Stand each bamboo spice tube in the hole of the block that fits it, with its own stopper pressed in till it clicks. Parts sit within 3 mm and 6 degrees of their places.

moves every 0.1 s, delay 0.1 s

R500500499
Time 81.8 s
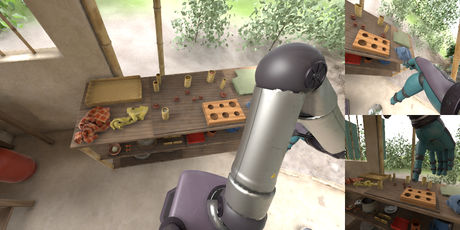C557 R625649314500600500532500595096t515488623i521606624m504606625r487607622l472604602e551544301

B503500504
B512500516
B524501532
B535503546
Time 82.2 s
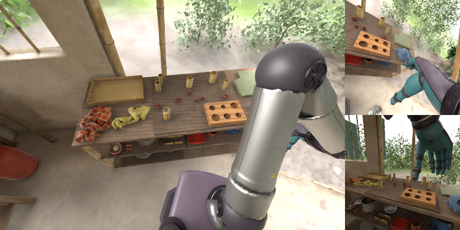C557 R625649315500600500532500595096t515488623i521606624m504606625r487607622l472604602e552544301

B544504557
B550504566
B554504571
B554505571
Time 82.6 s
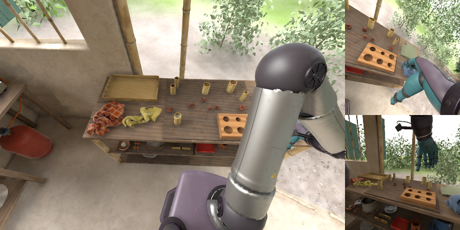C557 R625649315500600500532500595096t515488623i521606624m504606625r487607622l472604602e552544298

B551505567
B545504560
B538503550
B528502537
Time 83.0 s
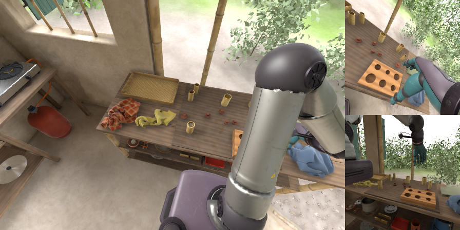C557 R625649314500600499532500595096t515488623i521606624m504606625r487607622l472604602e552544298

B516501522
hold
hold
R500499498
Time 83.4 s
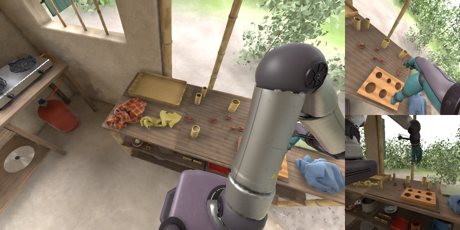C557 R625649314500600500532500595096t515488623i521606624m504606625r487607622l472604602e551544300

hold
hold
hold
hold
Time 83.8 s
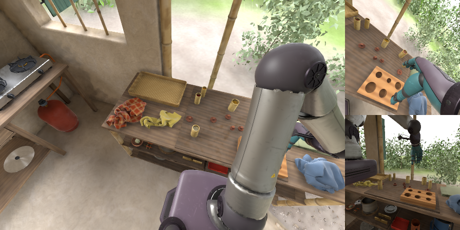C557 R625649314500600500532500595096t515488623i521606624m504606625r487607622l472604602e551544301

hold
R500501499
R500505499e500506500
R500513499e500513500
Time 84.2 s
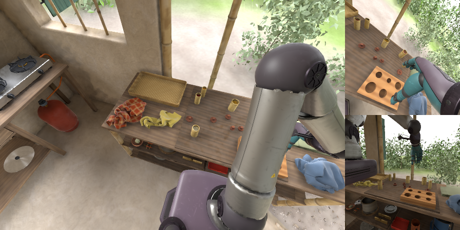C557 R625649315500600500532500595096t515488623i521606624m504606625r487607622l472604602e551544301

R500520499e500521500
R500527499e502526502
R500530499e503528503
R500529499e502527502
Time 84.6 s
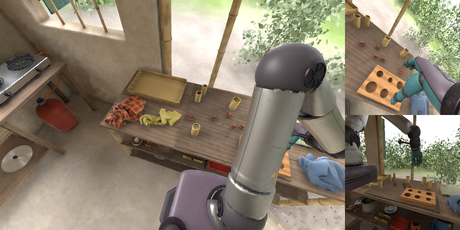C557 R625650315500600500532500595096t515488623i521606624m504606625r487607622l472604602e552544302

R500527499e501526501
R500525498e500525500
R500524498e499525500
R500524499e499525499
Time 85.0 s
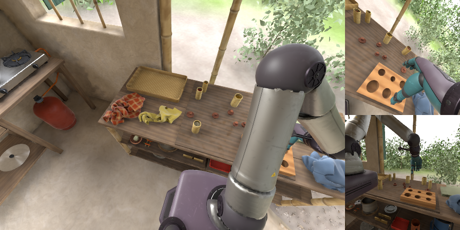C557 R625651315500600500532500595096t515488623i521606624m504606625r487607622l472604602e553544302

R499524499e499525499
R499525499e499525500
R500523499e499524499
R500518499e497522497
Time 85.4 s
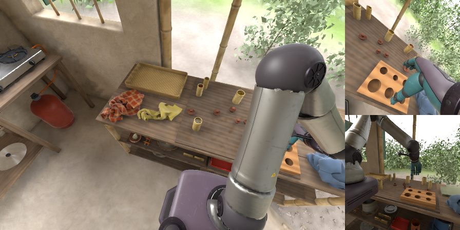C557 R625651314500600500532500595096t515488623i521606624m504606625r487607622l472604602e552544302

R500510499e497514497
hold
hold
hold
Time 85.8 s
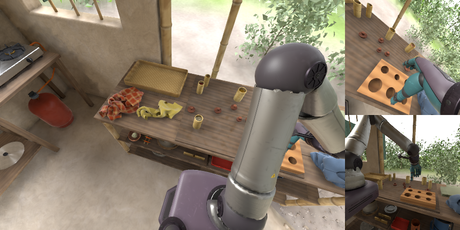C557 R625649315500600500532500595096t515488623i521606624m504606625r487607622l472604602e551544301

hold
hold
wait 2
Ri501500500m501500500r500484501l500495502
Ri502500500r500456492l502471507
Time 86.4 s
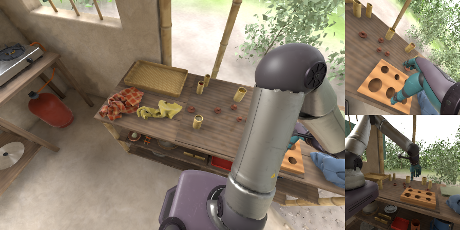C557 R625649315500600500532500595096t515488623i521606624m504606625r487606622l472604602e551544301

Ri502500500m502500500r502439465l506443491
Rr503454448l507443463
Rr502480459l505468453
Rr501497482l501494468
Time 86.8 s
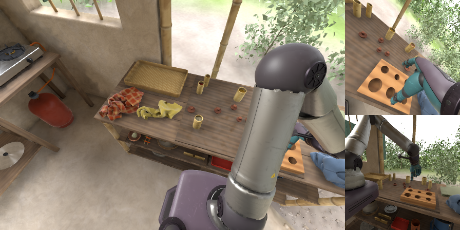C557 R625649314500600500532500595096t515488623i523606624m506606625r490540579l479539581e551544301

Rl500501489
R501500500r500500498l500501497
R506501506r500501496
R514504514500501500500l500500499
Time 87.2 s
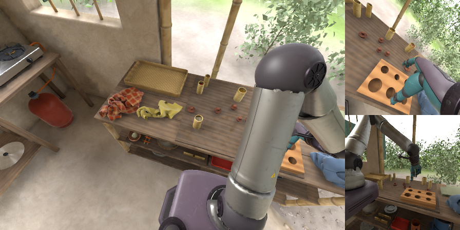C557 R625649315500600500532500595096t515488623i523606624m506606625r490540569l479539560e552544301

R524507525500503500500r500500498
R533510534500504500500
R539512541501505500500
R543513545501506500500t500503501i500496501m500496500
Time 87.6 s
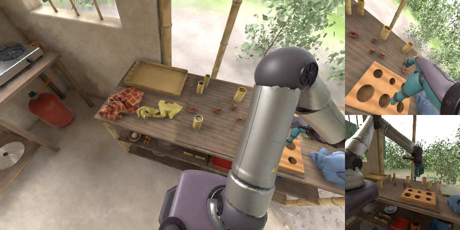C557 R634652324500600499535501594096t515488623i523606624m506606625r490540566l479539560e556550307

R544513547501507500500t500512501i500485501m500488500
R545513548500508499500m500488500e522537525
R545513549500508499500t500512500i501489500m500488500e522539523
R545513549501508499500t500511500i501489500m500488500e524540520
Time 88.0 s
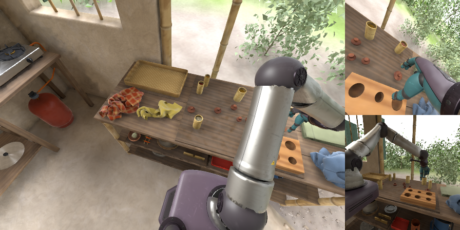C557 R650657341499600499543501590079t515499624i523591625m506595625r490540566l479539560e564561315

R545512549501508499500t500513500i500488500m500488500e526541516
R546512548501507499500t500504500i499500500m500496500
R543511545501506499500t501517499i499495500m500493499r500500498l500500498
R539510542501505499500t500504500i500497500m500495500r500501500l501500500
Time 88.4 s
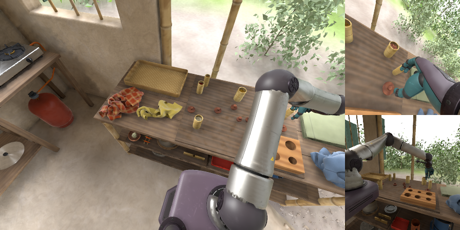C557 R666661358499600499551501586058t515510624i523583626m506583625r490540566l479539560e573575322

R531507534501504499500t500502500
R524505526r500500501l500500501
R514502515501502499500
R507500507
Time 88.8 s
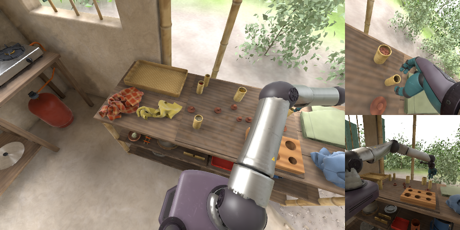C557 R677664370499600500554501584048t515515624i523579626m506578625r490540566l479539560e582588323

hold
hold
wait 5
R499498498
hold
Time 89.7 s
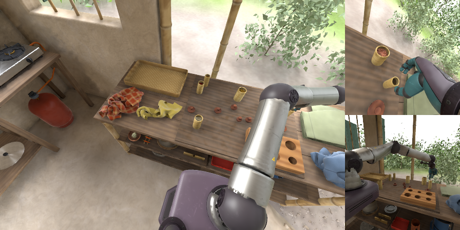C557 R678664371500600500555500584049t515515624i523579626m506578625r490540566l478539560e584590322

R499498498
hold
hold
R500507498
R500515497
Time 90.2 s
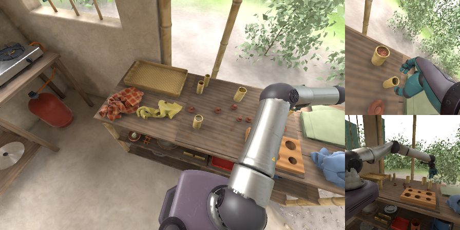C557 R678664371500600500555500584049t515515624i523579626m506578625r490540566l478539560e584589322

R500525497
R500529498t500505500i500494500m500495500
R499529499
R499524499t500505500i500494500m500495500
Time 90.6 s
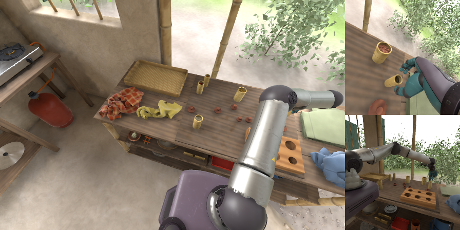C557 R678671370500600500555500584046t515516624i523577626m506577625r490540566l478539560e585593323

R499514499500500500500t500504500m500496500
R499506499i500498500m500498500
Rt500509499i500495499m500496499r500500498l500500498
Rt500502500i500498500m500499500r500500499l501500500
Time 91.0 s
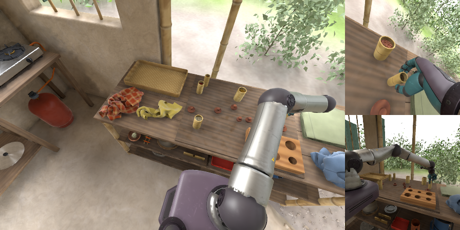C557 R678678370500600500555500584035t516521624i523571626m506571625r490540566l478539560e586596323

Rt500507499i500495499m500495499r500500499l501500499
Rt501513497i499492498m500493498r500500497l501500498
Rt500509498i499494499m500496499
Rt501510498i499494499m500496499r500500497l501500497
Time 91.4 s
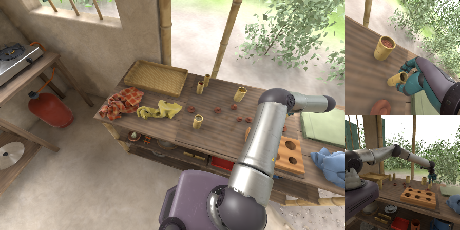C557 R678678370500600500555500584027t515526624i524568625m506568625r490540564l479539558e586596323

R500499499t501511497r500500497
Rt501513497i499491498m500493498l500500498
Rt501514497r500500497l500500498
Ri499490498l500500498
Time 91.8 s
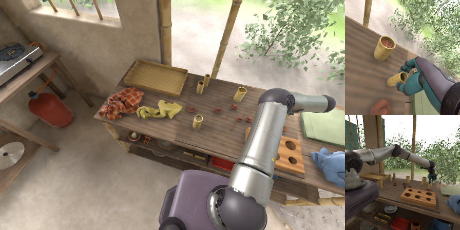C557 R678678370500600500555500584026t515527624i524568625m506567625r490540561l479539555e586596323

Rt501515496r500501497l500501498
R499498499
R499490499t502516496m500493498l500501499
R497479497r499501499l500501499
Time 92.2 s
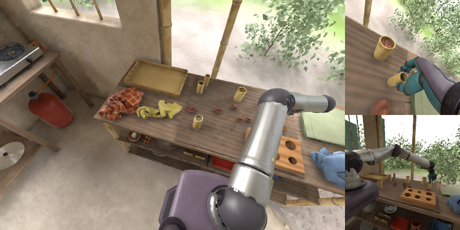C557 R678678370500600500555500584026t515526624i524567626m506567625r491540558l479540552e586596323

R491469490t502517495
R484464481i499490497r499501499l500501499
R477464471r500501499
R471465465t502518495i498489497m500492497r500502499
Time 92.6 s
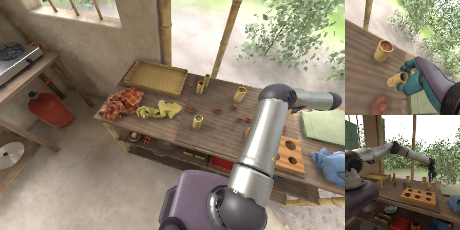C557 R676669367500600500555500584026t515526624i524567626m506567625r490541557l478541551e582589323

R467469460t502519495
R464474457
R462484455
R461493453499501500500e471469491
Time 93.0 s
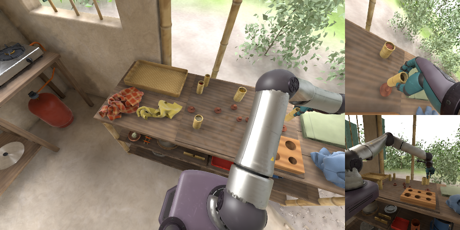C557 R665658355500600501555499584025t515526624i524567626m506566625r490543556l478542551e572573321

R461502453e475475491
R462507454e479479491
R466510458
R470510463
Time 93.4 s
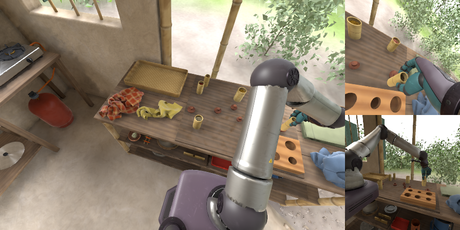C557 R651658339501600500556499583025t515526624i524567626m506566625r490543556l478542551e562563317

R476508470
R482506478
R490504486
R495502493500500501500
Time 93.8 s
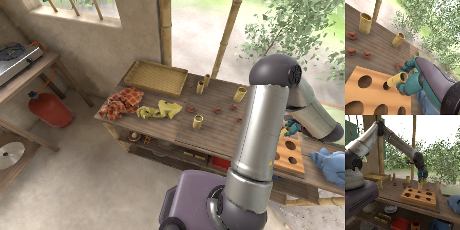C557 R642661328501600500556500583025t515526624i524567626m506566625r490543556l478542551e559558315

R499500498t503519494
hold
R500499499
hold
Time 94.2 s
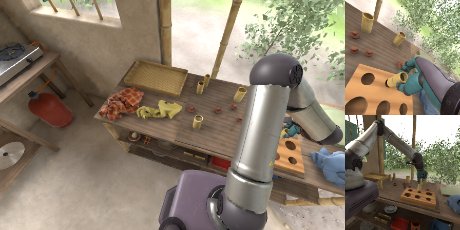C557 R641661327500600500556500583025t516527624i524567626m506566625r490543556l478542551e559558314

hold
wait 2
R501505499
R502510499
R502513499
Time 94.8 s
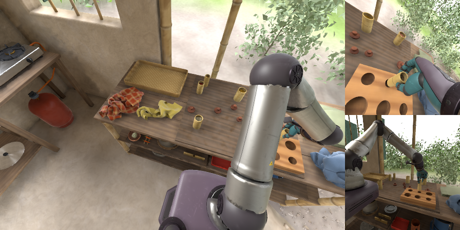C557 R641662326500600500556500583025t516527624i524567626m506566625r490543556l478542551e559558314

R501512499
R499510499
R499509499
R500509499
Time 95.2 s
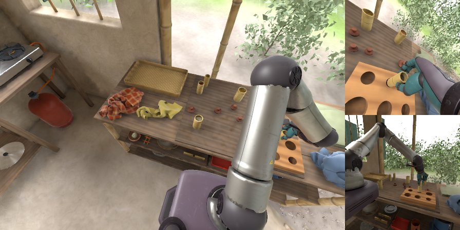C557 R641666326500600500556500583025t516527624i524567626m506566625r490543556l478542551e561561316

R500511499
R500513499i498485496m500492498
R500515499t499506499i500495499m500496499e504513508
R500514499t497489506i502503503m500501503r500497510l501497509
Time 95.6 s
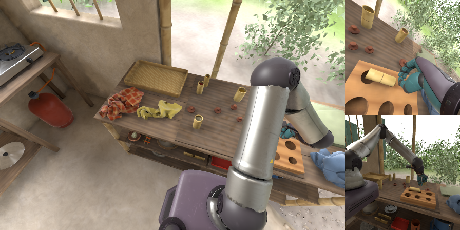C557 R641670326500600500556500583000t518544619i522556623m506558622r490543556l478542551e563563317

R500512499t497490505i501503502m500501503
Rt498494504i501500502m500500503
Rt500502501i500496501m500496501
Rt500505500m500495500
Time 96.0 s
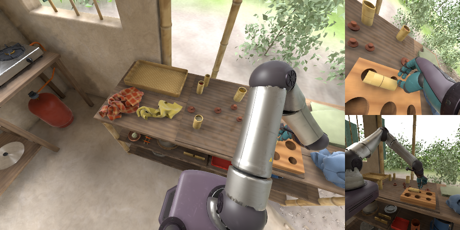C557 R642675326500600500556500583008t515535624i524558625m506558625r490540565l479538560e564567320

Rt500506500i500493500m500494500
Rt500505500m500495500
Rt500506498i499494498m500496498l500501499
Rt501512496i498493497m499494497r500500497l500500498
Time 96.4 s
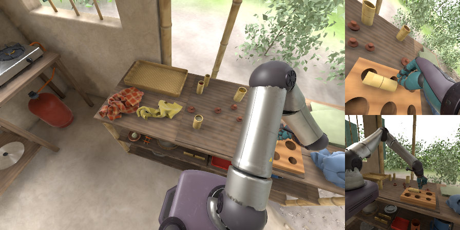C557 R642675326500600500556500583000t515541625i524552626m506552626r490540566l479538560e564567320

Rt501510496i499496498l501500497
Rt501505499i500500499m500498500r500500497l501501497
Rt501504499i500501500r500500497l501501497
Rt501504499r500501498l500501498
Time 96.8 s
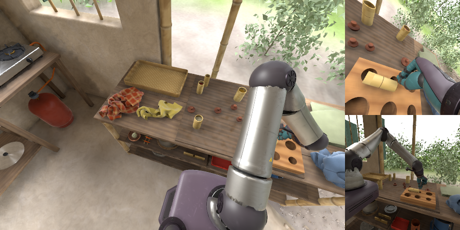C557 R642675326500600500556500583000t514541624i523548625m506550625r490540563l479539557e564567320

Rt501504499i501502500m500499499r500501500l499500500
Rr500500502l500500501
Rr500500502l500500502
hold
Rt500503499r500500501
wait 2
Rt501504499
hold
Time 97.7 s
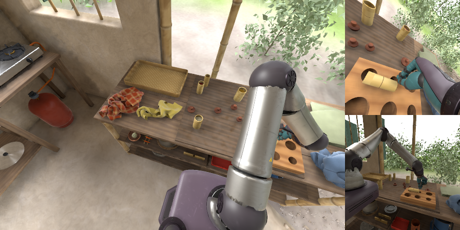C557 R642675326500600500556500583000t514541625i524548625m506550625r490541564l478540557e564567320

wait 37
Rt500503499
hold
hold
hold
hold
hold
hold
hold
Rt501504499
hold
hold
hold
hold
R497492499499500499500i501503501
R494486500498499496500t500498499i501507501m500504500l501499501
R490484501496499492500t500485500i502519502m501517501r500500502l500500501
R488489502493498487500t500474500i501527501m500522501l500500502
R486493503491497484500t501476500i501524499m500523500r500500502
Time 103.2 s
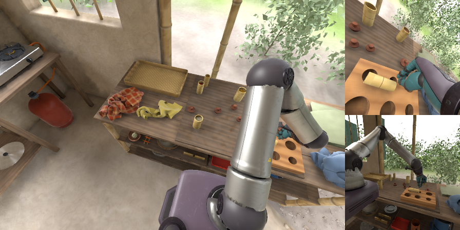C557 R640671327504600498555500583004t514537624i525555627m506556625r490540564l479539558e559564319

R485495503490497482500i498515498
R484497502490497482500t500495500e446515511
R484498502490497481500i499502499m500503500
R484499502490497481500m500501500
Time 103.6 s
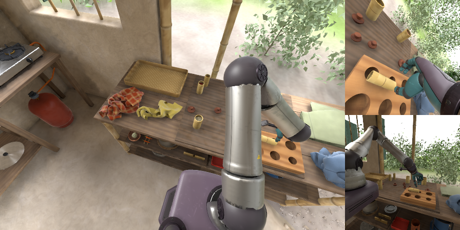C557 R636669327524596487552498585050t515514624i524579626m506579625r490540566l478540559e543565321

R484500502490497480500
R484501502490497481500
R484502502489497481500
R485502502490497481500
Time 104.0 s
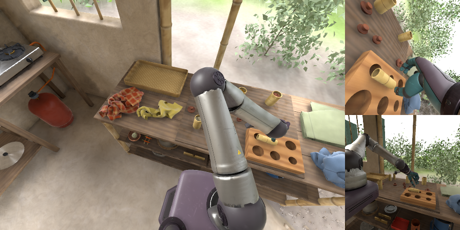C557 R631668328547585477548498588051t515514625i524580625m506580625r490540566l478540559e522578325

R485503502490497480500
R485503502490497480500
R485503502490497481500
R487503502491498482500
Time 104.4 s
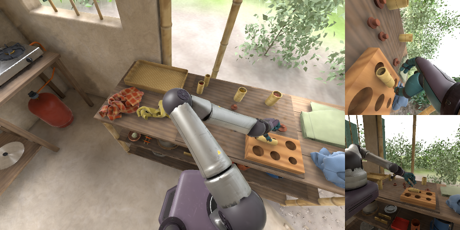C557 R626669329566568469545498590051t515514625i524580625m506580625r490540566l478540559e501598323

R489504501492498484500
R491506501492498486500
R493506500494498489500
R496504499496499493500
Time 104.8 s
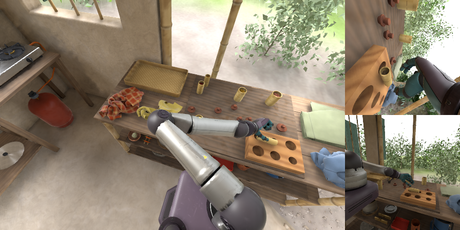C557 R623669330579550464542499591051t515514625i524580625m506580625r490540566l478540559e488617315

hold
hold
hold
hold
hold
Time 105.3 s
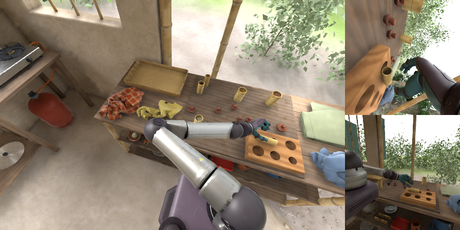C557 R622670330582544463541500591051t515514625i524580625m506580625r490540566l478540559e485623312

hold
hold
R501500499
R501501499
hold
hold
R501500499
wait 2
R501506499
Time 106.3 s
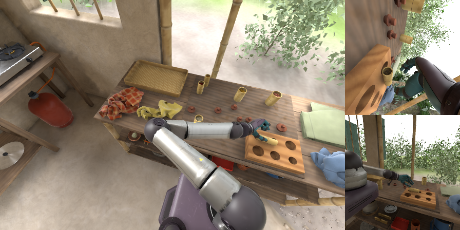C557 R622671330582544463541500591051t515514625i524580625m506580625r490540566l478540559e485623312

R501512499
R501520499
R501523498t500501500
R501523498t500506499i500497500m500497499r500500499
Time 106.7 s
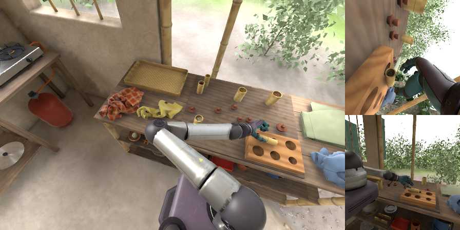C557 R622674330582544463541500591051t515514625i524580625m506580625r490540566l478540559e485627311

R501519499500499500500t500503500m500497500r500499500
R500512499t501507499i500496500m500496499r500500499l501500499
Rt500499500i500500501m500501500r500500501l501499500
Ri500500501m500500501
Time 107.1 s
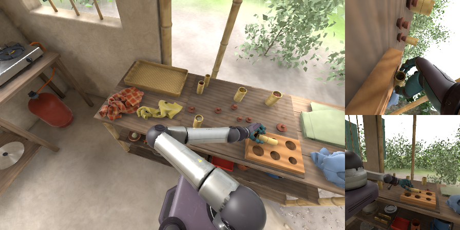C557 R622681330582543464540500591043t515518624i524577625m506577625r490540566l479540559e486634310

R501500499t500503501i500495500m500496501
R501500499t500504500i500493499
Rt500505500i500493499m500494499
Rt500505500i500495500m500494500
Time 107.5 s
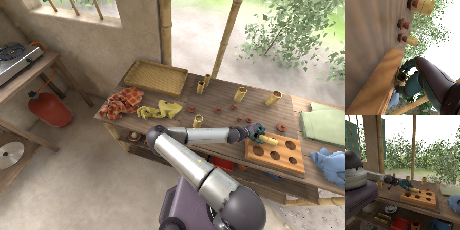C557 R622682330582543464540500592037t515521625i524572625m506573626r490540566l479539560e486635310

Ri500496500m500495500
Rt500504500i500496500m500495500
Rt500499500i499500500m500497500
Rt500508498i499497499m500497499r500500499
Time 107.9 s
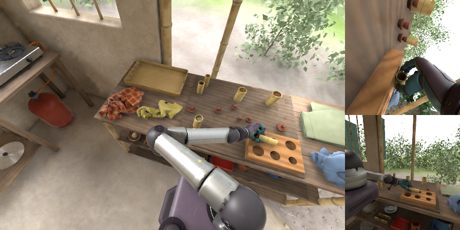C557 R622682330582543464540500592029t515524625i524568625m506568626r490540566l479539560e486635310

Rt501516495i499494498m500494497r500500497l500500498
Rt502522493i499490497m499491496
Rt501520494r500500497l501500497
Rt501519495r500500497
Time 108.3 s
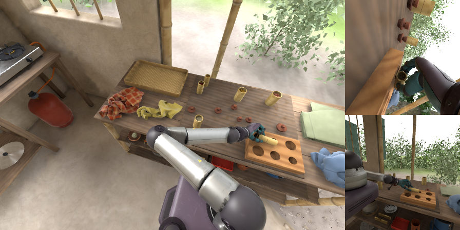C557 R622682330582543464540500592026t515526624i524567625m506567625r490540564l479539558e486635310

Rr500500497l501501497
Rr500500497
hold
Rr500500497l500500498
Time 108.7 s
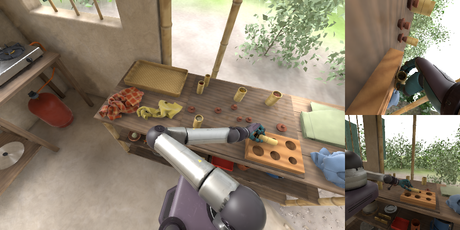C557 R622682330582543464540500592026t515526624i524567625m506567625r490540560l480540554e486635310

hold
R501495499
R501489499500500501500r499501498l500501499
R501483499502500505500e502474510
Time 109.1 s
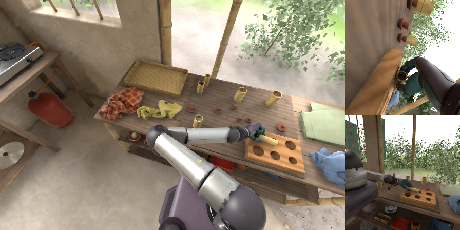C557 R622681330582544464540500592026t515526624i524567625m506567625r491540558l479540553e486634310

R502479500504500510500
R504479499506501513500r500502499l500501499
R505482499507500515500
R505485498507500516500
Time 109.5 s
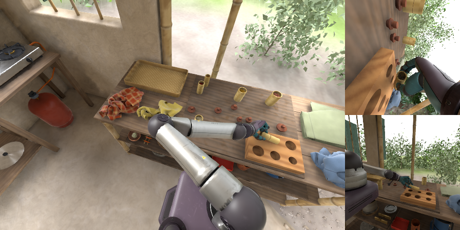C557 R622675330577555466540500591026t515526624i524567625m506567625r490542556l478541551e489621315

R506485499508500517500
R507485499508500518500
R508485498508500519500e547430511
R509485498508500519500
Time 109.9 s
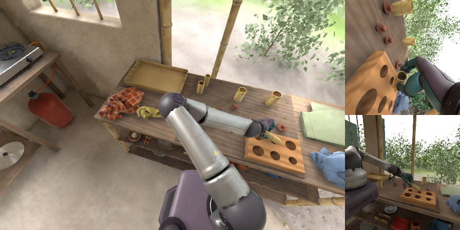C557 R624671330563572472540500591026t515526624i524567625m506567625r490542556l478541551e500599322

R510486497509500520500
R511486497509500520500
R513487497509500520500
R514487497509500520500
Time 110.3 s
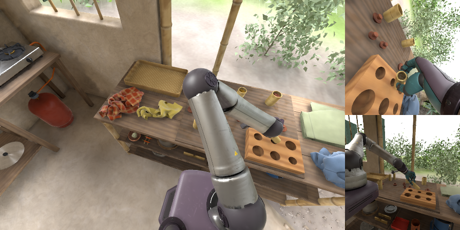C557 R626667330544588481540500592026t515526624i524567625m506567625r490542556l478541551e519575323

R514488496509500521500t500518495r500501500e560460483
R515489496509500521500
R515491495509500521500
R515493495509500520500
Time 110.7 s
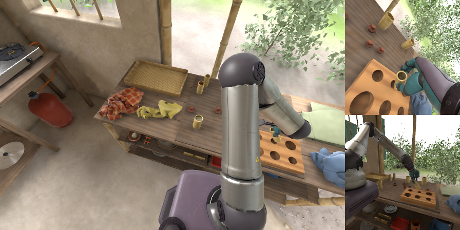C557 R630663330521597491540500592026t514526624i524567625m505567625r490543556l478541551e540559317

R516494494509500520500
R516495494508500520500
R516496495508500519500
R515497495508500519500
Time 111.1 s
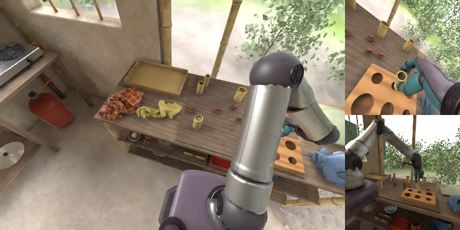C557 R635662329496600501540500592026t514526624i524567625m505567625r490543556l478541551e558557313

R514499495508500518500
R514500495508500517500
R514501495507501516500
R513502495507501516500
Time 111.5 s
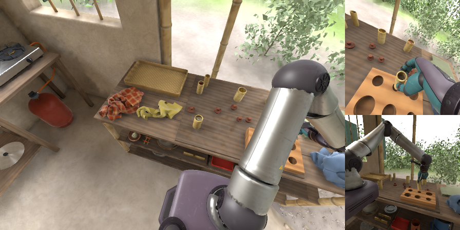C557 R639661328475596511540500592026t514526624i524567625m505567625r490543556l478541551e573560311

R512502495506500514500
R508501496505500509500
hold
hold
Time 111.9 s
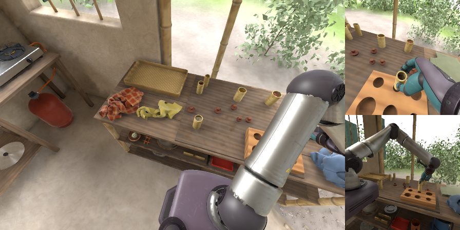C557 R642662327461590517540500591026t514526624i524567625m505567625r490543556l478541551e585565309

R499499499500500500500
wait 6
R499499500
R498499500
hold
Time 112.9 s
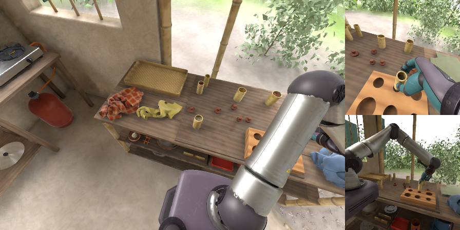C557 R642662327460590518541500591026t514526624i524567625m505567625r490543556l478541551e585565309

R499499500
hold
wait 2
R499504499
R499508498t502518495m501490496
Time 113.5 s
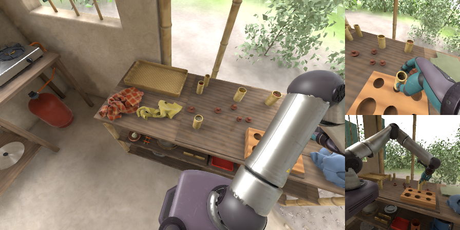C557 R642662327460590518541500591026t514526624i524567625m505567625r490543556l478541551e585565309

R499510498
R500509499
R499507499
R499505499
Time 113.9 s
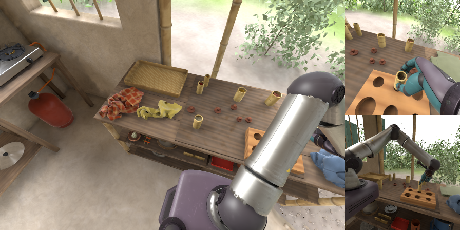C557 R642665327460590518541500591026t515526624i524567625m507567625r490543556l478541551e586567309

hold
R500501499
hold
hold
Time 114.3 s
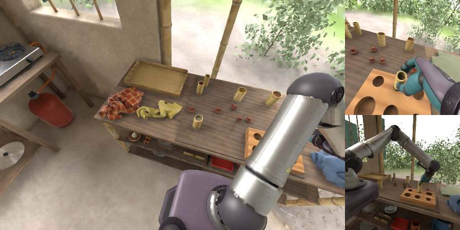C557 R642666327460590518541500591026t515526624i524567625m507567625r490543556l478541551e587568309

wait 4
R499500499
R499502499t503518495m499490496
R499503499
R499505499
R499506499
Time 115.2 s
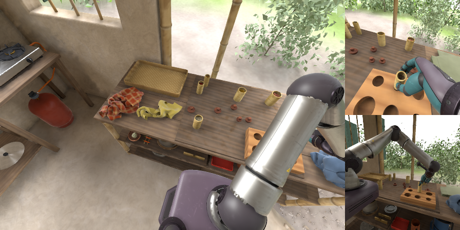C557 R642667327460590518541500591026t516526624i524567625m506567625r490543556l478541551e587568309

R499508499
R499509499
R499511499e503510504
R499511499
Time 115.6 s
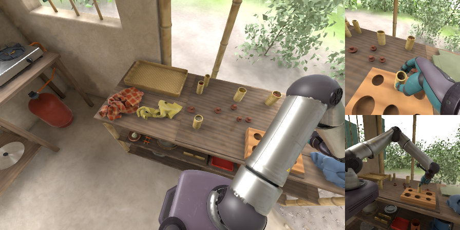C557 R642670327460590518541500591026t516526624i524567625m506567625r490543556l478541551e588570310

R500511499
R500509499
R500506499
R499503499
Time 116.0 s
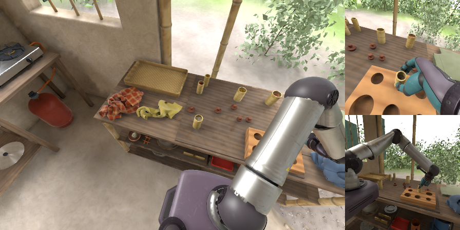C557 R642674327460590518541500591026t516526624i524567625m506567625r490543556l478541551e590573311

Rt500518495m500491497
hold
hold
R499500499t500509498i499495499m500495499
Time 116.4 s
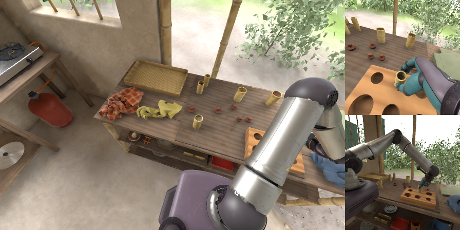C557 R642674327460590518541500591026t516526624i524567625m506567625r490543556l478541551e590573311

Rt501500500i500500501m499500500
R499499499t500498500i500502500m500502500
Rt500496500i500504500m500504500
Rt499492500i500509500m500509500r500499502l500499501
Ri500508500m500508500r500498504l501497503
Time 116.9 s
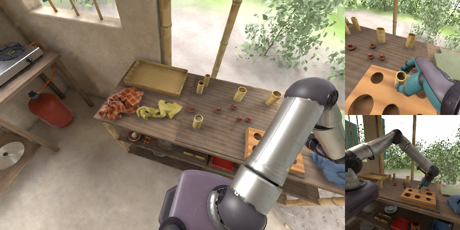C557 R642674327460590518541500591031t516523624i524569625m506569625r490543556l478541551e590573311

Rr500499503l500498505
Rr500499506l500499503
R500498499l500500502
R500490499r500499505l501500502
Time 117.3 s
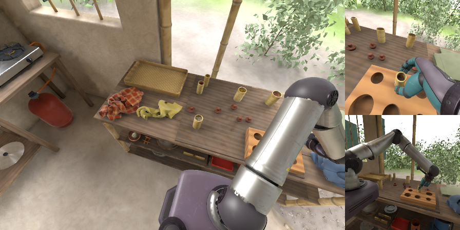C557 R642674327460590518541500591046t515516624i524577625m506577625r490541561l478539555e590573311

R499479500t500496500i500504500m500505500r500500502
R496467507499500498500t500489500i500511500m500511500r500500502l500500502
R492462517498500495500m500510500l500500502
R487468535497500492500
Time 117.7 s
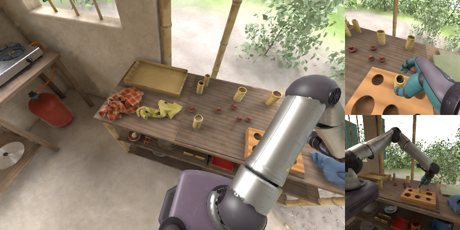C557 R641668327461590517541500591055t515512624i524582625m506582625r490540565l479539557e587569310

R482480549496501492500
R479491559496501492500l500500501
R478496562496501492500e456500518
R478498563496501491500
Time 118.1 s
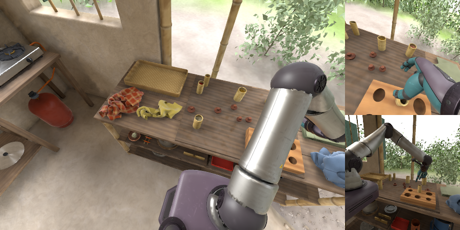C557 R637660342469594513541501591068t515505624i524588625m506588625r490540566l479539559e573562313

R478499563496501491500
R478500563497501491500
R478500562497501492500
R478501562497501492500
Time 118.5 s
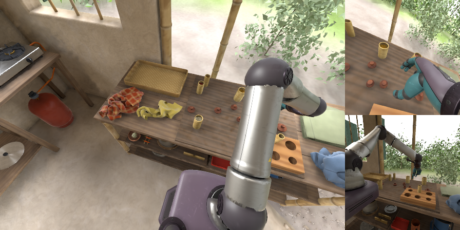C557 R630660365479597509542501591068t515505624i524588625m506588625r490540566l478539560e558564319

R478501563497501491500
R478504562497501491500
R478506562497501491500
R480508557497501491500
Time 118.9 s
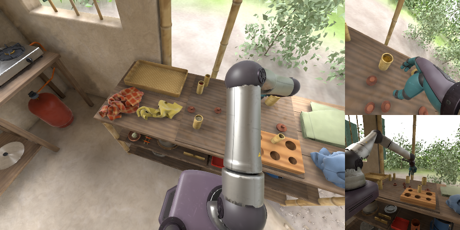C557 R623661387489599504543501590068t515505624i524588625m506588625r490540566l478539560e548571325

R482509551497501492500
R486509539498501494500
R489508529
R495505516
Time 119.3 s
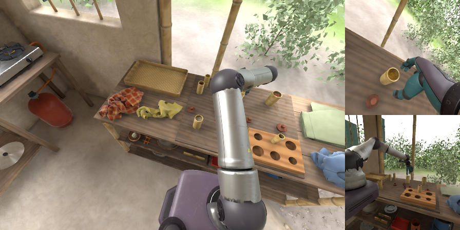C557 R617665406499600500544501590068t515505624i524588625m506588625r490540566l478539560e542583330

R498502507
hold
hold
hold
hold
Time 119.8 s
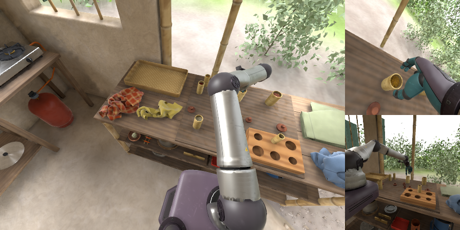C557 R615666410500600500545500589068t515505624i524588625m506588625r490540566l478539560e541586331

hold
hold
hold
R502499498
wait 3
R501505498
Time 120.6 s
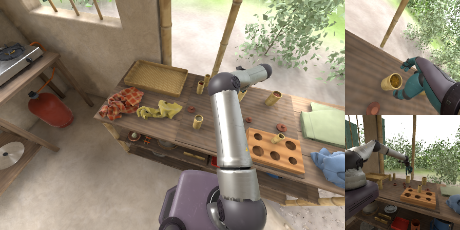C557 R616666410500600500545500589068t515505624i524588625m506588625r490540566l478539560e541586331

R500513497
R500521497
R500525498t500506500i500495500m500495500
R501524499
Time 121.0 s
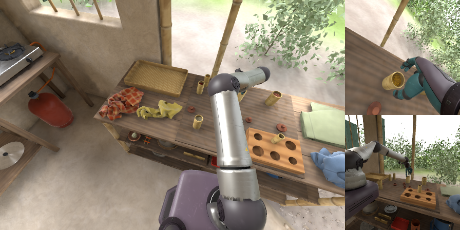C557 R616671410500600500545500589068t515505624i524588625m506588625r490540566l478539560e542588332

R501521499t500506500i500495500m500495500
R500512499t500502500i500499500m500499500
Rt500508500i500496500m500496500r500500498l501500499
Rt500503500i500498500m500498500r499500500l501500500
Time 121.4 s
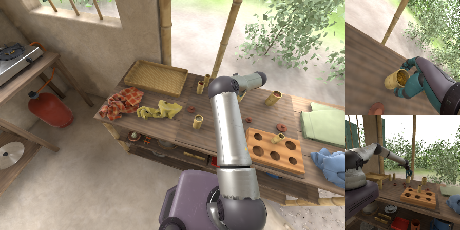C557 R616678410500600500545500589056t515511624i524583625m506583625r490540566l478539560e543591333

Rt500509500i500494500m500495500r500500498l500501498
Rt500513498i499493499m500493498r500500497l500500497
Rt501518497i499491499m500492498
Rr500500497l501501498
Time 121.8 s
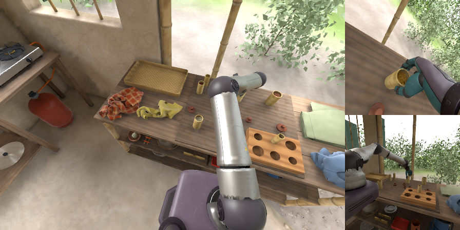C557 R616678410500600500545500589047t515517624i524579625m506579625r490540563l479539557e543591333

Rt501519496i499488498m500490498r500500497l501501498
Rl501501498
Rr500500497l500500498
Rt502520496i499489499l500500498
R501497498r500501497l500500498
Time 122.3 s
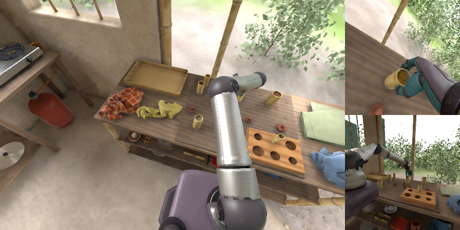C557 R616678410500600500545500589046t515517624i524578625m506578625r490540559l479540554e543591333

R501488497
R503477494
R508467485500501500500r499501499l500501499
R514461474
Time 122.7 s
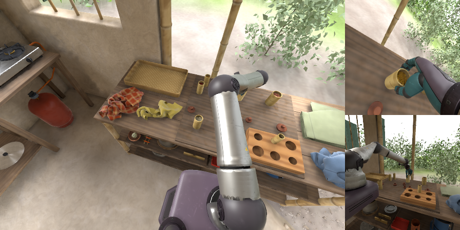C557 R616673409500600500545500589046t515517624i524578625m506578625r490541557l479540552e542589332

R519460462500502500500
R523460455500502500500r500501499l500501499
R525463450500502500500
R527465449500503500500
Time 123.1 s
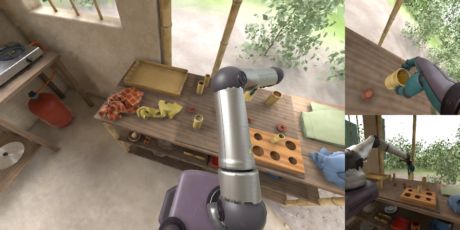C557 R623660396500600500547500588046t515517624i524578625m506578625r490542556l478542551e542578328

R528468447
R528472445499503500500
R529477443499503500500
R530481442500503501500
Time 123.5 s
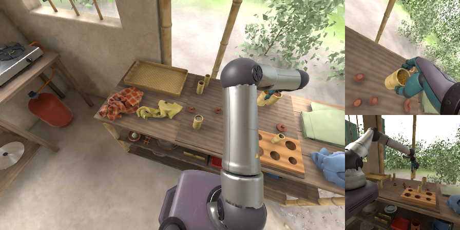C557 R632649377500600500550500587046t515517624i524578625m506578625r490543556l478542551e544566322

R530485442500503501500
R531489441500503500500
R530493440500503500500
R530497440500503500500
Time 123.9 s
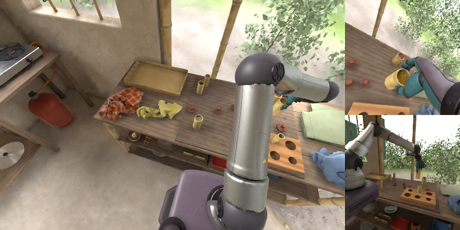C557 R643644357500600500553500585046t515517624i524578625m506578625r490543556l478542551e550559316

R530500440500503500500
R530504441499503500500e528499493
R530511442499503500500e532504495
R528519446499503500500e535508497
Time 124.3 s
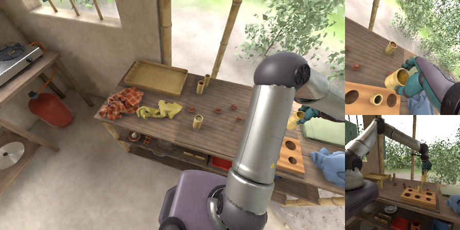C557 R653645336500600500556500583046t515517624i524578625m506578625r490543556l478542551e560556312

R522528455e535512499
R516534467500502500500
R509534480
R504528490
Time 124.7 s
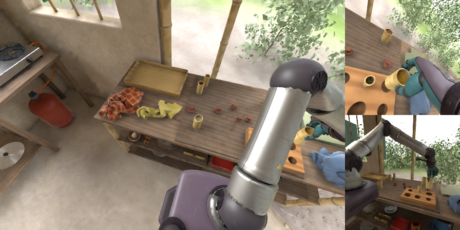C557 R661655321500600500558500581046t515517624i524578625m506578625r490543556l478542551e571559312

R501517496
hold
hold
R499499499
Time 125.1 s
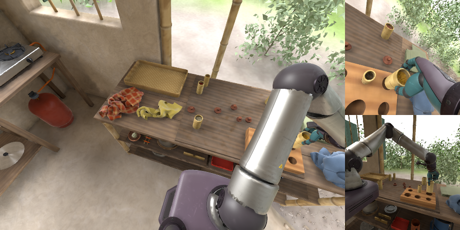C557 R661661320500600500559500581046t515517624i524578625m506578625r490543556l478542551e576563312

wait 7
R499499500
R498499500
hold
hold
hold
R499504499
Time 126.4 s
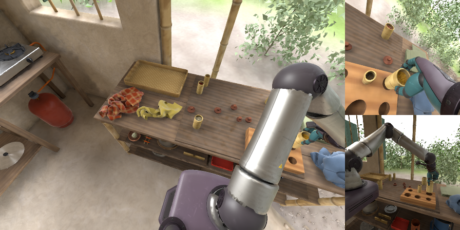C557 R661661320500600499559500581046t515517624i524578625m506578625r490543556l478542551e575563312

R499510499501500500500
R499513499
R499512499
R500509499
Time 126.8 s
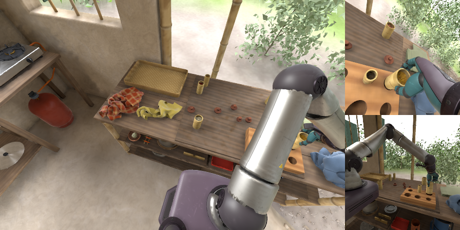C557 R661665320500600500559500581046t515517624i524578625m506578625r490543556l478542551e576564313

R499508499
R499509499
R499511499
R500513499
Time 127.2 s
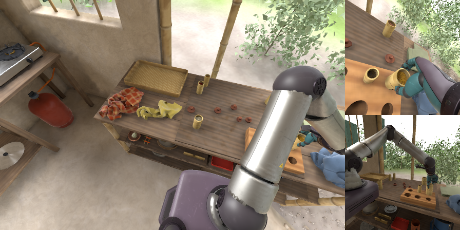C557 R661668320500600500559500581046t515517624i524578625m506578625r490543556l478542551e578566314

R500514499
R500513499
R499511499
R499507499
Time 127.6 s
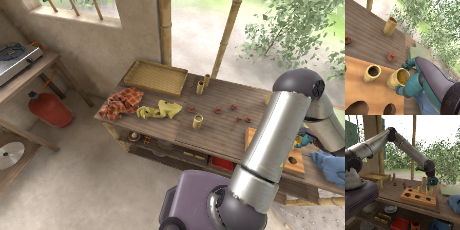C557 R661673320500600500559500581046t515517624i524578625m506578625r490543556l478542551e580569314

hold
Rt503520496m500491499
hold
hold
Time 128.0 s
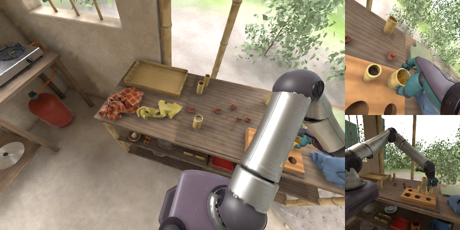C557 R661674320500600500559500581046t515517624i524578625m506578625r490543556l478542551e581570315

R499500500t501510499i499494499m500496499
Rt499500500i500499500m500500499
Rt500498500i500502500m500502500
Rt500497500i500505500m500504500
R499499499t500491500i500510500m500510500r500499502l500499501
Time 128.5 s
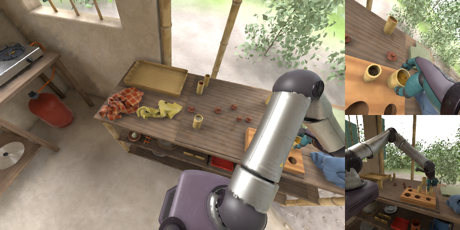C557 R661674320500600500559500581049t515514624i524579625m506579625r490543556l478542551e581570315

Rt500490500i500507500m500508500r500497503l501497503
Rt500494500r500498506l500499504
Rt500499500r500499504l500499503
Rr500500503l501499505
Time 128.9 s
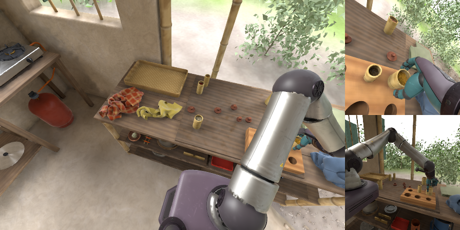C557 R661674320500600500559500581067t515505624i524587625m506587625r490540559l478540553e581570315

R500493499r500500502
R500482499r500500502l501500504
R495471504t500503500i500499500m500499500r500500504e484485497
R486464511500499500500t501509500i500495500m500496500r500500501l500501500e474480497
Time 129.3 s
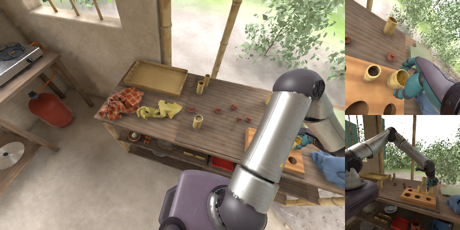C557 R661672320500600500559500581066t515506624i524587625m506588625r490540563l479539558e580568314

R474467523t500503500i500498500m500498500r500500502l500500501
R463477534500498500500t500510500i499494500m500494500r500501499l500500499
R455489542500497500500t500498500i500499500m500498500r500500501l500500501
R450496546500496500500
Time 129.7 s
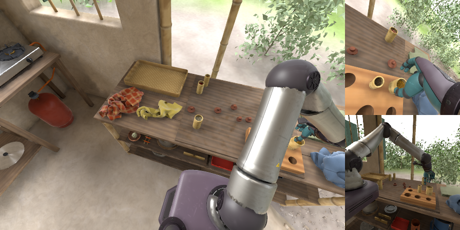C557 R654661327500600500558500582056t515513624i524584625m506584625r490540565l479539559e569561314

R449499547500496500500r500500501
R449500546500496500500t500498500e458495503
R450500546500495500500e460498503
R450500546500495500500
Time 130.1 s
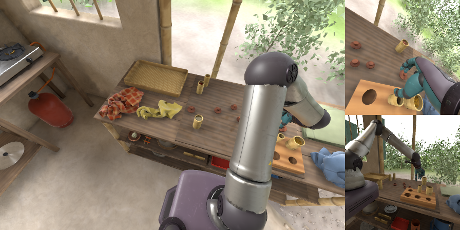C557 R636660344500600500554500584058t515510624i524583625m506583625r490540566l479539560e553557314

R450500546500495500500
R450499546500495501500
R451499546500494501500
R451499547500494500500
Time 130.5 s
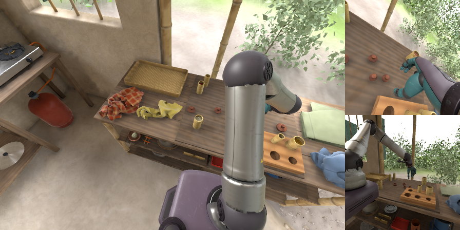C557 R619660360500600500549500587058t515510624i524583625m506583625r490540566l479539560e541556314

R451500546500494500500e469508502
R450500546500495500500e469511503
R450500546501495500500e471514504
R450500546501495500500
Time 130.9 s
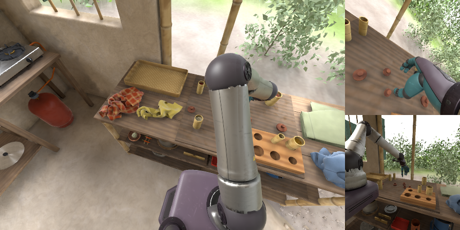C557 R602660377500600499542501591058t515510624i524583625m506583625r490540566l479539560e530559315

R451501546501495500500
R451502546500495500500
R451503546500495500500
R451504546500495500500
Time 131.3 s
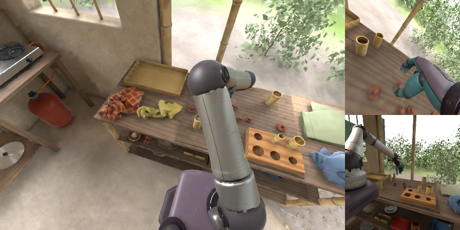C557 R584661395500600500537500593058t515510624i524583625m506583625r490540566l479539560e521565316

R451505546501495500500
R452506546501496500500
R453507543501497501500
R457507540500497500500
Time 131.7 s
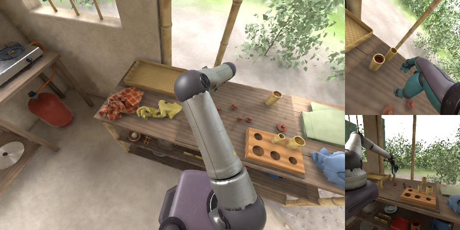C557 R567663412500600500531500595058t515510624i524583625m506583625r490540566l479539560e512575320

R464506533
R472505526501498500500
R481503516
R490501508
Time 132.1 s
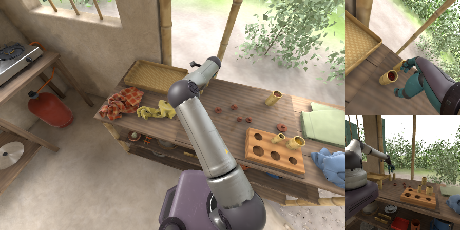C557 R553665425500600499528501596058t515510624i524583625m506583625r490540566l479539560e509587323

hold
hold
hold
hold
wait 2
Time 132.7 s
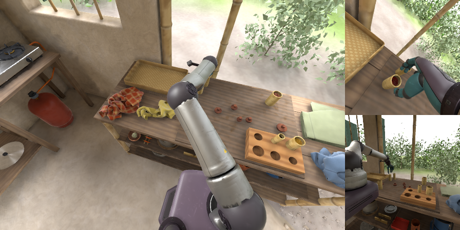C557 R550666427500600500528500596058t515510624i524583625m506583625r490540566l479539560e508588323

hold
hold
R502498498
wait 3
R501506498
R501513498
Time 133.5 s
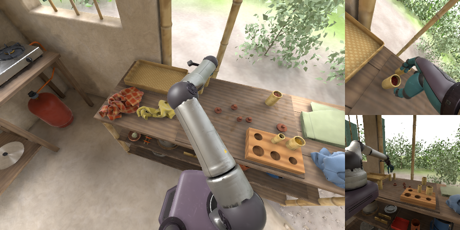C557 R551666427500600500528500596058t515510624i524583625m506583625r490540566l479539560e508588323

R501522498
R500525499t500505500i500495500m500495500
R500524499
R501520499t500505500i500495500m500495500
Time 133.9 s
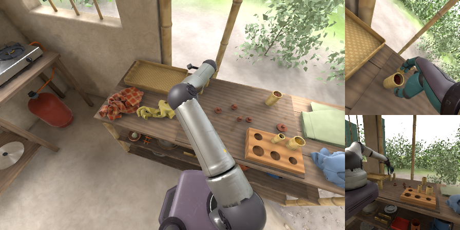C557 R551672427500600500528500596056t515511624i524582625m506582625r490540566l479539560e508591324

R501512499500500500500t500504500i500496500m500497500
Rt500504500l500500499
Rt500502500
Rt500505499i500497499m500497499r500500499
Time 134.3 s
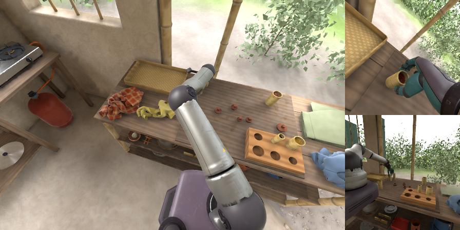C557 R551678427500600500528500596044t515517625i524576625m506576625r490540566l479540560e509594325

Rt500512498i499493499m500494499r500500497l500500498
Rt501518496i499490498m500490498l501500497
Rt501517496i499490498r500500497
Rt502518496i499489498m500491498r500500497l501501498
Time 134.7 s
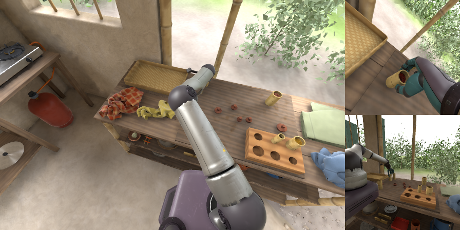C557 R551678427500600500528500596037t515521624i524574625m506573624r490540564l479540558e509594325

Rt502515498i499490499m500493499r500500497l500500498
Rt501512498i499492499m500495499r500500497l500500498
Rr500500497l500500498
Rl500501498
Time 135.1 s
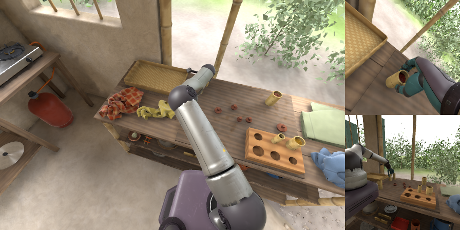C557 R551678427500600500528500596036t515521624i524573625m506572625r490540560l479540555e509594325

Rr500501498l500501498
R501497498
R502488497
R504477494r499501499l500501499
R512469484e501472492
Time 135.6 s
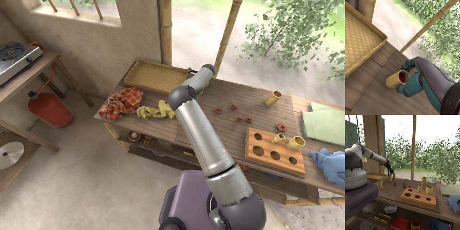C557 R551677426500600500528500596036t515521624i524573625m506572625r490541557l478541552e509594325

R522467471
R531470459500501500500t502515497m500494498r500501499l500500499
R536474452t502517496i499491498m500493498
R539478449t502519496i499490498m500492498r500501499
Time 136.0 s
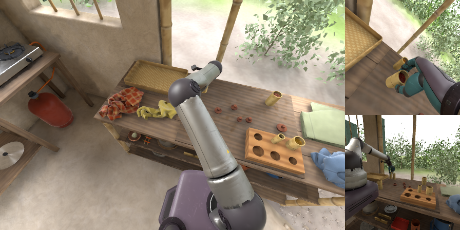C557 R557667418500600500528500596036t515521624i524573625m506572625r490542556l478542551e509581321

R540480448
R540483447499501500500r500501500
R541484446
R541488446
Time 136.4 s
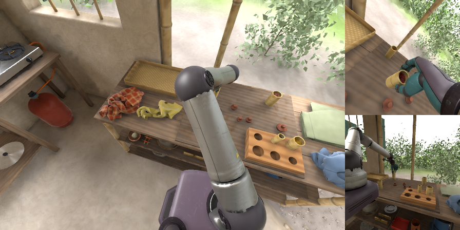C557 R571659401500600500529500596036t515521624i524573625m506572625r490543556l478542551e514566315

R541491446500501501500
R541495446500502501500
R542497445
R542500445
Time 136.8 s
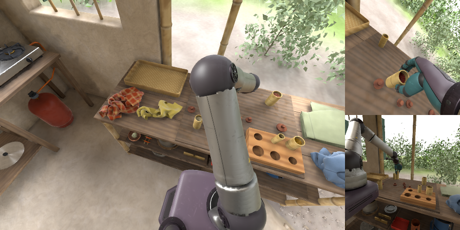C557 R585656382500600500531500595036t515521624i524573625m506572625r490543556l478542551e523554309

R542502445499501500500
R541504446
R541505446500501500500
R541506446500501500500
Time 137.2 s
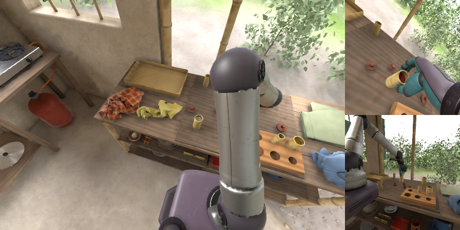C557 R599657363500600500532500595036t515521624i524573625m506572625r490543556l478542551e533549306

R541507446
R538507450500501500500
R534507455e528506507
R527506464
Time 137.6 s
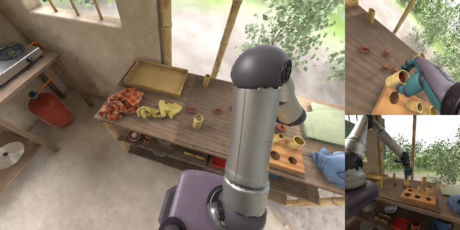C557 R613659344500600500533500594036t515521624i524573625m506572625r490543556l478542551e544548306

R520504473
R511502484
R505500492
hold
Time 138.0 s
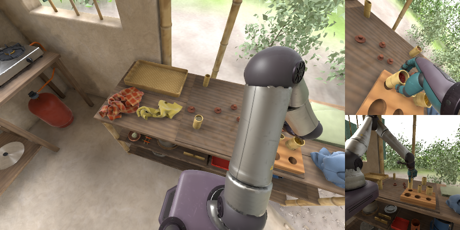C557 R621661334500600500533500594036t515521624i524573625m506572625r490543556l478542551e551550308

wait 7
R500500499
hold
hold
R501505499
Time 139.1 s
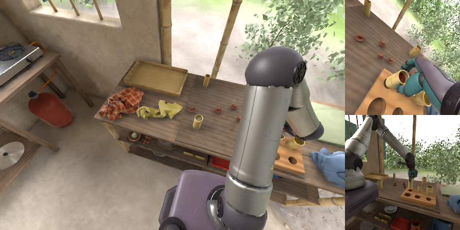C557 R621661333500600500533500594036t515521624i524573625m506572625r490543556l478542551e551550308

R501510498
R501513498
R501512498
R500510499
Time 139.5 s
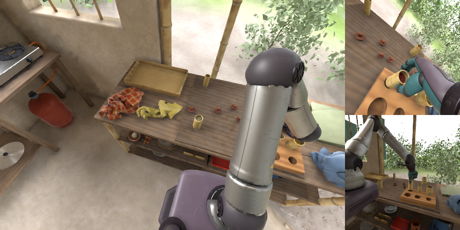C557 R622665333500600500533500594036t515521624i524573625m506572625r490543556l478542551e553552310

R500509499
R500510499
R500511499
R500513499
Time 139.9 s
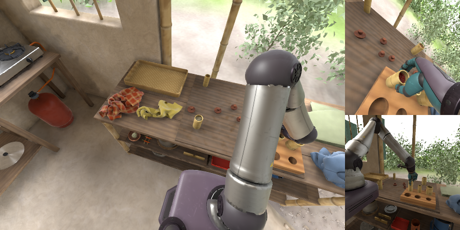C557 R622669333500600500533500594036t515521624i524573625m506572625r490543556l478542551e554554312

R500514499
R500514499
R500511499
R500507499
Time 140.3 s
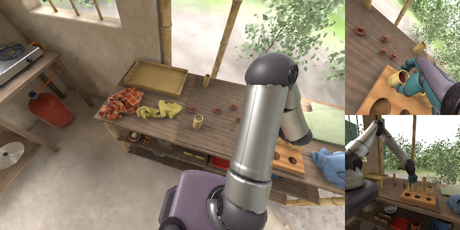C557 R622674333500600500533500594036t515521624i524573625m506572625r490543556l478542551e556558315

hold
hold
hold
R500501499t501509498i499495499m500496498
R500500499t500501500i500500501m500500501
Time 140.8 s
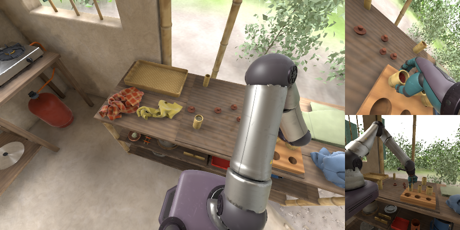C557 R622674333500600500533500594036t515521624i524572625m506571625r490543556l478542551e557559316

Rt500498500i500502500m500502500
Rt500497500i500504500m500505500
Rt500491500i500510500m500510500r500499502l500499501
Rt500491500i500508500r500500504l501497503
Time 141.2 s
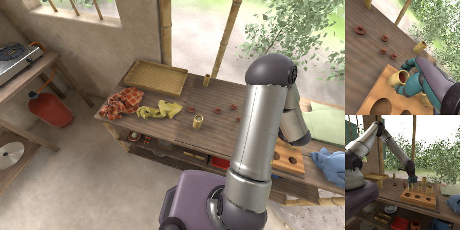C557 R622675333500600500533500594043t515518624i524576625m506575625r490543556l478542551e557559315

Rt500495500r500499504l500499504
R500498499r500497504l501499503
R500490499r500498504l501500505
R500480500t500496500i500504500m500504500r500499505e490488492
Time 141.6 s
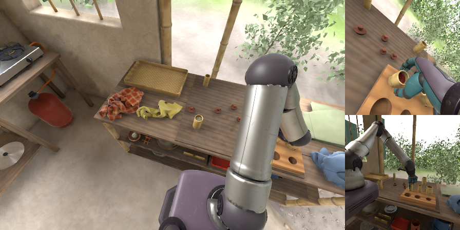C557 R622674333500600500533500594057t515511624i524583626m506582625r490540561l478540555e557559315

R504469505500501499500t500492500i500508500m500509500l500500504
R509465512500502500500
R519470526500504500500r500500501
R527481539500505500500
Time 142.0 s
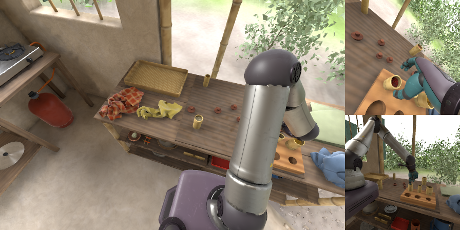C557 R624664336500600500535500594071t515504624i524590626m506590625r490540565l478539559e554554311

R533491548500506500500
R534496551500507500500e508526521
R535498551500508500500
R535499551500509499500
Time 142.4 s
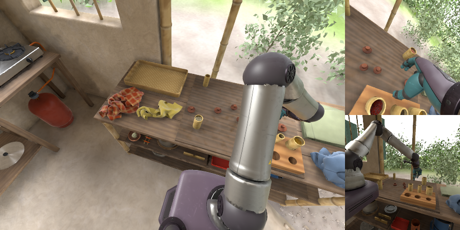C557 R635661353499600499542501591073t515503624i524590626m506591625r490540566l478539560e555558315

R535500551501509499500
R535500551501509499500
R535501551501509499500
R535502551501509500500
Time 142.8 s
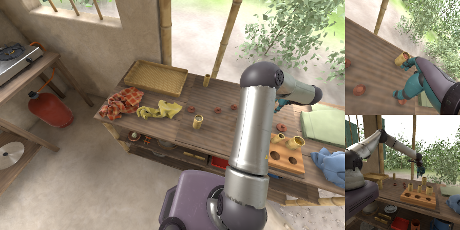C557 R648661371500600499551501586073t515503624i524590626m506591625r490540566l478539560e560569322

R535504551501508500500
R534506550501508500500
R531508546501506499500
R527510540501505499500
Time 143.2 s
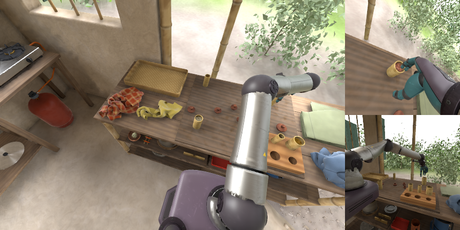C557 R660662389499600499560501580073t515503624i524591626m506591625r490540566l478539560e568585327

R522510531501504499500
R517508523
R509505513
R504502505
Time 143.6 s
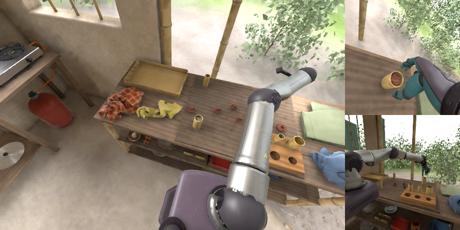C557 R668666400500600499563501578073t515503624i524591626m506591625r490540566l478539560e580600327

hold
hold
hold
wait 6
R499505499
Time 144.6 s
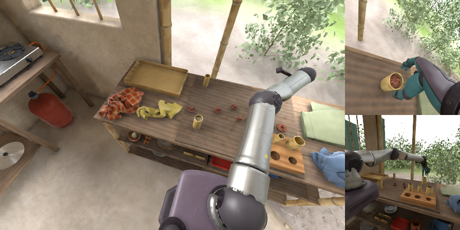C557 R668666401500600500563500578073t515503624i524591626m506591625r490540566l478539560e582602326

R499512498
R499521498
R499524499t500505500i500496500m500495500
R499524499
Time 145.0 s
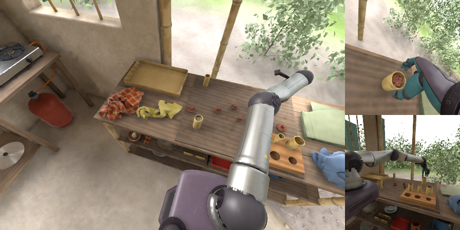C557 R668671401500600500563500578073t515503624i524590626m506591625r490540566l478539560e582604327

R499520499t500505500i500495500m500495500
R500512498t500501500i499500500m500499500
Rt500506500i499497500m500497500r500500499l501500499
R500501499t500502500i500497500r500500501l501500500
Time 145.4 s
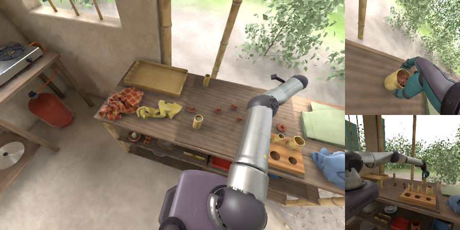C557 R668678401500600500563500578063t515508624i523586626m506586625r490540566l478539560e583608327

Rt500506500m500497500r500500499l500500499
R499499499t500512499i500494500m500493499r500500497l500500498
Rt501519497i499491499m500490498
Rt501518497i499491499r500500497l501500497
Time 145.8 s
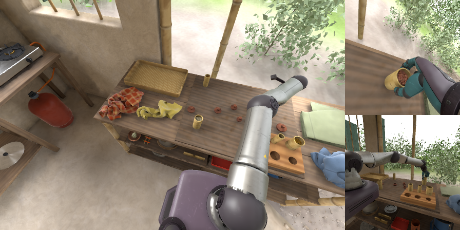C557 R668678401500600500563500578053t515514624i524582626m506582625r490540564l479539558e583608327

Rt501519497i499489499m500488498r500500497
Rt501519497i499488499l501501498
Rr500500497l500500498
Rt501520497l500500498
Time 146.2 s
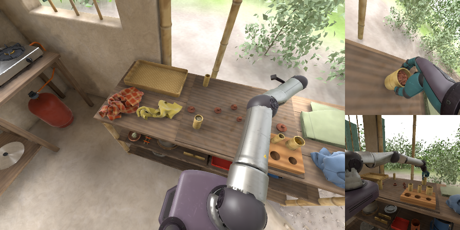C557 R668678401500600500563500578051t516515624i524580625m506581625r490540561l479540555e583608327

Ri499490499r500501497l500500498
hold
R499497499l500501498
R499488498
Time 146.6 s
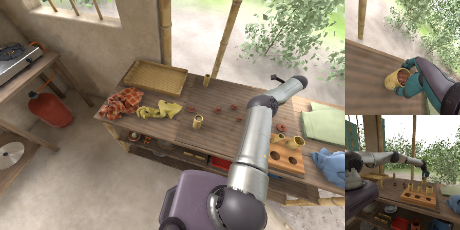C557 R668678401500600500563500578051t516515624i524580625m506580625r490541558l479540553e582608327

R498477495r499501499
R493465487
R486459477500499500500r500501499l500501499
R480456467500498500500
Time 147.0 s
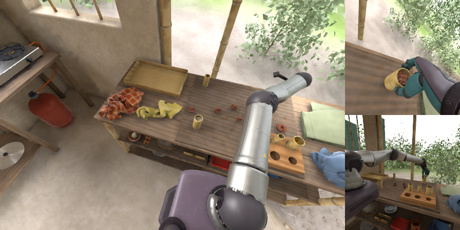C557 R667670398500600500563500578051t516515624i524580625m506580625r490542557l478541551e580603327

R475457460499497500500
R473459456
R472460453499497501500
R471463452500497501500
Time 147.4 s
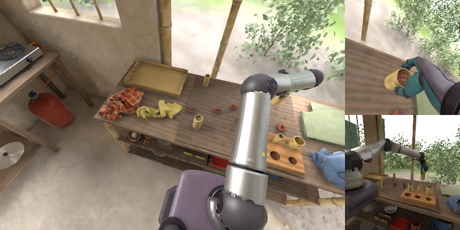C557 R658655385501600500561500579051t516515624i524580625m506580625r490542556l478542551e567584327

R471465450500496501500
R469470448499496500500
R469474447499496500500
R467480445499496500500e475457470
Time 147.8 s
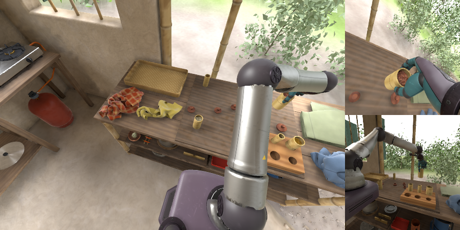C557 R648644368500600501557499582051t516514624i524580625m506580625r490542556l478542551e556566321

R468484444499496501500e478459467
R467489443499496501500
R467492443
R466496442499497500500
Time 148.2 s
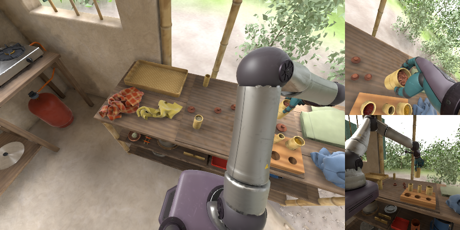C557 R636639349500600500554500584051t516514624i524580625m506580625r490542556l478542551e547551310

R466499442500496500500
R467505443500496500500
R469512445499497501500
R471524449499497501500
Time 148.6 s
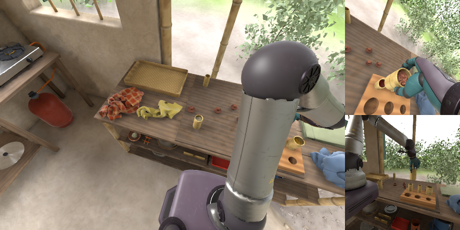C557 R624639329501600501550499587051t516514624i524580625m506580625r490542556l478542551e541540295

R474534455499497501500
R481541466
R488543478500498500500
R494539488t500521497r499501499
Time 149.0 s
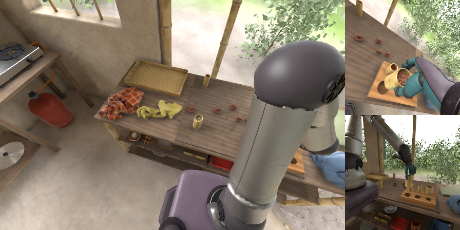C557 R615651315500600500547500588051t516514624i524580625m506580625r490542556l478542551e543536289

R497531494e515520531
R499518497
hold
R500500498500500500500
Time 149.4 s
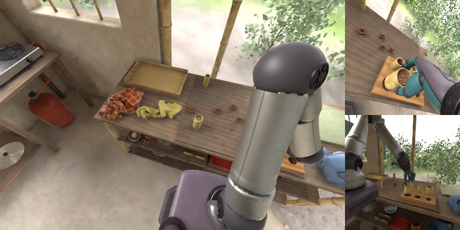C557 R614661313500600500547500589051t515515625i524580625m506580625r490543556l478542551e549543299

hold
R500499499
hold
hold
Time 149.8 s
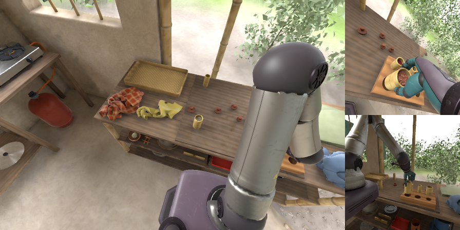C557 R614661313500600500546500589051t515515625i524580625m506580625r490543556l478542551e549543299

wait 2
R500504498
R500509498
R500513498
R500512498
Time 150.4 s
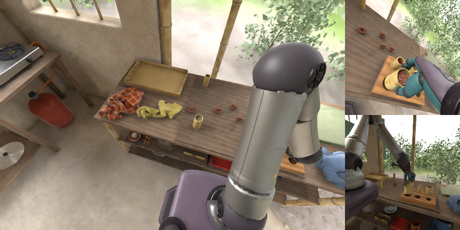C557 R614663313500600500546500589051t515515625i524580625m506580625r490543556l478542551e550544301

R500510498
R500508498
R500509499
R500511499
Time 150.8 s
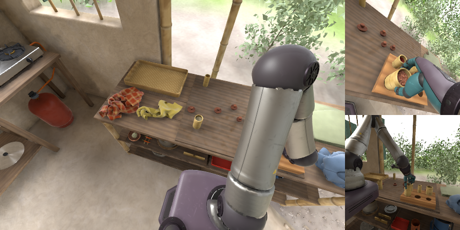C557 R614667312500600500547500588051t515515625i524580625m506580625r490543556l478542551e553547305

R500513499
R500514499
R500513499
R500511499
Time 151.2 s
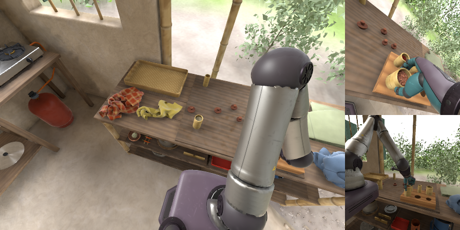C557 R614672312500600500547500589051t515515625i524580625m506580625r490543556l478542551e555551309

R500507499t502521496
hold
hold
hold
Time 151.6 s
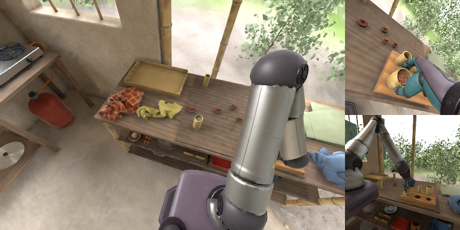C557 R614675313500600500547500589052t515514624i524581626m506581625r490543556l478542551e557554311

R500500499t501510499i500495500m500495499
R500499499t500500501i500500501m500499500
Rt500498500i500502500m500502500
Rt500497500i500504500m500504500
Rt500490499i500510499m500510500r500499502l500499501
Ri500508500m500508500r500498506l501498505
Rt500494500i500504500m500504500r500499504l500499504
Rr501497504l501498504
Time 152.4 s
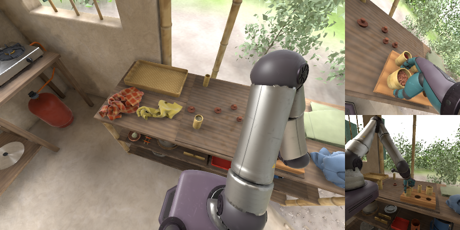C557 R614674313500600500547500589070t515505624i524590626m506590625r490541558l478541552e557554311

Rr500499505l501499504
Rl501499504
Rr500501503
hold
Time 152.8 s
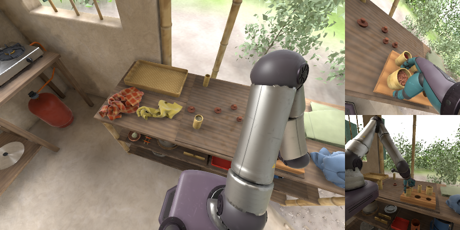C557 R614674313500600500547500589072t515503625i524590626m506590625r490540564l479539558e557554311

R500500499r500500501l500500501
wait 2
R500489499
R499477500t500504500i500496500m500496500e486481483
R492466504500498500500
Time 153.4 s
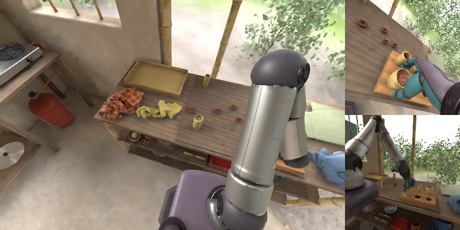C557 R614673312500600500546500589072t515503625i524590626m506590625r490540566l479539560e556553310

R482464509500496500500t500501500i500501500m501500500
R467472518500493500500t500505500i500499500m500497500l500500499
R454483525500490500500t500501500m500499500l501500500
R446493531500487500500t500506500i499497500m500496500r500500499l500500499e466485474
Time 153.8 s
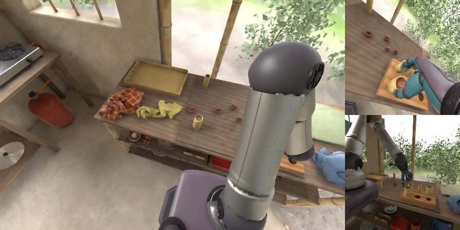C557 R607662317500600500541500591064t515508625i524587626m506586625r490540566l478539559e547542299

R443497532500485500500t500499500i500499500m500501500r500500501l501500500e469490479
R443500532500484500500m500501500e473494484
R443501531500483500500m500501500r500500501l500500501e478496486
R443502531500482500500e480498490
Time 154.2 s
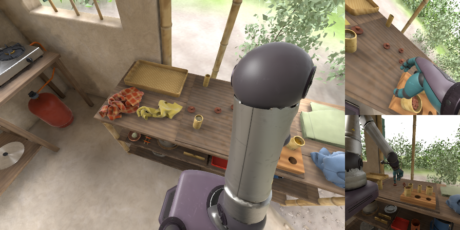C557 R587661329500600500524500597063t515508625i524586626m506586625r490540566l479539559e535538290

R443502532500482500500e481500494
R443503532500482501500e481503498
R443505532501483501500
R444506531501484501500
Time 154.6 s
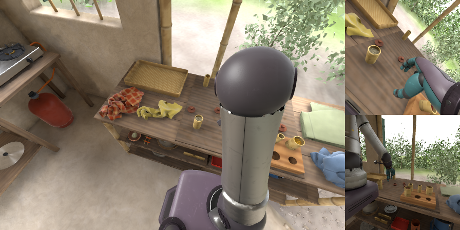C557 R566662341500600499502501600063t515508625i524586626m506586625r490540567l478539560e528537287

R445507530501485500500
R449507528500488500500
R455507525500490500500e482509507
R464505520500493501500e484509506
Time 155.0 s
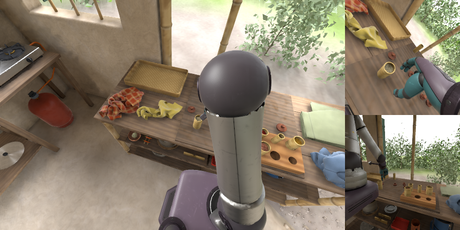C557 R547665352501600499485501599063t515508625i524586626m506586625r490540567l478539560e522540289

R474504514501495501500e488507505
R485502508
hold
hold
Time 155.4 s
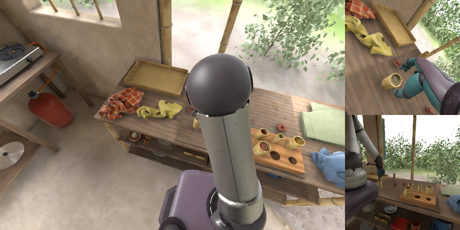C557 R539666357500600500479500598063t515508625i524586626m506586625r490540567l478539560e518542291

R500499498500500500500
hold
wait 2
R500506499
R500513498
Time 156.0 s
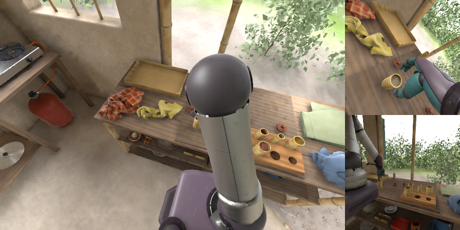C557 R538666357500600500479500598063t515508625i524586626m506586625r490540567l478539560e518542291

R500521498
R501525499t500504500i500496500m500495500
R501524499
R501520499t500504500i500496500m500495500
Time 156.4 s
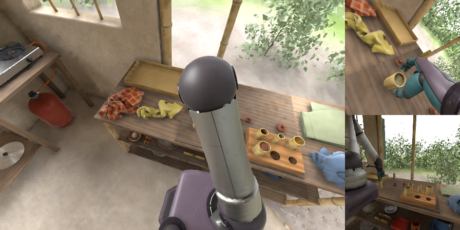C557 R538673357500600500479500598062t515508625i524585626m506585625r490540567l478539560e514547296

R501512499t500504500i500495500m500496500
Rt500504500
Rt500504499m500497499r500500499l500500499
Rt500503500i500495500m500495500
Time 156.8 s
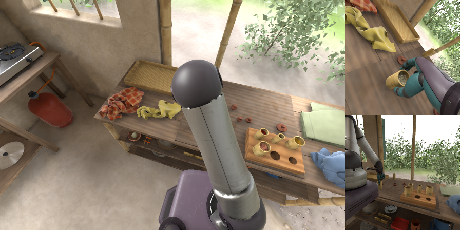C557 R538678357500600500479500598050t515514625i524579626m506579625r490540567l478539560e512552301

Rt500504500i500494500m500495500l501500500
Rt500504500i500494499m500496500
Rt500503500i500498500m500499500
Rt501511499i499495499m500496499r500501498l500501498
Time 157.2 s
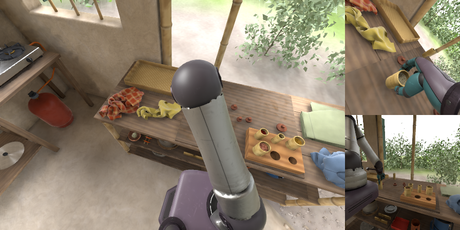C557 R538678357500600500479500598044t515516625i524574626m506575625r490540566l479539560e512552301

Rt501519497i499491499m500492498r500500497l500500497
Rt501521496i499489498m500491497r500500497l501500497
Rt501521496i499487498m500489497r500500497l501500497
Rt502521495r500500497
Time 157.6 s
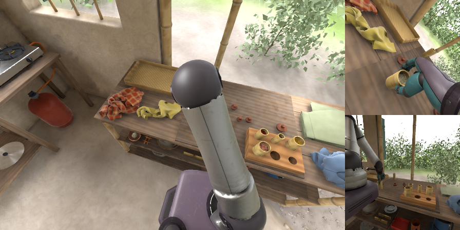C557 R538678357500600500479500598041t515518625i524574626m506574625r490540563l479539557e512552301

Ri498488497m499489497r500500497l500500498
Rr500500497l500500498
hold
R500498498r500501498l500501498
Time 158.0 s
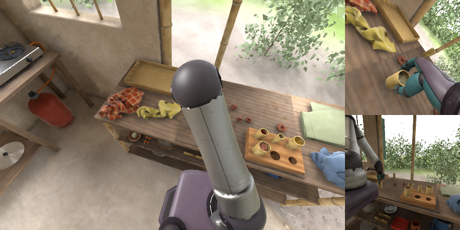C557 R538678357500600500479500598041t515518624i524573626m506573625r490540560l479539554e512552301

R501489498e501492492
R504478497e508483483
R512466493500501500500r500501499l500501499
R522460488500502500500
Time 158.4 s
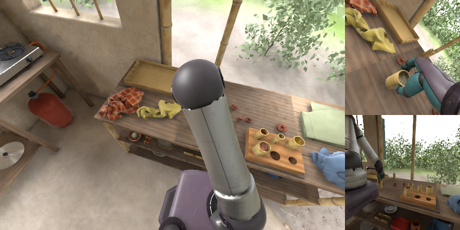C557 R539675357500600500479500598041t515518624i524573625m506573625r490541558l479540552e513550298

R532457483500503500500
R540457479500504500500r499501499l500501499
R543457477500504500500e534471457
R545458476500505500500e530476456
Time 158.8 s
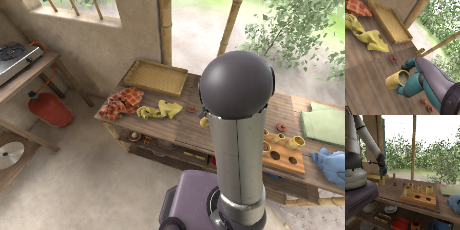C557 R548661352500600500483500598041t515518624i524573625m506573625r490542557l478541551e524538286

R546461475500505500500
R548464474500505500500
R550468473500505500500
R552471472499506500500
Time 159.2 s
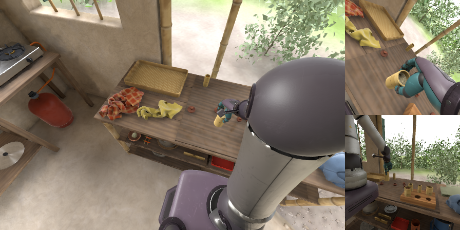C557 R564647344500600501489499599041t515518624i524573625m506573625r490542556l478542551e534530270

R553476471499506500500
R555480471499506500500
R556485471500506500500
R557490471500506500500
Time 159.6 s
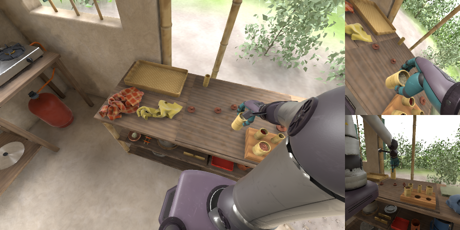C557 R582638334500600500496500600041t515518624i524573625m506573625r490542556l478542551e540528261

R558495470500506500500
R558497470500506500500
R558500469499506499500
R557503470499506499500
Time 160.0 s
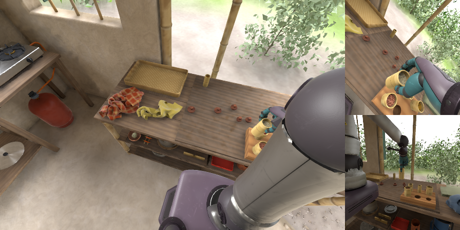C557 R603635323500600501503499600041t515518624i524573625m506573625r490542556l478542551e542529269

R556510470500505500500t500522495r500501499
R553519472500505500500
R548531474500504500500
R539541479500504500500
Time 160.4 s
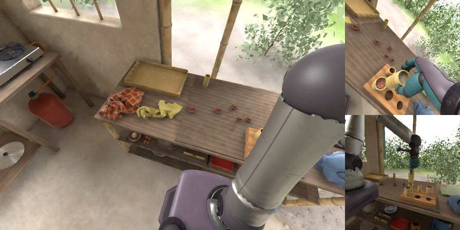C557 R622638313500600500510500600041t514518624i524573625m506573625r490543556l478542551e553535285

R527546484500504500500
R517546490
R508538494500502499500
R503529497
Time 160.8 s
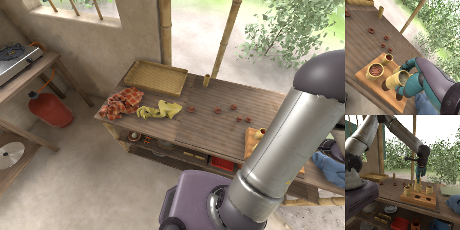C557 R633654307499600500514500599041t514518624i524573625m506573625r490543556l478542551e569545296

R500517498500501499500
hold
Rt502522496i499489498
hold
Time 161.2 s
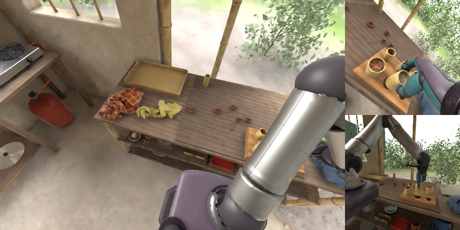C557 R634662306500600500515500599041t514518624i524573625m506573625r490543556l478542551e574549299

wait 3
R500499499
hold
hold
R499504500
R499509500
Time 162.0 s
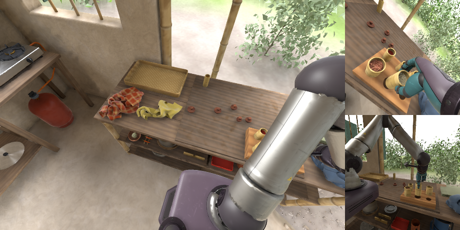C557 R634662306500600500516500599041t514518624i524573625m506573625r490543556l478542551e574549299

R499513500
R499512499t503522495
R500510499
R499509499
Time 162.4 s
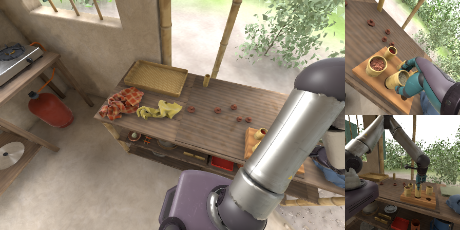C557 R634665306500600500516500599041t515518624i524573625m506573625r490543556l478542551e576551301

R500509499501500500500
R500510499
R500513499
R499514499e507512508
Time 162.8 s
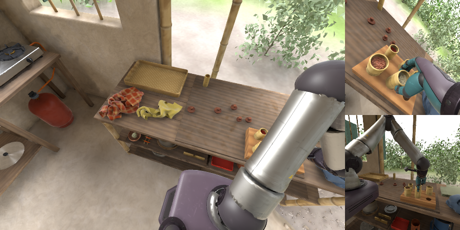C557 R634669306500600500516500599041t515518624i524573626m506573625r490543556l478542551e579554302

R499513499
R499511499
hold
R500503499
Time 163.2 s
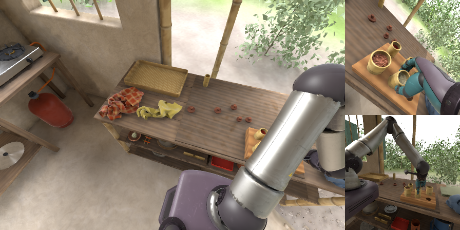C557 R634674306500600500515500599041t515518624i524573626m506573625r490543556l478542551e581557304

R500501499
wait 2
R500500499t500511498i499494499m500495499
Rt500501500i500500501m500499500
R500499499t500498500i500502500m500502500
Rt500496500i500504500m500504500
Rt500491500i500511499m500511500r500499502l500499501
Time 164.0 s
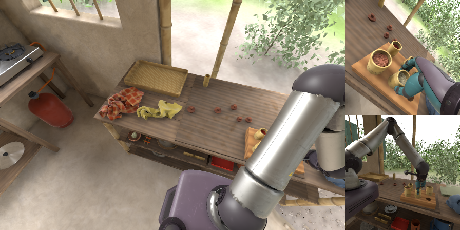C557 R634674306500600500515500599044t516516624i524575626m506574625r490543556l478542551e582558304

Rr500498506l501498505
Rt500496500r500499504l500499504
R499498499i500501500r500497504l501498504
R499490499r500499505l501499504
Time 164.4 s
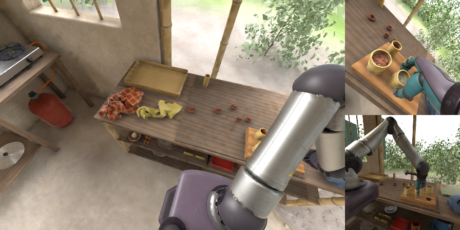C557 R634674306500600500516500599062t516508624i524585625m506585625r490541560l478540554e582558304

R499479500t499505500i500495500m501496500r500500505l501499505
R496469506t500506500i499498500m501498500r500501503l500500503
R491465516t500503500i500497500m500497500r500500502
R483471531t500505500i500497500m500497500r500500501
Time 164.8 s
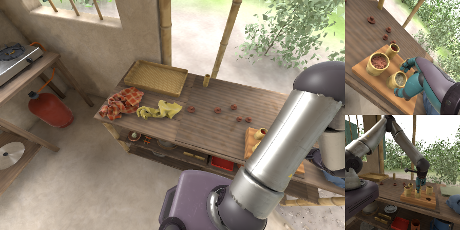C557 R634669307500600501516499599056t515512624i524582625m507583625r490540565l479539559e578554302

R475481544500499500500t499500500i500499500m500498500
R471491553t500499500
R469496556500499500500t500498500
R469499556500499500500
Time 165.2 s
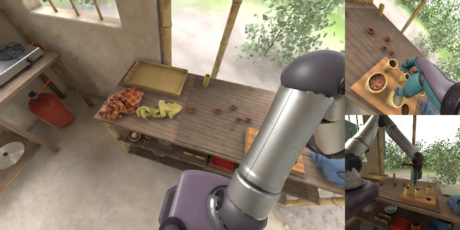C557 R627661321500600500515500599052t515514624i524581625m506581625r490540566l478539559e565547301

R469499556500499500500
R470499556500498500500
R470499557
R469500556e475507512
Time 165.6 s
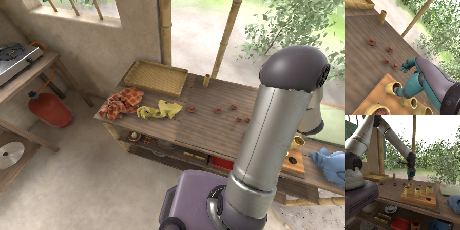C557 R617661341500600500513500599053t515513624i524581625m506581625r490540566l478539559e555547304

R469500556501498500500e476509513
R469499556
R470499556501498500500
R470499556
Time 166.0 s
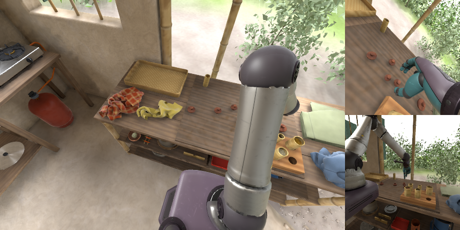C557 R606661362500600500511500599053t515513624i524581625m506581625r490540566l478539559e547550308

R470499556500498500500
R470499557
R470499556501498499500
R470499556
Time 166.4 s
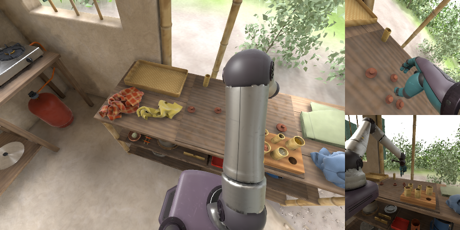C557 R595661382500600499509501600053t515513624i524581625m506581625r490540566l478539559e540555313

R470499556501498500500
R470499556
R470500556
R470501556501499500500
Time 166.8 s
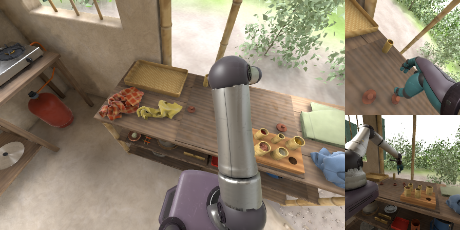C557 R585661403500600500507500600053t515513624i524581625m506581625r490540566l478539559e535564319

R470502556
R471504555501499500500
R472505554501499500500
R473508550
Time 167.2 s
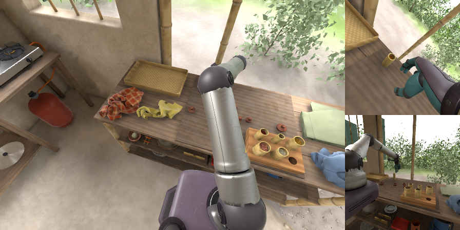C557 R574662423500600500506500600053t515513624i524581625m506581625r490540566l478539559e531577327

R476509545501499500500
R481509535
R487508525
R492504514
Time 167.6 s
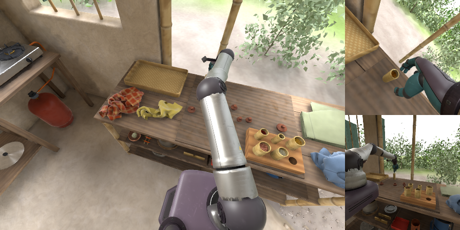C557 R566665440500600500505500600053t515513624i524581625m506581625r490540566l478539559e534594332

hold
R499499501
hold
hold
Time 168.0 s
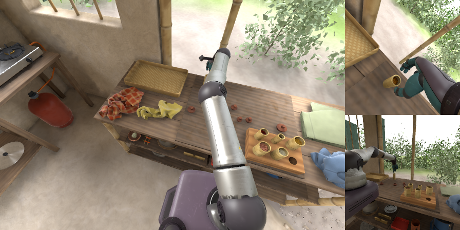C557 R563666444500600500505500600053t515513624i524581625m506581625r490540566l478539559e536599334

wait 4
R501498498
hold
hold
R501499498
hold
hold
R500505498
R500512498
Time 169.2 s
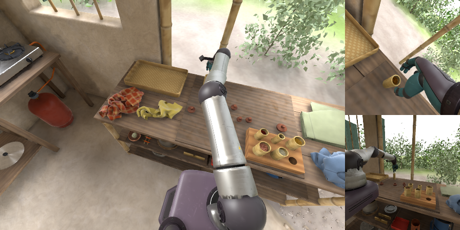C557 R564666444500600500505500600053t515513624i524581625m506581625r490540566l478539559e536598334

R500521498
R500525498t500505500i500495500m500495500
R501524499
R500520499t500505500i500495500m500495500
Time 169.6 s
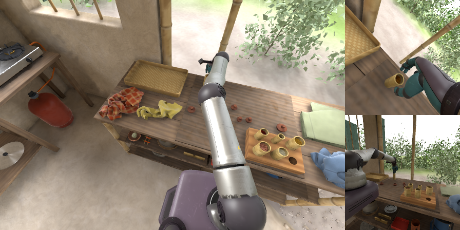C557 R563672444500600500505500600051t515514624i524580625m506580625r490540566l478539559e536602334

R501512499t500504500i500496500m500496500
R501505498500500500500t500505499m500497499r500500499
Rt500502500m500499500r500500499
Rt500505499i500497499m500497499l500500499
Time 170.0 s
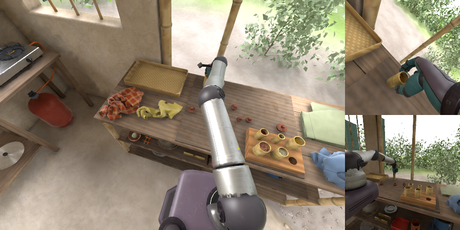C557 R563678444500600500505500600039t515520624i524574625m506573625r490540566l478539559e536605335

Rt500503500i500495500m500496500r500500501l501500500
Rt500504500m500496500r500500501
Rt500500501i500501500m500501500
Rt501508498i500498499m500498499r500500499l500500499
Rt501516496i499494498m500494498r500500497l500500497
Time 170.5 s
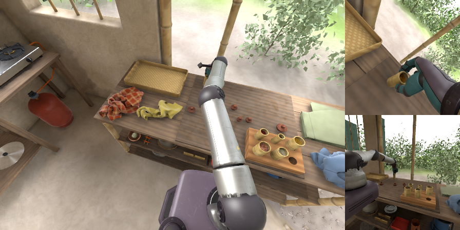C557 R563678444500600500505500600034t515522625i524571626m506571625r490540566l479539559e536605335

Rt501519495i499491498m500491497
Rt501517496r500500497l501500497
Rt501518495i499489498m499490497r500500497
Rr500500497l501501498
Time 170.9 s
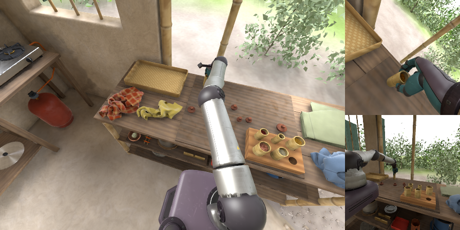C557 R563678444500600500505500600031t515525624i524571625m507570625r490540563l479539556e536605335

Rr500500497l500500498
Rr500500497l500500498
R500497498
R501488497r500501498l500501498
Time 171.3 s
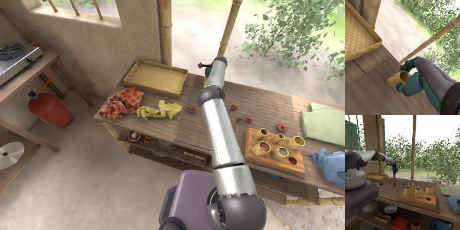C557 R563678444500600500505500600031t515524624i524571625m506570625r490540559l479539553e536605335

R503477495
R509466486500501500500
R516461475r499501499l500501499
R523460463500502500500
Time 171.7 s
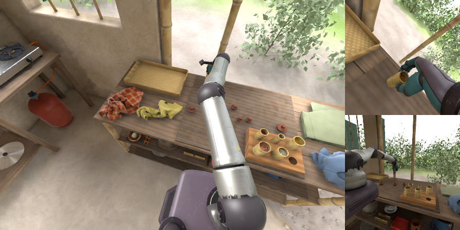C557 R565670441500600500505500600031t515525624i524571625m506570625r490541558l479540552e535600334

R527462456500503500500e491446482
R529464452500503500500i498490498r500501499l500501500
R531466450499503500500
R532469449499503500500
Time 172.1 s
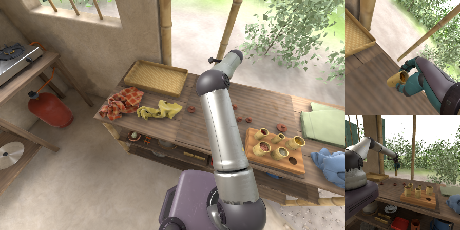C557 R574657426500600501509499600031t515525624i524571625m506570625r490542556l478542551e531581328

R533472448499504500500
R535476447499504500500
R535480445499504500500
R536484444499505500500
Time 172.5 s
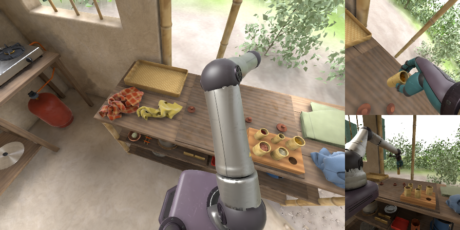C557 R586648408500600500513500599031t515525624i523571625m505570625r490542556l478542551e531565320

R536488444500505500500
R537492444500505500500
R537495444500505500500
R537498443499505500500
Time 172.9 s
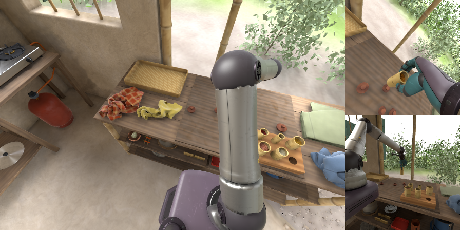C557 R598644389500600501519499598031t515525624i523571625m505570625r490542556l478542551e534554312

R536499443499505500500
R536499443499505500500
R536499443500504500500
R537499443500505500500
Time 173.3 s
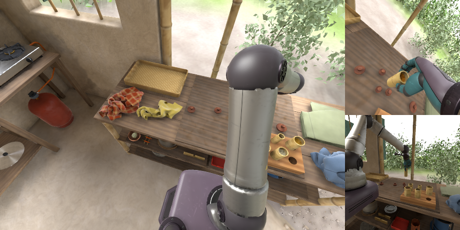C557 R611644369500600500525500597031t515525624i523571625m505570625r490542556l478542551e540548305

R536500443500505500500
R536500444500505500500
R536499444500504500500
R536499443499504500500m501492498r500501499
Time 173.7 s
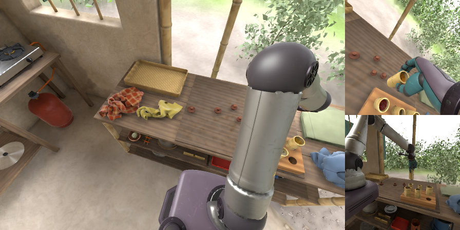C557 R623644349500600501531499595031t515525624i523571625m505570625r490542556l478542551e547544300

R536499443499505500500
R535500444500505500500
R535500444500504500500
R536501443500504500500
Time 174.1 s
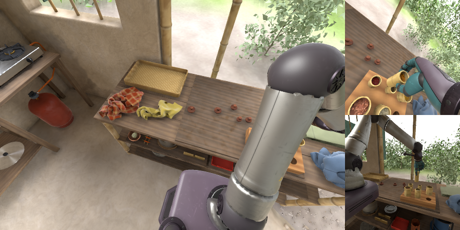C557 R636644329500600500536500593031t515525624i524571625m506570625r490543556l478542551e555542298

R536504444500504500500
R534512446
R532520449500503500500
R526529458
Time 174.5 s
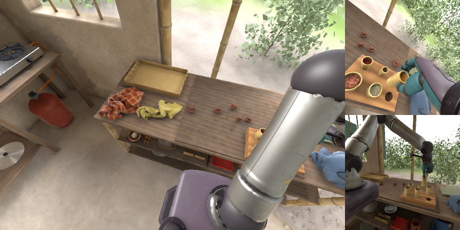C557 R648646310500600500540500592031t515525624i524571625m506570625r490543556l478542551e567544296

R519534469500503500500
R510533481
R505528490
R501517495
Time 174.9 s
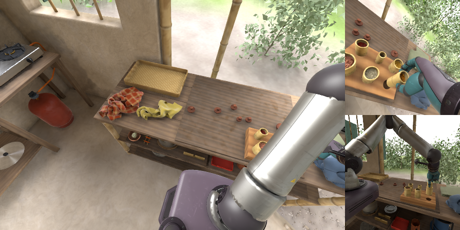C557 R654658300500600500543500590031t515525624i524571625m506570625r490543556l478542551e581551298

hold
R499501499
hold
hold
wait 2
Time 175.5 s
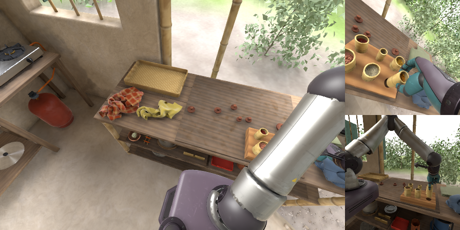C557 R655661299500600500543500590031t515525624i524571625m506570625r490543556l478542551e584554298

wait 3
Rt500517496m500491497
R498500500
hold
hold
R499499500
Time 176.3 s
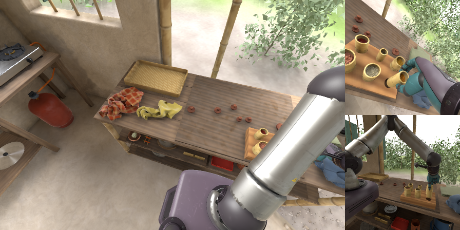C557 R654662299500600500543500590031t514524624i524570625m506570625r490543556l478542551e584554298

hold
Rt502518495
R499500499
R499504499
R499510500
R500512500
R500512500
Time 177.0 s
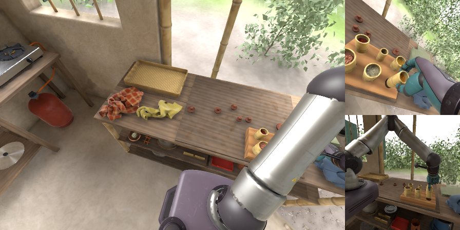C557 R654663300500600500543500590031t514524624i524570625m506570625r490543556l478542551e584554299

R500510499
R499509499
R499509499
R499510499
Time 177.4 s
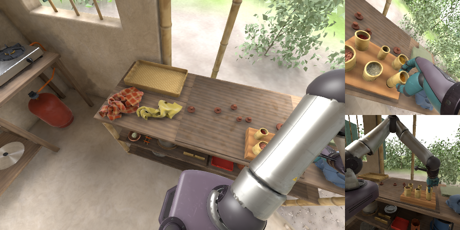C557 R654667300500600500543500590031t514524624i524570625m506570625r490543556l478542551e586557300

R499513499
R499514499
R500513500t503518495
R499511499
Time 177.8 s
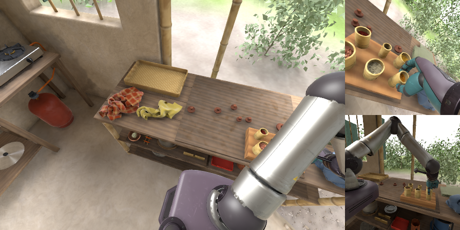C557 R654672300500600500543500590031t514524624i524570625m506570625r490543556l478542551e589559301

R500507499
R499503499
hold
hold
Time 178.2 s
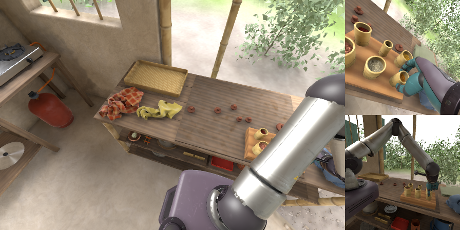C557 R655674300500600500543500590031t515524624i524570625m506570625r490543556l478542551e591561301

R499500500t501509498i499495499m500496499
Rt500501500i500500501m500499500
Rt500498500i500502500m500502500
Rt500496500i500504500m500505500
Rt500492500i500509499m500510500r500499502l500499501
R499499499t500492500r500497503l501498505
Rt500495500i500504500m500505500r500498506l500499503
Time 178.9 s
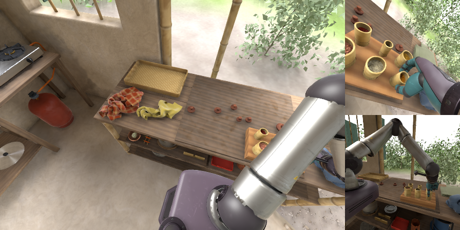C557 R654675300500600500543500590042t515519624i524576625m506575625r490543556l478542551e590561301

Rr500499504l501498503
Rl501498503
R499493499r500500502
R499482499r500500502l500500502
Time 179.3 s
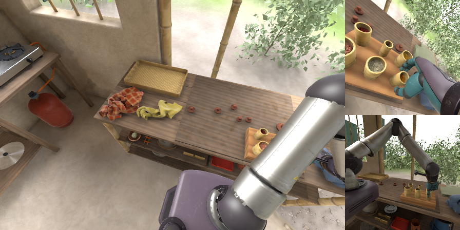C557 R654675300500600500543500590051t515514624i524580625m506580625r490540562l479539556e590561301

R494470503t500505500i500495500m500490500r500500504l500501503
R485463509500499500500
R472467519500497500500t500505500i500495500m500495500
R458477528500496500500t500504500i500495500m500498500
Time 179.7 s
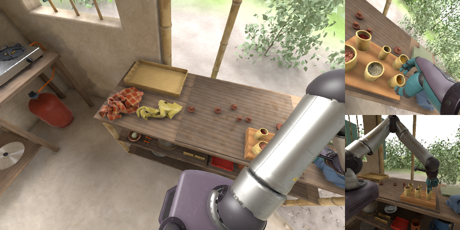C557 R653666301500600500543500590042t515517624i524576626m506572625r490540565l479539559e584555300

R449488535500495500500t500504500i500496500
R444495538500494500500i500497500
R443498538500493500500m500499500
R442499538500492501500t500508499i500495499m500495499r500500498l500500498e460485496
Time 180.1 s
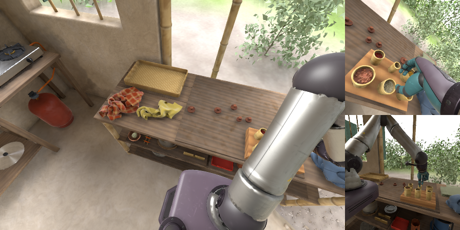C557 R637660312500600500537500593034t515521624i524571625m506571625r490540566l479539560e569546298

R443499538500492501500t500503500i500498500m500499500r500500499l500500499e462487495
R443499538500492500500t499500500i500501500m500501500r500500501e464489494
R443499538500492500500l500500501e467490491
R443499538500491500500t500498500r500500501e469492491
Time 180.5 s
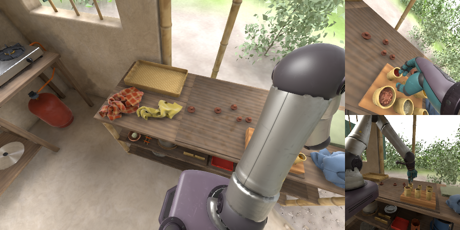C557 R617660327500600500528500596029t515525624i524569625m506569625r490540565l478539559e556542296

R444499538500491500500
R444499538500491500500
R444500538500491500500
R444500538500490501500
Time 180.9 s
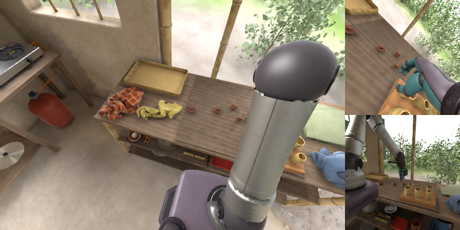C557 R597660341500600500518500598032t515523624i524570625m506570625r490540566l478539560e545539293

R444501538501490501500
R444503538501491500500
R444507537501492500500e478508509
R444511537500492500500e477511514
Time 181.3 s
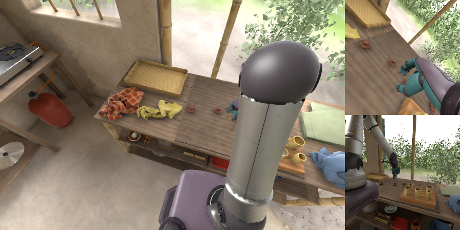C557 R577661355500600500506500600032t515523624i524570625m506570625r490540566l478539560e538539293

R445514537500492500500e477515518
R446518536500492500500e478518520
R447522535501492500500e478522523
R449525534501493500500e477525525
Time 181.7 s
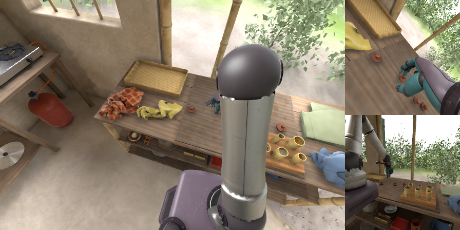C557 R557666369500600499496501600032t515523624i524570625m506570625r490540566l478539560e531544298

R452526533501494501500e478527524
R457526530501495501500e479527522
R463523525501496500500e483525519
R472518519e486520514
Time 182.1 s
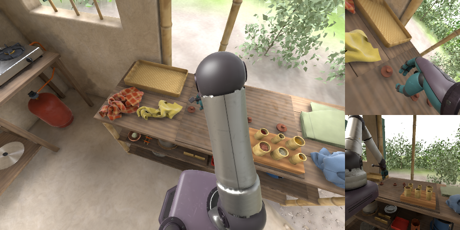C557 R540675381500600500488500599032t515523624i524570625m506570625r490540566l478539560e523553307

R481511512500498500500e491513509
R491505505e495508505
Re498503502
hold
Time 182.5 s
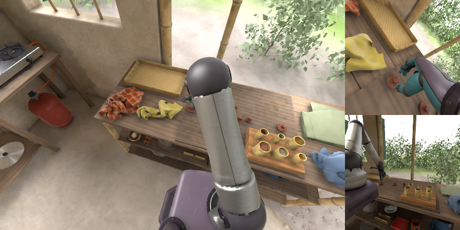C557 R532680386500600499485501599032t515523624i524570625m506570625r490540566l478539560e520558311

R501499499
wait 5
R502499498
hold
hold
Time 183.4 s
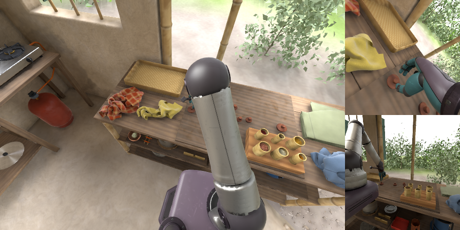C557 R532680386500600500485500599032t515523624i524570625m506570625r490540566l478539560e520558311

hold
R501505499
R501510499501500500500
R501517499
R500521499t500504500i500495500m500496500
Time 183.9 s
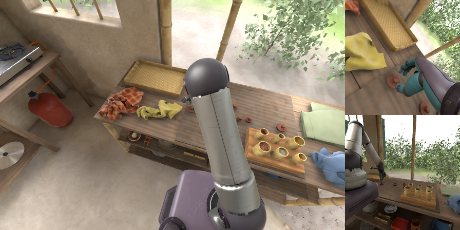C557 R532682386500600500485500599032t515523624i524570625m506570625r490540566l478539560e519559312

R500520499
R501517499t500504500i500495500m500496500
R501510499t500503500i500496500m500496500
Rt500503500
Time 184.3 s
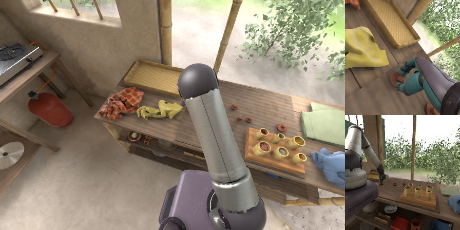C557 R532689386500600500485500599024t515527624i524565625m506566625r490540566l478539560e515565315

Rt500501500i500499500m500500501
Rt500504499i500497499m500498499r500500499l501500499
Rt501509498i499495499m500496499r500500497l501500498
Rt501513496i499493498m500493497l501500497
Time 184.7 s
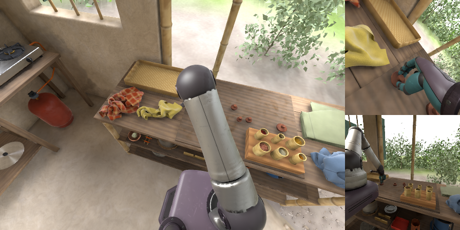C557 R533690386500600500485500599019t515530624i524563625m506564625r490540566l478539559e515567316

Rt501509498i499495499m500496499r500500497
Rt501506499i499494499r500500497l501500498
Rr500500497l500500498
Rt501507498r500500497l500500498
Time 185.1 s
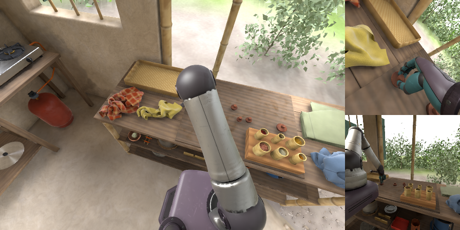C557 R532690386500600500485500599013t515532623i524561625m507560624r490540562l479539556e515567315

Rt501508498i499494498m500497499r500500497l500500498
R501498499
R502489498r500501497l500501498
R505477497500501500500
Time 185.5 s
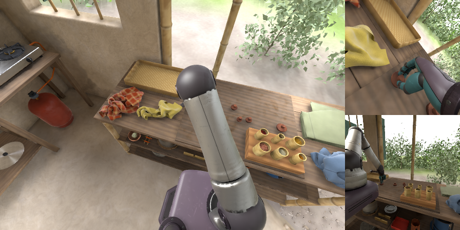C557 R532690386500600500485500599013t515532624i523561625m507560624r490540559l479540554e515566315

R514465492e518471484
R525459487500502500500r499501499l500501499e524465480
R536457481500503500500e528464477
R543458477500504501500e530465475
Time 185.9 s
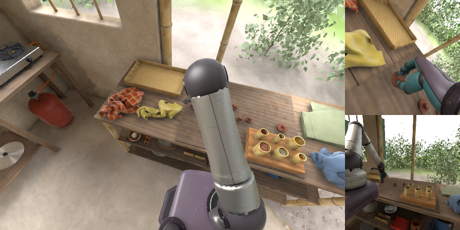C557 R537680384500600500487500599013t515532624i523561625m507560624r490541557l478541552e520558310

R547459475500504500500r500502499l500501499e528468473
R549461474499504500500e526471472
R551463473499504500500t501511497i499493498m499497499e523475473
R553467472499505500500t502512497
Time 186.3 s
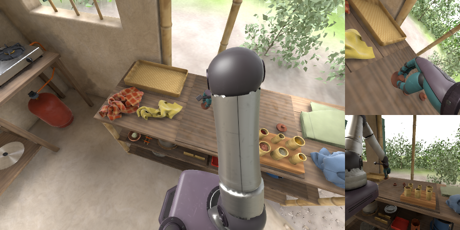C557 R552666377500600501491499600013t515532624i523561625m507560624r490543556l478542551e530546301

R554471471500505500500t502513497i499492498m499496499
R556476470500505500500t502510497i499493498m500497499
R558481470500505500500t501508498
R559485470500506500500
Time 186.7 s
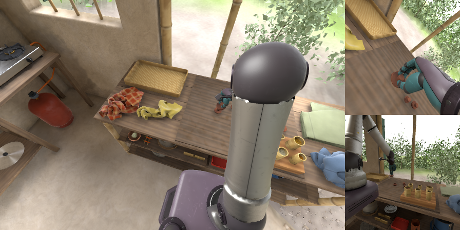C557 R571655367500600501497499600012t515533624i524561626m506559624r490543556l478542551e537539293

R560490469500506500500m500498499
R560493469500506500500
R560497468499505500500
R560499469499505500500
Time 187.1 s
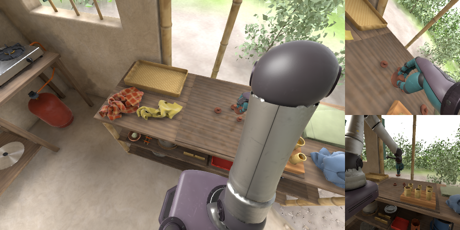C557 R592651356500600501505499600013t515533624i524561626m506560624r490543556l478542551e544537291

R560500469500505500500
R561501469500506500500
R560502468500506500500
R560503468500505500500
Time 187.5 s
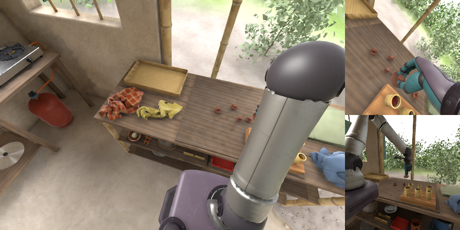C557 R613651345500600500511500599013t515533624i524561626m506560624r490543556l478542551e553540294

R560503468500505500500
R560505469500504500500
R559506469500504500500
R558507469500504499500t502510497i498492497m500497499
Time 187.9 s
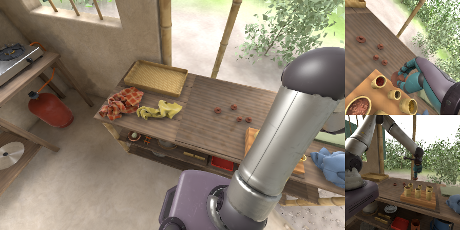C557 R634652334500600500517500599013t515533624i524561626m506560624r490543556l478542551e565545298

R554507471500504499500t502511496i498491497
R548507474t502512496m500496499
R538506479500502500500
R528504485
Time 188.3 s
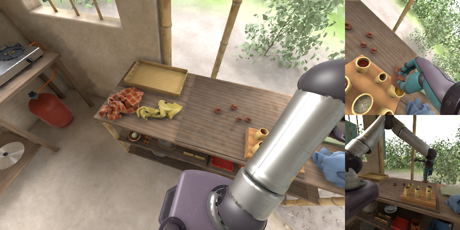C557 R653655324500600500521500598012t515533624i523561626m506559624r490543556l478542551e579552300

R516502491
hold
hold
hold
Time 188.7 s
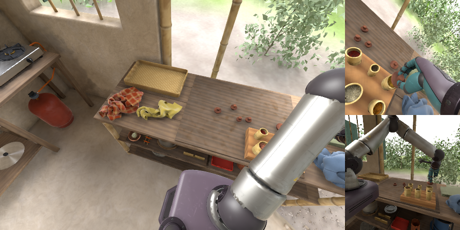C557 R661656320500600500522500598012t515533624i523561626m506559625r490543556l478542551e585556300

hold
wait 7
R498499500
hold
hold
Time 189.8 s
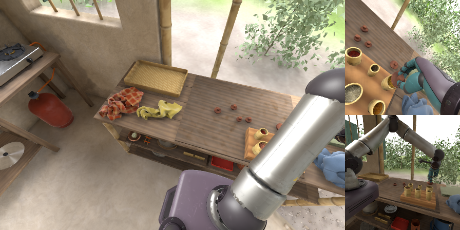C557 R661656320500600500522500597012t515533624i523561626m506559625r490543556l478542551e585556300

hold
R499507499
R499513499501500500500
R500516499
R500513499
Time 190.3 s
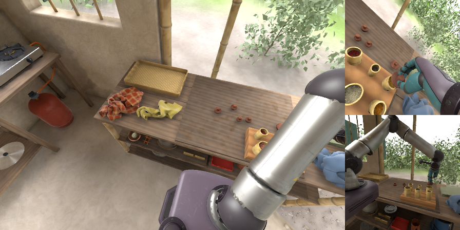C557 R661658320500600500522500598012t515533624i523561626m506559625r490543556l478542551e586557300

R500510498
R499508499
R499508499
R499510500
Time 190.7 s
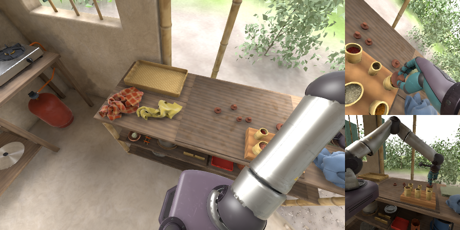C557 R661663320500600500522500597012t515533624i523561626m506559625r490543556l478542551e588559301

R499512499
R499513500
R498514499
R498517500i499493498m500497498
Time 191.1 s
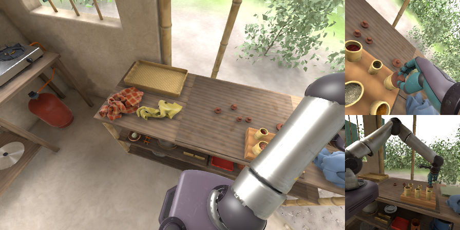C557 R661665320500600501522499597012t515532624i523560625m506559624r490543556l478542551e590561301

R498517500
R498515500
R498508500
R498499500
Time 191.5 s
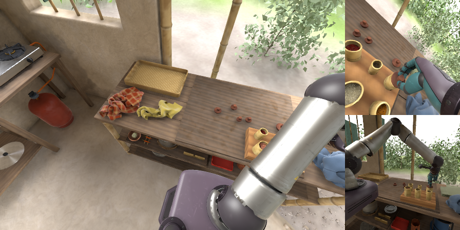C557 R662666321501600501523499597012t515532623i523560625m506558624r490543556l478542551e591561302

R498490499
R498483499
R499483499
hold
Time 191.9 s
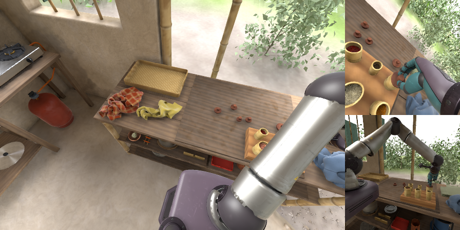C557 R661663320500600500522500597012t515533624i524561626m506559624r490543556l478542551e588559300

hold
R500497499
hold
R499498499
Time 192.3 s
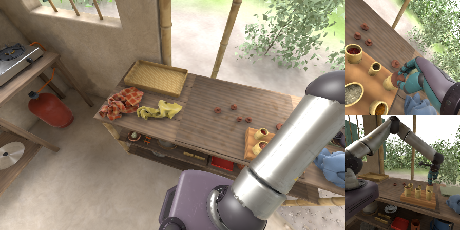C557 R661661320500600500522500597012t515533624i524561626m506559624r490543556l478542551e587558300

R499505499
R499512499t501510498i499493498
R499513499t500504499i500497499m500498499
R499509500t500499500i500501500m500501500
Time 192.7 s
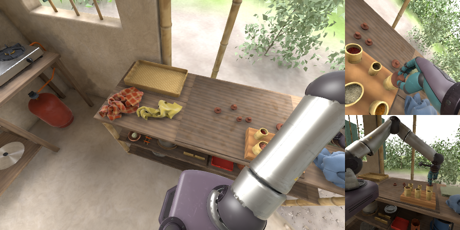C557 R661663320500600500522500597012t515533624i524561626m506559624r490543556l478542551e588559301

Rt500497500i500503500m500503500
Rt500496500i499505500m500505500
R499500499t500493500i499508500m500508501r500498504l500498503
Ri500506500l500499503
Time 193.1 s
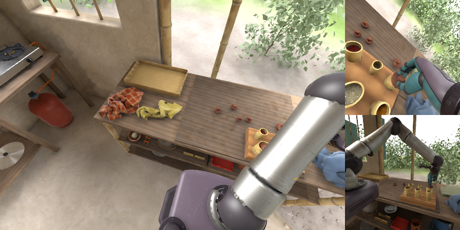C557 R661665320500600501522500597019t515529624i524564626m506562624r490543556l478542551e589560301

Rt500497500m500504501r500498507l500499503
R500499499t500498500m500503500l501498504
R500490499r500500504
R499479500r500500502l501499503
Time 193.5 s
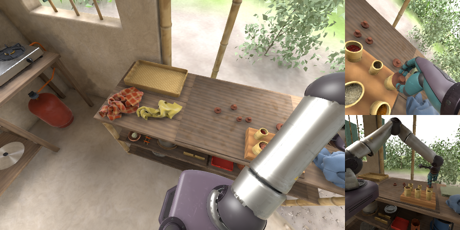C557 R661665320500600501522500597030t515524624i524570626m506569625r490540563l478540555e589560301

R490474510r500500502
R479478522l500500502
R469491535r500500501
R463503544
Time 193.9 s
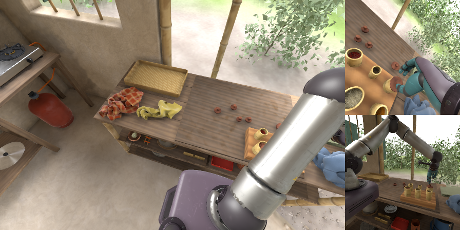C557 R658658324500600501522499597032t515523624i524570626m506570625r490540565l479539558e584556301

R459513548
R458516549500499500500
R457517549
R458517548
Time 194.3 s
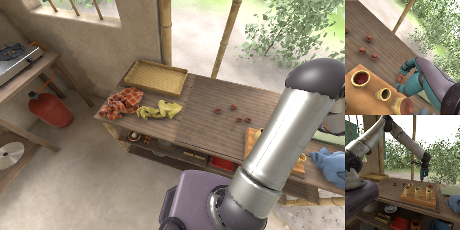C557 R645661340500600500522500598032t515523624i524570626m506570625r490540566l478539559e574554305

R458518548
R458519548500499500500
R458519549
R458518549
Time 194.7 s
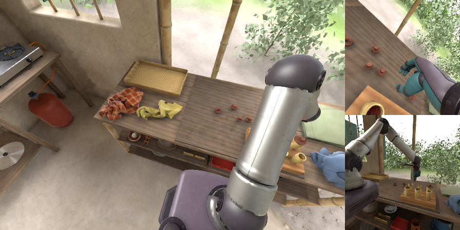C557 R630668357500600500521500598032t515523624i524570626m506570625r490540566l478539559e566557311

R458519548
R459519548e476518519
R462518545
R465516541501499500500
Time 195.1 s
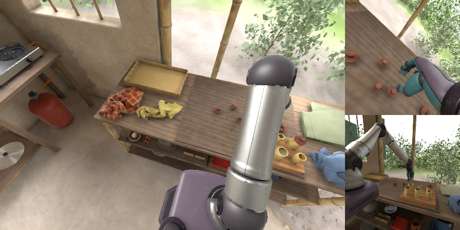C557 R616675375500600500521500598032t515523624i524570626m506570625r490540566l478539559e558561317

R472512533
R479510524
R487505514
hold
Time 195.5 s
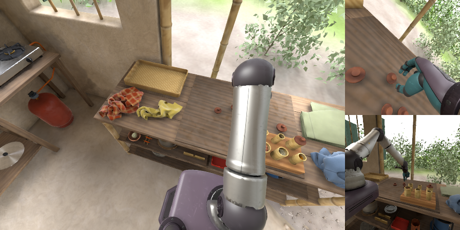C557 R605680388500600500520500598032t515523624i524570626m506570625r490540566l478539559e553567322

hold
hold
R501500499
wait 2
R500499499
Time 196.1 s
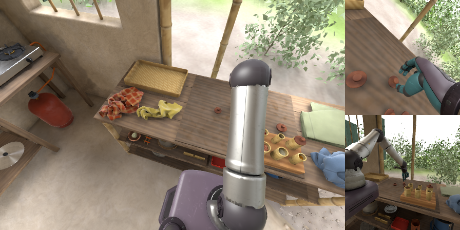C557 R604680390500600501520499598032t515523624i524570626m506570625r490540566l478539559e552568322

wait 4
R501499498
R502499498
hold
R501500499
hold
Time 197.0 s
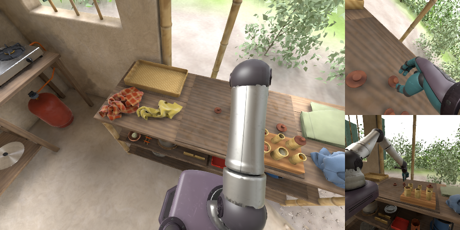C557 R604680390500600501520499598032t515523624i524570626m506570625r490540566l478539559e552568322

hold
R500505499
R500510499499500499500
R500517499
R499520500t500504500i500494499m500496500
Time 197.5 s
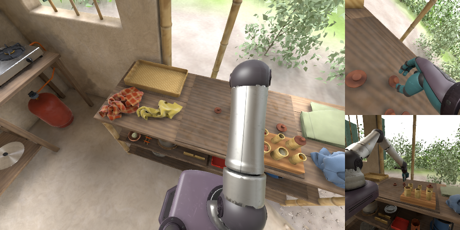C557 R604682390500600500520500598032t515523624i524570626m506570625r490540566l478539559e552569323

R500520499
R500517499t500504500i500494500m500496500
R501510499t500504500m500496500
R500505499
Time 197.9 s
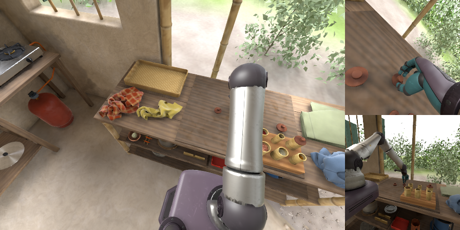C557 R604689390500600499520500598023t515527624i524564625m506566625r490540566l478539559e554573325

Rt501500500m501500500
Rt501504499i499496499m500498499r500500499
Rt501510497i499494498m500496498r500500497l501501498
Rt501513497i499492498m500494498
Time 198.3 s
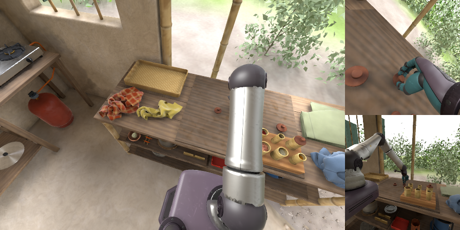C557 R604690390501600500520500598018t515530624i524562625m506564625r490540566l478539559e554574326

Rt501511497m500496499r500500497l501501497
Rm500496499r500500497
Rt501511497i499493498m499495499l500500498
Rr500500497l500500498
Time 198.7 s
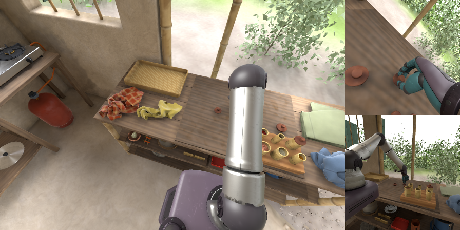C557 R604690390501600500520500598013t515533623i524560625m506561624r490541562l479540556e554574326

Rl500500498
hold
Rt502512497r500501497l500501498
R501498499
R501489498
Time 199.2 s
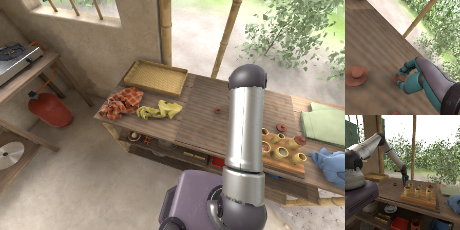C557 R604690390501600500520500598012t515533624i524559625m506561624r490541558l478541553e554574326

R501479496i498493498r500501499l500501499
R503466490501501500500
R505459483
R508453475500502500500m500495498r499501499
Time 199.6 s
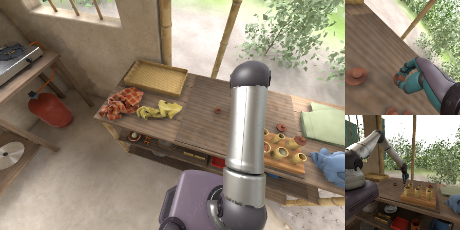C557 R604683388501600500520500598012t515533624i523559625m505561625r490542556l478542551e553570323

R510450469500503501500
R510449465500504501500
R512451462500504500500
R513454459499504500500
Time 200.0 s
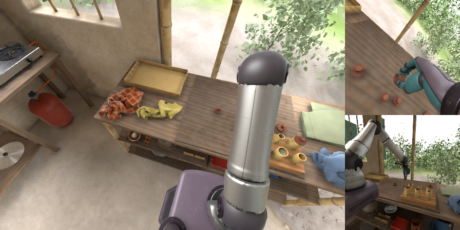C557 R607665378500600501524499597012t515533624i523559625m505561625r490543556l478542551e551556314

R514459455499504500500
R515471450499504501500
R517485445500503501500
R518499442500503500500
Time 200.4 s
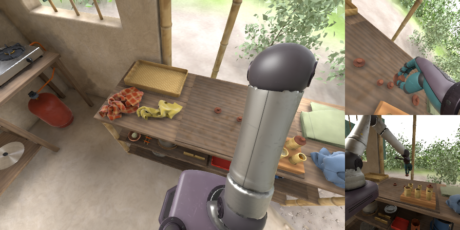C557 R612652362500600500529500596012t515533624i523559625m505561625r490543556l478542551e549545302

R519506442500503500500
R517510446499503500500
R515510453
R511508463500502500500
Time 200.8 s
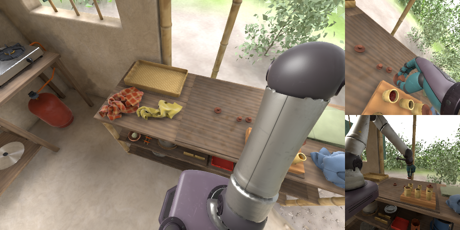C557 R618654342500600500532500595012t515533624i523559625m505561625r490543556l478542551e553540295

R508506472500501500500e507500499
R504503483
R502502491
hold
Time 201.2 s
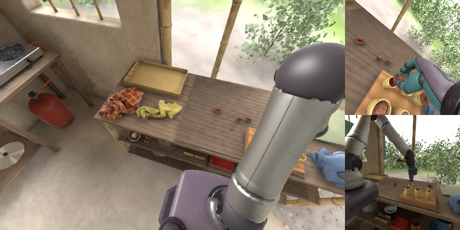C557 R621656333500600500533500594012t515533624i523559625m505561625r490543556l478542551e556540294

hold
hold
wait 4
R499506499t501511496m501494497
R499513499
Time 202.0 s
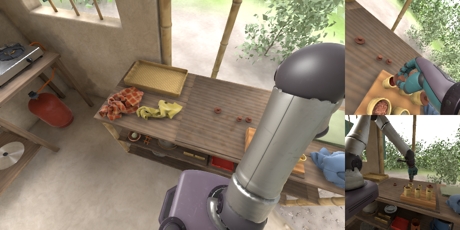C557 R621656333500600500533500594012t515533624i523559625m505561624r490543556l478542551e556540294

R499516499
R499514499
R499510499
R500508499
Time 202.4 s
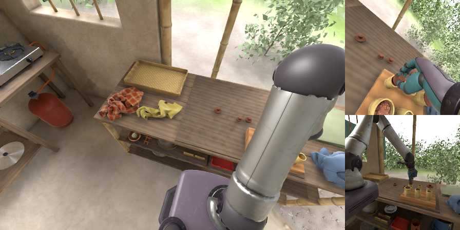C557 R620662333500600500533500594012t515532624i523559625m507560624r490543556l478542551e558543297

R500508499
R500509499
R500512499
R500513499
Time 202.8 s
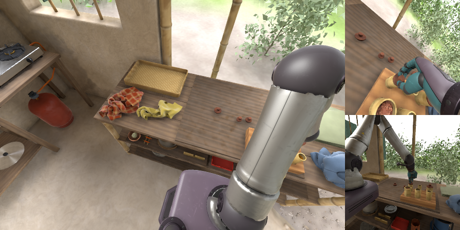C557 R621665333500600500533500594012t515532624i523559625m507560624r490543556l478542551e560544299

R500514499
R500517499i499494498m499496499
hold
R499515498
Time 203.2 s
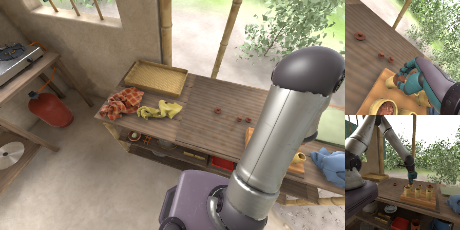C557 R621666334501600501534499594012t515531623i523558625m506559624r490543556l478542551e562546302

R499508498
R499499498
R500490498
R500483498
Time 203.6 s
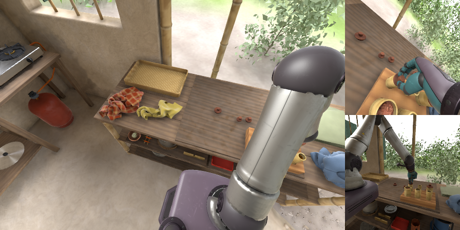C557 R621665333500600500533500594012t515532623i523558625m506560624r490543556l478542551e561545300

R500483499
hold
R500496499
hold
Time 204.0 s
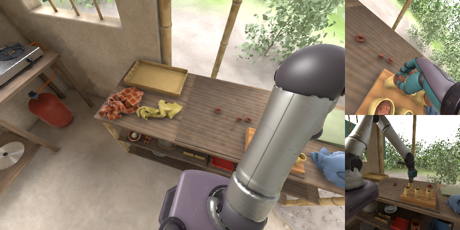C557 R621661333500600500533500594012t515532623i524559625m506560624r490543556l478542551e559542297

hold
R500506498
R500512499t501509498i499495499m500497499
R499513499t500503499i500498499m500499499
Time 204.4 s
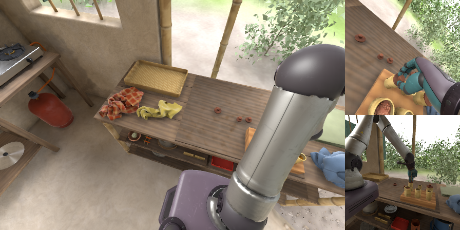C557 R621662333500600500533500594012t515532623i524559625m506560624r490543556l478542551e559542297

R499509499t500499500i500501500m500501500
Rt500497500i500503500m500503500
R500501499t500495500i500505500m500505500
Rt500493500i500509500m500507500r500500503l501498503
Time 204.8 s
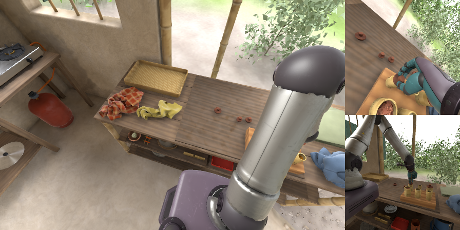C557 R620665333500600500533500594017t515530624i524561625m506563624r490543556l478542551e560545299

Rt500496501m500506501r500499504l500499503
Rr500498507l500498505
R500498499t500499500i500502500m501502500r500499504l500499503
R500488499t500499500r500501503
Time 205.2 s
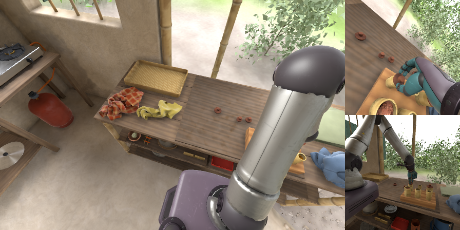C557 R621665333500600500533500594030t515524624i524569625m506569625r490541562l478540556e561545299

R499478501i500501500m500501500r500500502l501500502
R494475513500499500500r500500502
R487481528500498500500t500501500r500499503l501500503
R481497542500497500500i500499500m500499500r500500502e485505511
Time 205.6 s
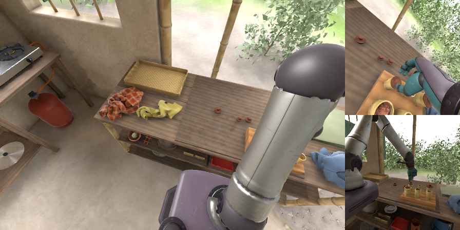C557 R619659336500600500533500594032t515523624i524570625m506570625r490541564l479539558e558541296

R477515549500496500500t501500500i500501500m501500500r500499501
R477531550500495500500t500499500i500501500
R479539547500495500500i500501500m500501500
R482541540501495500500
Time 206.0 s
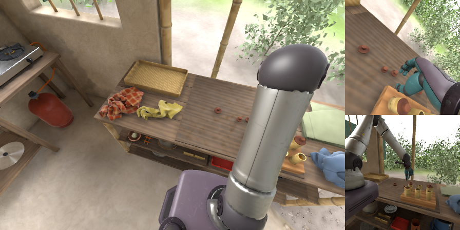C557 R612664353500600499528500596032t515524624i524571625m507570625r490540566l479539560e554545302

R484539533501496500500
R488533525
R492525518
R496515509501499500500
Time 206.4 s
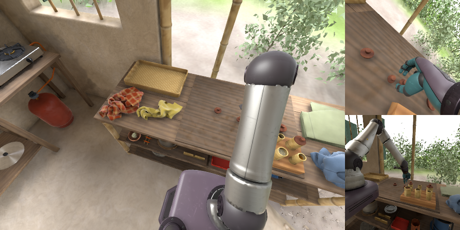C557 R607678364500600500524500597033t515523624i524571625m506571625r490540566l479539560e555556313

hold
hold
R500499499500500500500
hold
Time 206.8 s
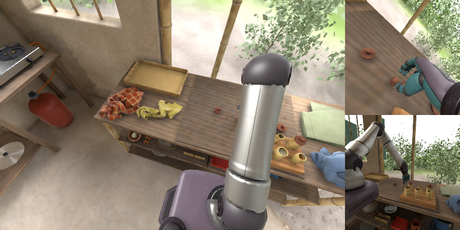C557 R606681366500600500523500597033t515523624i524571625m506571625r490540566l479539560e555559316

hold
hold
R500505499
R500511499
R500518499
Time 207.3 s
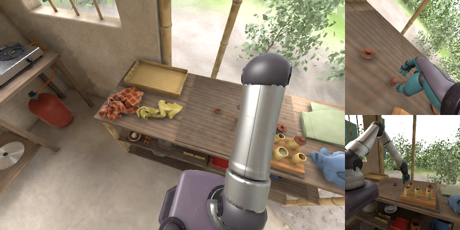C557 R606681367500600500523500597033t515523624i524571625m506571625r490540566l479539560e555559316

R500520499t500505500i500495500m500495500e499518513
R500520499
R500517499t500505500i500495500m500495500
R500511499t500504500i500496500m500496500
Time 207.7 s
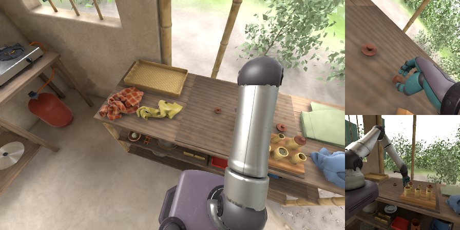C557 R606688366500600500523500597025t515527624i524567625m506567625r490540566l479539560e555565320

Rt500503499i500498499m500498499l500500499
Rt500502500i500498500m500498500l500499500
Rt500504499i500498500m500498500l500500499
Rt501508498i499496499m500496499r500500497l500500498
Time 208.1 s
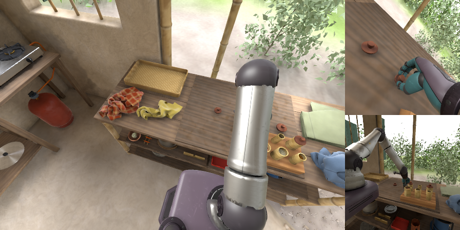C557 R606690366500600500523500597018t515531624i524563625m506563625r490540566l479539559e556567321

Rt501513496i499493498m500494498l501500497
Rr500500497l501501497
Rm500494498r500500497
Rl501501498
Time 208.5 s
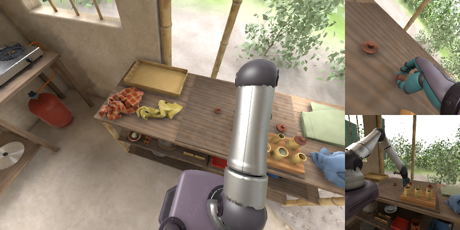C557 R606690366500600500523500597013t515534623i524561625m506562625r490540563l479539557e555567321

Rr500500497l500500498
Rl500500498
Rr500501497l500500498
hold
R501497499m499494498r500501498l500501498
R501488498
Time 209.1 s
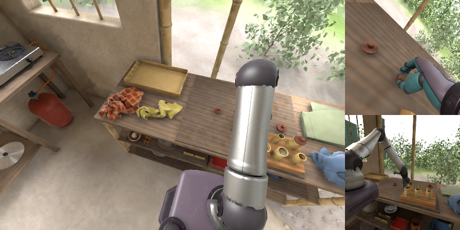C557 R606690366500600500523500597013t515534623i524561625m507562625r490541558l479540553e556567321

R502477497500501500500
R507464492r500501499l500501499
R512454486500502500500
R518447479500503500500
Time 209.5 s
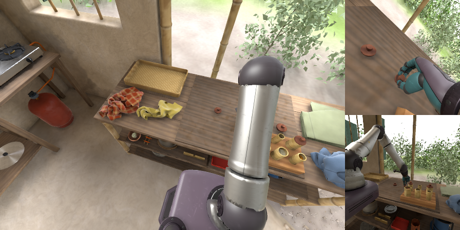C557 R607684366500600500524500597013t515534623i524561625m506561625r490541557l478541551e555561317

R521445474500504500500r499502499e498465466
R525445471500505500500e496468467
R527448469500505500500
R531455465500505500500
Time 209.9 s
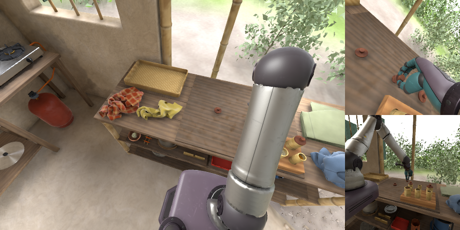C557 R614665358500600500528500596012t515534623i524561625m506561625r490543556l478542551e555549306

R535465460499505500500
R539482455499505501500
R540498453500505501500
R539508455500504500500
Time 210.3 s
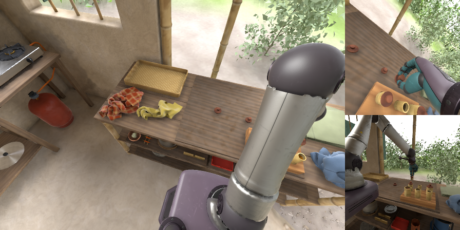C557 R626652345500600500534500594012t515534623i524561625m506561625r490543556l478542551e557542297

R535511459500503500500
R528510467
R521507475500502500500
R512504485
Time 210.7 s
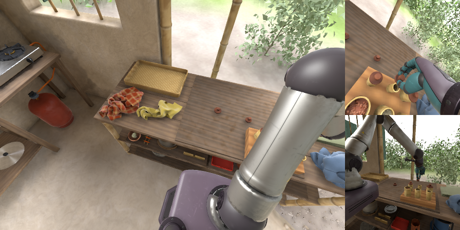C557 R638655330500600500538500593012t515534623i524561625m506561625r490543556l478542551e566545297

hold
hold
Rt499510497m500494497
hold
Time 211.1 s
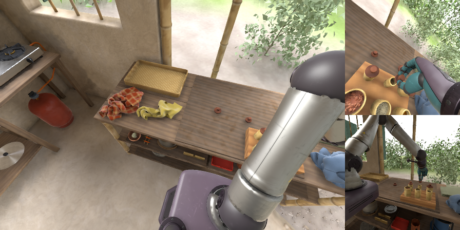C557 R641656326500600500539500592012t515534623i524561625m506561625r490543556l478542551e569546297

hold
hold
hold
hold
hold
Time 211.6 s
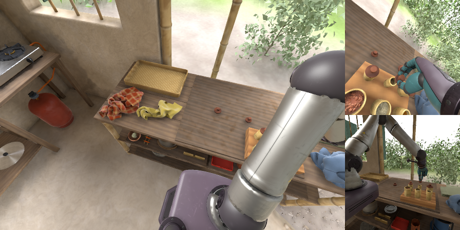C557 R641656326500600500539500592012t514534623i524561625m506561625r490543556l478542551e569546297

hold
R499500500
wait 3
R499507498
R498513498
R498516498
R499513499
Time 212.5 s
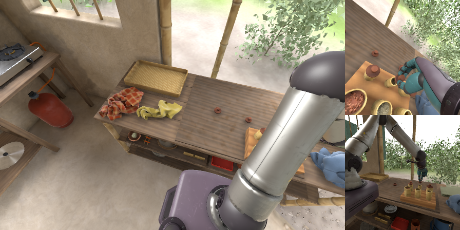C557 R641659326500600500539500592012t514534623i524561625m506561625r490543556l478542551e570546298

R500510499t501511497
R500508499
R500508499
R500509499
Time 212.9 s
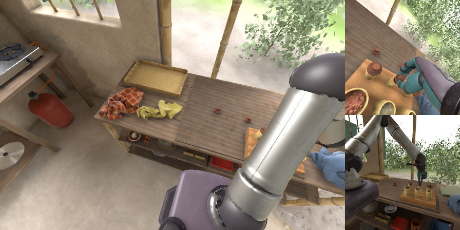C557 R640663326500600500539500592012t515534623i524561625m506561624r490543556l478542551e572549300

R500512499
R499513499
R499514499
R499516498
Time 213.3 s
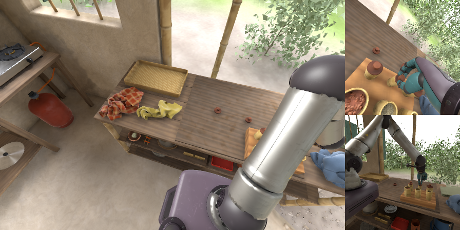C557 R641666327500600500539499592012t515533624i524560624m506561624r490543556l478542551e573550301

R499516498
R498515498
R499507498
R499499498
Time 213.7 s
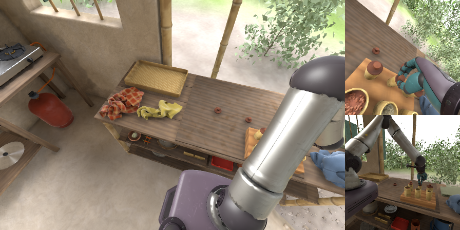C557 R642666327501600502539498592012t514533624i524560624m506560624r490543556l478542551e575551302

R499490499
R499483499
R499483499
R499489498
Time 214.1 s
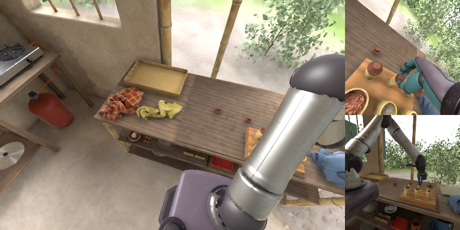C557 R640664326500600500539500592012t515533624i524560625m506561624r490543556l478542551e572549300

hold
hold
Ri499494498m500494498
R500500499
R500506499
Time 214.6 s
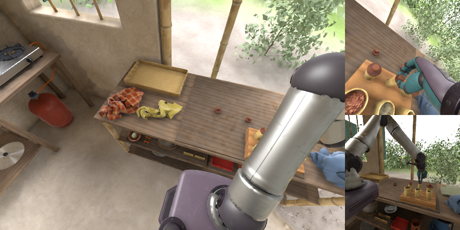C557 R640661326500600500539500592012t515533624i524560624m506561624r490543556l478542551e571547299

R500512499t501509497i499496499m500495498
R500513499t500503499i500499499m500498499
R500508499t500499500i500501500m500501500
R499503499t500497500i500504500m500503500
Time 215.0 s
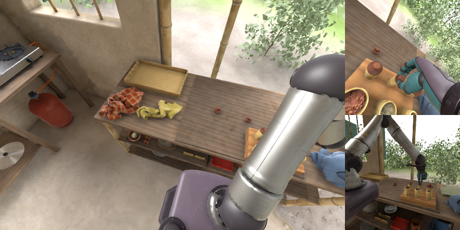C557 R640665326500600500539500592014t515532624i524561624m506561625r490543556l478542551e572549300

R499501499t500495500i500505500m500505500
Rt500493500i500507500m500507500r500498504l501498503
Ri500505501m500505501l500499503
Rr500498507l500499504
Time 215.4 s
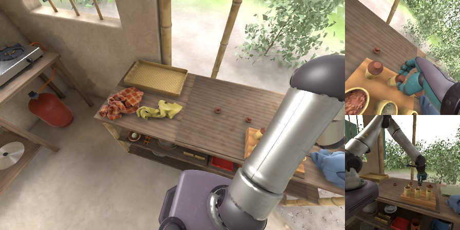C557 R640665326500600500539500592026t514526624i524567624m506568625r490542558l478541552e573550301

R500498499r500500504l500499502
R500490499r500500504l501498504
R501481500t501499501i500501500m500501500
R506474506r500500502l501499503
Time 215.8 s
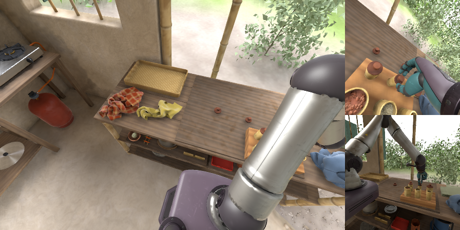C557 R640664326500600500539500592030t514524624i524569625m506569625r490541563l478539557e572549300

R514473514500502500500r500500502
R525484524500504500500
R534499532500505500500r500499501l500501501
R537517534500506500500
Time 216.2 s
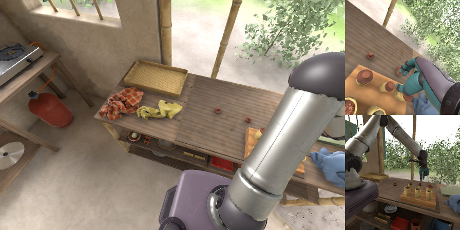C557 R647656332500600500542500591032t515523625i524570625m506570625r490541566l479538559e570548300

R536528533500507500500
R531536530501508499500
R528539526501507499500
R523539522501506499500
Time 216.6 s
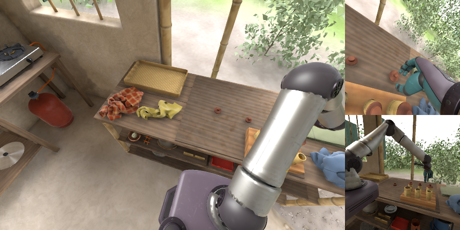C557 R659666344500600500549501587032t515523625i524570625m506570625r490540566l478539560e578560308

R519535518501505499500
R515529514
R511522510500502499500
R506512505500501500500
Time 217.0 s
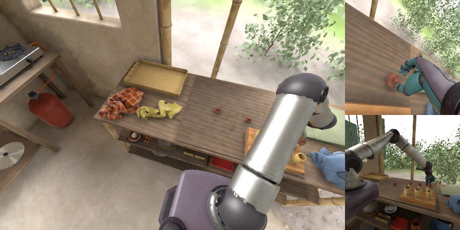C557 R666678350500600500554500584032t515523625i524570625m506570625r490540566l478539560e585572314

hold
R500500499
hold
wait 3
R499505499
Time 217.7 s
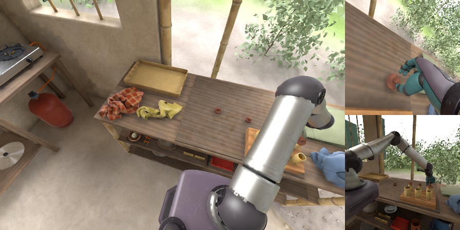C557 R667681351500600500554500584032t515523625i524570625m506570625r490540566l478539560e586575315

R499511499
R500518499
R500521500t500506500i500495500m500495500
R500520500
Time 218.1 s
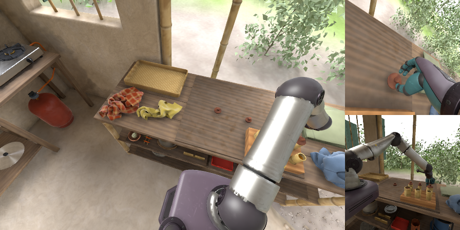C557 R667684351500600500554500584032t515523625i524570625m506570625r490540566l478539560e587577315

R499517499t500506500i500495500m500495500
R499510499t500503499i500499500m500498499
Rt500508498i499496499m500496499r500500498l501500499
Rt500503499i500498499m500498499r501500500l501500500
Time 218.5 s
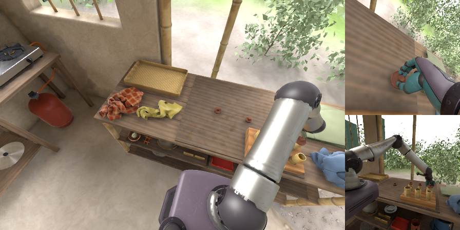C557 R667690351500600500554500584020t515530625i524565625m506565625r490540566l478539560e589581316

Rt500507498i500497499m500497499r500500498l500500498
Rt501511497i499495499m500495498r500500497l500500497
Rt501512496
Rt501511497i499495499m500495498r500500497l501501498
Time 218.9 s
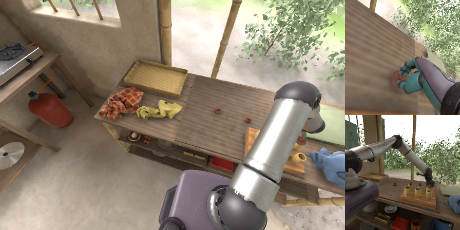C557 R667691351500600500554500584013t515534623i523562625m506562624r490540563l479539557e590581316

Ri499494499r500500497l501501498
Ri499494498m500494498l501501498
Rr500500497l500500498
hold
R499498499t501512496r500501497l500500498
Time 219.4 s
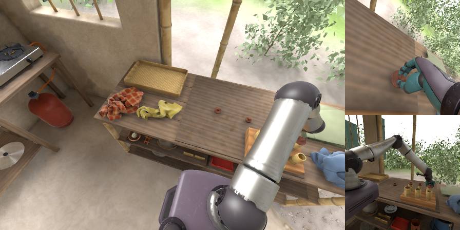C557 R667691351500600500554500584013t515534624i523562625m506562624r490540559l479540554e590581316

R499490499
R498479498
R493466494r500501499l500501499
R487457490
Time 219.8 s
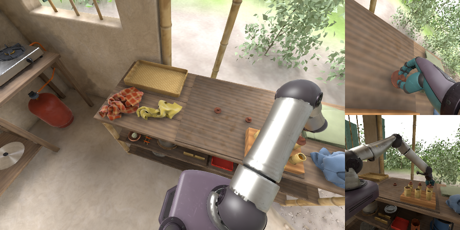C557 R667687351500600500554500584013t515534623i523562625m506562624r490541557l479541552e588579315

R480451485500499500500
R475448482500498500500r499502499
R472448480500498500500
R470448478500498500500
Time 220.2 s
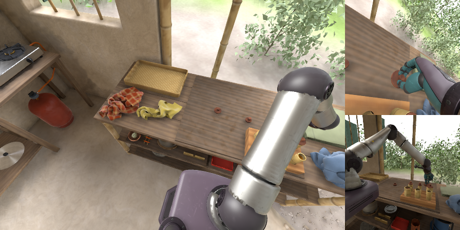C557 R660670346500600500553500585013t515534623i523562625m506562624r490542556l478541551e581566312

R469450476500498500500
R467452475500497500500
R464458472
R460466470499497501500
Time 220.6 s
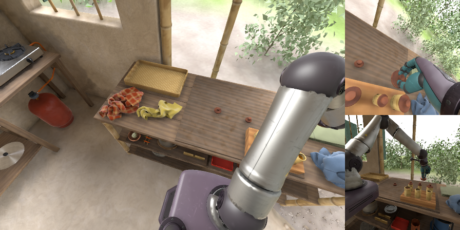C557 R649652338501600501551499586013t515534623i523562625m506562624r490543556l478542551e569550303

R455483467499497501500
R453500465
R452514463500498501500
R454519464500498501500
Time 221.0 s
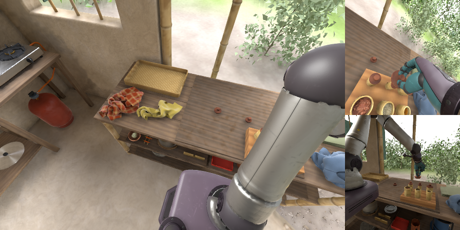C557 R633647327501600500549499587013t515534623i523562625m506562624r490543556l478542551e558539291

R458520468
R463519472499498500500
R470515478
R478512483
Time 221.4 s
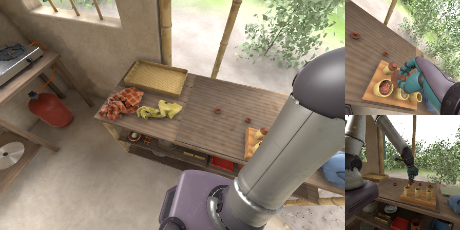C557 R619654316501600500547500588013t515534623i523562625m506562624r490543556l478542551e555534283

R487506490
hold
hold
R500500499
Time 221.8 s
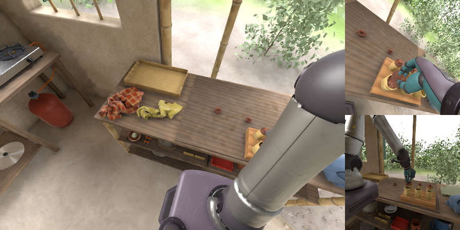C557 R614656313500600500546500589013t515534623i523562625m506562624r490543556l478542551e554533280

hold
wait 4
R500507498
R500513497
R499516497
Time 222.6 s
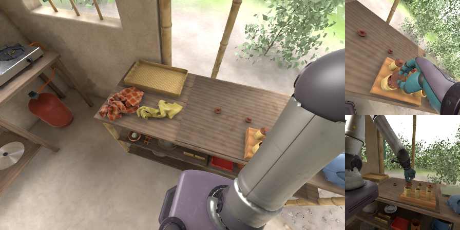C557 R614658313500600500546500589013t515534623i523562625m506562624r490543556l478542551e554533281

R500513498
R500510498
R500509498
R500509499501500500500e503508514
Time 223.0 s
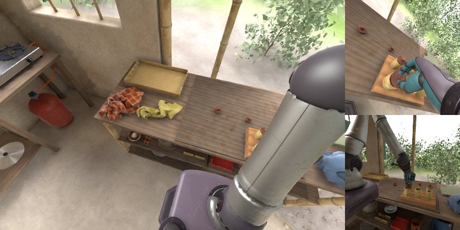C557 R614662312500600500546500589013t515534623i523562625m506562624r490543556l478542551e557536287

R500510499
R500511499
R500513499
R499514499
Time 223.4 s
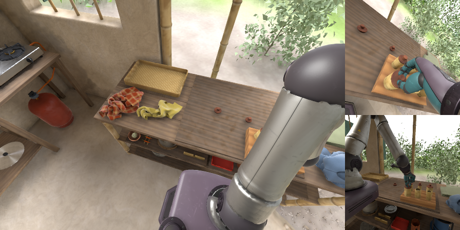C557 R614665312500600501546499589012t515534623i523562625m506562624r490543556l478542551e559539292

R500517499
R500517499
R500516499
R499508499
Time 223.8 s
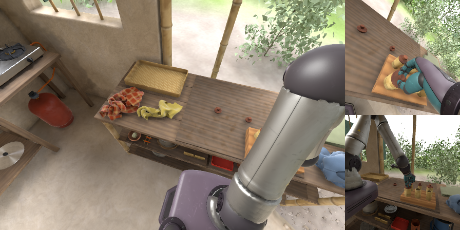C557 R615666313500600501546499589013t515534623i523562624m506562624r490543556l478542551e561540294

R499499499
R500490499
R500483499
R500483499
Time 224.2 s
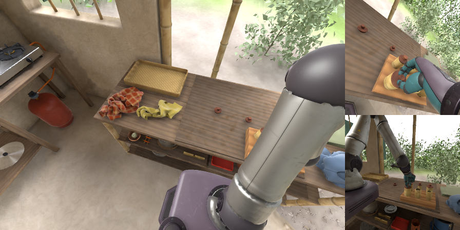C557 R614664312500600500546500589013t515535623i523562625m506562624r490543556l478542551e558539290

hold
R500496499
hold
hold
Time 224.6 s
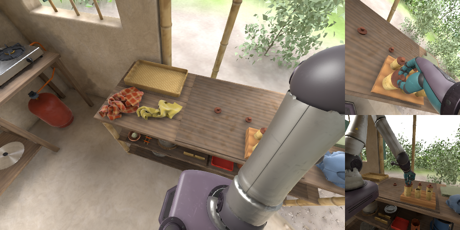C557 R614661312500600500546500589013t515535623i523562625m506562625r490543556l478542551e556536286

R500505499
R500512499t501509498i500495499m500496499
R500513499t500503500i500498500m500499500
R500509499t500499500i500501500m500501500
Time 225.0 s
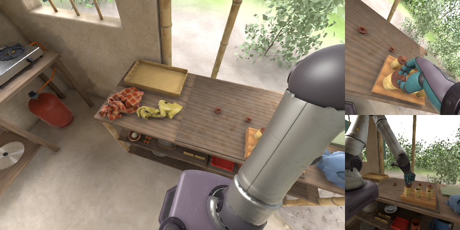C557 R614664312500600500546500589013t516534624i524562625m506562625r490543556l478542551e558537288

Rt500497500i499503500m500503500
Rt500495499i500505499m500505499
Rt500493500i500507500m500506500r500498504l500499502
R500500499t500494500i500505500m500504500r500499504l501498505
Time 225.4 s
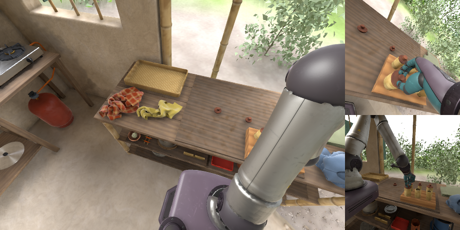C557 R614665312500600500546499589021t515530623i523566625m506566625r490543556l478542551e559539291

Rt500496501i500501501r500498507l500499504
R500499499r500500504
R500490499r500501503l500500502
R499480501t500498500i500501500m500501500r500500502
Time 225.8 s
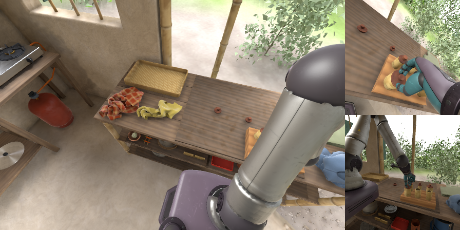C557 R614665312500600500546500589029t515525624i524569626m506569625r490541563l478540556e559539291

R493476510500499500500r500500502
R487479522500497500500l500500502
R480492537500495500500r500499501
R475504546500494500500r500499501l501500501e487504514
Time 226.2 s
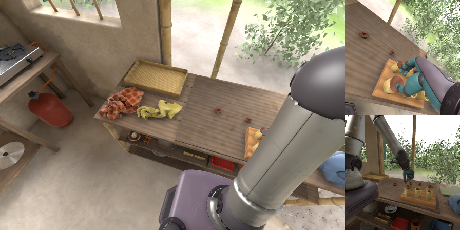C557 R611658318500600500544500590032t515523624i524570625m506570625r490541565l478540558e554534283

R472513551500492500500r500499501l501500501e489511527
R471517552500491500500l501499501
R471518551500490500500
R471518551500490500500
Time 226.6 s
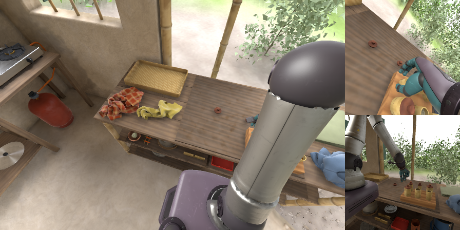C557 R602662335500600500535500594032t515523624i524570625m506570625r490540566l479539560e550537289

R472518551501490500500
R472518551501490500500
R472519551501490500500
R472519550501490500500e490523529
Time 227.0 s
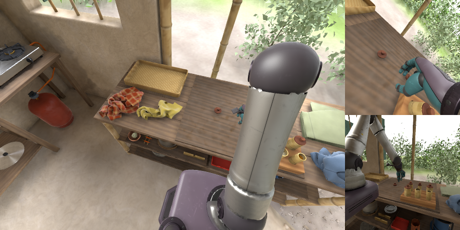C557 R592669354500600500523500597032t515523624i524570625m506570625r490540566l479539560e547543300

R472519550501491500500e490524528
R472518549500492500500e492524526
R475516545500493500500e494522522
R478515540501494500500
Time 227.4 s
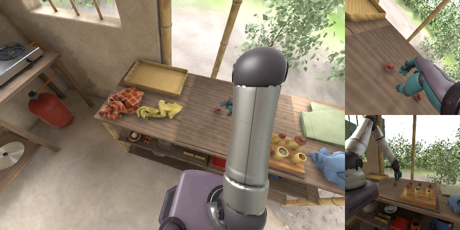C557 R582676372500600500512500599032t515523624i524570625m506570625r490540566l479539560e545551309

R483512531501496500500
R487509523
R492504513
hold
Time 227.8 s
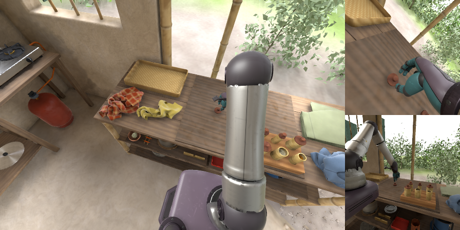C557 R576680383500600500508500600032t515523624i524570625m506570625r490540566l479539560e543557315

hold
R501499499
hold
hold
R501499499
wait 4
R501499499
hold
hold
R501499498
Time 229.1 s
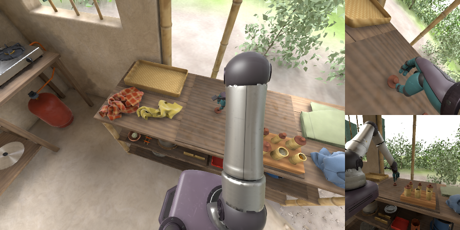C557 R576680384500600500508500600032t515523624i524570625m506570625r490540566l479539560e543558316

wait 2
R500505499
R500511499
R500518499
R501521499t500505500i500495500m500496500
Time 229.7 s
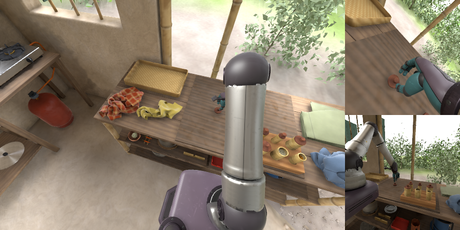C557 R576682384500600500508500600032t515523624i524570625m506570625r490540566l479539560e543559317

R501520499
R501517498i500495500m500496500
R500510498t500504500i500496500m500496500
Rt500502500i500498500m500499500
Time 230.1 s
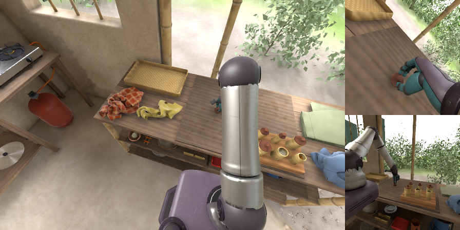C557 R576689384500600500508500600023t515528624i524565626m506566625r490540566l479539560e542565321

Rt500507498i500496499m500497499r500501498l500500498
Rt501513496i499493498m500495498r500500497
Rt501513496i499493498m500494498r500500497l501500497
Rt501510497r500500497l501501497
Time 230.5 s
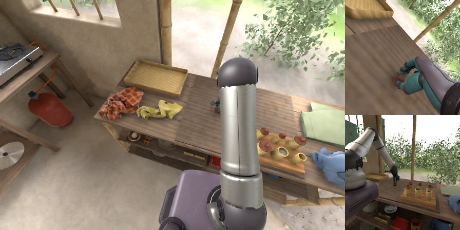C557 R576690384500600500508500600014t515533623i524562625m506562624r490540564l479539558e542566321

Ri499493498r500500497
Rt501510497r500500497l500500498
Rr500500497l500500498
Rl500501498
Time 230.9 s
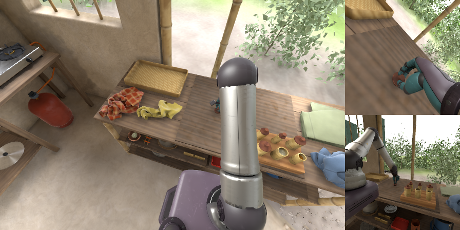C557 R576690384500600500508500600013t515533623i524561625m506562624r490540561l479540555e542566321

Rt502510497m499496499r500501497l500501498
R501498499
R501489498l500501498
R503479496
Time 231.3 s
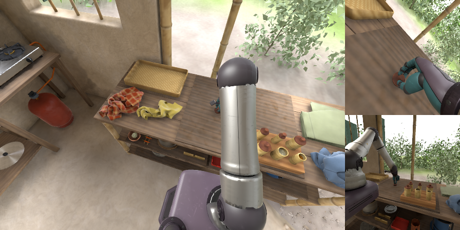C557 R576690384500600500508500600013t515533623i524561625m506561624r490541557l478541552e542566321

R508467490500501500500r500501499
R514461482500502500500e509469475
R520457473500503500500e509465470
R525456466500503500500r499502499e509465466
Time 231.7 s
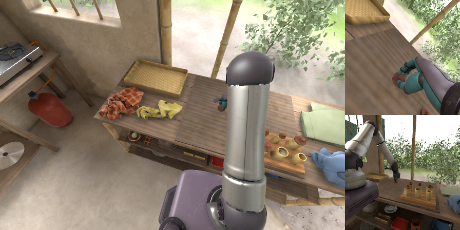C557 R579679380500600500509500600013t515534623i524561625m506561624r490542556l478541551e544557315

R528457463500504501500e510466464
R530458461500504501500
R531460460500505500500
R532462458499505500500
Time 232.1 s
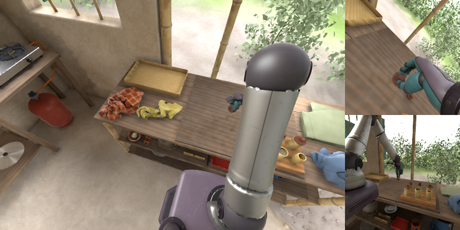C557 R588664368500600501514499599013t515534623i524561625m506561624r490543556l478542551e547545303

R533466456499505500500
R534471454499505500500
R536476452500506500500
R537481451500506501500
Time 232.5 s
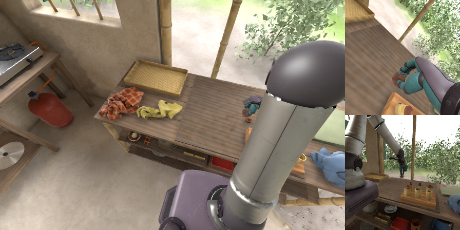C557 R600652352500600500521500598013t515534623i524561625m506561624r490543556l478542551e549537290

R538487450500505500500
R538493450500505500500
R538499449500505500500
R539503449500505500500
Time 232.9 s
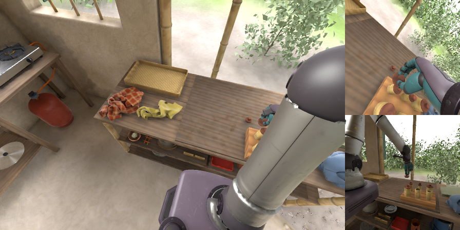C557 R613648335500600501527499596013t515534623i524561625m506561624r490543556l478542551e552534282

R538508449499505500500
R537511451499504500500t500510497i499493498
R533514455500503500500
R529515461500503500500
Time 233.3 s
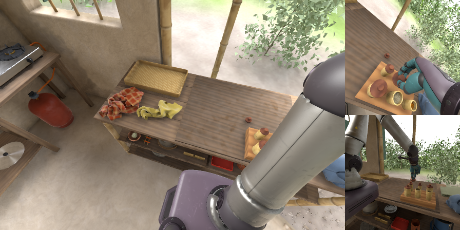C557 R626651317500600500533500595012t515534623i524561625m506561624r490543556l478542551e560535283

R523514470
R517512478m501495498
R509507487
hold
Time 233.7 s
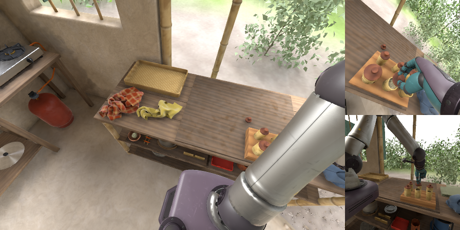C557 R634656307500600500535500594012t514533623i524560625m506561624r490543556l478542551e569539286

R500500497
hold
R500500499
hold
Rt502511497
hold
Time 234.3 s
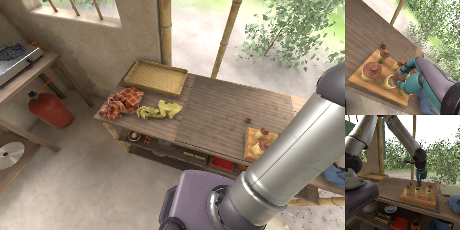C557 R635656306500600500535500594012t514533623i524560625m507561624r490543556l478542551e570539286

hold
hold
hold
R498499499
hold
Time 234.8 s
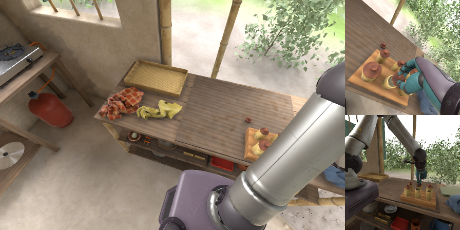C557 R635656306500600500535500594012t515533623i524561625m507561624r490543556l478542551e570539286

hold
hold
R499507499
R498514498
R498517498
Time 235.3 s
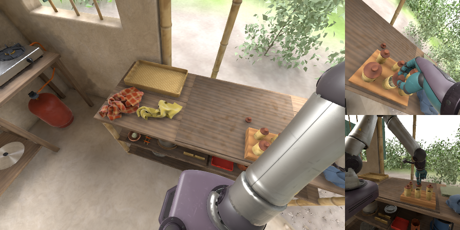C557 R634657306500600500535500594012t515533623i524561625m507561624r490543556l478542551e570540287

R499514499
R500510499
R500508499
R500508499
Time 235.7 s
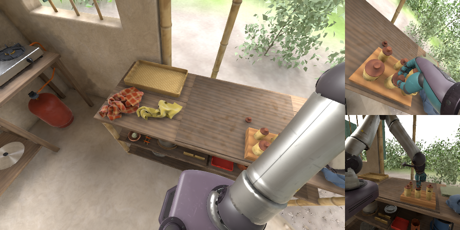C557 R634662306500600500535500594012t515533623i524561625m507561624r490543556l478542551e574542289

R499509499
R499511499
R499513499
R499514499
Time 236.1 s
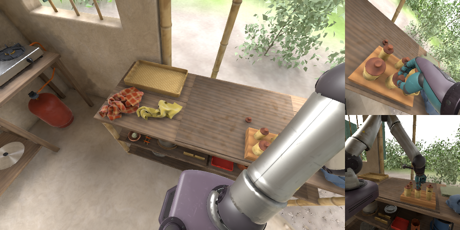C557 R634665306500600500535500594012t515533623i524560625m507561624r490543556l478542551e576544291

R499517499
R499517499
R499516499
R499508499
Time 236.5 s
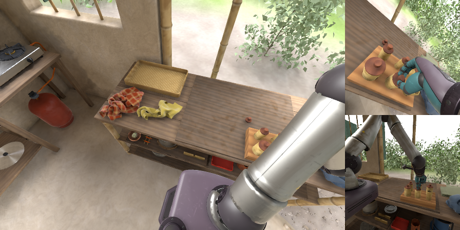C557 R635666307500600501535499594012t515533623i524560625m507561624r490543556l478542551e578545292

R499500499
R499491499
R498484498
R499483498
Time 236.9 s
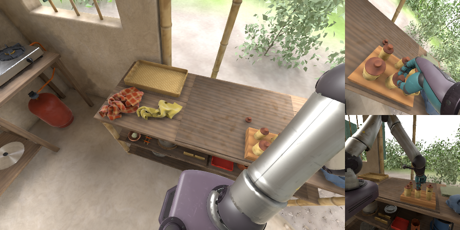C557 R634665306500600500534500594012t515533623i524560625m507561624r490543556l478542551e576544290

hold
hold
hold
hold
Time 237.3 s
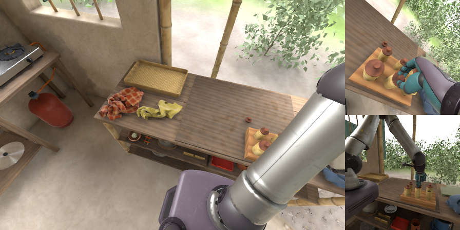C557 R634661306500600500535500594012t515533623i524561625m507561624r490543556l478542551e573542288

R499505499
R499512499t501509498i499495499m499497499
R499513499t500503500i500498500m500499500
R500509499t500499500i500501500m500501500
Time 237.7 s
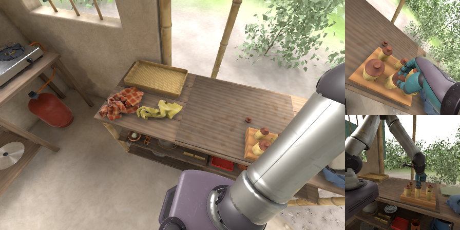C557 R634663306500600500535500594013t515533624i524561625m506561624r490543556l478542551e575543289

R500503499t500497500i500503500m501503500
Rt500495500i500505500m500505500
Rt500493500i500507500m500507500r500498504l500499504
Rt500495500r500499503l500499503
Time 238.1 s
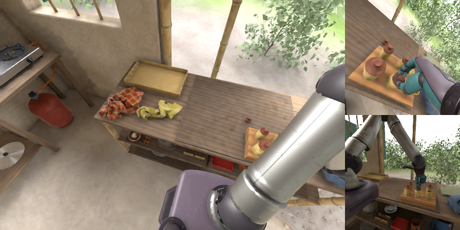C557 R634665306500600500535500594019t515530624i524564625m507564624r490543556l478542551e576544290

Rm500503501r500498506l501498506
R500498499r500499504l501500503
R500490499r500500504l500500503
R499479501t500498500i499501500m500501500r500500502l500500502
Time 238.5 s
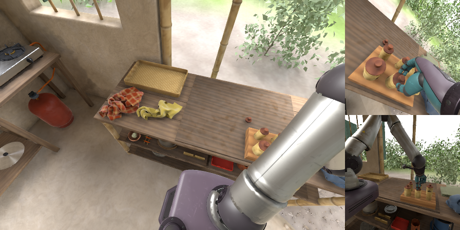C557 R634665306500600500535500594029t515525624i524569625m507570625r490541562l478540557e576544290

R497470510r500500502
R494467522i500501500r500500502
R490474538r500500502l501500501
R487482550
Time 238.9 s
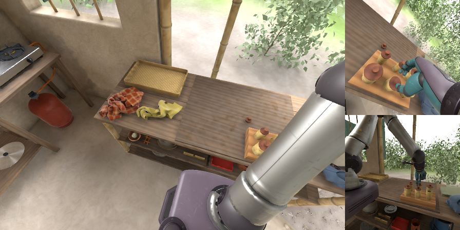C557 R633657309500600500535500594032t515524624i523570625m507570625r490541565l478540558e569539287

R486489557r500499501
R486494560500499500500
R486503559l500499500
R486513556
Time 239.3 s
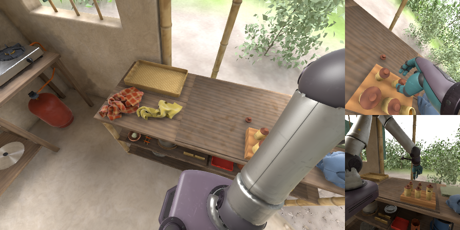C557 R629652328500600500534500594032t515523624i524570625m507571625r490540566l479540559e562538289

R487526551501499500500
R488536546
R490543542
R491545539e507533537
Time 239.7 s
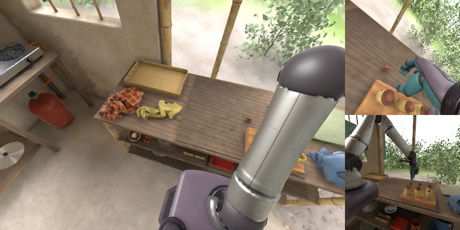C557 R625659347500600500533500594032t515523624i524570625m507571625r490540566l478539559e562544299

R492542534
R492538529
R494530523500499499500
R496522517
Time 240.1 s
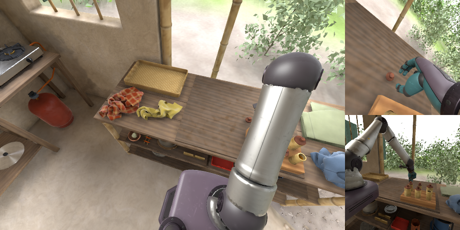C557 R622675360500600500533500594032t515523624i524570625m507571625r490540566l478539559e564556310

R498512510
R499505504501500500500
hold
hold
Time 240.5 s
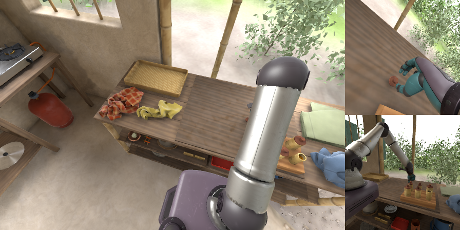C557 R621681365500600500532500595032t515523624i524570625m507571625r490540566l478539559e565560314

hold
hold
hold
R500505499
R500510499
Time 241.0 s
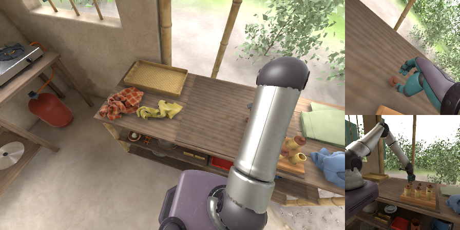C557 R621681365500600500532500595032t515523624i524570625m507571625r490540566l478539559e565561315

R500517499
R500520499t500504501i500495500m500495500
R500520499
R500517498t500504500i500495500m500495500
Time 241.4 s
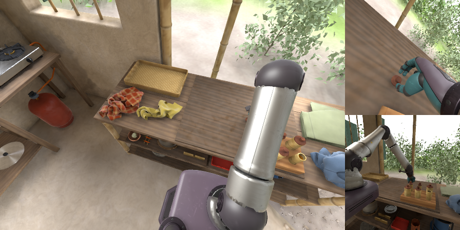C557 R621687365500600500532500595028t515525624i524568625m507568625r490540566l478539559e566564317

R500511498t500501500i500499500m500499500
R500505498t501506498i499497499m500497499r500500499
Rt500503500i500498500m500498500r500501500
Rt500504499m500498499r500500499
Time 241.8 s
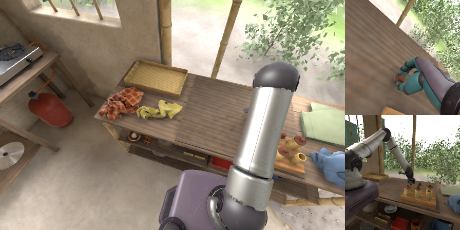C557 R621691365500600500532500595019t515530624i523564625m507564625r490540566l478539559e567567319

Rt500504499i500497499m499498499r500500498l501501498
Rr500500497
Rt500505499i499496499m500498500r500500497l501500497
Rm500497500r500500497l500500498
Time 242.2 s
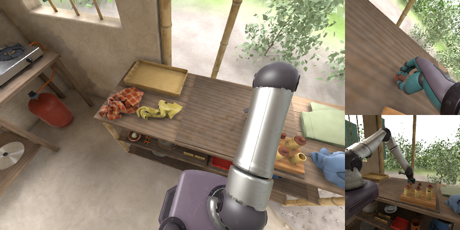C557 R621691365500600500532500595015t515532623i524562625m506563624r490540564l479540557e567567319

Rt501505499r500500497l500500498
Rt501507498i500496499m500496499r500500497l500500498
Rt501508498r500500497l501501498
R500498499l501501498
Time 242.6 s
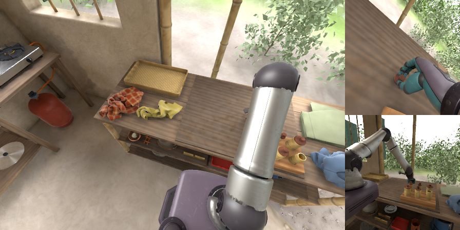C557 R621691365500600500532500595014t515533623i524561625m506561625r490540560l479539555e567567319

R501489499i499496499r500501498l500501498
R502478497500501500500m500496498r500501498
R505465490500502500500l500501498
R509458481500503500500e494470478
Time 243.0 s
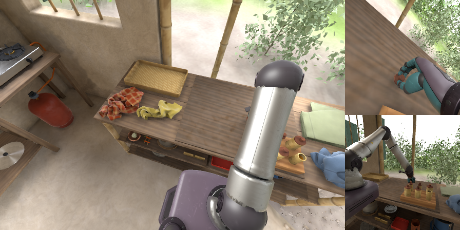C557 R621686365500600500533500594013t515533624i524561625m506561624r490541557l478541552e567565317

R513452473500503500500m500496499r500501499l500501499
R516451468500504500500
R519450463500505500500
R520451461500506500500t500510497i499495499m500495498r499502499
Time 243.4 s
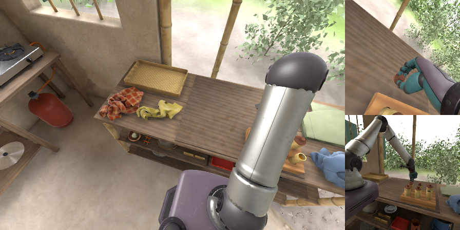C557 R626669356500600500537499593013t515533624i524561625m506561625r490542556l478542551e565553308

R521453459500506500500t501511497m499494498
R522457457499506500500t501512496i499494498
R524465453499506501500m500493497
R525474450500506501500t501513496
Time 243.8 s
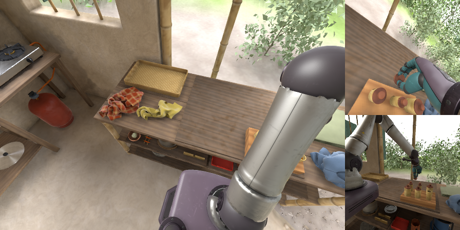C557 R633653341501600500544499590012t515533624i524560625m506561625r490543556l478542551e562543297

R527489446500506501500
R529501444500506500500t500510497i499495499m499495498
R530510444500506500500t500508498i499497499m499496498
R529514445500505500500
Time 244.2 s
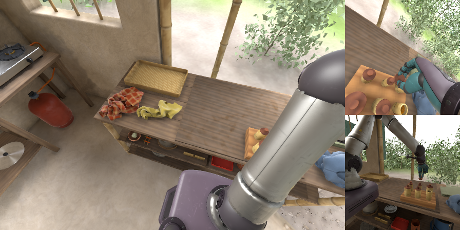C557 R643650323500600500550500586013t515533624i524561625m506560625r490543556l478542551e565540290

R526514448500504500500
R522513454499503500500i500496499
R518510464499503500500
R513508473
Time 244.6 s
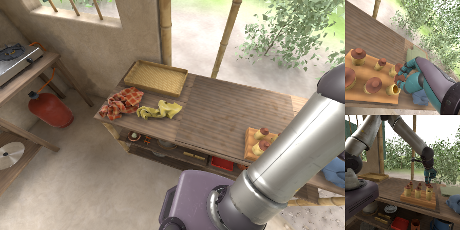C557 R652655305500600500554500584013t515533624i524561625m506561624r490543556l478542551e575543289

R507504484
R503502492
hold
hold
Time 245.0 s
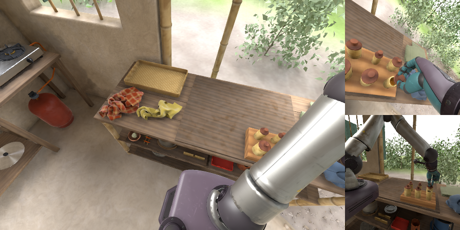C557 R654657300500600500555501583013t515533624i524560625m506561624r490543556l478542551e579545289

R499499499
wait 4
R499506499
R499513498501500499500
R498516498
R499514499
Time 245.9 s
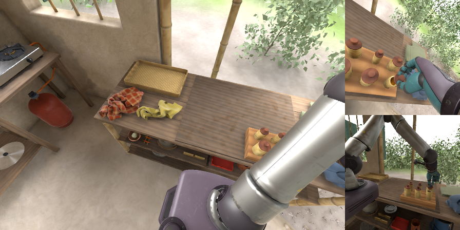C557 R654658300500600500556500583013t515533624i524560625m506561624r490543556l478542551e581546289

R499510499
R499508499
R499508499
R499510499
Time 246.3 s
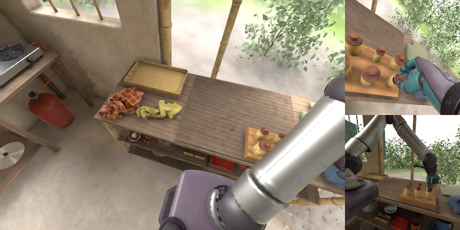C557 R654663299501600500556499583013t515533624i524560625m506561624r490543556l478542551e583548290

R499511499
R500513499
R499514499
R499517499t501511497i499495499m500495499
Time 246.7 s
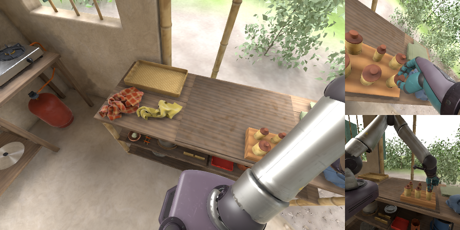C557 R655666300501600501556499583013t515533624i524560625m506560624r490543556l478542551e585549291

R499517499499500501500t501508498i499497499m500497499
R499516499t501506499m500498500r500499502l501499502
R499508499i499498500r500499503
R499499499r500499503l501499503
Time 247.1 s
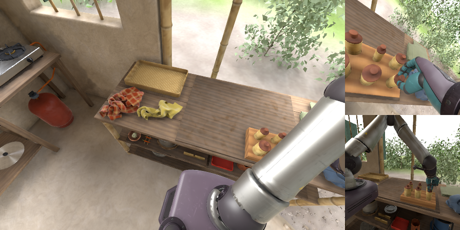C557 R655666300501600501556499583013t515532624i524560624m506560625r490543556l478542551e587550292

R499491498r500499502
R499483498
R499483499t500508498i499495499m500495498
Rt500509497i499494498r500500499l500500499
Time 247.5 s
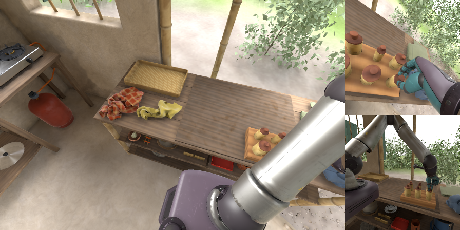C557 R654663299500600500556500583013t515533624i524561625m506561625r490541560l479541554e583548290

Rt500511497i499493498m500494498r500501499
Rt501512497r500501498
Rt501513496i499493498m500494497l500501499
hold
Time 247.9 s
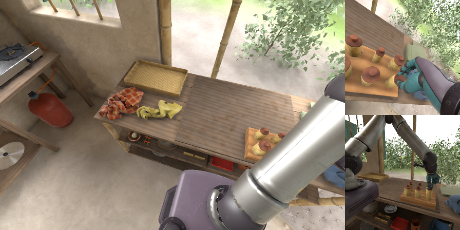C557 R654661300500600500556500583012t515533624i524560625m506560625r490542559l478541553e582547290

R499504499t501514496m500493497r500501498l500501498
R499511499t501512497i499494498m500494498l500500499
R499513499t500505499i500497499m500498499r500500499
R500510499t500499500i500501500m500501500r500499501l500500501
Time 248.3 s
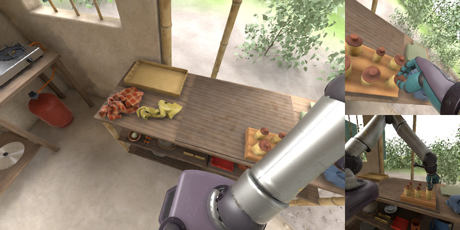C557 R654663300500600500556500583012t515533624i524560625m506560625r490543557l478542551e583547290

Rt500497500i500503500m500503500
Rt500496500i499505500m500504500
Rt500492500i500509500m500508500r500499504l500500501
Rt500494500i500507500m500506500r500499504l501497503
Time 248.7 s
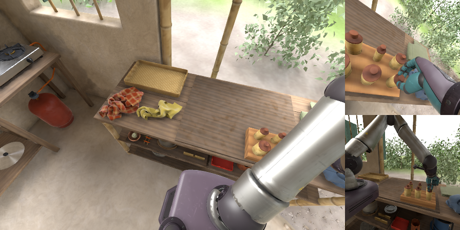C557 R654665299500600500556500583018t515530625i524563625m506563625r490542557l478542552e585549291

Ri500504500l501499503
R499499499r500500502
R499491499r500500502l500500502
R499480498t500497500i500503500m500503500r500500502
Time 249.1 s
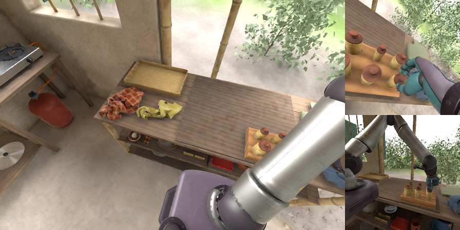C557 R654665300500600500556500583030t515524625i524569625m506569625r490541562l478540555e585549291

R501467494500501500500t500486500i500514500m500515500r500500502l500500502
R503458488500502500500t501481500i500519500m500520500r500500502
R508453479500504500500r500500502l501500502
R511451470500505500500
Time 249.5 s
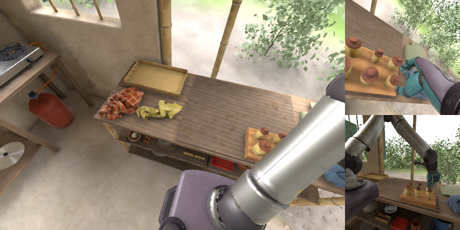C557 R655656298500600500556500583055t515512625i524582626m506582625r490541564l478540557e580544288

R514453462500506500500t500497500r500499501
R516457456500507500500l500499501
R518473450500507500500
R520489446500507500500
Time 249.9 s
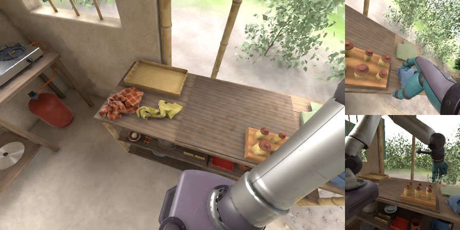C557 R659639286501600500562500578070t515504625i524589625m506590625r490540566l479539559e574539281

R520504447500506501500
R518509452
R514511461500503500500
R510509470
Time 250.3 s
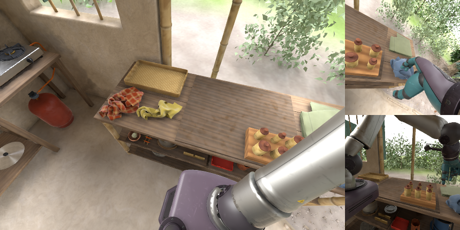C557 R666638268500600500568500574070t515504625i524589625m506590625r490540566l478539560e582541278

R506506482
R502502491
R500500497
hold
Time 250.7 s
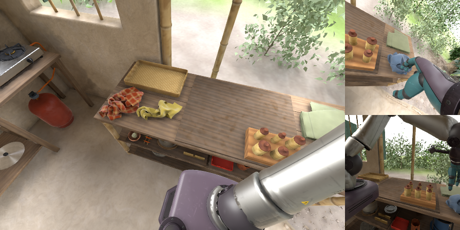C557 R669640260500600500569500572070t515504625i524589625m506590625r490540566l478539560e588544276

hold
hold
hold
hold
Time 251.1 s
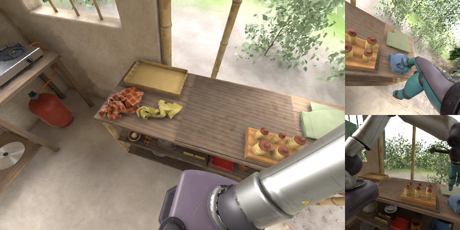C557 R669640260500600500569500573070t515504625i524589625m506590625r490540566l478539560e588544276

hold
hold
hold
hold
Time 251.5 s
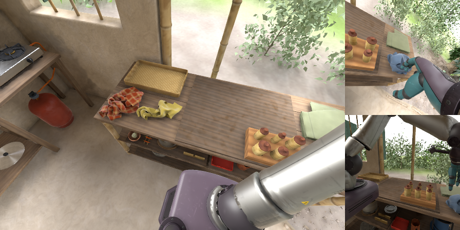C557 R669640260500600500569500573070t515504625i524589625m506590625r490540566l478539560e588544276

done
